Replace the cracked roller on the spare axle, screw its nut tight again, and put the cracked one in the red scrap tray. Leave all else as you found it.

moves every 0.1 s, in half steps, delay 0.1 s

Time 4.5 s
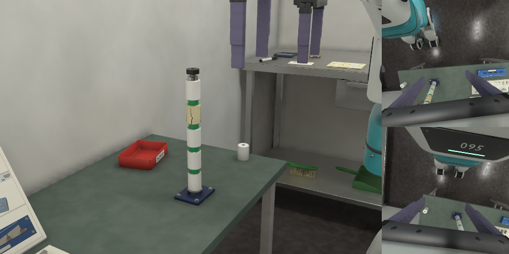C518 R577544516500600500453500411128e617490578 L530535456500600500454500411128e555487388

hold
B503500505
B509500519
B517501537
L496502497 B524501552
R496500497 B529501560
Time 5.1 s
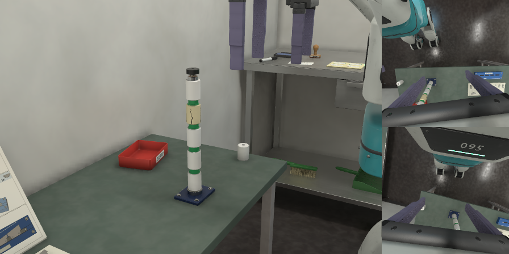C518 R569544513500600500460500408128e608490578 L528535450500600500461500408128e557487385

B530501563
B527502558
B522502548
R502500499 B515501532
B506500515
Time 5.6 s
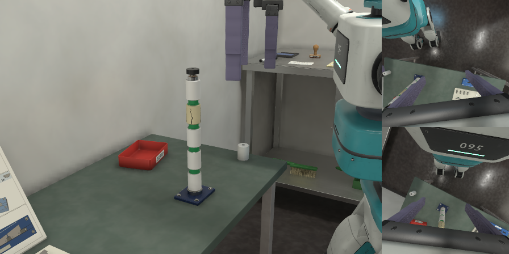C518 R549544502500600500480500402128e572490574 L521535432500600500481500402128e564487374

R502500504 L502498504
hold
hold
hold
R500500500
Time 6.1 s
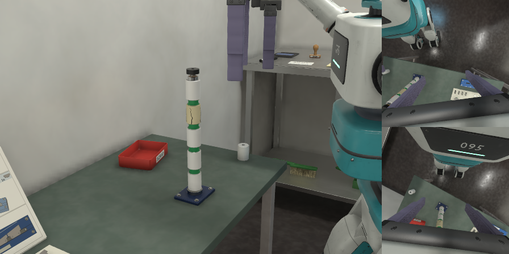C518 R548544502500600500482500402128e568490573 L521535431500600500482500402128e565487373

hold
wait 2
R500496500 L500496500
R500484500e500484500 L500484500e500484500
R500466500e500466500 L500466500e500466500
R500456500e500456500 L500456500e500456500
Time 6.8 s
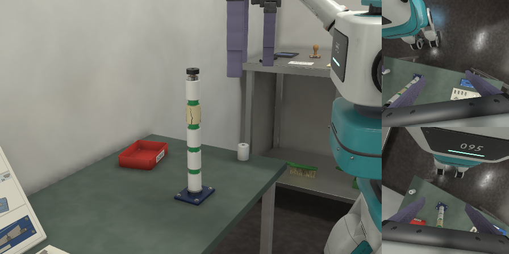C518 R548542502500600500482500402128e568488573 L521532431500600500482500402128e565486373

R500454500e500456500 L500454500e501456502
R500458500e500458500 L500458500e500458500
R500470500e498466501 L500470500e499466498
Re498482501
hold
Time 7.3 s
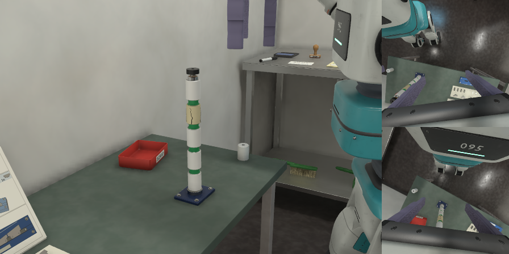C518 R548531502500600500482500402128e568477573 L521522431500600500482500402128e565474373

hold
hold
hold
hold
Le515484508
Le530468516
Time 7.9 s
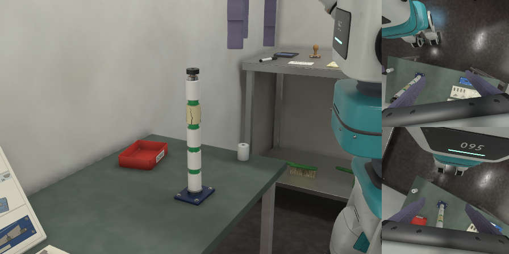C518 R548531502500600500482500402128e568477573 L521522431500600500482500402128e565474373

Le536464520
Le536464524
Le537464526
Le537464531
Le535466534
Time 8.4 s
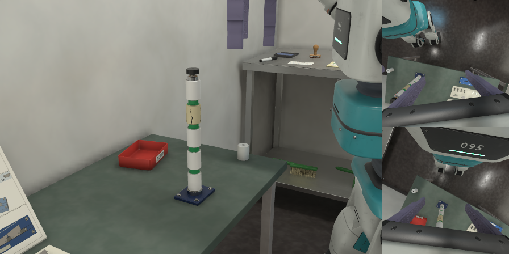C518 R548531502500600500482500402128e568477573 L521522431500600500482500402128e574465379

R499502503497504499460 L500500496500498500460e524480522
R497504508495510498460 L498504487502496499460e507500496
R494506514492518497460 L495510471504494498460e493524468
R492508520489524496460 L492516451507488496460e484546443
R490510525487530495471 L489522432511484495479e488560430
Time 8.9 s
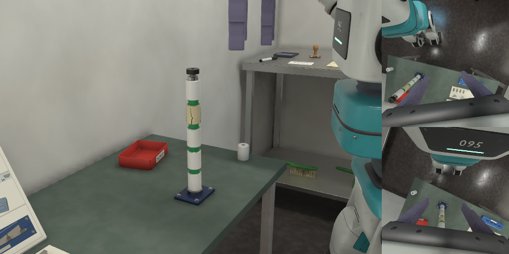C518 R547532503501600497474497403094e569478576 L521523428501600502485502401091e579462380

R489510528486532494500 L493530417513482491500e501564428
R491510527486530494500 L500536409515482490500
R491510527486530494500 L504542409519484489500
R490510525486532494500 L511550417524486486500
R488510526487532495500 L517556429526490485500
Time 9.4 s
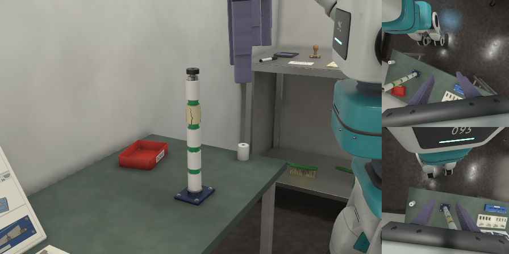C518 R545535510503598482448487416065e574484589 L520532406507598517501517401070e580482360

R488510526487530495500 L519558444529496486500
R489510528486530494500 L518556460529500486500
R489512528488530493500 L515554477529506486500e499588476
R488510526488530495500 L512552492528510489500e496568487
R488510526487532495500 L507548505529512490500e486564494
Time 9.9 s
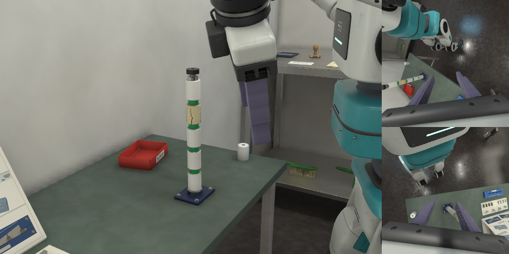C518 R541538518502595469425481437065e581492599 L524547392519588544508544410070e582510348

R489510528486532494500 L504544513528516493500e471592501
R489510528486530494500 L500540522528518493500e461602508
R488510526487530495500 L495536531526520494500e458570514
R489510528487530495500 L492528542523524498500e457538517
R489508528486532494500 L488522548521526498500e456526519
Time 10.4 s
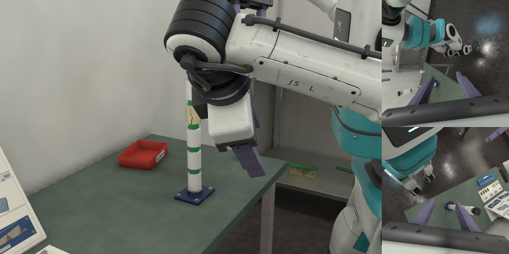C518 R538541525495590457409479465065e591499608 L524559397533571562500566425070e574532348

R489510528486532494500 L483518553522526500500e447520524
R489512528487530495500 L481514556521526501500e446514526
R488510526487530495500 L481508561519528502500e440504532
R489508528486532494500 L479502566518528505500e440502536
R489510528486532494500 L477498571514528506500e438498541
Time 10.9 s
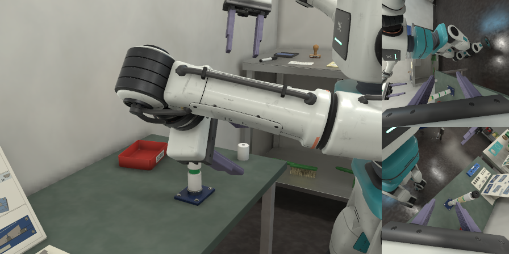C518 R535543532485584448402481496065e601506614 L520563412550558564482580442070e559537355

R489512528487530495500 L476494574511530508500e432490549
R487510529487530495500 L476488578510530511500e431480554
R487510529487530495500 L477484585508530512500e432480562
R489510528487532495500 L478480587506530513500e432476571
R489510528486532494500 L479476588503530516500e438470575
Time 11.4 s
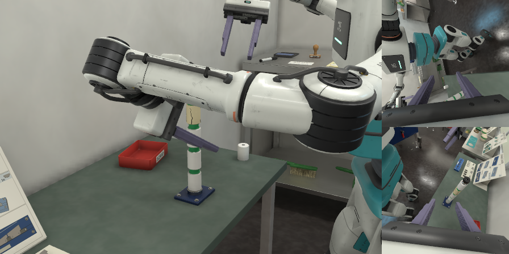C518 R532546540473578443405488527065e611513617 L513561433563556554461583460070e540534370

R489508528486530494500 L482474591501528520500e446462576
R487510529487530495500 L485474592499528521500e450458580
R490510525487528495500 L487472591497526521500e459460585
R492508520489522496500 L488472590494522523500e466460586
R495504512495512498500 L489474588493520526500e474454584
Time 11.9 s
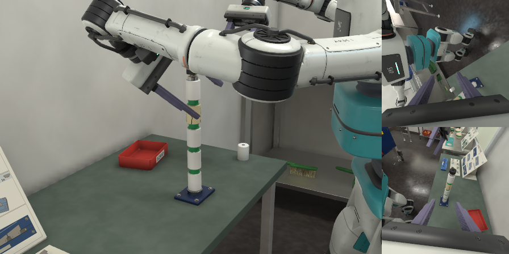C518 R529549547461572443416498555065e621519618 L509554458565567535438574474070e525524393

L492476584493520528500e482440582
R500500500500502500500 L493478581493518528500e491446578
L493478577492516529500e497452577
L494480574493516530500
L494484570493514530500
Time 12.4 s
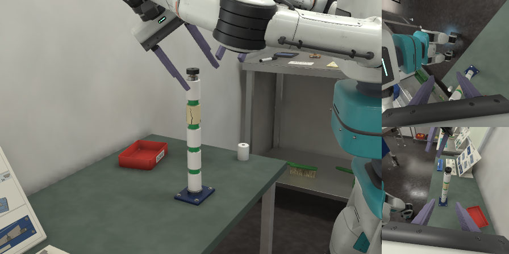C518 R528549549458571443420500560065e622520618 L506547481551584518418554482070e521510415

L492486566493512530500
L491486564493512532500
L490486563493512532500
L489486559493512532500
L488486557495512531500e525464552
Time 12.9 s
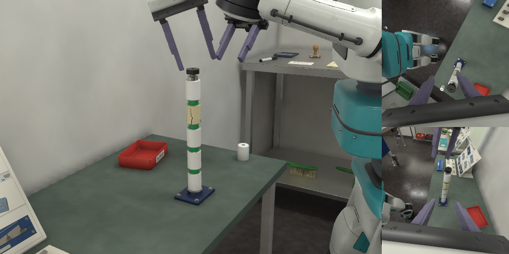C518 R528549549458571443420500560065e622520618 L504543499526596506404527491070e525500434

L488486553495512531500
L490488543497510526500
L493492530498506519500
L495496518499526512500
L496498506500566504500
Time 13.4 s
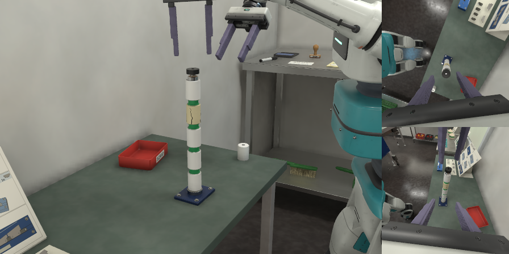C518 R528549549458571443420500560065e622520618 L501539511502600500400502500070e531493446

L498500501500594500500
L500500500502602499500e496504497
L502500499500602500500
L502500499500602500500
L501500502500602500500
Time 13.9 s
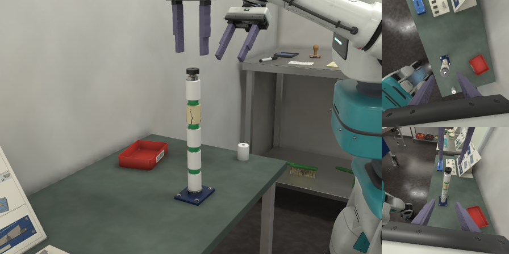C518 R528549549458571443420500560065e622520618 L501539512500600500431500572070e530495447

L498500501500602500500e500502500
L500500500500602500500
L500500500500602500500
L500500500500602500500
L500500500500602500500e500502496
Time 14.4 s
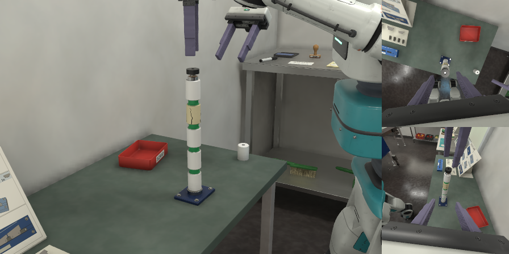C518 R528549549458571443420500560065e622520618 L501539512500600500521500598070e530497448

L500500500500580500500
L499500498500538500500
L500500500
hold
hold
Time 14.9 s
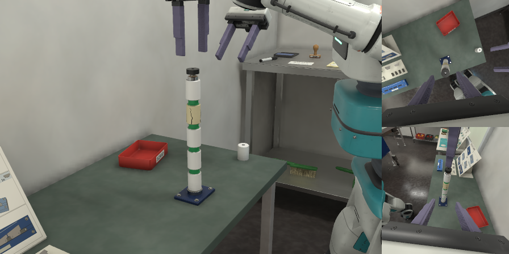C518 R528549549458571443420500560065e622520618 L501539512500600500569500572070e529497448

hold
L500506500500500500480
L500516500
L499530498
L502540499
L502544499
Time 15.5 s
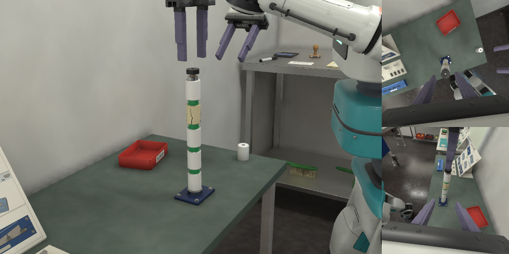C518 R528549549458571443420500560065e622520618 L501544512500600500569500572051e528499446

L499544498
L500534500
L500520500
L500508500
hold
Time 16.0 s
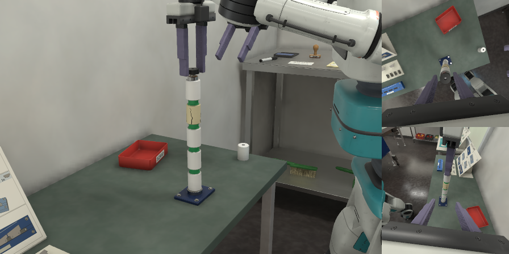C518 R528549549458571443420500560065e622520618 L501552512500600500569500572050e526504444

hold
L500500500502500499460
L500500500502500499460
L500500500500500500460
L500500500500500500460
L500500500500500500490
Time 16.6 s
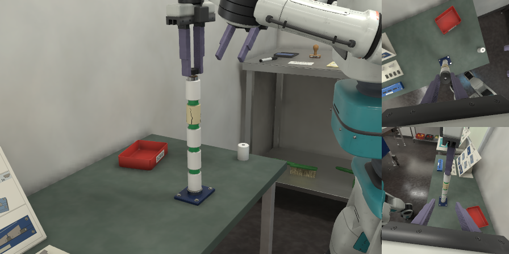C518 R528549549458571443420500560065e622520618 L501553512500600500569500572032e525505443

L500500500498500501490
L500500500500500500490
hold
hold
hold
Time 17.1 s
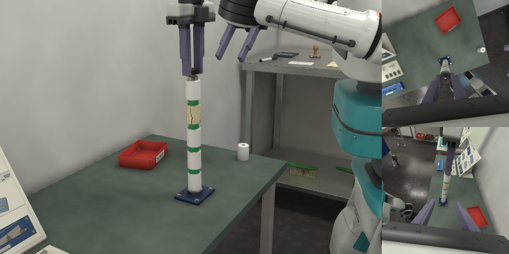C518 R528549549458571443420500560065e622520618 L501553512500600500569500572032e525505443

hold
hold
L500500500500454500500e502490499
L500500500500406500500
L500500500500390500500
L500500500500390500500e502490499
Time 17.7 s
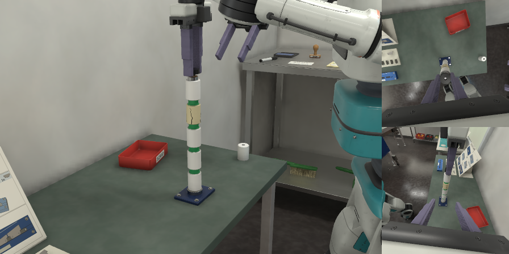C518 R528549549458571443420500560065e622520618 L501553512500600500541500591032e526504443

L500500500500388500500
L500500500500388500500
L500500500500390500500e503490501
L500500500499390498500
L500500500499390498500
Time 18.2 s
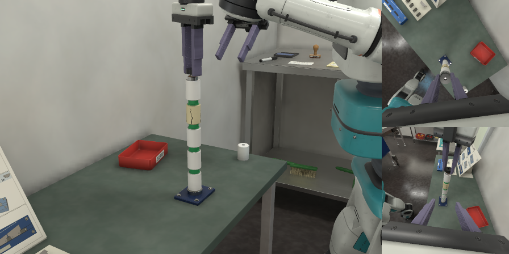C518 R528549549458571443420500560065e622520618 L501553512500600500442499581032e526501443

L500500500500390500500e503490501
L500500500499390498500
L500500500499390498500
L500500500500390500500e504488503
L500500500499390498500
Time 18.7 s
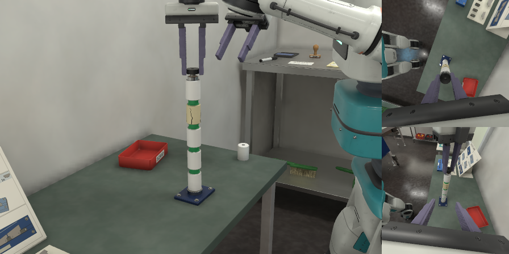C518 R528549549458571443420500560065e622520618 L501553512500600500400500491032e527500443

L500500500499390498500
L500500500500390500500e504488500
L498500501500390500500
L498500501500390500500e506486499
L498500501500390500500
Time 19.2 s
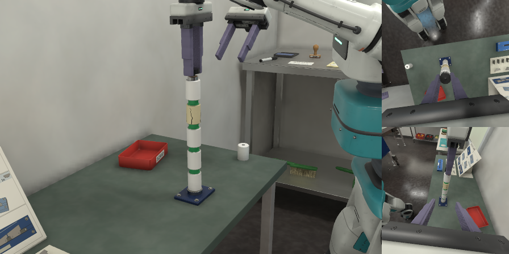C518 R528549549458571443420500560065e622520618 L501552512500600499457500410032e528497443

L498500501500388500500
L500500500500388500500e506486499
L500500500500390500500
L500500500500390500500
L500500500500390500500e507484501
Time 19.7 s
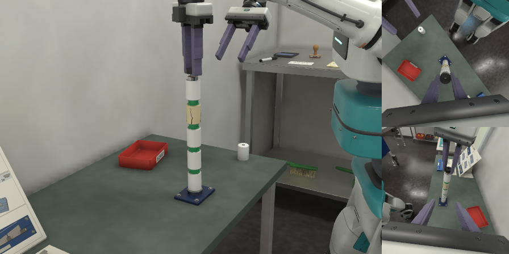C518 R528549549458571443420500560065e622520618 L501552512500600500557500418032e530493443

L500500500500390500500
L500500500500398500500
L500500500500436500500
hold
hold
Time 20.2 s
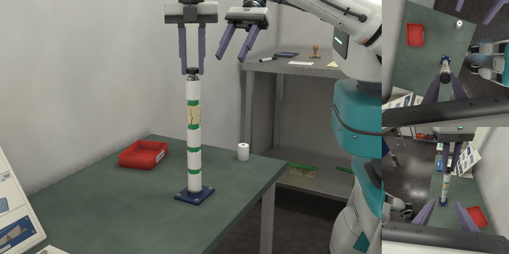C518 R528549549458571443420500560065e622520618 L501552512500600500600500493032e531490443

L500500500500500500500
L500500500500500500512
hold
hold
hold
L500500500500508500500
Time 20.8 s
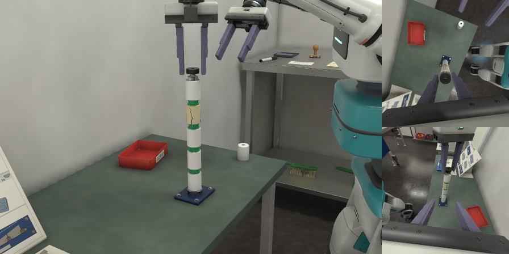C518 R528549549458571443420500560065e622520618 L501552512500600500600500494044e531490443

L500500500500546500500e500502500
L500500500500588500500
L500500500500606500500
L499500498500610500500e493512499
L499500498500610500500
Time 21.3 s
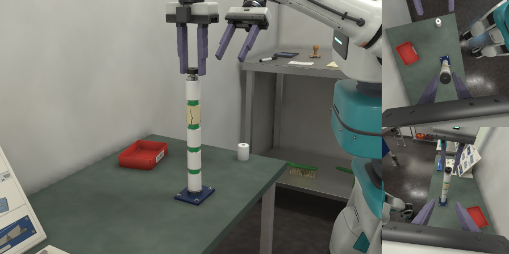C518 R528549549458571443420500560065e622520618 L501552512500600500576500435044e530492443

L500500500500610500500
L500500500500610500500e496510502
L500500500500610500500
L500500500500610500500
L500500500500610500500e496510502
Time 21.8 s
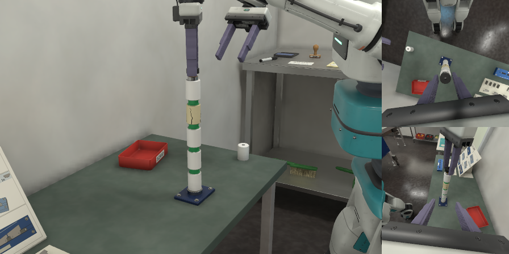C518 R528549549458571443420500560065e622520618 L501552512501600500482500402044e529495443

L500500500501610502500
L500500500501612502500
L500500500498612501500e499506503
L500500500498610501500
L500500500500610500500
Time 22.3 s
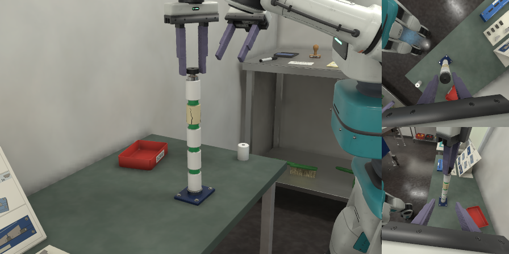C518 R528549549458571443420500560065e622520618 L501552512500600500406500467044e527498443

L500502500500610500500
L498500501500610500500e499506503
L501500502500610500500
L500500500500610500500
L500502500500610500500e499504498
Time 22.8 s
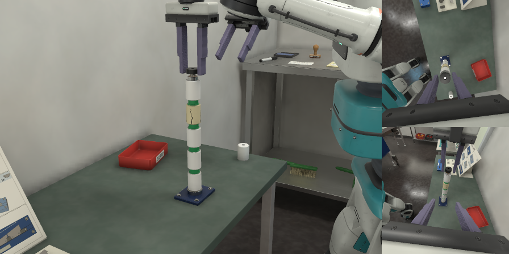C518 R528549549458571443420500560065e622520618 L501552512500600500424500565044e527501443

L500500500501610502500
L500498500501610502500
L500500500500610500500
L500502500500604500500e498504501
L500500500500564500500
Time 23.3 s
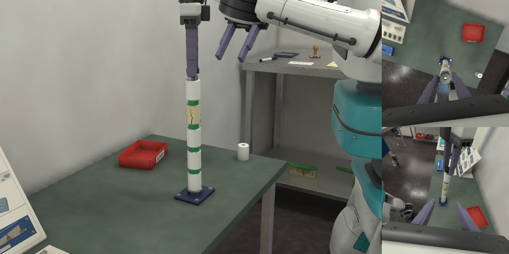C518 R528549549458571443420500560065e622520618 L501552512500600500517500599044e526503443

L500498500500522500500
hold
L500500500500500500460
L500500500500500500460
L500500500500500500460
hold
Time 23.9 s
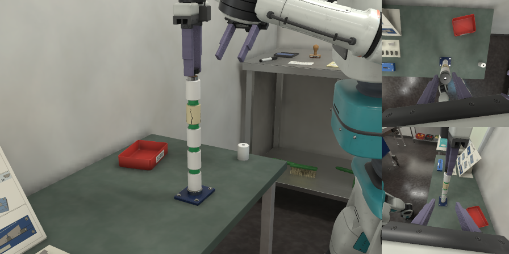C518 R528549549458571443420500560065e622520618 L501552512500600500536500593044e526503443

L500500500500500500468
hold
L500500500500492500500
L500500500500452500500
L500500500500412500500
L500500500500394500500e502490499
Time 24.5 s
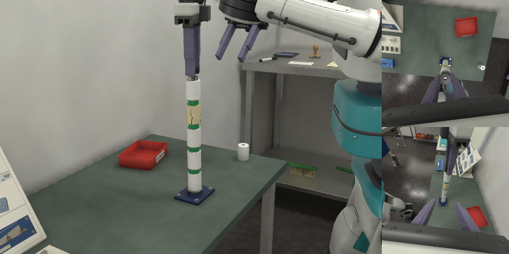C518 R528549549458571443420500560065e622520618 L501552512500600500521500598032e526503443

L500500500500390500500
L500500500500390500500
L500500500500390500500e504492498
L500500500500388500500
L500500500500388500500
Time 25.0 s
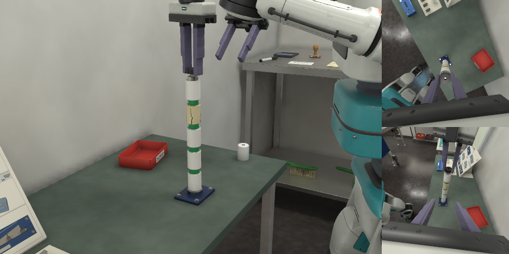C518 R528549549458571443420500560065e622520618 L501552512500600500428500569032e526501443

L500500500500390500500e504488500
L500500500500390500500
L500500500500390500500
L500500500500390500500e503490501
L500500500500388500500
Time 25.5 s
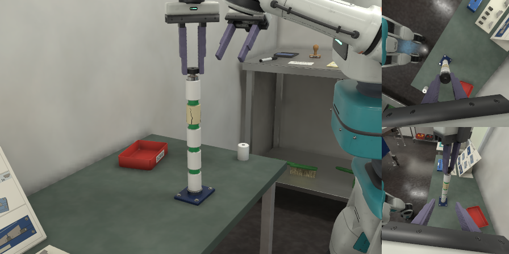C518 R528549549458571443420500560065e622520618 L501552512500600500404500472032e527499443

L500500500500388500500e504488500
L500500500500390500500
L500500500500390500500
L500500500500390500500e506486499
L500500500500390500500
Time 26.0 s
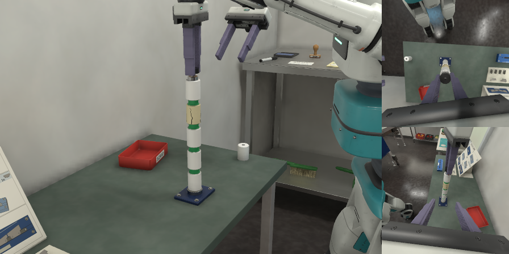C518 R528549549458571443420500560065e622520618 L501552512500600500477500403032e528496443

L500500500500390500500
L500500500500388500500e507486501
L500500500500388500500
L500500500500390500500
L500500500500390500500e507484501
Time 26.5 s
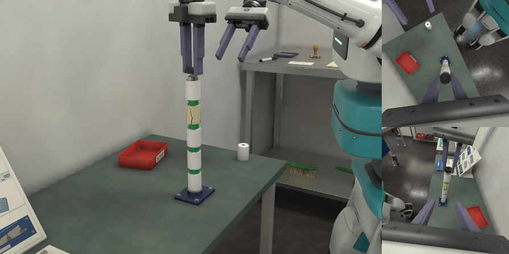C518 R528549549458571443420500560065e622520618 L501552512500600500573500431032e530493443

L500500500500398500500
L500500500500436500500
L500500500500476500500
hold
hold
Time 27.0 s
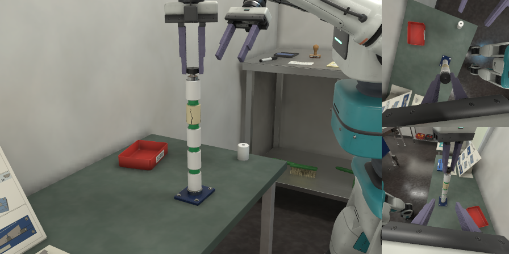C518 R528549549458571443420500560065e622520618 L501552512500600500600500495032e531490443

L500500500500502500512
hold
L500500500500500500500
hold
L500500500500508500500
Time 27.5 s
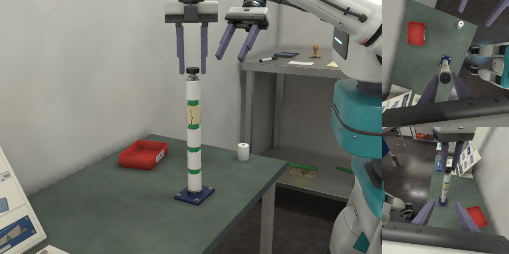C518 R528549549458571443420500560065e622520618 L501552512500600500600500495044e531490443

L500500500500546500500
L500500500500588500500e496508500
L499500498500606500500
L500500500500610500500
L500502500500610500500e496512500
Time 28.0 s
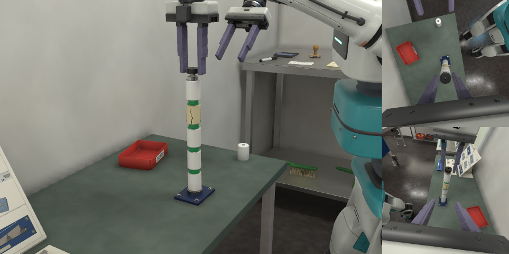C518 R528549549458571443420500560065e622520618 L501552512500600500576500435044e530492443

L500500500500610500500
L500498500500610500500
L500500500500610500500e494510501
L500502500500610500500
L500500500500612500500
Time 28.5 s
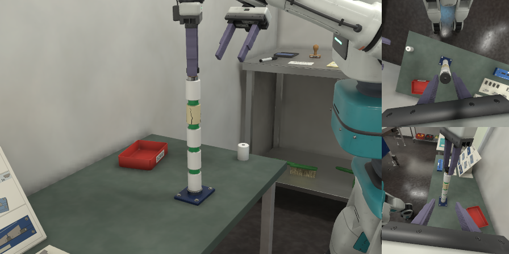C518 R528549549458571443420500560065e622520618 L501552512500600500482500402044e528496443

L500502500500612500500e497510504
L500500500500610500500
L500498500500610500500
L500500500501610502500e496506500
L500502500501610502500
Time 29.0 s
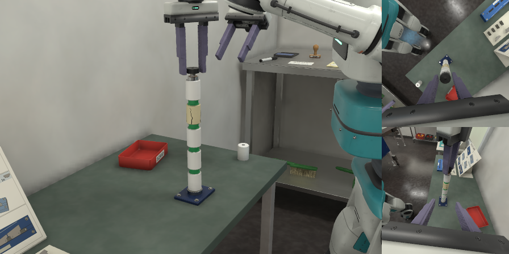C518 R528549549458571443420500560065e622520618 L501552512501600500406501467044e527499443

L500500500500610500500
L500500500498610501500e499506503
L498500501501610502500
L500500500500610500500
L500500500500610500500e499506503
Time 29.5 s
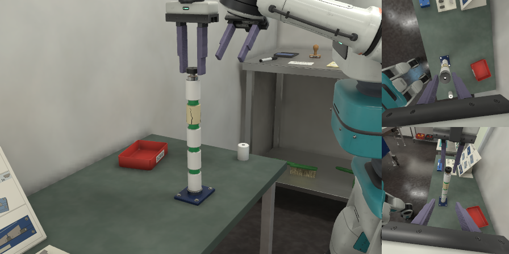C518 R528549549458571443420500560065e622520618 L501552512500600500424500565044e526501443

L500500500500612500500
L500500500500612500500
L500500500500610500500e499502503
L500500500501602502500
L500500500501564502500
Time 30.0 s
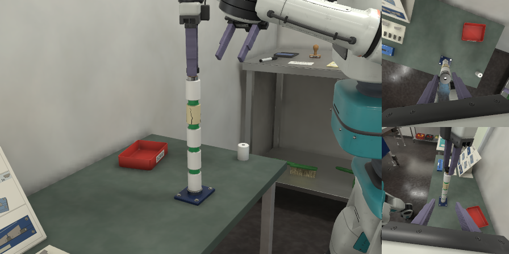C518 R528549549458571443420500560065e622520618 L501552512500600500517500598044e526503444

L500500500500522500500
L500500500
L500500500500500500460
L500500500500500500460
L500500500500500500460
L500500500500500500460
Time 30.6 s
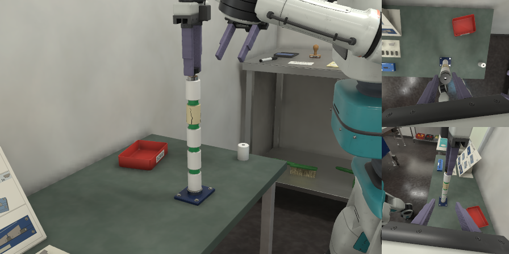C518 R528549549458571443420500560065e622520618 L501552512500600500536500593042e526503443

L500500500500500500490
L500500500500498500490
L500500500500492500490
L500500500500454500500
L500500500500412500500
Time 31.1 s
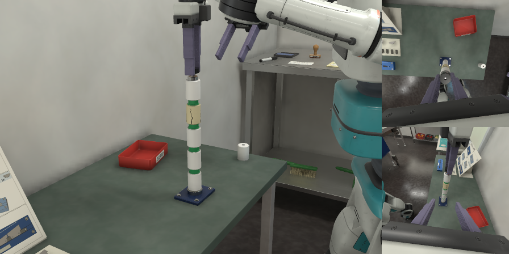C518 R528549549458571443420500560065e622520618 L501552512500600500529500596033e526503443

L500500500500392500500e504490498
L500500500500390500500
L500500500500390500500
L500500500500390500500e502490499
L500500500500390500500
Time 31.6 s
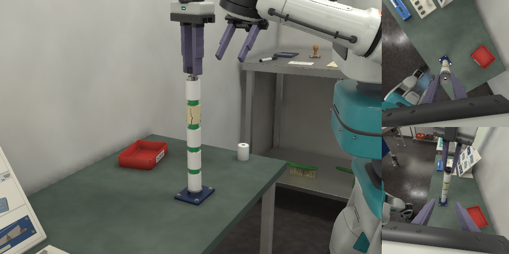C518 R528549549458571443420500560065e622520618 L501552512500600500435500576033e526502443

L500500500500390500500
L500500500500388500500e504490500
L500500500500388500500
L500500500500390500500
L500500500500390500500e504488500
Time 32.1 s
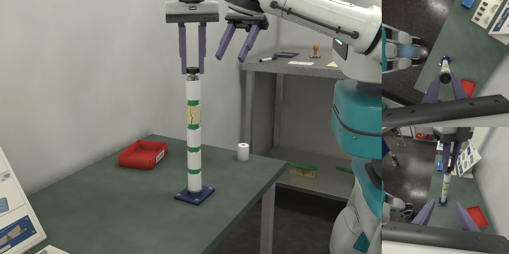C518 R528549549458571443420500560065e622520618 L501552512500600500402500481033e527499443

L500500500500390500500
L498500501500390500500
L498500501500390500500e504488500
L498500501500388500500
L498500501500388500500
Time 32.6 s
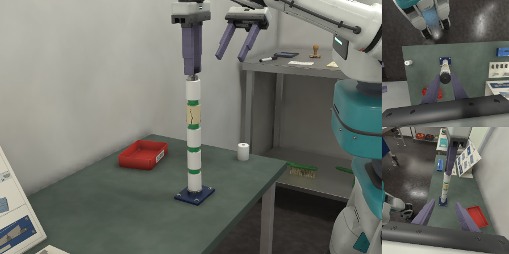C518 R528549548458571443420500560065e622520618 L501552512500600500466500406033e528497443

L500500500500390500500e505488497
L500500500500390500500
L500500500500390500500
L500500500500390500500e507484501
L500500500500388500500
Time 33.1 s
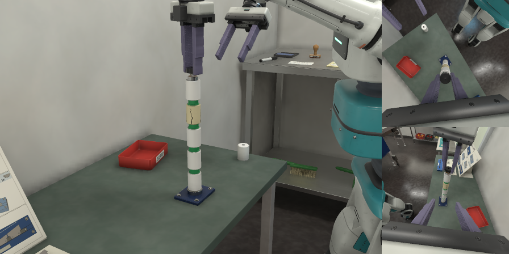C518 R528549549458571443420500560065e622520618 L501552512500600500565500424033e529494443

L500500500500388500500
L500500500500398500500e508486503
L500500500500436500500
hold
hold
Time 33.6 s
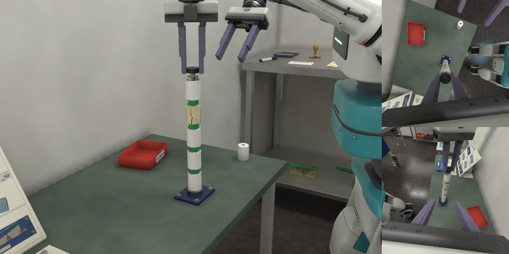C518 R528549549458571443420500560065e622520618 L501552512500600500600500494033e531490443

L500500500500500500500
L500500500500500500511
hold
hold
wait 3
L500500500500508500500
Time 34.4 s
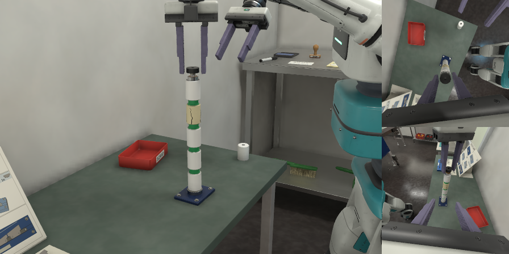C518 R528549549458571443420500560065e622520618 L501552512500600500600500494044e531490443

L500500500500546500500
L500500500500588500500
L499500498500606500500e493512499
L499500498500610500500
L500500500500610500500
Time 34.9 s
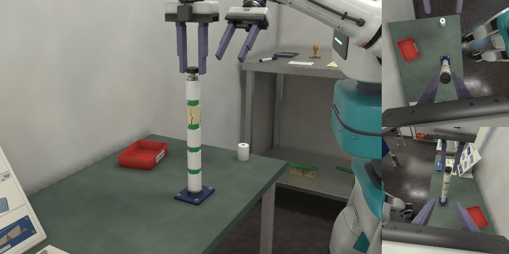C518 R528549549458571443420500560065e622520618 L501552512500600500582500443044e530492443

L500502500500610500500e495510503
L500500500500610500500
L500500500500610500500
L500500500500610500500e496510502
L500500500500610500500
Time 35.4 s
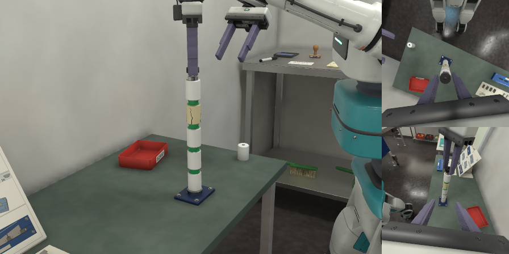C518 R528549549458571443420500560065e622520618 L501552512500600500492500400044e528496443

L500500500498610501500
L500500500500612500500e496508502
L501500502500612500500
L500500500500610500500
L500502500500610500500e499508498
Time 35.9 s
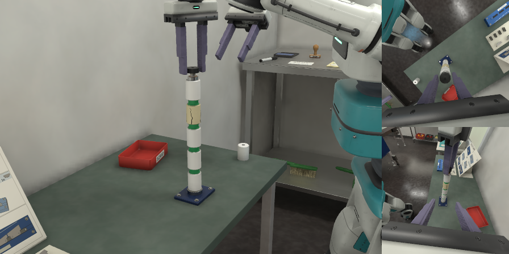C518 R528549549458571443420500560065e622520618 L501552512500600500410500457044e527498443

L500500500501610502500
L500500500501610502500
L500500500500610500500e498506501
L500500500500610500500
L500500500500610500500
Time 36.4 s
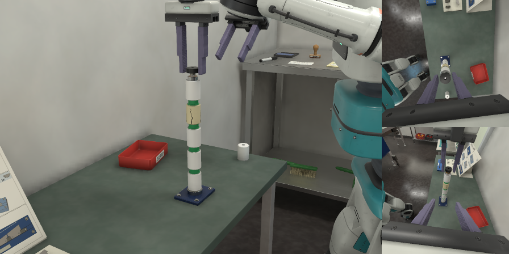C518 R528549549458571443420500560065e622520618 L501552512500600500417500557044e526501443

L500500500500610500500
L500500500500610500500e500502500
L500500500500610500500
L500500500501604502500
L500500500500564500500
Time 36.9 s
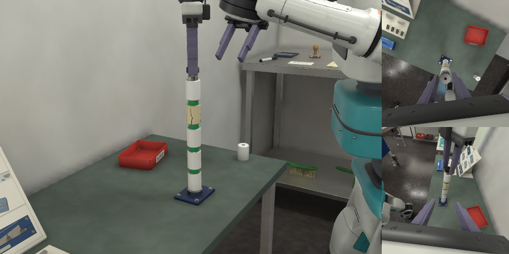C518 R528549549458571443420500560065e622520618 L501552512500600500507500600044e526503444

L498500501500522500500
hold
L500500500500500500460
L499500498500500500460
L500500500500500500460
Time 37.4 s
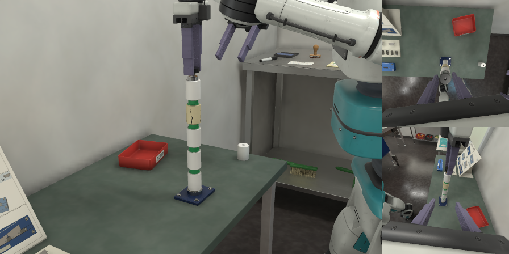C518 R528549549458571443420500560065e622520618 L501552512500600500536500593044e526504444

hold
L500500500500500500469
hold
L500500500500492500500
L500500500500452500500e502492499
L500500500500412500500
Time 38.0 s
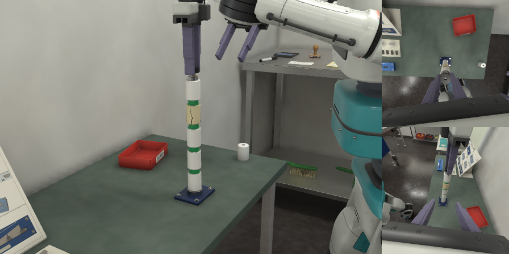C518 R528549549458571443420500560065e622520618 L501552512500600500534500594031e526504444

L500500500500394500500
L500500500500390500500e502492499
L500500500500388500500
L500500500500390500500
L500500500500390500500e503490496
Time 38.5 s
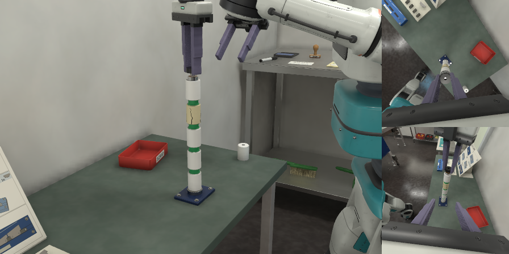C518 R528549549458571443420500560065e622520618 L501552512500600500443500582031e526502443

L501500502500390500500
L501500502500388500500
L501500502500388500500e504488500
L500500500500390500500
L498500501500390500500
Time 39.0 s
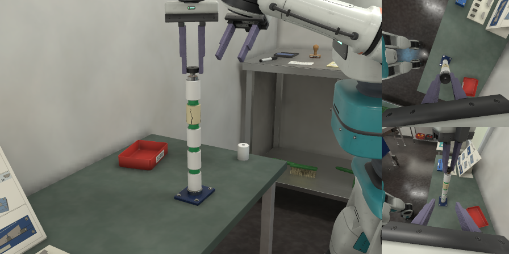C518 R528549548458571443420500560065e622520618 L501552512500600500400500492031e527499443

L498500501500390500500e504490503
L498500501500390500500
L498500501500390500500
L498500501500388500500e505486502
L498500501500388500500
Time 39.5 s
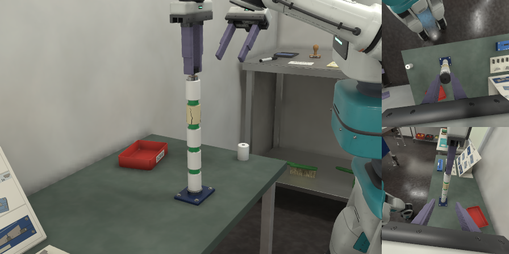C518 R528549549458571443420500560065e622520618 L501552512500600500457500410031e528497443

L498500501500390500500
L498500501500390500500e507486501
L498500501500390500500
L498500501500388500500
L500500500500388500500e507486501
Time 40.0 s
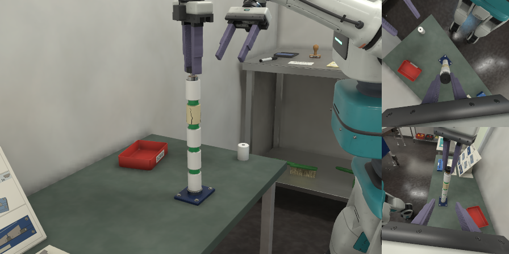C518 R528549549458571443420500560065e622520618 L501552512500600500556500417031e529493443

L500500500500390500500
L499500498500398500500
L499500498500436500500
L500500500500476500500
Le503494501
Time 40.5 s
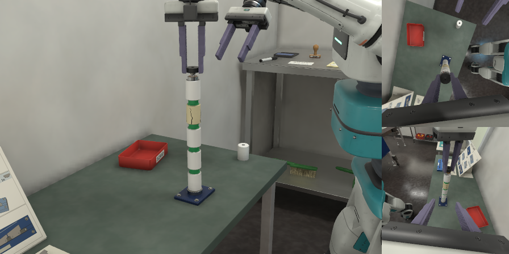C518 R528549549458571443420500560065e622520618 L501551512500600500600500493031e531491443

hold
hold
L499500498500502500513
hold
hold
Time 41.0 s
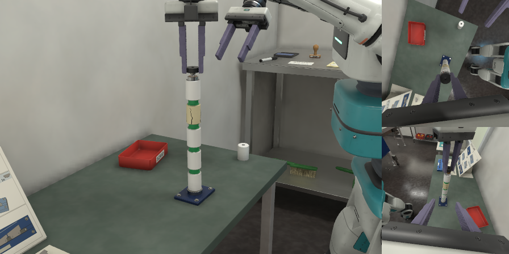C518 R528549549458571443420500560065e622520618 L501551512500600500600500495031e531490443

hold
hold
hold
L501500502500508500500
L501500502500546500500
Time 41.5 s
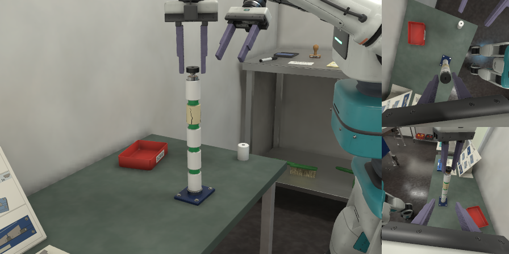C518 R528549549458571443420500560065e622520618 L501551512500600500600500494044e531490443

L500500500500586500500
L499500498500606500500e495512498
L500500500500610500500
L500500500500610500500
L500500500500610500500e494510501
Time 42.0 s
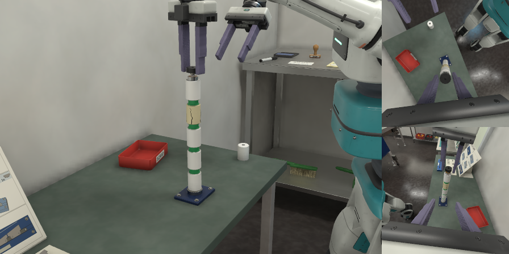C518 R528549549458571443420500560065e622520618 L501551512500600500561500421044e530493443

L500500500500610500500
L500500500500610500500
L500502500500610500500e496510500
L500500500500610500500
L500500500498610501500
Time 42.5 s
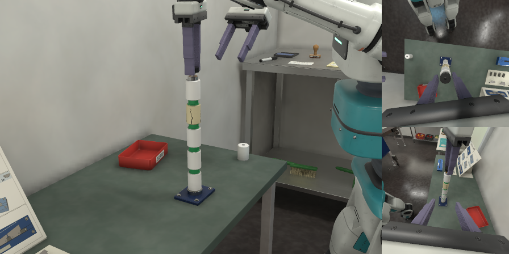C518 R528549549458571443420500560065e622520618 L501551512500600500462500407044e528496443

L500500500498610501500e499508503
L500500500500610500500
L500500500500610500500
L500500500500610500500e498506501
L500500500500610500500
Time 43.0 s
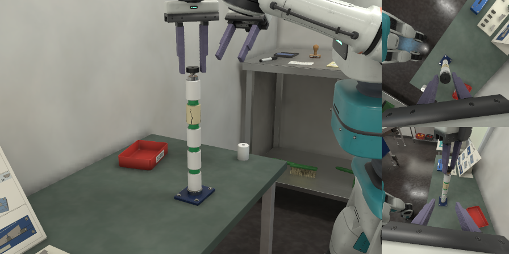C518 R528549549458571443420500560065e622520618 L501551512500600500401500486044e527500443

L500500500500610500500
L500500500500610500500e498506501
L500500500501610502500
L500500500501610502500
L500500500500610500500e498506501
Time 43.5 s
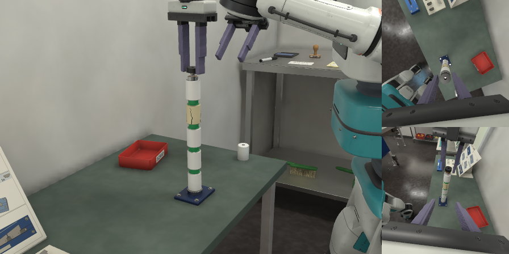C518 R528549549458571443420500560065e622520618 L501551512500600500438500578044e526501443

L499500503500610500500
L500500500500610500500
L500502500500610500500e500504500
L500500500500610500500
L500498500500602500500
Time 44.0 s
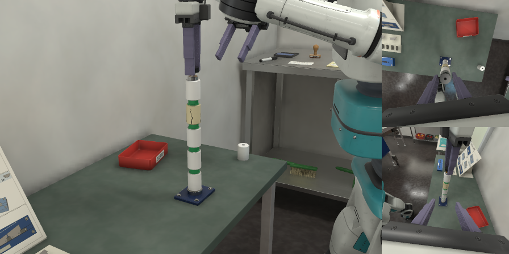C518 R528549549458571443420500560065e622520618 L501552512500600500537500593044e526503444

L500500500500564500500
hold
hold
L500500500500500500460
L500500500500500500460
L500500500500500500460
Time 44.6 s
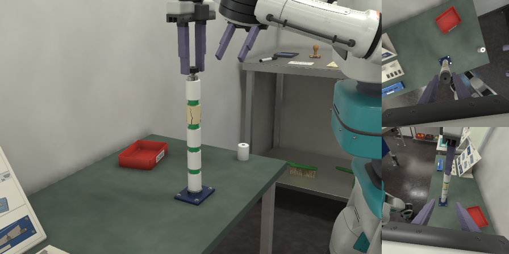C518 R528549549458571443420500560065e622520618 L501551512500600500569500572044e526504444

hold
L500500500500500500468
hold
L500500500500492500500
L500500500500454500500
L500500500500412500500e502492495
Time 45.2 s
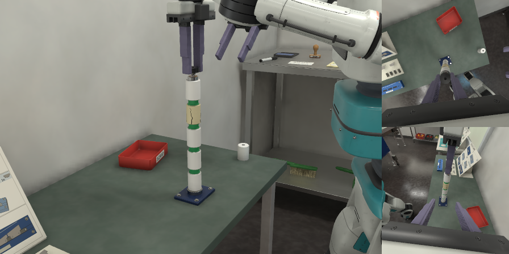C518 R528549549458571443420500560065e622520618 L501551512500600500564500577031e526504444

L500500500500394500500
L500500500500390500500
L500500500500390500500e503492496
L500500500500390500500
L500500500500390500500
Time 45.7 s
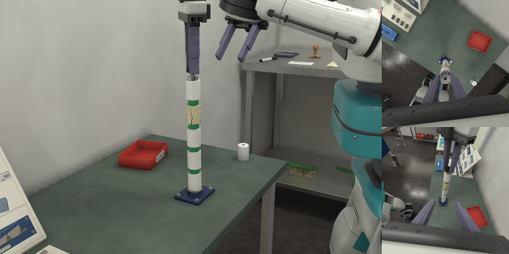C518 R528549549458571443420500560065e622520618 L501551512500600500470500595031e526502443

L500500500500390500500e502490499
L500500500500390500500
L500500500500388500500
L500500500500390500500e504490498
L500500500500390500500
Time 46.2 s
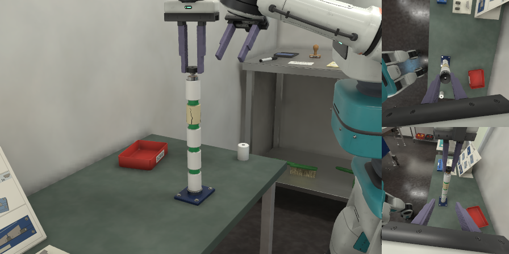C518 R528549549458571443420500560065e622520618 L501551512500600500402500522031e526501443

L500500500500390500500
L500500500500390500500e504488503
L500500500500390500500
L500500500500390500500
L500500500499390498500e505488502
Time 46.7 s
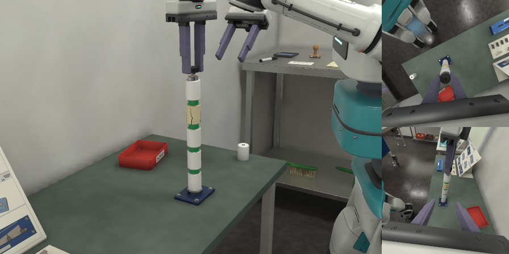C518 R528549549458571443420500560065e622520618 L501551512500600500432500427031e528498443

L500500500499390498500
L500500500500388500500
L500500500500388500500
L500500500500390500500e507484501
L500500500500390500500
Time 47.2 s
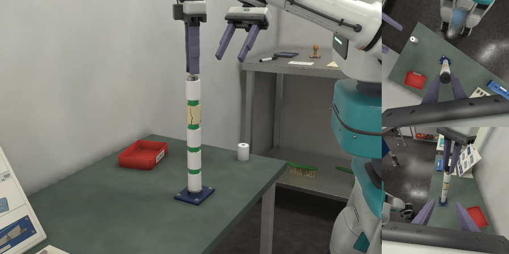C518 R528549549458571443420500560065e622520618 L501551512500600500529500404031e528495443

L500500500500390500500
L500500500500390500500e506486504
L500500500500390500500
L500500500500398500500
L500500500500436500500
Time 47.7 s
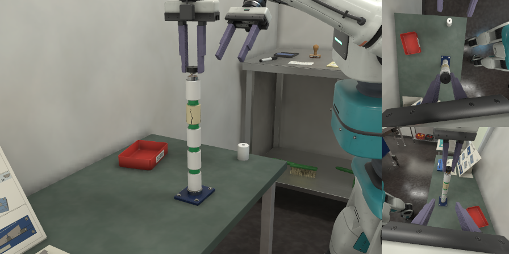C518 R528549549458571443420500560065e622520618 L501551512500600500597500476031e530491443

hold
hold
L500500500500500500500
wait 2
L500498500
L500496500
L500494500
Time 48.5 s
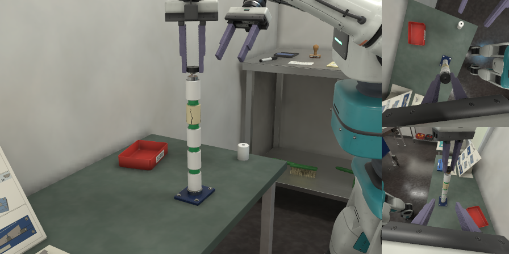C518 R528549549458571443420500560065e622520618 L501551512500600500600500495031e531491443

L500494500
hold
hold
hold
L500492500e504492505
R499500498500500500495 L499480498e507488505
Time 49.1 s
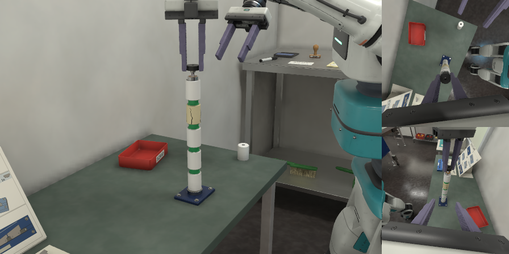C518 R528549549458571443420500560065e622520618 L501550512500600500600500495031e531490443

R496498493 L499466494e507486501
R490498485 L497460486e507484492
R481496474 L493470463e499484471
R470496461 L489486441e492488446
R459492444 L484494421e490490425
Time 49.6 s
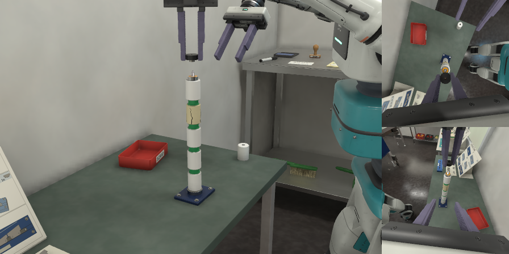C518 R526549545458571443420500560060e619518618 L501542508500600500600500494031e532487441

R452490434 L481498407e491494413
R448490430 L480500401499500498500e495498411
R449490432 L482500400e500502413
R457492443 L482500400e503504416
R466494454 L482500400e508506420
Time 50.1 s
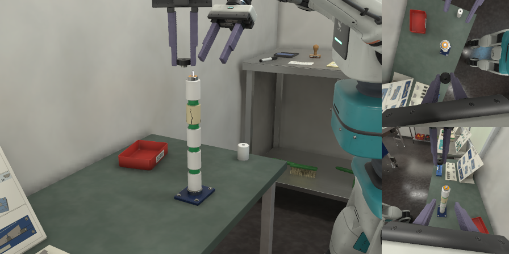C518 R513546528458571443420500560060e599508614 L496542483500600501600500494031e531485417

R478494468 L481500402e512508425
R487496482 L482500404e515510430
R494496492 L485498418
L488500435
L491500455
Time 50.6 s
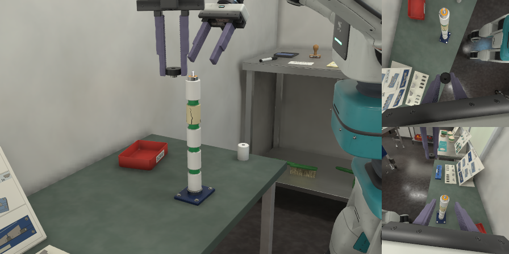C518 R507545520458571443420500560060e591504610 L491542457500600501600500494031e534488397

L494500474
L497500488
hold
hold
hold
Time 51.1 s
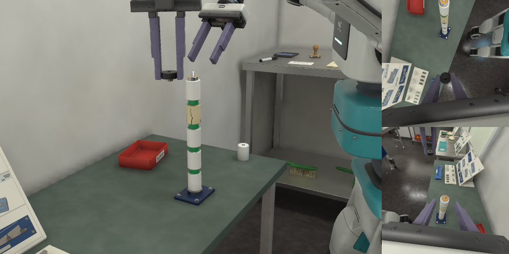C518 R507545520458571443420500560060e591504610 L490542451500600500600500494031e535489393

R497506495500500500494
R492512488e490492494
R486522480
R480528472
R477528467
R477522467
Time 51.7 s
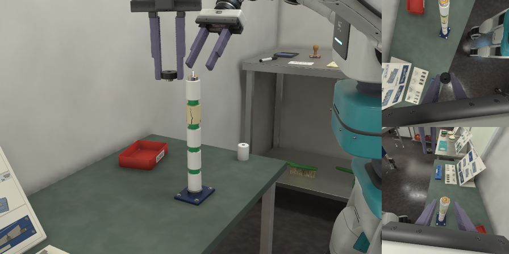C518 R505550516458571443420500560054e586503607 L490542451500600500600500495031e535489393

R483514475
R488508484
hold
R499502498
hold
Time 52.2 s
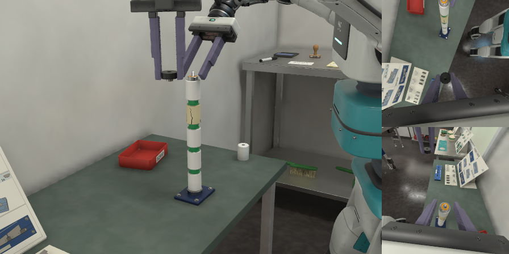C518 R500553510458571443420500560054e580502603 L490542451500600500600500494031e535489393

R500500500500498500460
R500500500500498500460
R500500500500500500460
hold
R500500500500500500460
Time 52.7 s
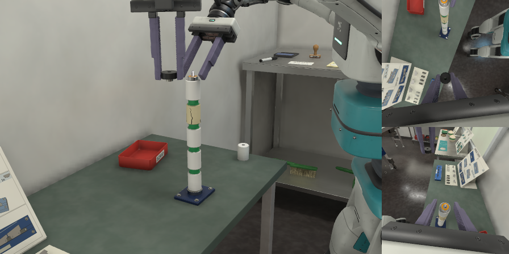C518 R500553510458571443419500559049e580502604 L490542451500600500600500494031e535489393

R500500500500500500472
hold
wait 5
R500490500
R500478500
R500458500
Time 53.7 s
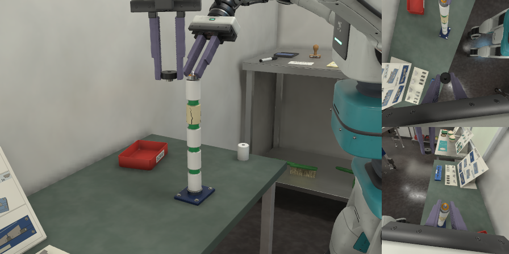C518 R500552510458571443419500559026e580502604 L490542451500600500600500495031e535489393

R504444503
R511450514
R522466527
R538490546e550508529
R549510559
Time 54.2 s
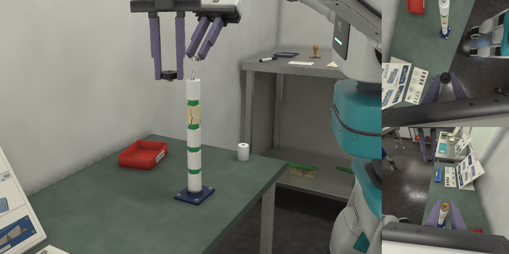C518 R504541514458571443420500559026e584500605 L490542451500600500600500494031e535489393

R546536558
R539560548
R526582530 L500500500
R515596517
R510604511e511528508
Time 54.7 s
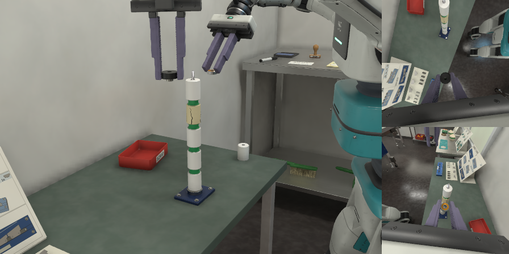C518 R514556527458571443419500559026e599510614 L490542451500600500600500495031e535489393

R508606512
R508606512
R510606511
R510604511
R508604512
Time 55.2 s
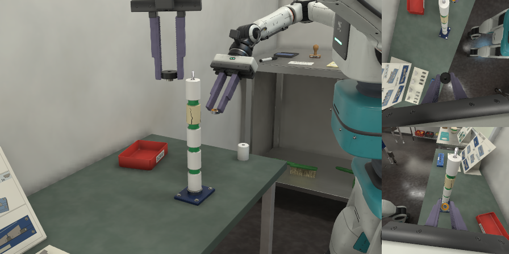C518 R516585529458571443419500559026e600519616 L490542451500600500600500495031e535489393

R508606512e486526498
R510606511e478524495
R508604512e479532493
R508604512e483548493
R507602510e482550491
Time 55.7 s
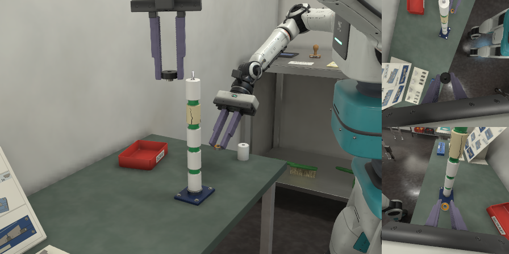C518 R519614532458571443419500559026e596527615 L490542451500600500600500494031e535489393

R504596509e483552488
R503578505e490548489
R502560504e496540491
R499540503e494526492
R498526501501500502521e496514495
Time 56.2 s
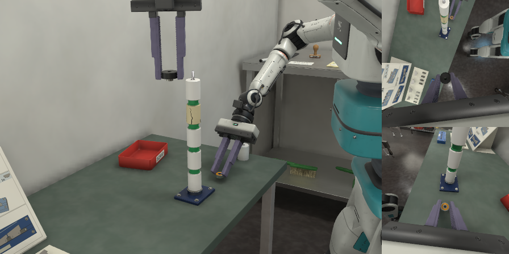C518 R520636533458571443419501559026e592541612 L490542451500600500600500494031e535489393

R500512500e496506497
Re497500499
R501502502501502497500
hold
R500500500500500500500
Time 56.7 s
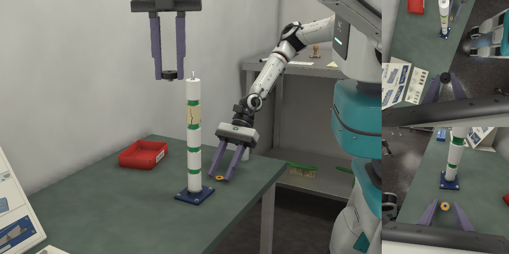C518 R519638533458571443420500560047e591542611 L490542451500600500600500494031e535489393

hold
hold
hold
R502490504
R504476507500500500516
R507456510
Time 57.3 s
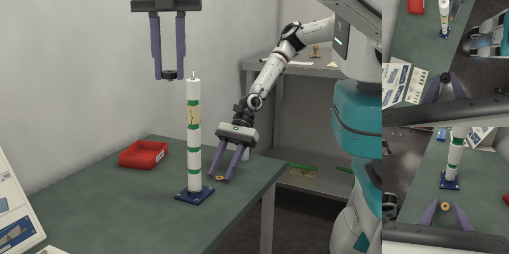C518 R520637534458571443420500560047e591542611 L490542451500600500600500495031e535489393

R506436508
R500416500
R491402491
R489394486
R487394482
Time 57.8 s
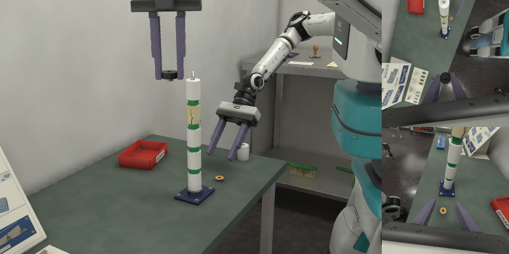C518 R520618535458571443420500560063e598532615 L490542451500600500600500495031e535489393

R484394481
R483396479
R483396479
R484394481
R484394481e486464494
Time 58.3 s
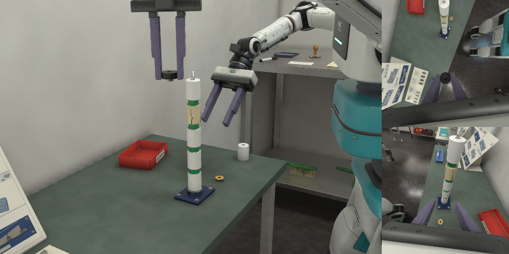C518 R516589530458571444420500560063e600524616 L490542451500600500600500495031e535489393

R481398480e480460492
R481412478
R478432473
R469462459
R458486447
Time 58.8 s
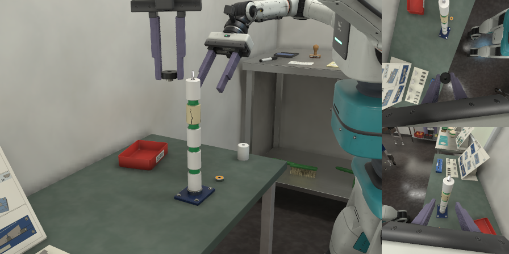C518 R511564524458571444420500559063e594515614 L490542451500600500600500495031e535489393

R458504447
R464510453
R474512466
R485508478e477492485
R493504490
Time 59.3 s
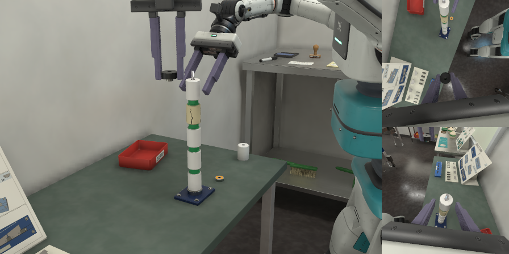C518 R501564511458571443419500559063e579513606 L490542451500600500600500495031e535489393

hold
hold
R500500500500500500460
R500500500500500500460
R500500500500500500460
hold
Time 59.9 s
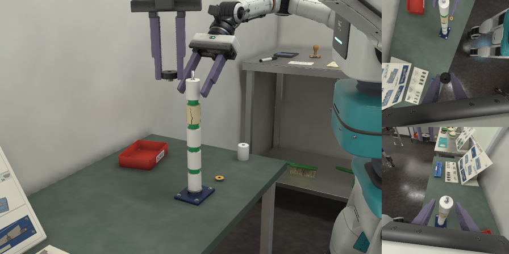C518 R500565510458571443420500559063e578512605 L490542451500600500600500495031e535489393

R500500500500500500460
R500500500500500500463
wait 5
R500490500
R500478500
R500458500
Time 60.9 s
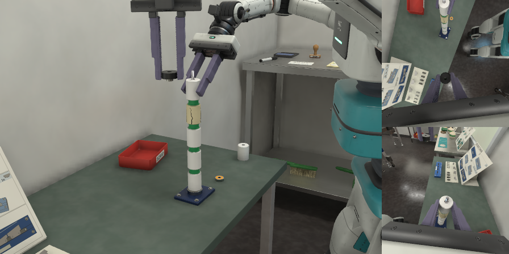C518 R500564510458571443420500559037e578511605 L490542451500600500600500495031e535489393

R500442500
R500432500
R500430500
R499432503
R498438510e507476496
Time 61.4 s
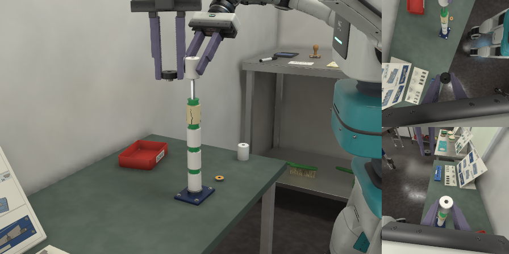C518 R500549510458571444420500560037e579506604 L490542451500600500600500495031e535489393

R496456529
R493480546
R490504565
R487524578
R490548570
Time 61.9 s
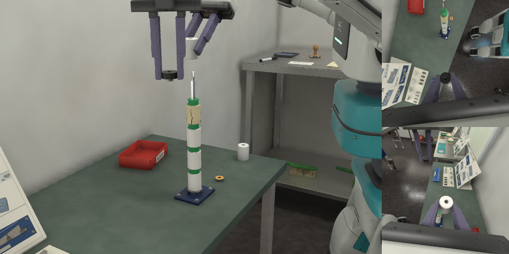C518 R499540520458571443420500559037e583506607 L490542451500600500600500494031e535489393

R492568553
R494586534
R497598521e512532510
R498604514e508530507
R498602514e505536506
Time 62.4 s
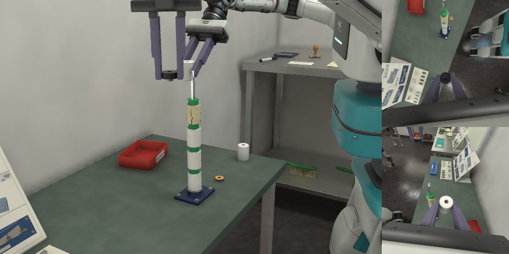C518 R497559533458571443419500559037e589516611 L490542451500600500600500495031e535489393

R499602516e502536504
R497602517e498534501
R497602517e497534499
R498602514
R498602514
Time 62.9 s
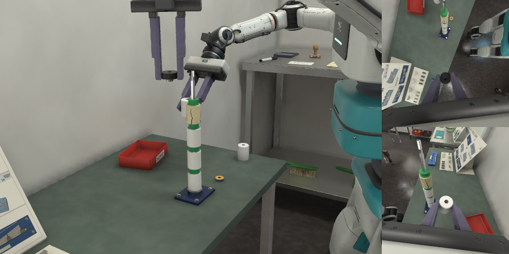C518 R496588537458571443419500559037e588525612 L490542451500600500600500495031e535489393

R499602516
R499602516
R499600516
R497598512
R498592510
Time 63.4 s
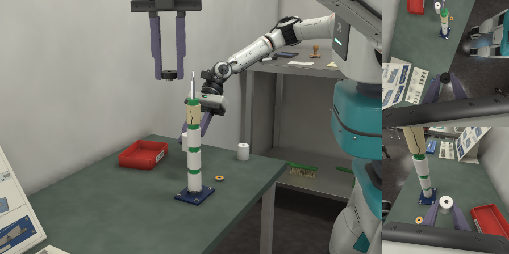C518 R496616541458571443419500559037e586538610 L490542451500600500600500494031e535489393

R500576504
R502556504
R501538502
R500524500500500500521
R498510501
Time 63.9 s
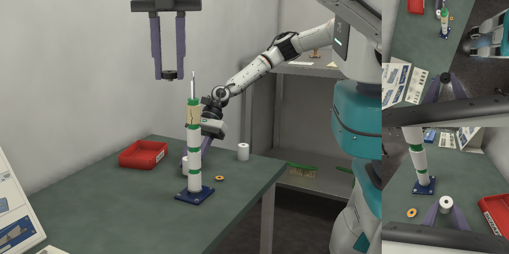C518 R496635542458571443419500559037e584550606 L490542451500600500600500494031e535489393

R500502500
hold
hold
R500500500
hold
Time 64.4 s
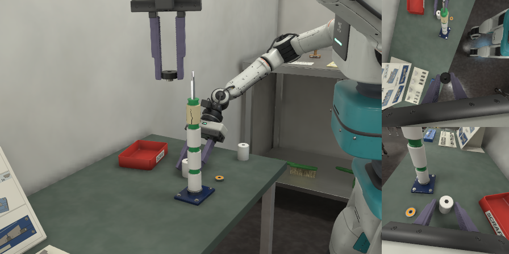C518 R495636542458571443419500559058e584551605 L490542451500600500600500495031e535489393

hold
R501490502
R502478504
R505458506e504464513
R508438507e511454519
R510418506
R515406504
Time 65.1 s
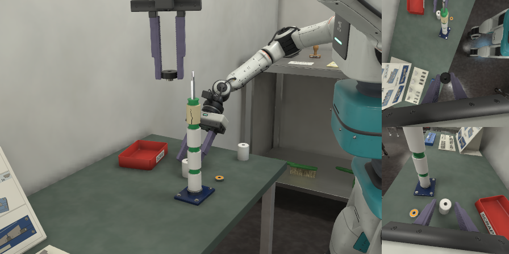C518 R496627543458570443420500560058e586544608 L490542451500600500600500494031e535489393

R517400489
R523402473
R526404463
R525404461
R525406461
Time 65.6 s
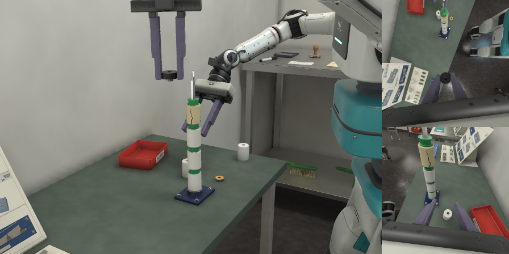C518 R502601539458571443420500560058e593531613 L490542451500600500600500495031e535489393

R527406460e511460504 Le500500500
R525406461
R524410462
R516426461
R504444458
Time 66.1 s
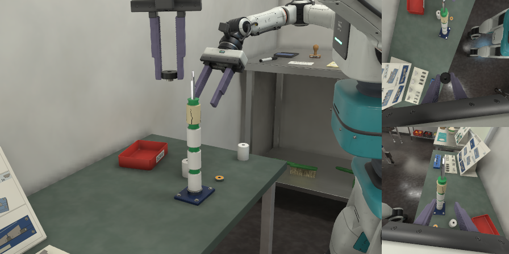C518 R509575529458571444420500560058e596521614 L490542451500600500600500495031e535489393

R484470450
R467492442
R462506445e439486470
R466512454
R475510468
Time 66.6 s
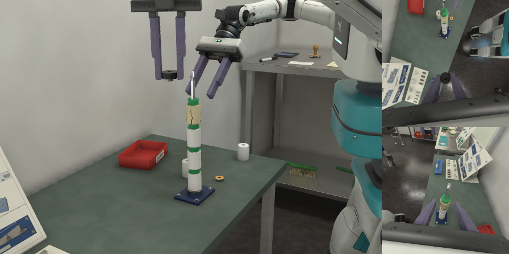C518 R504568515458571443419500559058e583516609 L490542451500600500600500495031e535489393

R485508478
R493504490
hold
hold
R500500500500500500460
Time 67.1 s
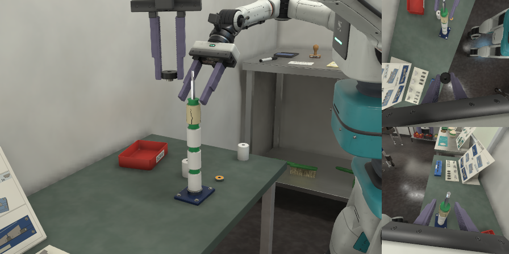C518 R500570510458571443420500559058e577516605 L490542451500600500600500494031e535489393

R500500500500500500460
R500500500500500500460
hold
R500500500500500500460
R500500500500500500468
hold
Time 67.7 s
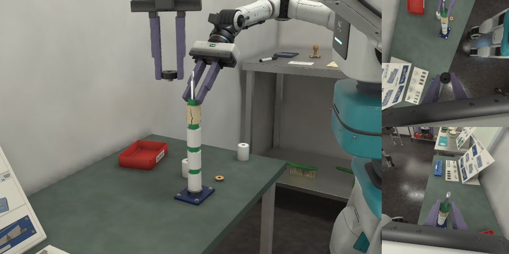C518 R500570510458571443420500559030e577516605 L490542451500600500600500495031e535489393

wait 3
R500490500
R500476500
R500456500
R500438500
R500428500
R500424500
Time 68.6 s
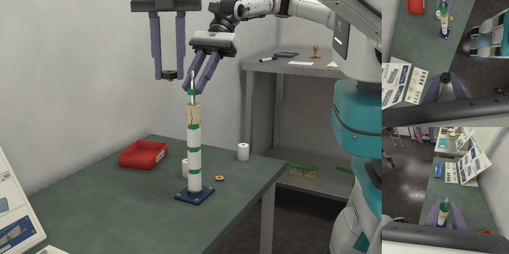C518 R500561510458571443420500559030e578513605 L490542451500600500600500495031e535489393

R501424502e504466494
R503430505
R507448519
R511470537
R519492562
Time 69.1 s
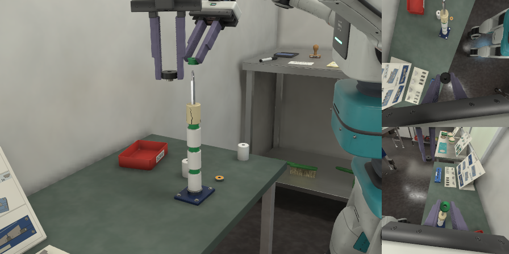C518 R501542512458571443420500559030e580506605 L490542451500600500600500494031e535489393

R527516578
R529546577
R524570568
R517586554
R514598542
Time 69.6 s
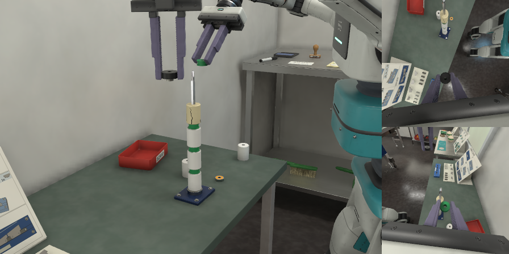C518 R508550531458570443420500559030e595514614 L490542451500600500600500494031e535489393

R513604536e537528513
R513602536
R511600537
R512602539
R512602539
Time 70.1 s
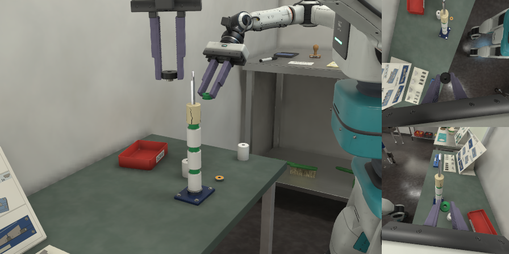C518 R511577541458571443419500559030e605523617 L490542451500600500600500495031e535489393

R513602536
R513602536
R513602536
R514600538
R513600536
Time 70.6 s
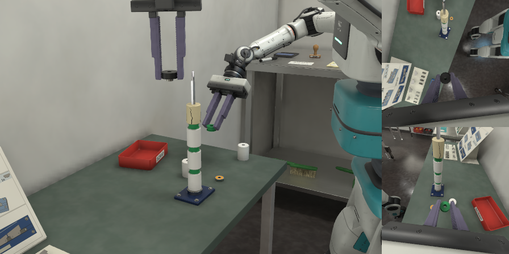C518 R514605551458570443419500559030e608531617 L490542451500600500600500494031e535489393

R510600531e484526494
R508596525e480532492
R503580516
R503564505
R501544502
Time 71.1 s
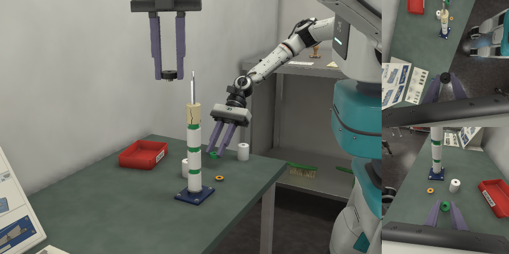C518 R517631558458570442419501559030e604540615 L490542451500600500600500494031e535489393

R500526500502500499521
R498512501
hold
hold
hold
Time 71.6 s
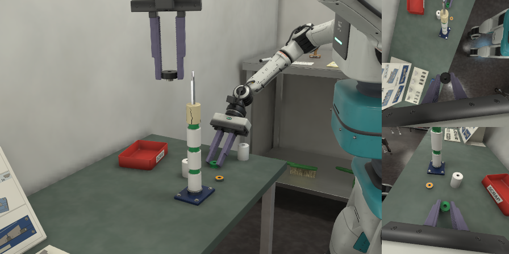C518 R517638558458571443419500559030e602544614 L490542451500600500600500495031e535489393

hold
hold
hold
R503490501
R504480505
R506462508
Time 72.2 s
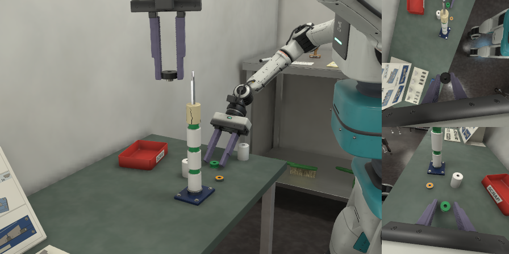C518 R517636559458571443419500559051e602544614 L490542451500600500600500494031e535489393

R507444505500500500513
R505428488
R498420470
R491416453
R488418444
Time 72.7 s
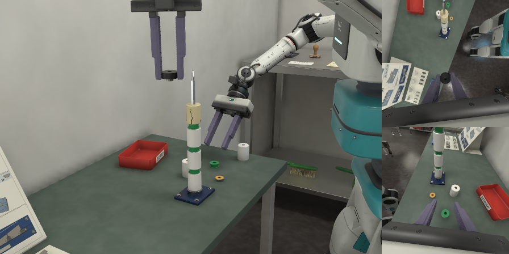C518 R518619555458571444419500559063e608535617 L490542451500600500600500495031e535489393

R486418440498500501500
R488418439e481474498
R488420439
R488420439
R488418439
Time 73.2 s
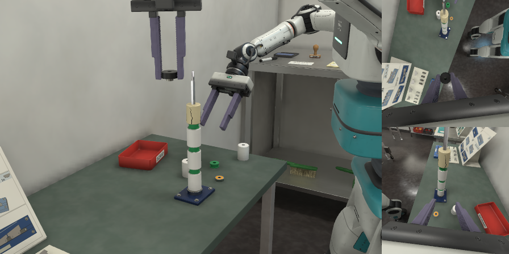C518 R515596539458571443420499559064e604528617 L490542451500600500600500494031e535489393

R484420441
R482434440
R476450438e447472483
R467474438
R459496440
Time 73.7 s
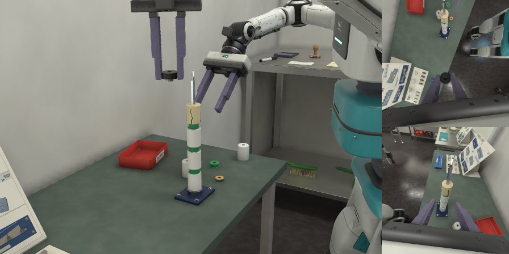C518 R509579523458571443420500559064e593522614 L490542451500600500600500495031e535489393

R463508447
R468510458
R476508469
R486506480
R494504492
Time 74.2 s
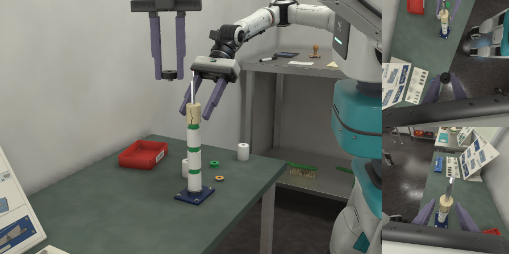C518 R501581511458571443419500559064e578520606 L490542451500600500600500494031e535489393

hold
hold
R500500500500500500460
R500500500500500500460
R500500500500500500460
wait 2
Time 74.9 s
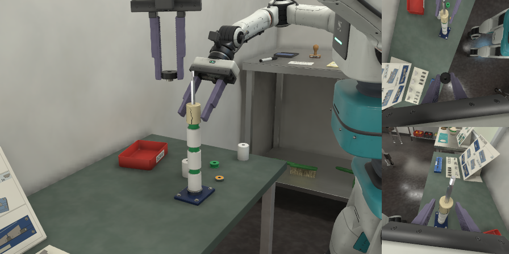C518 R500581510458571443420500559057e576521605 L490542451500600500600500494031e535489393

R500500500500500500460
R500500500500500500490
R500500500500500500490
R500500500500500500490
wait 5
R500490500
R500478500
R500458500
R500442500
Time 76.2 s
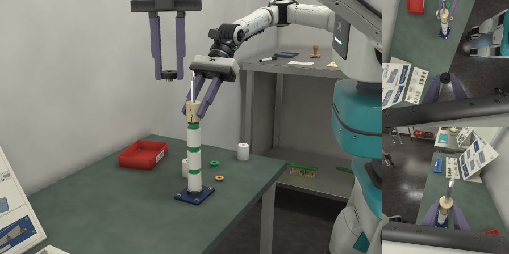C518 R500579510458571443420500559037e577520605 L490542451500600500600500495031e535489393

R500432500e507466501
R500428500
R500426500
R500426500
R500426500
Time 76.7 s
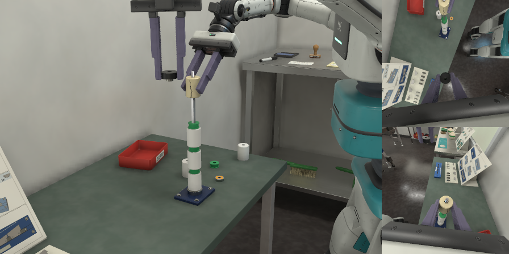C518 R500561510458571443420500560037e578512605 L490542451500600500600500495031e535489393

R500426500
R499430503
R495436507500502500500
R484456521500504500500
R474480537500506500500
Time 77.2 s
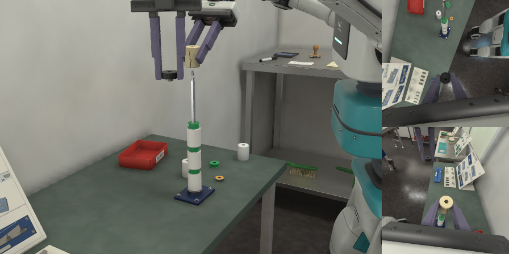C518 R500542511458571444420500560037e579506604 L490542451500600500600500494031e535489393

R462500559498510501500e514506511
R454520574498514501500e515512513
R450540576500516500500
R454560569500516500500
R459572562501518502500
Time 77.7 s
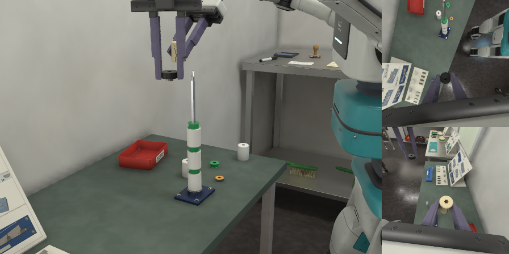C518 R490544527453571448426501567037e581508606 L490542451500600500600500494031e535489393

R464580558501518502500
R465582555501518502500
R466584554500516500500
R466584554500516500500
R466584554502518499500e496524500
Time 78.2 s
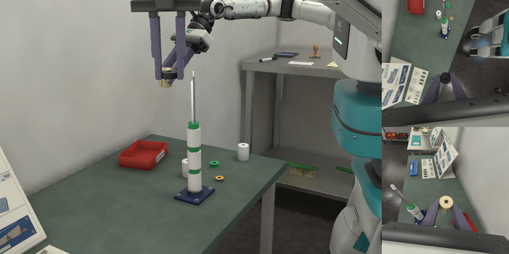C518 R479565542445570456438500578037e582517609 L490542451500600500600500495031e535489393

R466582554500518500500e492522497
R466582552501516502500e488524495
R466584552501516502500
R465582555500518500500
R466582554500518500500
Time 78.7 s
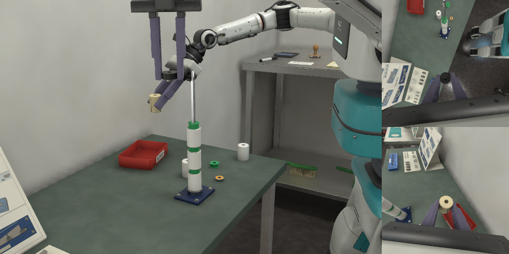C518 R469588557438571465451500587037e580525607 L490542451500600500600500495031e535489393

R466582554501516502500
R466582554503516501500
R467578552500518500500
R471568545500516500500
R476554536501512502500
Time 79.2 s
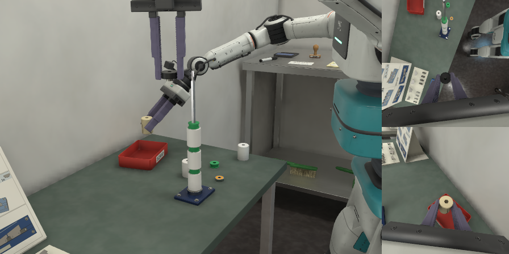C518 R460611572434571475465500594037e574536603 L490542451500600500600500495031e535489393

R483536524501508502500
R490522516
R495508507500502500500
hold
hold
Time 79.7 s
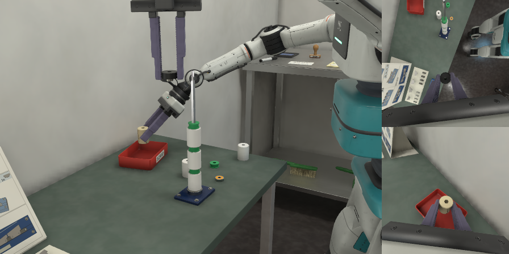C518 R456621578432571479471500596037e571543599 L490542451500600500600500494031e535489393

hold
hold
R499508498
R500518496
R501534493
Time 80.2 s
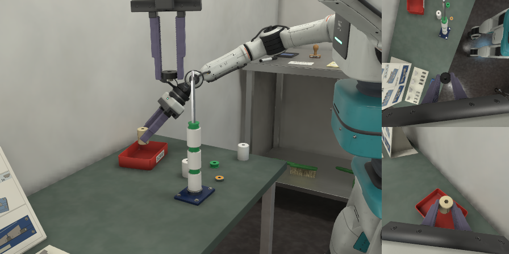C518 R456622578432571479471500596037e571543598 L490542451500600500600500495031e535489393

R500546491
R500550491
R500544491
R500532496
R499520498502500499519
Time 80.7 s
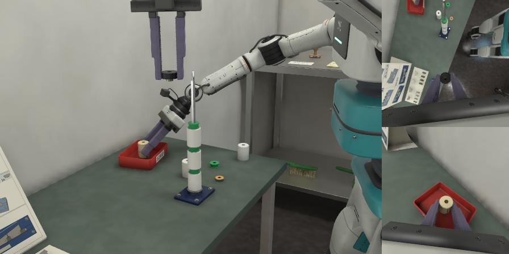C518 R456633575432571479471500596037e569551594 L490542451500600500600500494031e535489393

R499510503
R500502500500500500500
hold
hold
hold
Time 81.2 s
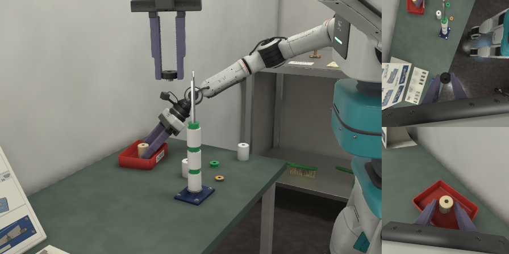C518 R456635575432571480471500596056e569553592 L490542451500600500600500494031e535489393

hold
R500500500
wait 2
R503490501
R503478501
R505460502
R512444503
R520430504e518438538
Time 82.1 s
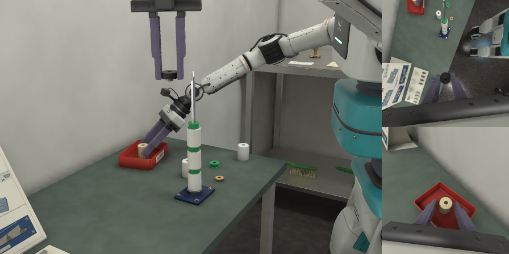C518 R457631575432571480471500596056e569549595 L490542451500600500600500495031e535489393

R528432502500498500508e523440538
R544452503500494500500e539458539
R563474502499490498500e553478541
R583492502497486499500e568488543
R596502500500482500500
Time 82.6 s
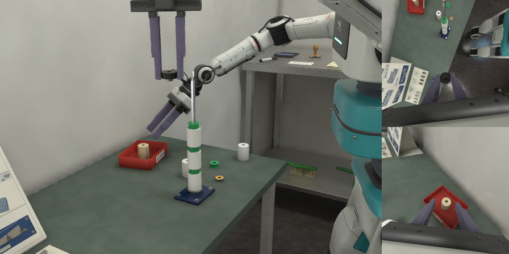C518 R467616577433571478468499595064e579536606 L490542451500600500600500494031e535489393

R602508499500480500500
R604508498499480498500
R605508500499482498500
R605508500500482500500
R605510500498480501500
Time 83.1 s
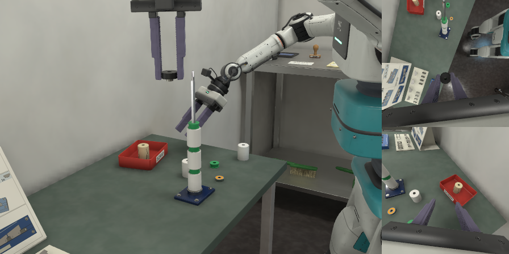C518 R495617577438571467453499588064e601534616 L490542451500600500600500495031e535489393

R605508500497480499500
R605508500499482498500
R603508501500482500500
R603508501500480500500
R598508501500482500500
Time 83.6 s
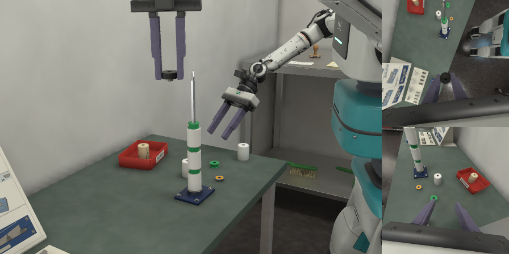C518 R523620578444571457439500579064e623531618 L490542451500600500600500495031e535489393

R583506502500484500500
R567506501499488498500
R547504500499492498500
R529502499500494500500
R513502500500496500500
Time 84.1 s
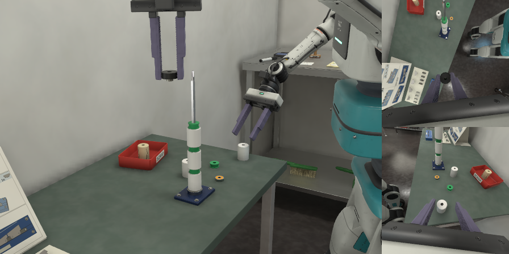C518 R544621578450571450430500571064e635525617 L490542451500600500600500495031e535489393

hold
hold
hold
hold
R497508499
R496518495
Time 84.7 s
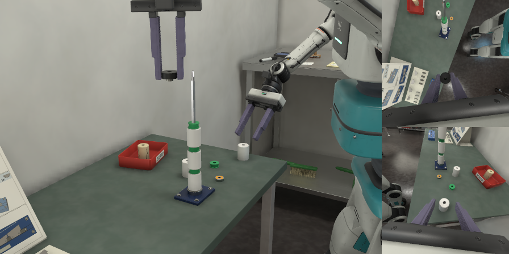C518 R546621578451571449428500570064e636524617 L490542451500600500600500494031e535489393

R493532490
R490546485
R489552483
R489548486
R493534490
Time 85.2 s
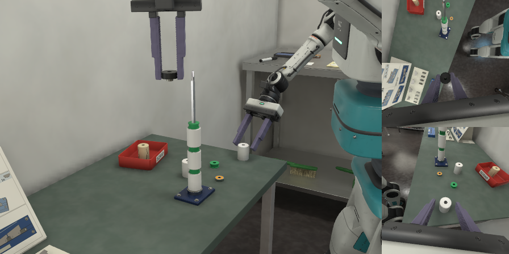C518 R543631575451571449428500570064e629530618 L490542451500600500600500494031e535489393

R496522495
R497510499
hold
R500500500
R500500500500500500460
R500500500500500500460
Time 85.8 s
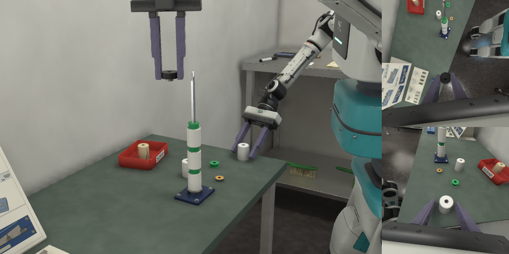C518 R542636573451571449428500570064e625533618 L490542451500600500600500495031e535489393

R500500500500500500460
hold
hold
R500500500500500500460
R500500500500500500490
R500500500500500500490
R500500500500500500490
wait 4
R500490500
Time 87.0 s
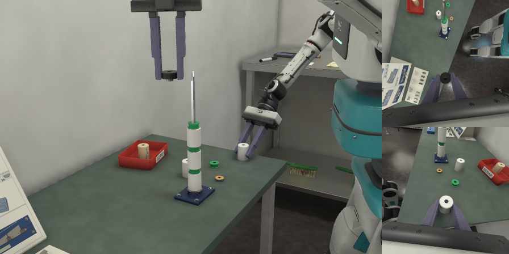C518 R542636573451571449428500570037e625533618 L490542451500600500600500495031e535489393

R500478500
R500456500
R497436495
R492418488500498500500
R484408477498496501500
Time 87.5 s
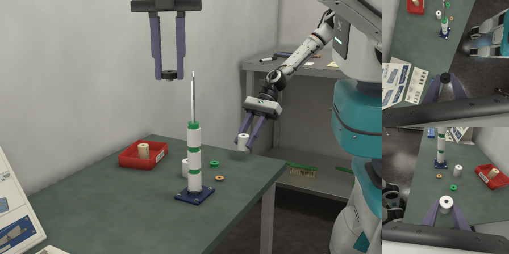C518 R542625573451571450428500570037e630529618 L490542451500600500600500495031e535489393

R476406465497494499500
R471410454497494499500
R466414450500494500500
R465414446500492500500
R464414444498492501500
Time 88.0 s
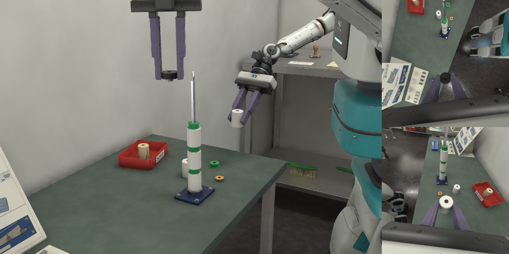C518 R535600562454571447424500566037e634525617 L490542451500600500600500495031e535489393

R465416446498492501500
R465416446498492501500
R465416446498492501500
R465416446498492501500e437500504
R465416446500492500500e429492501
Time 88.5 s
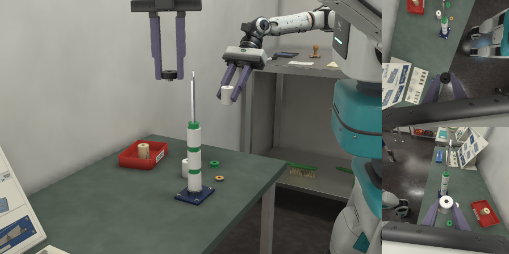C518 R525577547458571443420500560037e623528618 L490542451500600500600500494031e535489393

R465414446500494500500e425490497
R465416446498494501500e423488493
R465416446498492501500e421482485
R465416446498492501500e421472480
R462420445498492501500e422472476
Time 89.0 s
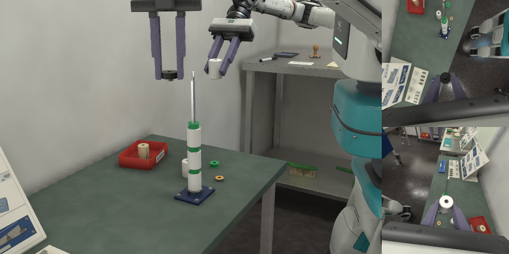C518 R515554533462571441416500554037e602524616 L490542451500600500600500494031e535489393

R460428441500494500500
R457452434500494500500
R452474430499496503500
R459496438499498503500
R469508455499498503500
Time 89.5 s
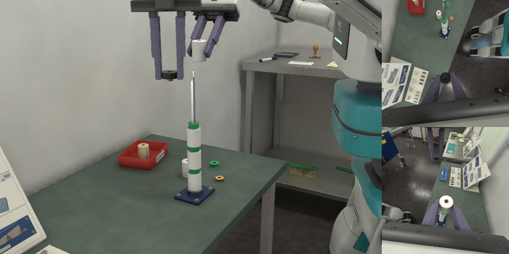C518 R504541515466571438413500549037e580517607 L490542451500600500600500495031e535489393

R483516475
R493518490
R499512498
hold
hold
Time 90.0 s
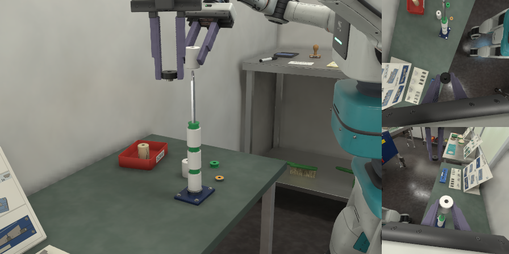C518 R501544510466571438412500548037e574518604 L490542451500600500600500494031e535489393

hold
R500506500499500498506
R500514500
R500522500
R500528500
R500532500
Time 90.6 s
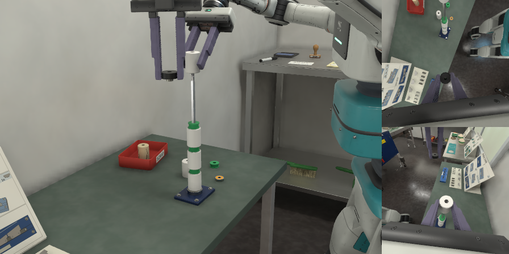C518 R501548510466571438412501548037e574520604 L490542451500600500600500495031e535489393

R500538500
R500546500
R500552500e507516505
R500558500e504514505
R500564500e506524504
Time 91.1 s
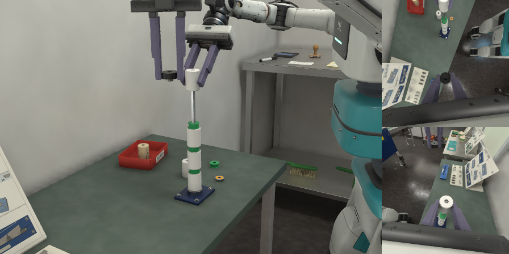C518 R501560510466571438412501548037e576524605 L490542451500600500600500495031e535489393

R500568500e503526501
R500566500e506524504
R501558502e502522499
R501548502e502520499
R501538502
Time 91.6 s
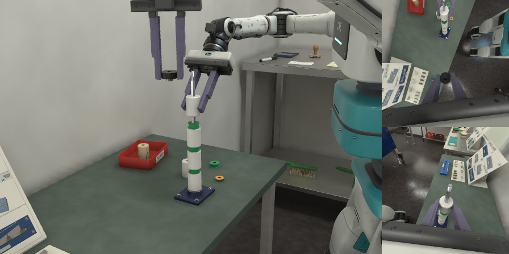C518 R501577510466571438412501548037e577530605 L490542451500600500600500494031e535489393

R500524500
R500510500
hold
hold
R500502500502500499523
hold
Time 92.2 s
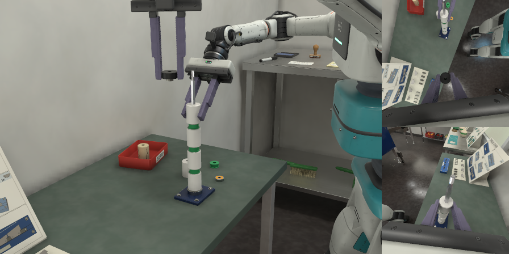C518 R501581510466570438412500548037e577533605 L490542451500600500600500494031e535489393

hold
hold
hold
R500500500
hold
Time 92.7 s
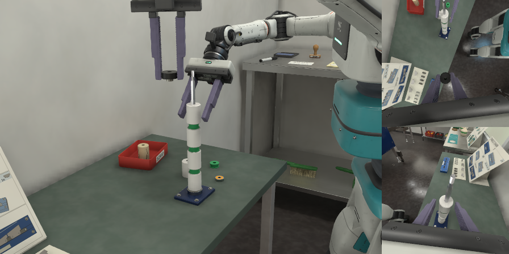C518 R501582510466571438412500548060e577533605 L490542451500600500600500494031e535489393

R504498509
R510496520
R519492535
R529492550500500500497
R535504567
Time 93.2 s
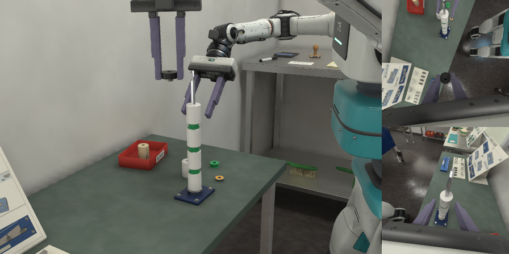C518 R504580516466571438412500548060e581532608 L490542451500600500600500494031e535489393

R539520579500502500500
R534542579500504500500
R526564572499506498500
R522576567499506498500
R520578568500506500500
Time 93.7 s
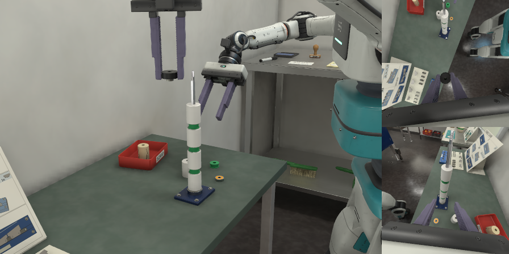C518 R512591536464571439414500552057e599534615 L490542451500600500600500494031e535489393

R520576568500506500500
R521576565500508500500
R519576566502508499500
R518574565502506499500
R518564556500506500500
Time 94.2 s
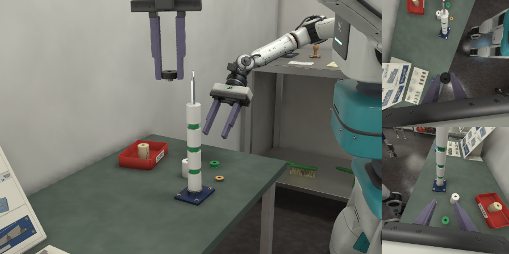C518 R518612554460571442418501557057e611537617 L490542451500600500600500495031e535489393

R516552546
R509536531502504499500
R504522518
R504510507
hold
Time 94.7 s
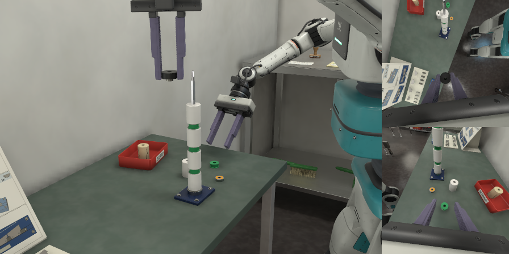C518 R521623563458571443420501560057e613539617 L490542451500600500600500495031e535489393

hold
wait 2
R496508497
R495518494
R492534488e478512495
R488546484
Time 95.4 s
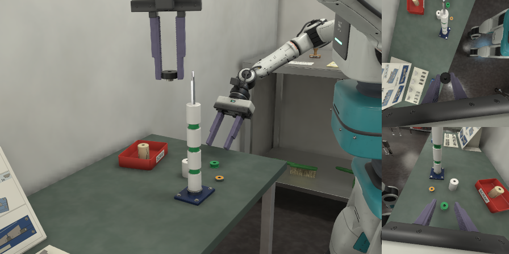C518 R520625563458571443420501559057e612541617 L490542451500600500600500494031e535489393

R485548483501500502500
R489548486
R493536490
R495522494
hold
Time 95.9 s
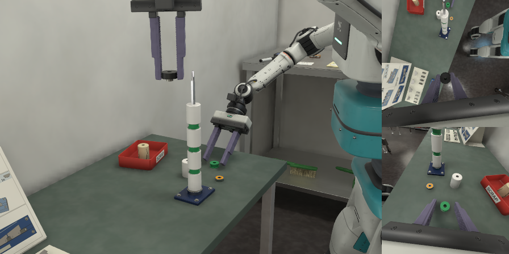C518 R517636559458571443419500559057e606547614 L490542451500600500600500494031e535489393

R499502498
R500500500500500500460
R500500500500500500460
R500500500500500500460
R500500500500500500460
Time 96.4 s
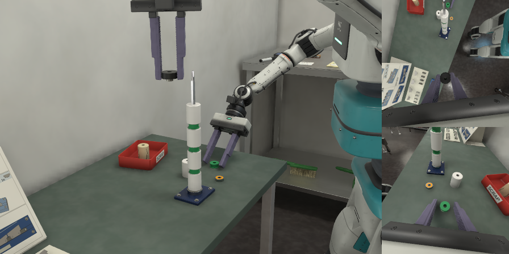C518 R517638558458571443420500559042e605548614 L490542451500600500600500495031e535489393

R500500500500500500490
R500500500500500500490
R500500500500500500490
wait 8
R500490500
R500478500
R500458500
R499438498
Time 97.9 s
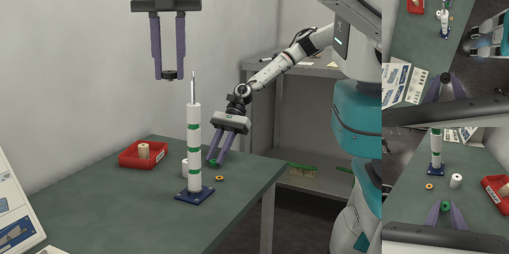C518 R517635558458571443420500560030e606547614 L490542451500600500600500495031e535489393

R497416490
R494404483
R492400475
R490400465
R487402460
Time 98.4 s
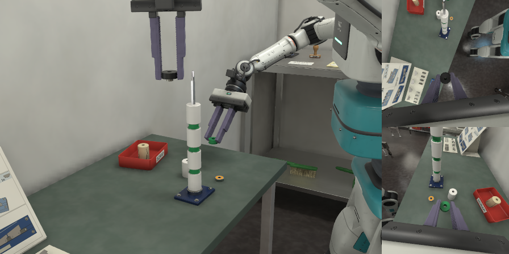C518 R516613555458571444420500560030e610537617 L490542451500600500600500495031e535489393

R485404461
R487404460
R486402458e479478499
R483402457e472476498
R486404458e470474497
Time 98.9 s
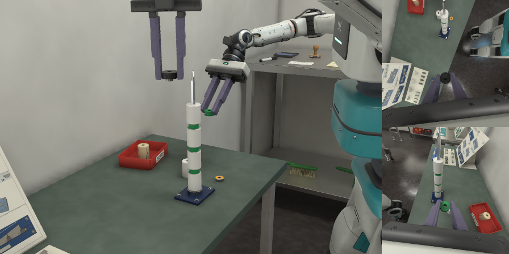C518 R512586544458571444420500560030e607531617 L490542451500600500600500494031e535489393

R486406458
R486404458498500501500
R486402458
R484404459
R483412457
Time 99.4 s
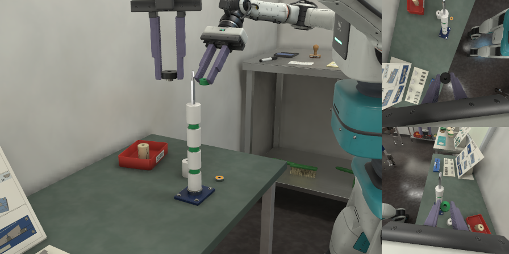C518 R508559533458571444420500560030e597524615 L490542451500600500600500494031e535489393

R483422451
R479446439
R477474429e441470466
R476496434e449482469
R482506449e461494475
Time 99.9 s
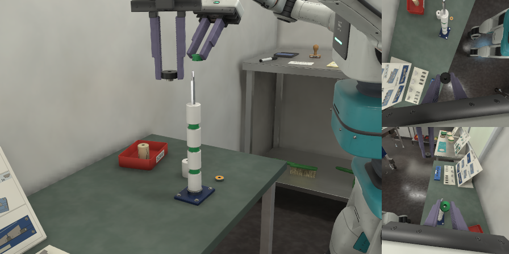C518 R503542518458571444420500560030e581516608 L490542451500600500600500495031e535489393

R490516471e480502487
R497518488
R500512496
hold
hold
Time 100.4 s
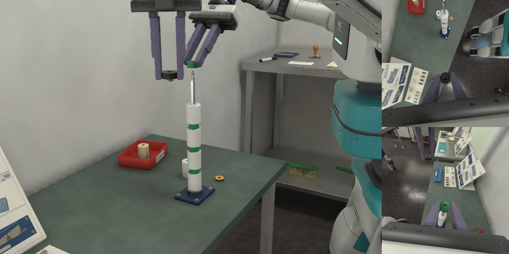C518 R500545510458571443420500560030e576516604 L490542451500600500600500494031e535489393

hold
R499508503499500498506
R499516503
R500524500
R500530500
R500536500
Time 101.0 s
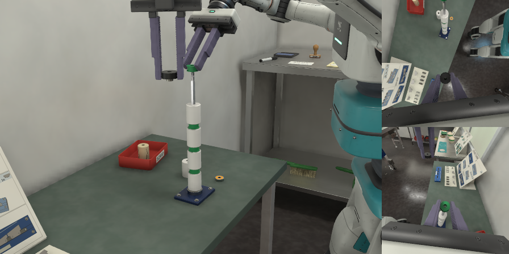C518 R500549510458571443420501560030e576518605 L490542451500600500600500494031e535489393

R500540500
R500550500
R500556500
R501556502
R501552502501502502500
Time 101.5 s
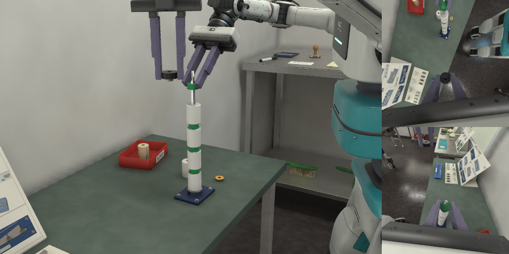C518 R500561510458571443420501560030e577523606 L490542451500600500600500494031e535489393

R500540500
R500526500
hold
R500502500500500500506
hold
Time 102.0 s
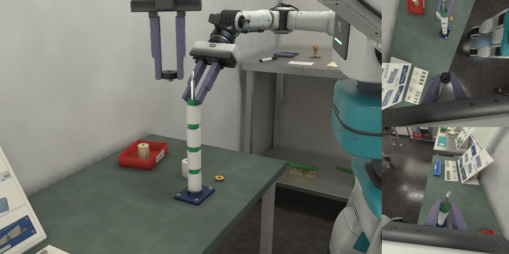C518 R500570510457570444420500560030e577527606 L490542451500600500600500495031e535489393

hold
hold
hold
R500502500499500498523
hold
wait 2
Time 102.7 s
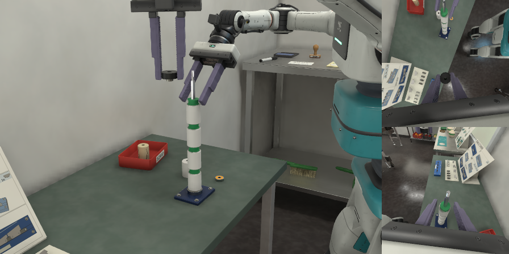C518 R500570510458571443420501560053e577527606 L490542451500600500600500494031e535489393

R504498505
R508496512
R519494526
R532492542e550490529
R535498554500500500511
R533512559
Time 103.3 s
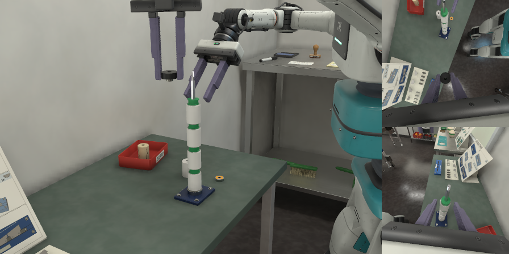C518 R504569516457571443420500560053e584526610 L490542451500600500600500494031e535489393

R521538557500498500500
R500566551
R486584545
R480592541
R480594541
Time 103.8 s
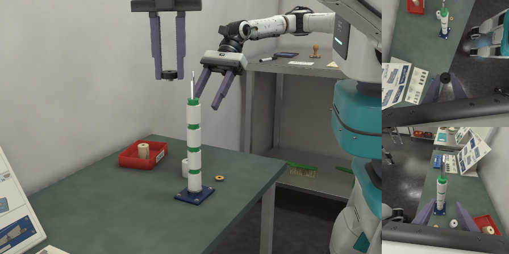C518 R508582530458570443420500560064e596531615 L490542451500600500600500495031e535489393

R480596541
R480596541
R480594541e487526491
R481586538e486528489
R483574533503500501500
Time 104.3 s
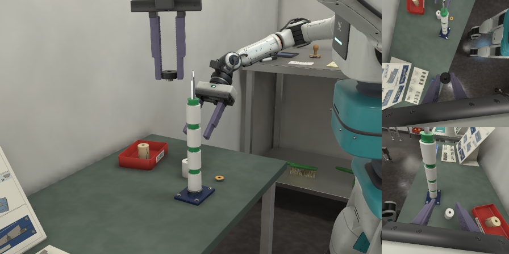C518 R502608541458570443420501560064e595539613 L490542451500600500600500495031e535489393

R487556524
R492536515
R495518509
hold
R500500500
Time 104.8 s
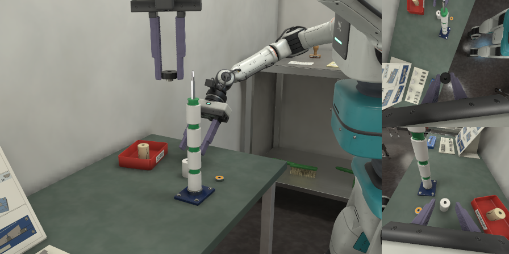C518 R499621547458571443420500559064e593546611 L490542451500600500600500494031e535489393

hold
hold
hold
R499508498
R495518494
R491532487
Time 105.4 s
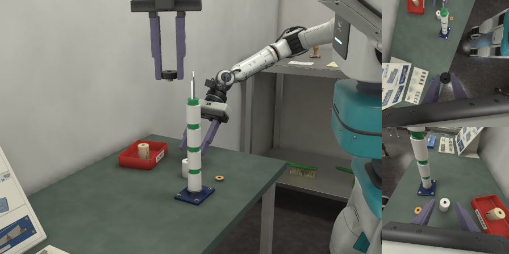C518 R499622547458571443420500560064e592546610 L490542451500600500600500495031e535489393

R488544484
R489550483
R490548485
R491536491500500500500
R495522494
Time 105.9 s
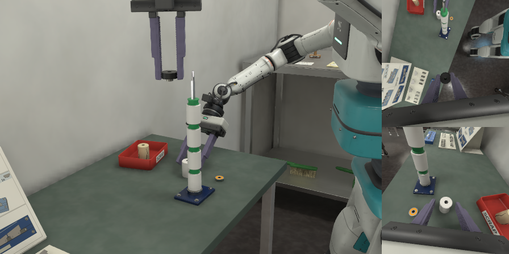C518 R496633543458571443420500559064e588553606 L490542451500600500600500494031e535489393

R498510496
R500504500
hold
R500500500500500500460
R500500500500500500460
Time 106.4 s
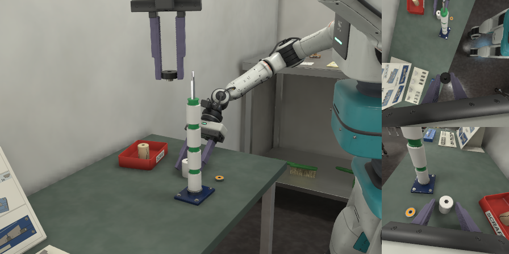C518 R495636542458571443420500559064e586555604 L490542451500600500600500494031e535489393

R500500500500500500460
R500500500500500500460
R500500500500500500463
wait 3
R500490500
R500478500
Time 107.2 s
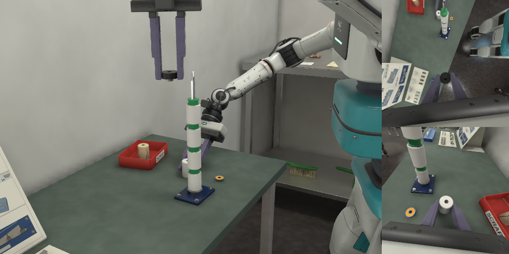C518 R495636542458571443420500559037e587555604 L490542451500600500600500495031e535489393

R500458500
R502440499
R500420496
R500406491
R503400488e506448517
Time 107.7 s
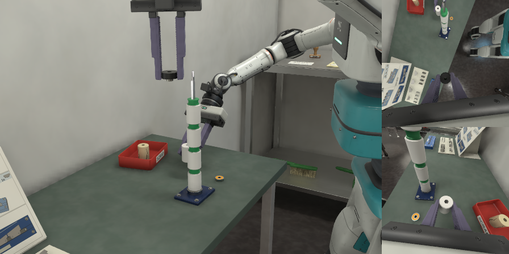C518 R495620541458571443420500560037e588548608 L490542451500600500600500495031e535489393

R503398483
R502398481
R503400479
R503400479
R503400479
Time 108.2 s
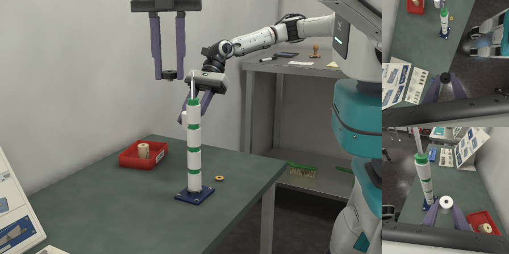C518 R496593537458571443420500560037e590535612 L490542451500600500600500494031e535489393

R503398479
R503400479e494460501
R503400479
R503400479
R503398479
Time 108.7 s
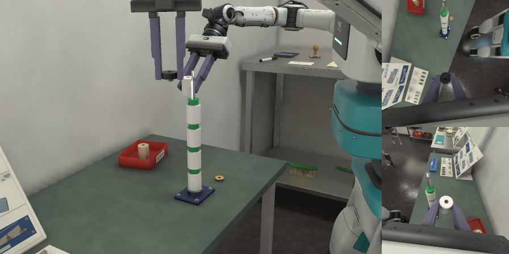C518 R497565531458571443420500560037e588525612 L490542451500600500600500495031e535489393

R503402479
R503414474
R505430464
R507454446
R510478433e472472480
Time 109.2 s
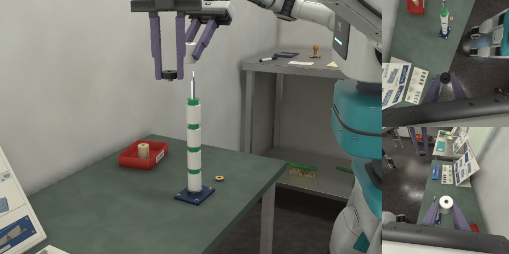C518 R498542523458571443420500560037e583516609 L490542451500600500600500494031e535489393

R510498437e476482483
R508508452e480496487
R506516471e487502491 L500500500
R503518488
R500510496
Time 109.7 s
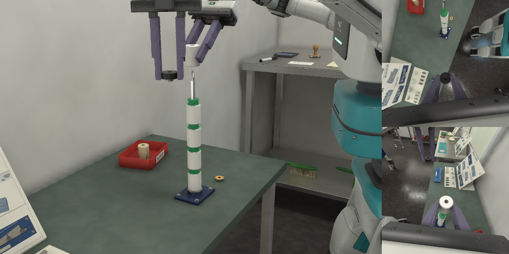C518 R500543510458571443420500559037e576513604 L490542451500600500600500494031e535489393

R500504500
hold
hold
R501506502500500500506
R501514502
R500520500
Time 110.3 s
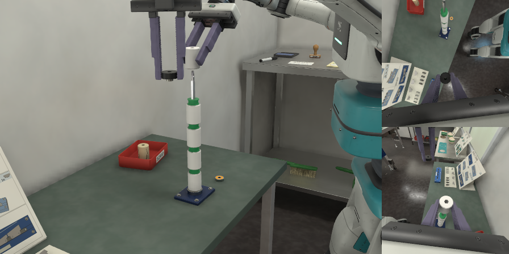C518 R500545510458571443420500559037e576514604 L490542451500600500600500495031e535489393

R500526500
R500532500
R500536500
R500542500
R500544500
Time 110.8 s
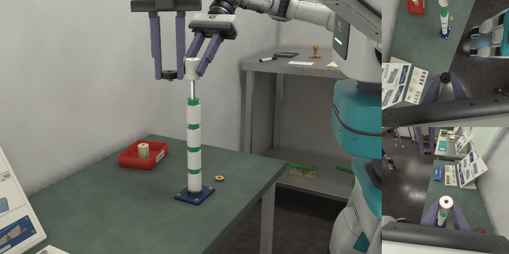C518 R500552510458571443420500559037e577517605 L490542451500600500600500494031e535489393

R501546502
R501542502
R501534502
R500520500
R500510500
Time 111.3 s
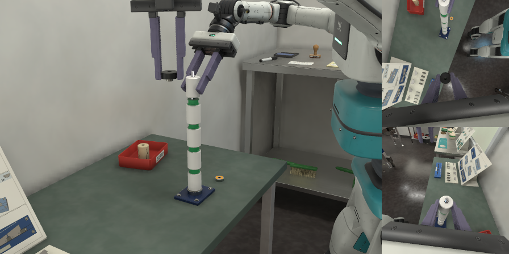C518 R500564510458571443420500559037e577522606 L490542450500600500600500495031e535489393

hold
hold
R501502502500500500523
hold
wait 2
R500500500
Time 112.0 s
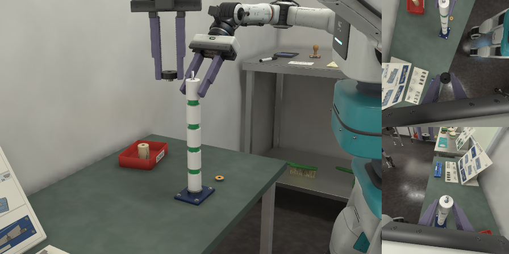C518 R500565510458571443420500559056e577523606 L490542451500600500600500494031e535489393

hold
R504498503
R510496511
R519494526e528494515
R531492545e548494525
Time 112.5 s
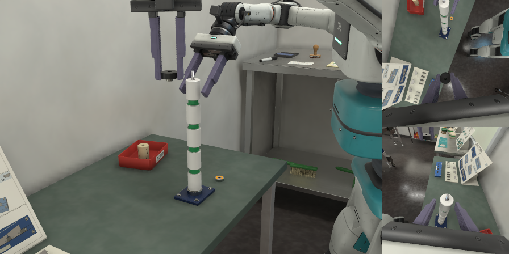C518 R502565512458571443420500559060e579523607 L490542451500600500600500494031e535489393

R541500556500500500494
R544518559
R540546550
R532576538
R525596528
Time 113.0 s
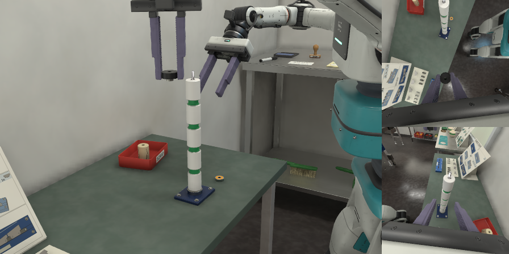C518 R512571526458571443420500560054e595525614 L490542451500600500600500494031e535489393

R521604525
R521604525
R521604525e519520502
R521604525
R521604525
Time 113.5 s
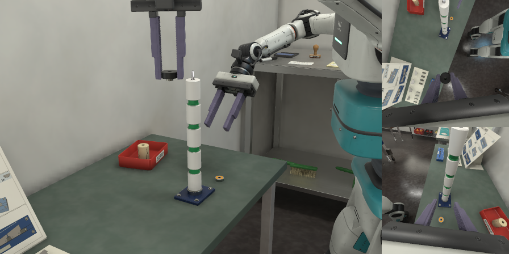C518 R518599533458570443419500559054e604532616 L490541451500600500600500494031e535489393

R520596523
R517582521
R511562514
R509540509
R505520506
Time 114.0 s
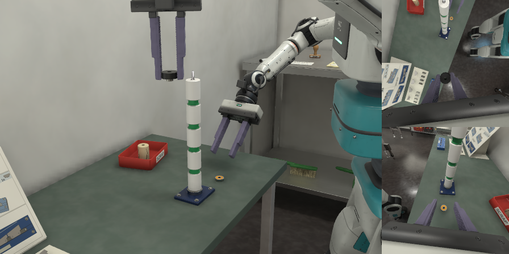C518 R523621538458570443420500559054e605539616 L490542451500600500600500495031e535489393

R502508504
hold
hold
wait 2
R498506496
R496516491
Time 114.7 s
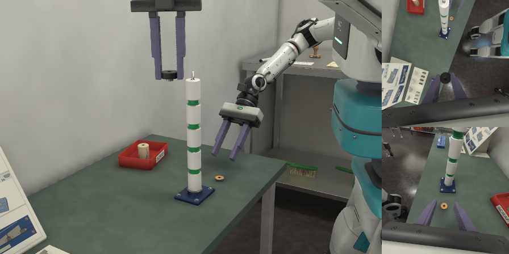C518 R523623538458571443420500560054e605539616 L490542451500600500600500495031e535489393

R491534487
R486546485e465520488
R488550484
R489546486
R493536490
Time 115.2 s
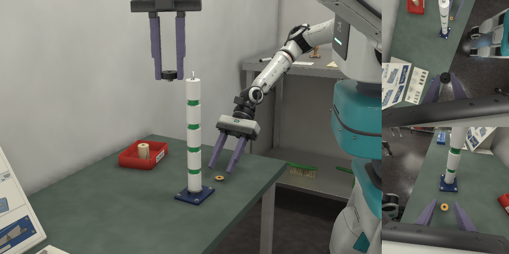C518 R520633534458571443420500559054e598544613 L490542451500600500600500495031e535489393

R495522494
R497510499
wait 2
R500500500500500500460
R500500500500500500460
R500500500500500500460
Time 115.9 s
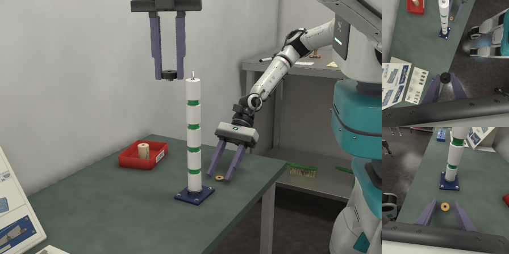C518 R519638533458571443420500560054e596547611 L490542451500600500600500494031e535489393

hold
R500500500500500500465
hold
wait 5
R500490500
R500478500
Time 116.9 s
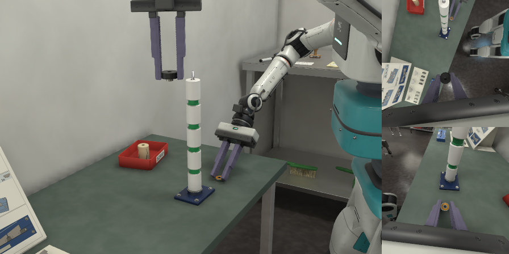C518 R519638533458571443420500560026e596547611 L490542451500600500600500494031e535489393

R498458501
R499440498
R498422496
R496408493
R493400490
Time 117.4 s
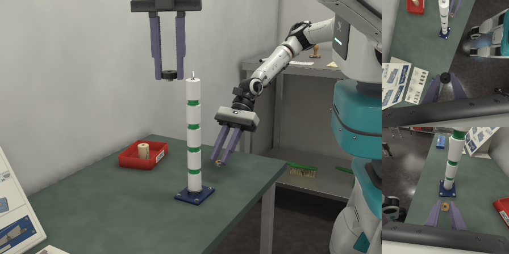C518 R519622533458571443420500560026e599542614 L490542451500600500600500495031e535489393

R492398488e508464507
R491400487e503464505
R489400486e496468502
R489400486
R489398486
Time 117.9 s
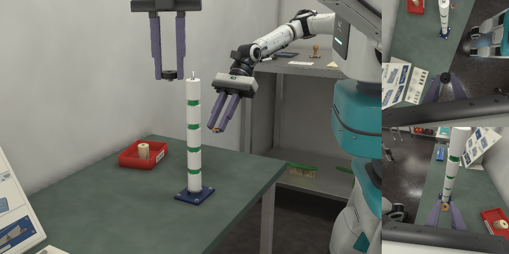C518 R516594530458571443420500560026e601532616 L490542451500600500600500494031e535489393

R489398486
R489400486
R489400486
R489400486e479464493
R487398486
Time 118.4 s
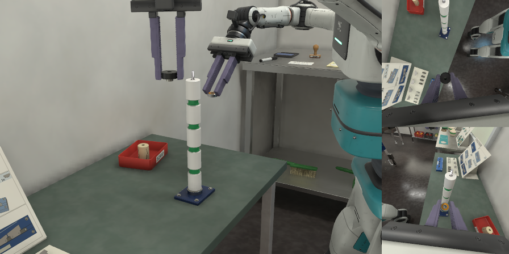C518 R514566526458571443420500560026e598525615 L490542451500600500600500495031e535489393

R488402484
R483414479
R478430473
R467456460
R458480450
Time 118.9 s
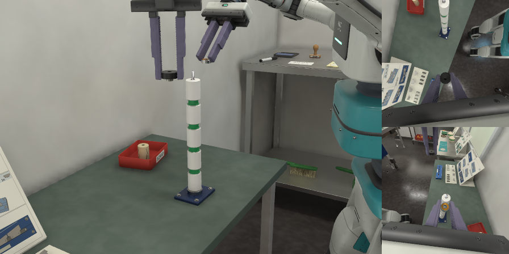C518 R509543520458571443420500559026e589516611 L490542451500600500600500495031e535489393

R458498451
R467508460e461490475
R482516477e480498487
R492516493e494504496
R499514498e500502500
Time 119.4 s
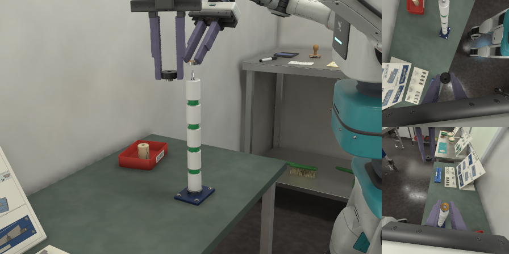C518 R501544510458571443420500560026e577513604 L490542451500600500600500494031e535489393

Re500502500
hold
hold
hold
R500506500500500500506
R498512501
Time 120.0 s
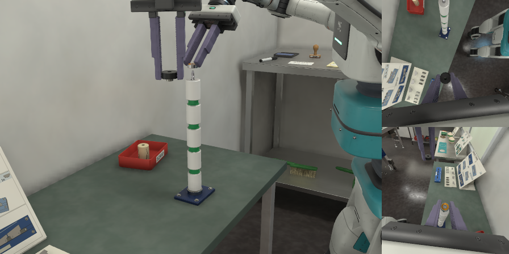C518 R500545510458571443420500560026e577513604 L490542451500600500600500495031e535489393

R499516503
R501520502
R502522499
R500522500
R500520500
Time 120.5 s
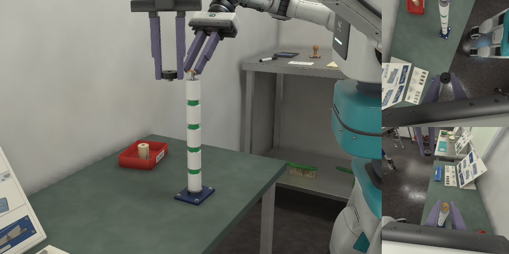C518 R500551510458571443420500560027e577516605 L490542451500600500600500494031e535489393

R500516500
R501508502
hold
R500500500
hold
R500500500500500500523
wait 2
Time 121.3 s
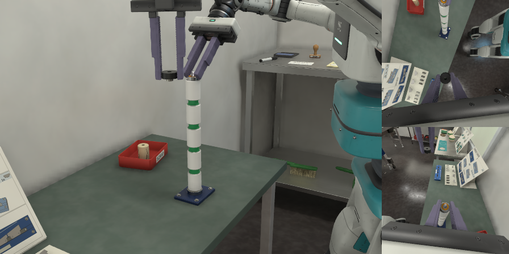C518 R500553510458571443420500560027e577517605 L490542451500600500600500494031e535489393

hold
hold
hold
R501500502 L501500502
R506498508 L503500510
R513496518 L504500522
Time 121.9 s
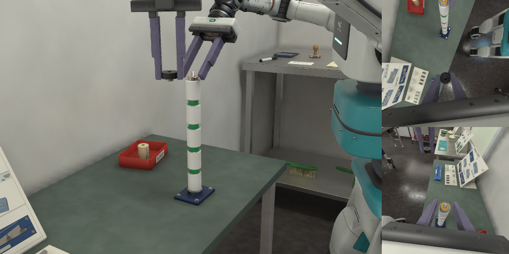C518 R500553510458571443420500560050e577517605 L490542451500600500600500495031e535489393

R526492534 L508500543
R538490550 L511500564
R549488568 L516502583e488486557
R557490579 L519502598e488484571
R564494585 L521502603e489488579
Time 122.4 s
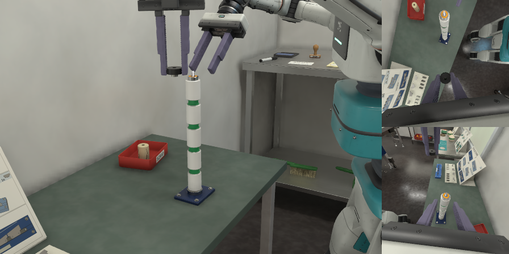C518 R508551521457571443420500560050e589518612 L492542464500600500600500494031e532487402

R564496585 L520502606e492494584
R564498585 L520502606e496498587
R560498582 L520502606e500500591
R553500572 L521506601
R542500559 L517508594
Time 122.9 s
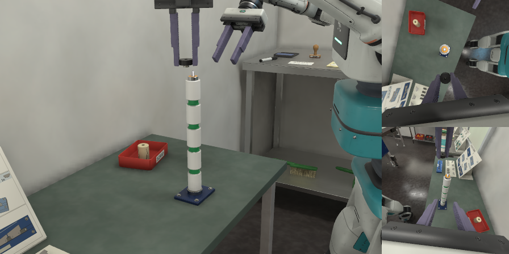C518 R525550545457570443420499560050e618522618 L498543493501600499600499495031e531485427

R529500541 L513512576
R519500524 L510514557
L505518533
R501500502 L502520513
L501512502
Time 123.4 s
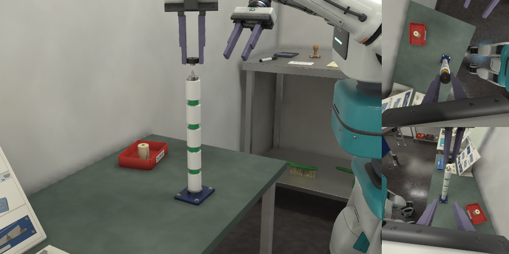C518 R533550555458570443420500560050e629523618 L501546512500600500600500495031e532489444

L500504500
hold
hold
hold
L499504498
L497510499
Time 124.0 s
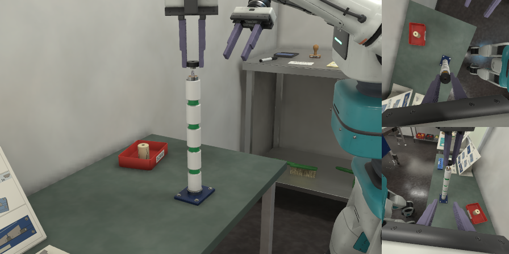C518 R533550555458571443420500559050e629523618 L501548512500600500600500494031e532490444

L497514499
L500514500
L500512500
L500508500
hold
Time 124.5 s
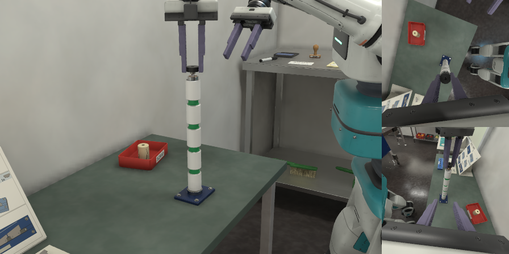C518 R533550555458571443420500559050e629523618 L501551512500600500600500495031e531491443

hold
L500502500500546500500e500500500
L500502500500592500500
L500502500500610500500
R500500500 L500502500500610500500e494512496
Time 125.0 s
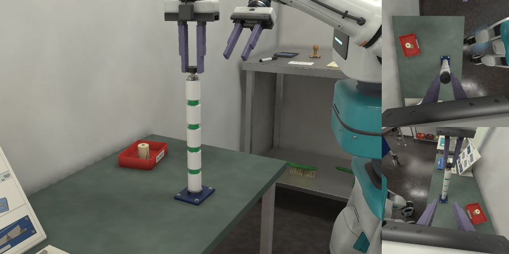C518 R533550554458571443420500559050e629523618 L501551512500600500588500452031e530492443

L500502500500610500500
L500502500500610500500
L500502500500610500500e496512500
L500502500500610500500
L500502500500610500500
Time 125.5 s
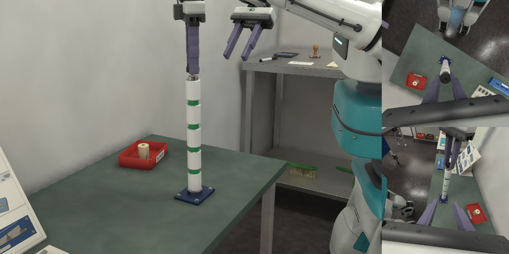C518 R533550555458571443420500560050e629524618 L501551512500600500503500400031e529495443

L500502500500610500500e495510498
L500502500500610500500
L500502500500610500500
L500502500500610500500e497508499
L500502500500610500500
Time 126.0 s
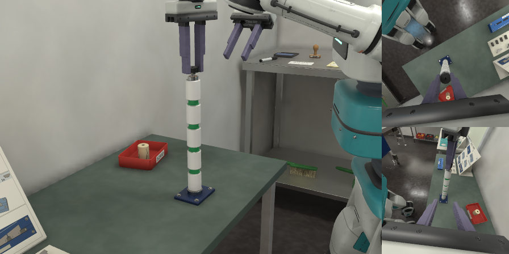C518 R533550555458571443420500559050e629523618 L501551512500600500415500447031e527499443

L500502500500610500500
L500502500500612500500e497506504
L500502500500612500500
L500502500500610500500
L500502500500610500500e498506501
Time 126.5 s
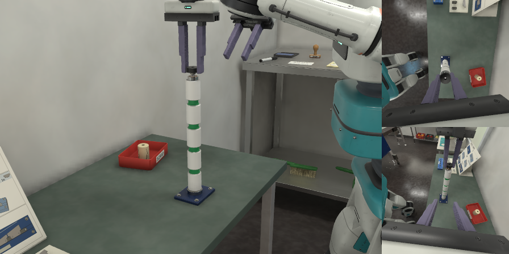C518 R533550555458571443420500560050e629524618 L501551512500600500412500547031e527501443

L500502500500610500500
L500502500500610500500
L500502500500610500500e497506499
L500502500500610500500
L500502500500610500500
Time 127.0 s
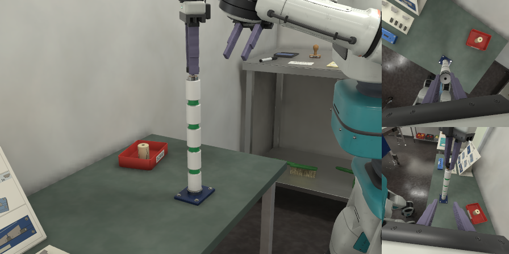C518 R533549554458571443420500559050e629523618 L501551512500600500495500600031e526503443

L500502500500610500500e498506501
L500502500500604500500
L500502500500564500500
L500502500500522500500
hold
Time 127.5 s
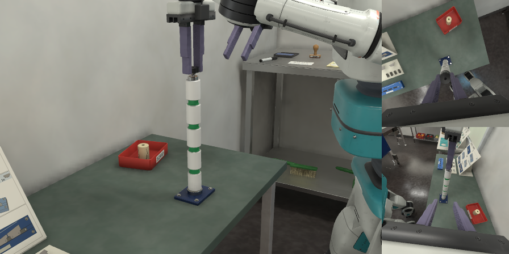C518 R533550555458571443420500559050e629523618 L501551512500600500569500573031e526504444

hold
L500502500500500500513
hold
hold
L500502500500498500500
hold
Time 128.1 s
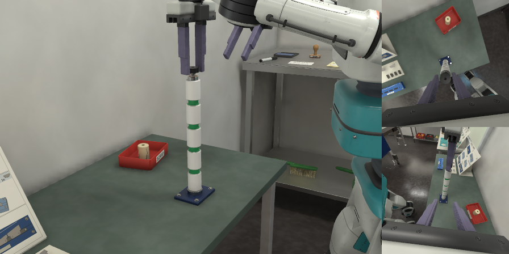C518 R533550555458571443420500559050e629523618 L501552512500600500570500572044e526504444

hold
L500500500500492500500
L500500500500454500500
L500500500500412500500e503492496
L500500500500392500500
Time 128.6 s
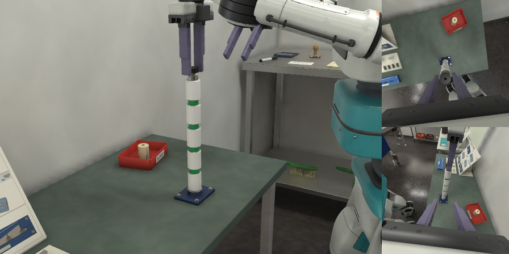C518 R533550555458571443420500559050e629523618 L501552512500600500550500587044e526504444

L500498500500390500500
L500498500500390500500e502492499
L500500500500390500500
L500500500500390500500
L500500500500390500500e504490498
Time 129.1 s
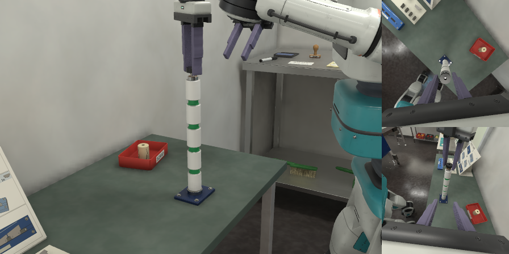C518 R533549554458571443420500559050e629523618 L501552512500600500451500587044e526502443

L500500500500388500500
L500500500500388500500
L500500500500390500500e503490501
L500500500500390500500
L500500500499390498500
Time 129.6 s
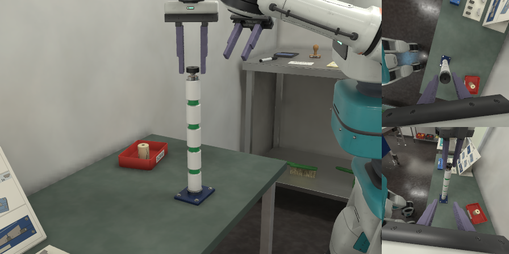C518 R533549555458571443420500559050e629523618 L501552512499600500400499500044e527500443

L500500500499390498500e505490502
L500500500500390500500
L500500500500390500500
L502500499500390500500e503490496
L500500500500390500500
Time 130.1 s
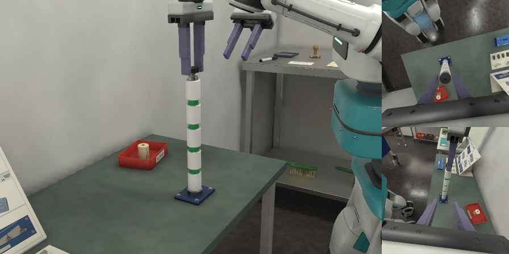C518 R533550554458571443420500559050e629523618 L501552512500600500449500414044e528498443

L500500500500390500500e505486497
L500500500500390500500
L500500500500390500500
L500500500500388500500e506488499
L500500500500388500500
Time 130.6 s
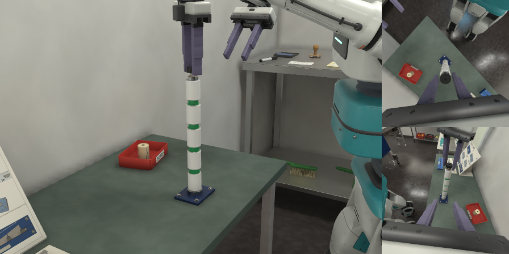C518 R533550555458571443420500559050e629523618 L501552512500600500549500413044e529495443

L500500500500398500500
L500500500500436500500
hold
hold
L500500500500500500460
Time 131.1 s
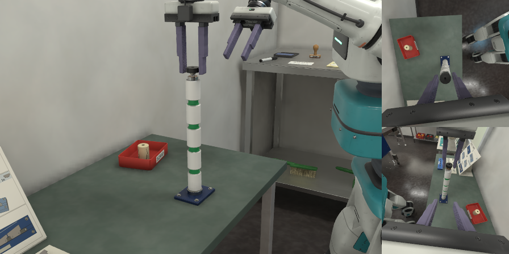C518 R533550555458571443420500559050e629523618 L501552512500600500590500456044e530493443

L500500500500500500460
L500500500500500500460
hold
L500500500500500500467
hold
L500500500500508500500
L500500500502548499500e499500498
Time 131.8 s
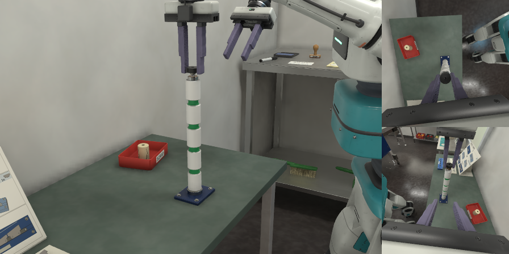C518 R533550555458571443420500559050e629523618 L501552512500600500590500456033e530493443

L500500500502588499500
L500500500500606500500
L500500500500610500500e496510500
L500500500502610499500
L500500500502610499500
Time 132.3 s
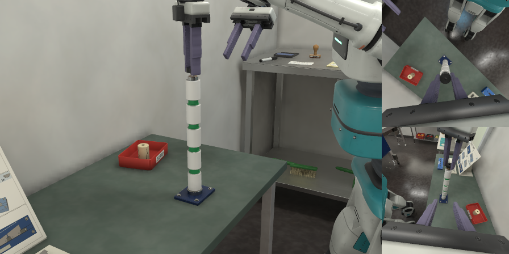C518 R533549555458571443420500559050e629523618 L501552512500600500525500403033e529495443

L500500500500612500500e496512500
L500500500500612500500
L500500500502610499500e496508497
L500500500502610499500
L500500500502610499500
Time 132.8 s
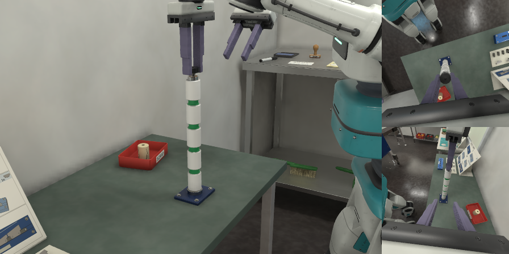C518 R533550555458571443420500559050e629523618 L501552512500600500429500430033e528498443

L500500500502610499500e496508500
L500500500500610500500
L500500500500610500500
L500500500500612500500e496508502
L500500500500612500500
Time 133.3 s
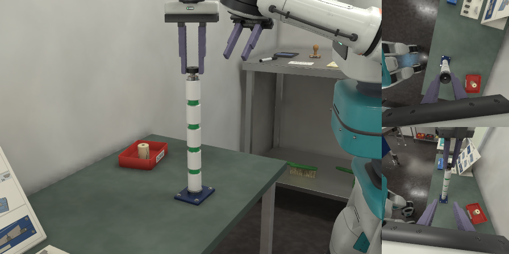C518 R533550555458571443420500559050e629523618 L501552512499600500404500526033e527501443

L500500500500610500500
L500500500500610500500e498504501
L500500500500610500500
L500500500500610500500
L500500500500612500500e499504503
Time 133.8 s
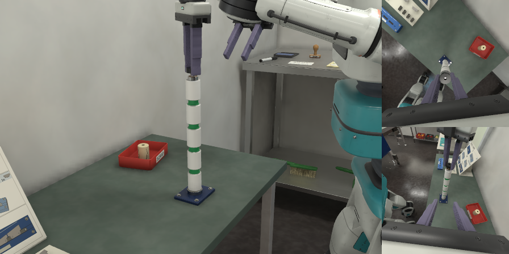C518 R533550555458571443420500559050e629523618 L501552512500600500474500597033e526503443

L500500500500612500500
L500500500500610500500
L500500500500602500500e499502503
L500500500500564500500
L500500500500524500500
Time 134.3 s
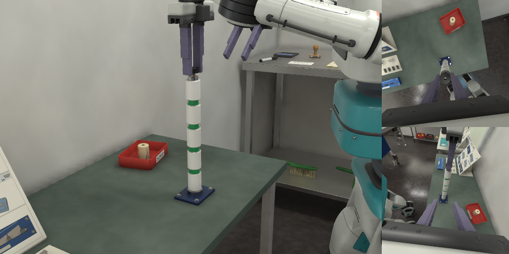C518 R533549555458571443420500560050e629524618 L501552512500600500566500575033e526504443

hold
hold
L500500500500498500511
hold
hold
hold
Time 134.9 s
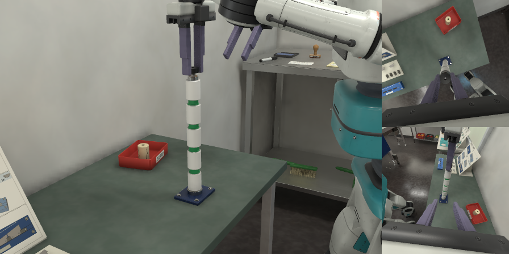C518 R533550555458571443420500559050e629524618 L501552512500600500569500572043e526504443

L500500500500494500500
L500500500500454500500
L500500500500412500500
L500500500500394500500e501492502
L500500500500390500500
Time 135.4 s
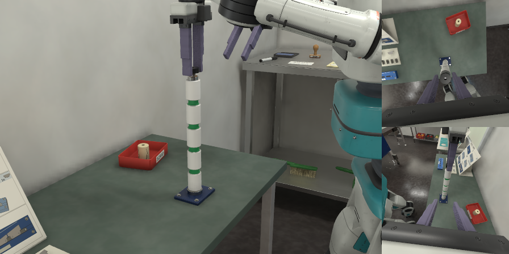C518 R533550555458571443420500559050e629524618 L501552512500600500541500591044e525504443

L500500500500388500500
L500500500499390498500e504490503
L500500500499390498500
L500498500500390500500
L500500500500390500500
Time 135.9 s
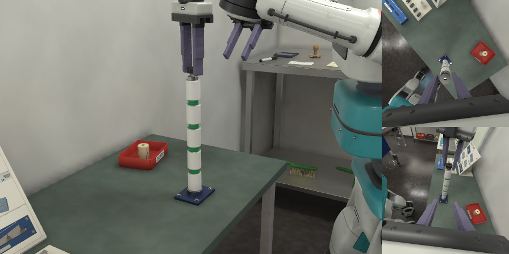C518 R533550555458571443420500559050e629523618 L501552512500600500442500581044e526502443

L500500500500390500500e503488501
L500500500500390500500
L500500500500388500500
L500502500499388498500e504492500
L500500500499390498500
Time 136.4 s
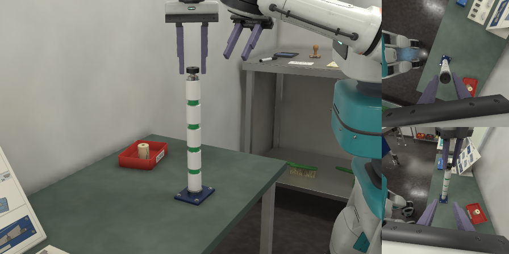C518 R533550555458571443420500559050e629523618 L501552512500600500401500490044e527500443

L500498500500390500500
L500500500500390500500e504488498
L499500498500390500500
L500500500500390500500
L500500500500390500500e504488500
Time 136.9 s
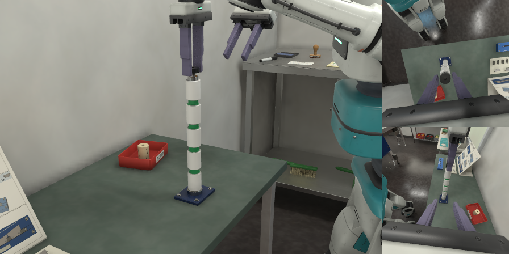C518 R533549554458571443420500559050e629523618 L501552512500600500459500409044e528497443

L500500500500390500500
L500500500500390500500
L501500502502390499500e506488499
L500498500502390499500
L502498499500396500500
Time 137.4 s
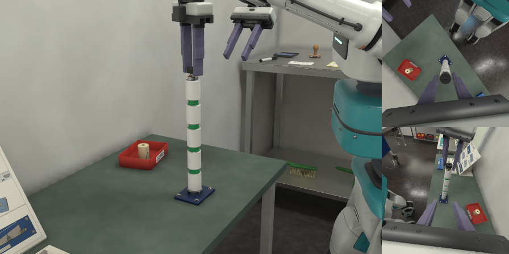C518 R533550555458571443420500560050e629523618 L501552512500600500558500419044e529494443

L500500500500436500500
L500500500500478500500
hold
L500500500500500500460
L500500500500500500460
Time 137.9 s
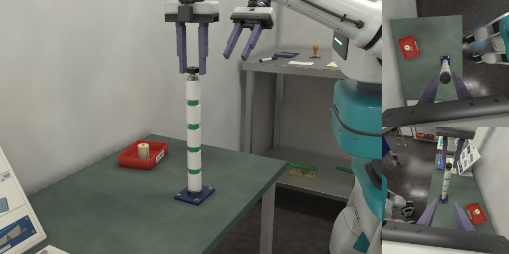C518 R533550555458571443420500559050e629524618 L501552512500600500590500456044e530493443

L500500500500500500460
L500500500500502500467
L500500500500508500500
L500502500500546500500e500500500
L500502500500588500500
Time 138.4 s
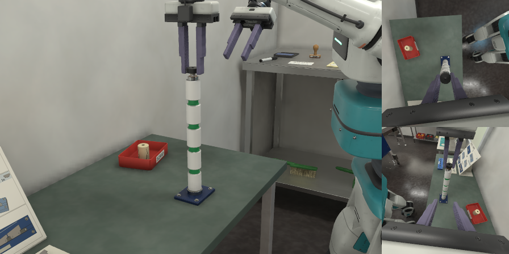C518 R533550555458571443420500559050e629524618 L501552512500600500589500454032e530493443

L500502500500608500500
L500502500500610500500e495512498
L500502500500610500500
L500502500500610500500
L500502500500610500500e496510500
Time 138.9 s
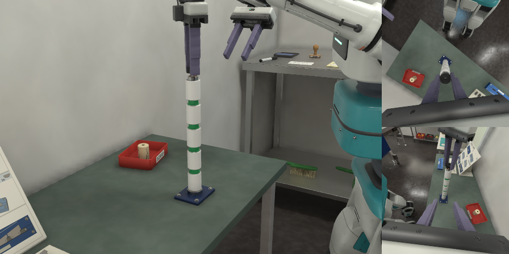C518 R533550555458571443420500559050e629524618 L501552512500600500515500401032e528496443

L500502500500612500500
L500502500500612500500
L500502500500610500500e496508502
L500502500500610500500
L500502500500610500500
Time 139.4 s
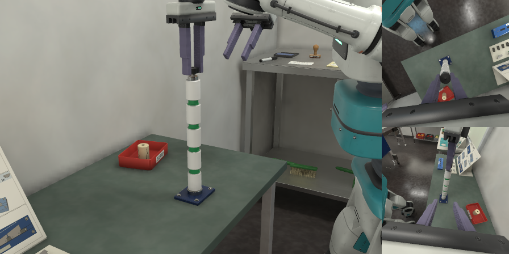C518 R533550555458571443420500559050e629523618 L501552512500600500422500438032e527499443

L500502500500610500500e498506501
L500502500500612500500
L500502500500612500500
L500502500500610500500e496506502
L500502500500610500500
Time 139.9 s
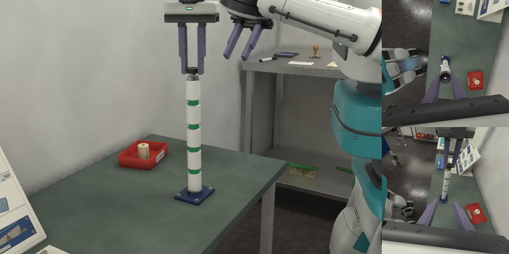C518 R533550555458571443420500560050e629524618 L501552512500600500407500537032e526501443

L500502500500610500500
L500502500500610500500e498506501
L500502500500612500500
L500502500500612500500
L500502500500610500500e498504501
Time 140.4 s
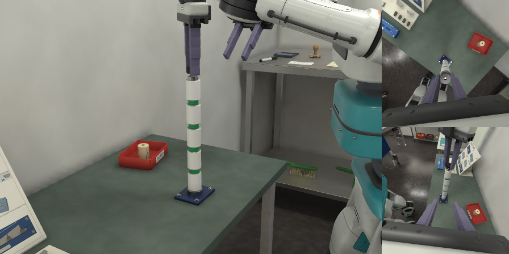C518 R533550555458571443420500559050e629524618 L501552512500600500485500599032e526503443

L500502500500610500500
L500502500500604500500
L500502500500564500500
L500502500500522500500
hold
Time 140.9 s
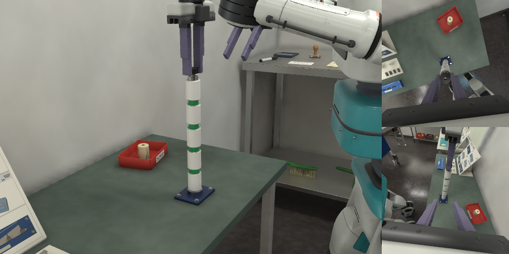C518 R533550555458571443420500559050e629523618 L501552512500600500568500573032e525505444

hold
L500500500500500500513
hold
hold
hold
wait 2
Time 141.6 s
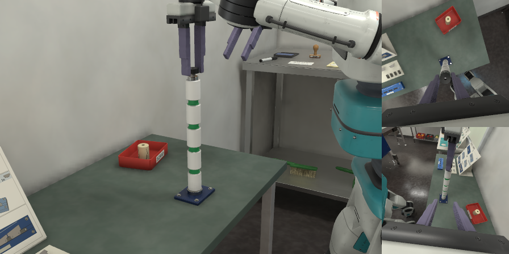C518 R533550555458571443420500559050e629523618 L501552512500600500569500572044e525505444

L500500500500492500500
L500500500500452500500
L500500500500412500500e502492499
L500500500500394500500
L498500501500390500500
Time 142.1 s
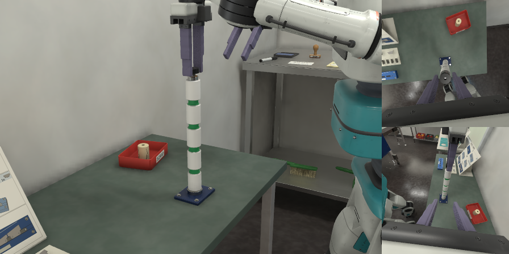C518 R533550555458571443420500559050e629523618 L501552512500600500541500591045e526504444

L500500500500390500500e502490499
L500500500500390500500
L499500498500388500500
L500502500500388500500e503492501
L500500500500390500500
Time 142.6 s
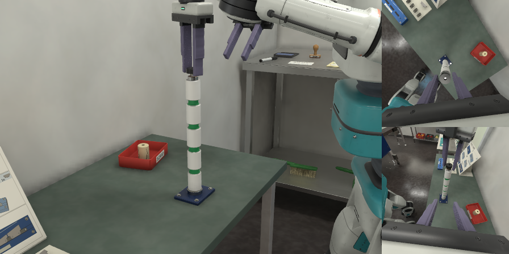C518 R533550555458571443420500559050e629523618 L501552512500600500441500581045e526503443

L500498500500390500500
L500500500500390500500e503490501
L500500500500390500500
L500500500500390500500
L502500499502390499500e502490499
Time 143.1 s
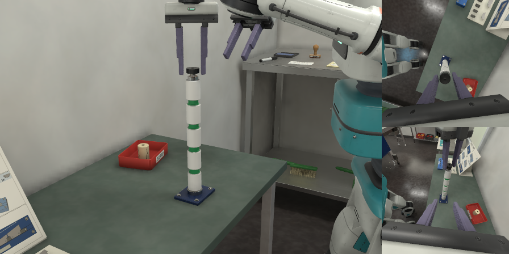C518 R533549555458571443420500559050e629523618 L501552512499600500401499490045e527500443

L500500500500390500500
L500500500499390498500
L501500502499390498500e506490499
L500500500500390500500
L500500500500390500500
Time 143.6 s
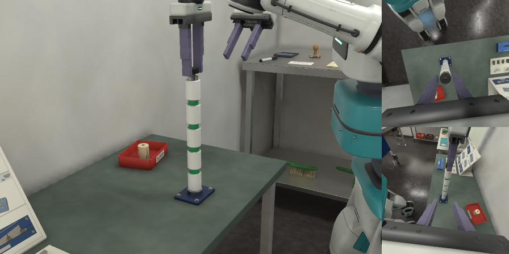C518 R533550555458571443420500560050e629523618 L501552512500600500459500409045e528498443

L500500500500388500500e505488497
L500500500500388500500
L500500500500390500500
L500500500500390500500e506486499
L500500500500398500500
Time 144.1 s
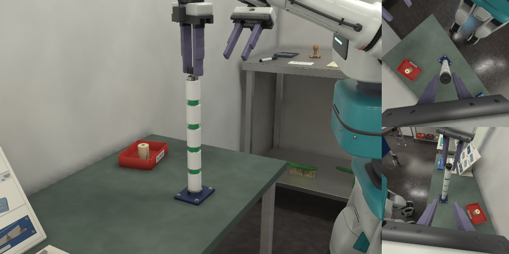C518 R533550555458571443420500559050e629523618 L501552512500600500558500419045e529495443

L500500500500436500500
hold
hold
L500500500501500502460
L500500500500500500460
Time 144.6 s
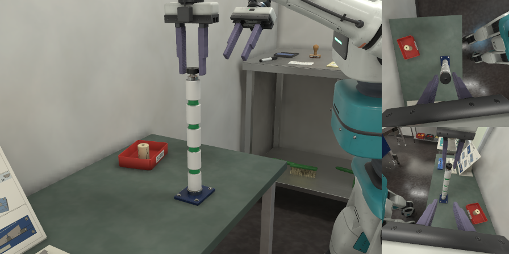C518 R533550555458571443420500559050e629523618 L501552512500600500590500456045e530493443

L500498500500500500460
L500500500
L500500500500500500466
hold
L500500500500508500500
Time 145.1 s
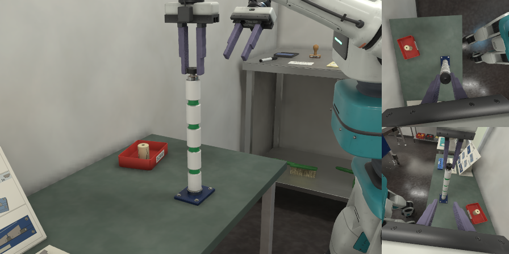C518 R533550555458571443420500559050e629523618 L501552512500600500590500456032e530493443

L500500500500546500500
L499500498500588500500e496508497
L499500498500608500500
L500500500500610500500
L500500500500610500500e496510500
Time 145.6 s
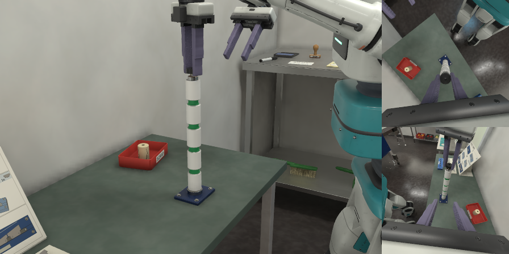C518 R533550555458571443420500560050e629524618 L501552512500600500544500410032e529495443

L498500501500610500500
L498500501500610500500
L498500501500610500500e497508499
L498500501502612499500
L498500501502612499500
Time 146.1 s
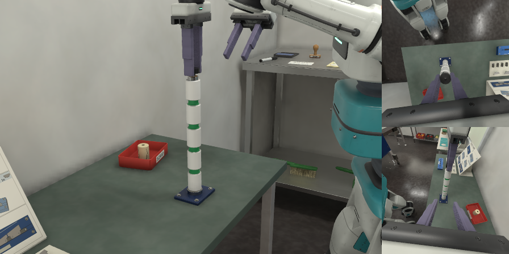C518 R533549554458571443420500559050e629523618 L501552512500600500445500416032e527498443

L498500501500610500500e499506503
L498500501500610500500
L498500501502610499500
L498500501502610499500e497506499
L498500501500610500500
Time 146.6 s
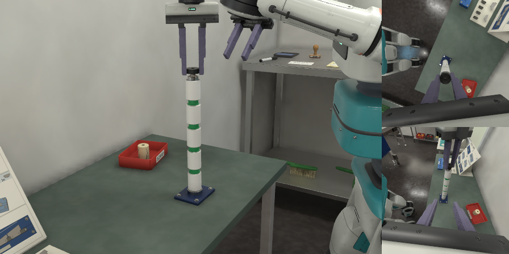C518 R533550554458571443420500560050e629523618 L501552512500600500400500506032e526501443

L500500500500612500500
L500500500500612500500
L500500500500610500500e498504501
L500500500500610500500
L500500500500610500500
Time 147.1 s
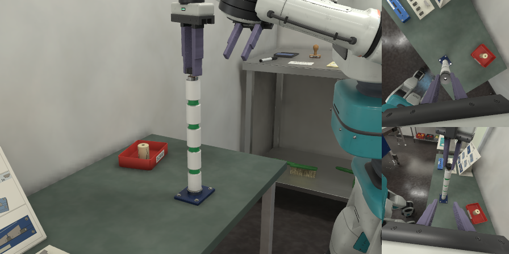C518 R533549555458571443420500559050e629523618 L501553512499600500455500589032e526503443

L500500500500610500500e498504501
L500500500500612500500
L500500500500612500500
L500500500500602500500e500502500
L500500500500564500500
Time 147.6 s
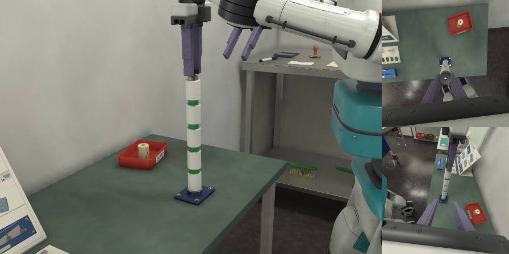C518 R533550555458571443420500559050e629523618 L501553512500600500554500584032e525505443

hold
L500500500500504500500
hold
hold
L500500500500500500512
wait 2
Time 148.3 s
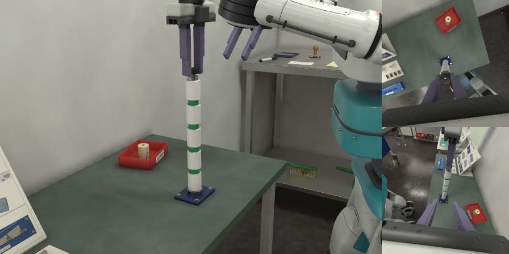C518 R533550555458571443420500559050e629523618 L501553512500600500569500572032e525505443

hold
L500500500500492500500
L500500500500454500500
L500500500500412500500
L500500500500394500500e502492499
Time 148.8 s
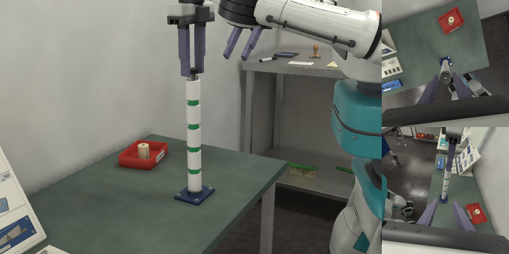C518 R533550555458571443420500559050e629523618 L501553512500600500558500582044e525505443

L500500500500390500500
L500500500499390498500
L500500500499390498500e504492503
L500500500500390500500
L499498498500390500500
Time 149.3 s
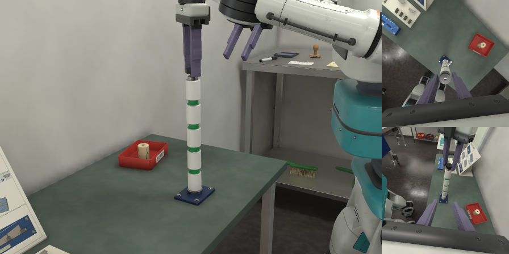C518 R533550555458571443420500559050e629523618 L501553512500600500460500592044e526503444

L500500500500390500500e502492499
L500500500500390500500
L502500499500390500500
L502500499500390500500e504488498
L500500500499390498500
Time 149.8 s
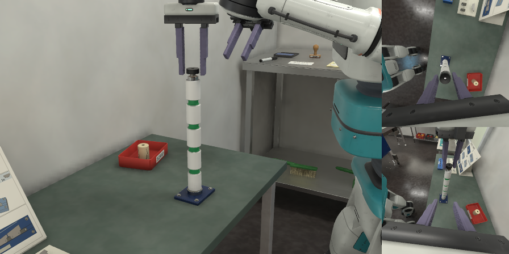C518 R533550555458571443420500559050e629523618 L501553512500600500401500512044e526502443

L500500500499390498500
L500500500500390500500
L500500500500390500500e504486498
L500500500500390500500
L500500500500390500500
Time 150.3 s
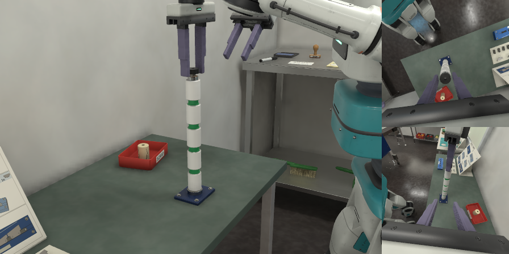C518 R533549555458571443420500559050e629523618 L501553512500600500440500420044e527499443

L501500502500390500500e504490500
L500500500500390500500
L500500500500390500500
L500500500500390500500e506486499
L500500500500390500500
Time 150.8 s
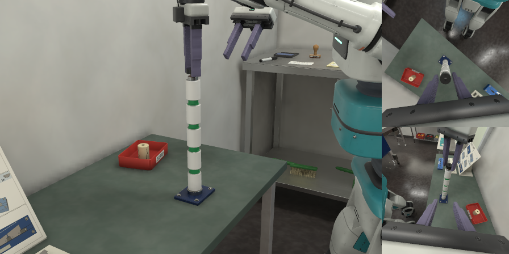C518 R533550555458571443420500559050e629523618 L501553512500600500539500408044e528496443

L500498500500390500500
L500500500502390499500e506486499
L500500500500398500500
L499500498500436500500
L500500500
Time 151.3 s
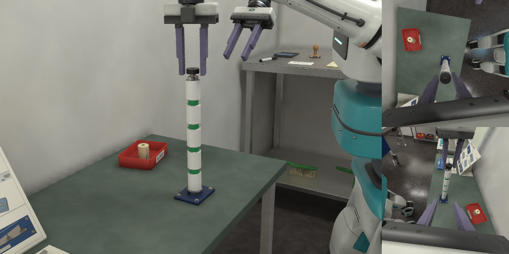C518 R533550555458571443420500560050e629524618 L501553512500600500599500485044e530492443

L500500500500496500500
L500500500500500500460
L500500500500500500460
L500500500500500500460
hold
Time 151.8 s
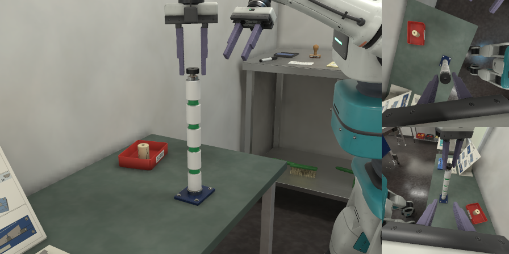C518 R533550555458571443420500559050e629524618 L501553512500600500600500495044e530492443

hold
L500500500500502500490
L500500500500508500490
L500500500500546500490
L500500500500588500500e496508497
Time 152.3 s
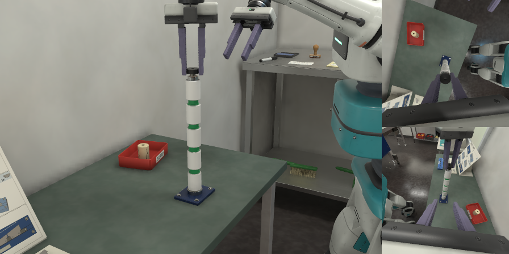C518 R533550555458571443420500559050e629524618 L501553512500600500599500488032e530492443

L500500500500606500500
L500500500500610500500
L500500500502610499500e494510496
L500500500502610499500
L500500500500610500500
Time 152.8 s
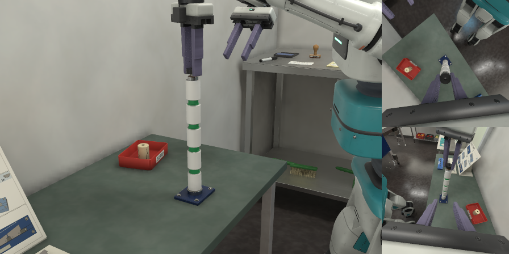C518 R533549555458571443420500559050e629523618 L501553512500600500543500410032e528495443

L500500500501610502500
L500500500500610500500e499508498
L500500500500610500500
L500500500500610500500
L500500500500610500500e497508499
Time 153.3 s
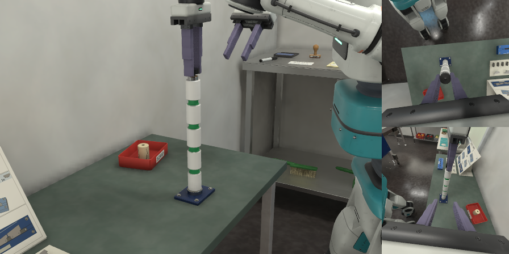C518 R533550555458571443420500560050e629523618 L501553512500600500444500417031e527499443

L500500500500610500500
L500500500500612500500
L500500500502612499500e497506499
L500500500502610499500
L500500500500610500500
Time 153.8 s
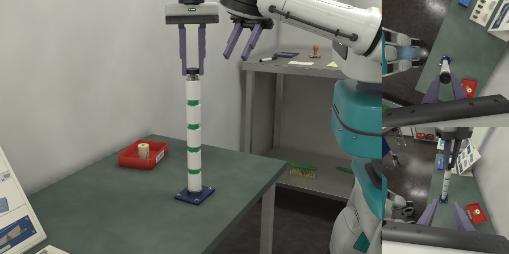C518 R533550554458571443420500559050e629524618 L501553512500600500400500507031e526501443

L500500500500610500500e498506501
L500500500500610500500
L500500500500610500500
L500500500500610500500e498504501
L500500500500610500500
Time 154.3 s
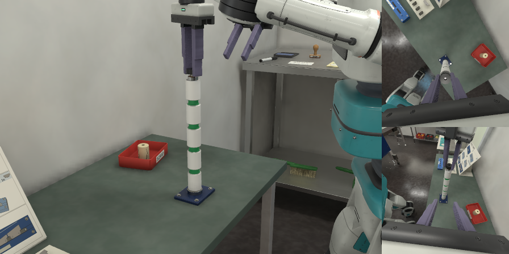C518 R533550555458571443420500559050e629524618 L501553512500600500455500590031e526503443

L500500500500610500500
L500500500500610500500e498504501
L500500500500612500500
L500500500500608500490
L502500499500572500490
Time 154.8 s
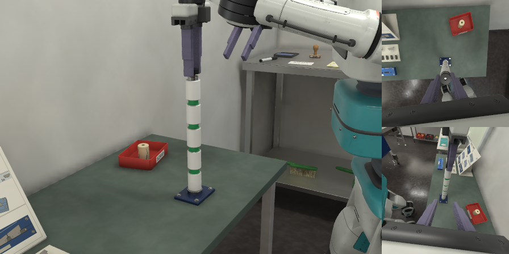C518 R533550555458571443420500559050e629523618 L501553512500600500552500585033e525505443

L500500500500528500490
L500500500500508500490
hold
hold
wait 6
L500500500500530500500
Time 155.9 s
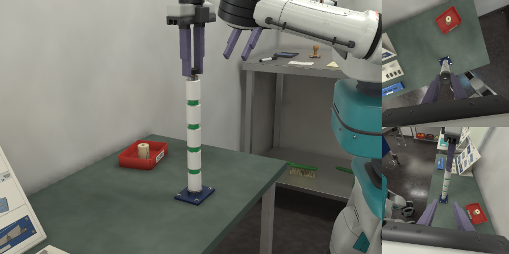C518 R533550555458571443420500559050e629523618 L501553512500600500569500572032e525505444

L500500500500554500500e501498497
L500500500500540500500
hold
hold
hold
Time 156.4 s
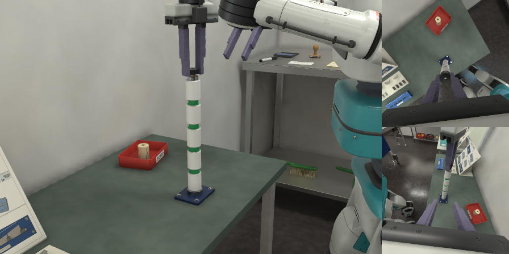C518 R533550555458571443420500559050e629523618 L501553512500600500584500554031e525505443

hold
L500500500500506500539
hold
hold
hold
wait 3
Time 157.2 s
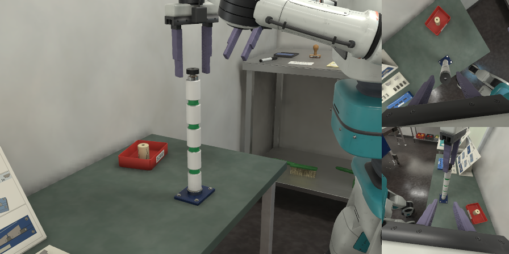C518 R533550555458571443420500559050e629523618 L501553512500600500585500552070e525505443

hold
L500496500
L500486500
L499470498
L500452496
L503442483
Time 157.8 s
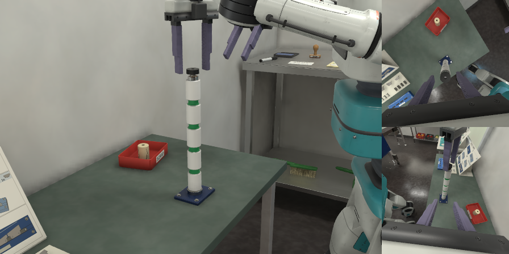C518 R533550555458571443420500559050e629523618 L501550512500600500585500552070e526504444

L506444466e505466473
L509458442e499464443
L511476419e494474414
L515488404e495478398
L516492401e500484395
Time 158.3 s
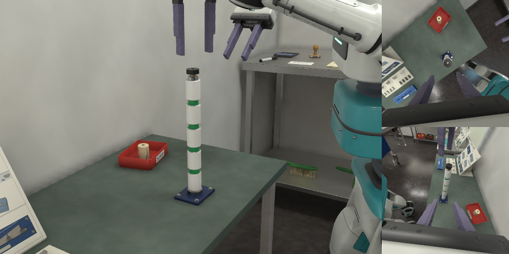C518 R533550555458571443420500559050e629524618 L503537500499600500585501552070e526495433

L516494410e503496410
L513496422e504504427
L509498442
L507498463
L504500480
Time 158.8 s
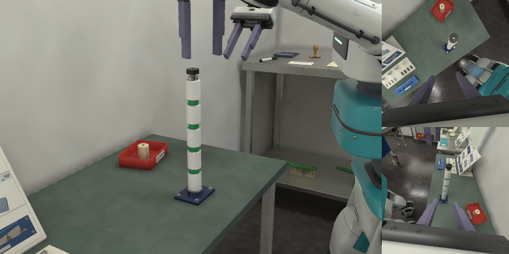C518 R533550554458571443420500559050e629523618 L507536477499600501585500552070e527494409

hold
hold
L500500500
hold
hold
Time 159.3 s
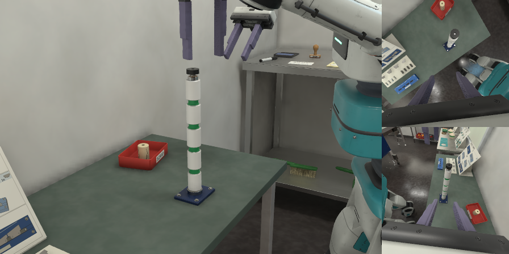C518 R533550555458571443420500560050e629523618 L507536475500600500585500552070e527495407

hold
hold
hold
hold
hold
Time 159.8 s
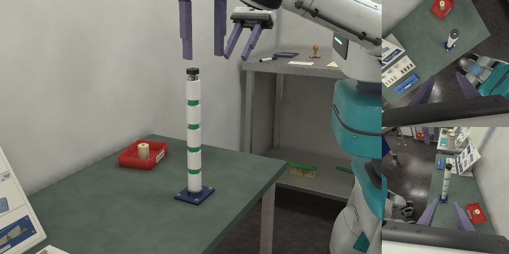C518 R533550555458571443420500559050e629523618 L507535475500600500585500552070e527495407

hold
hold
hold
hold
hold
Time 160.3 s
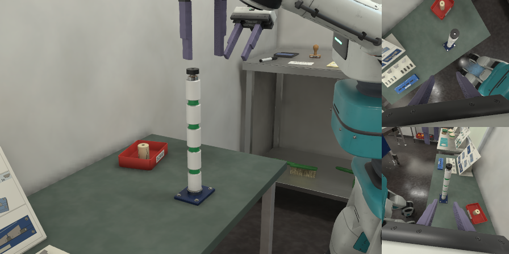C518 R533550555458571443420500559050e629523618 L507535475500600500585500552070e527495407

done
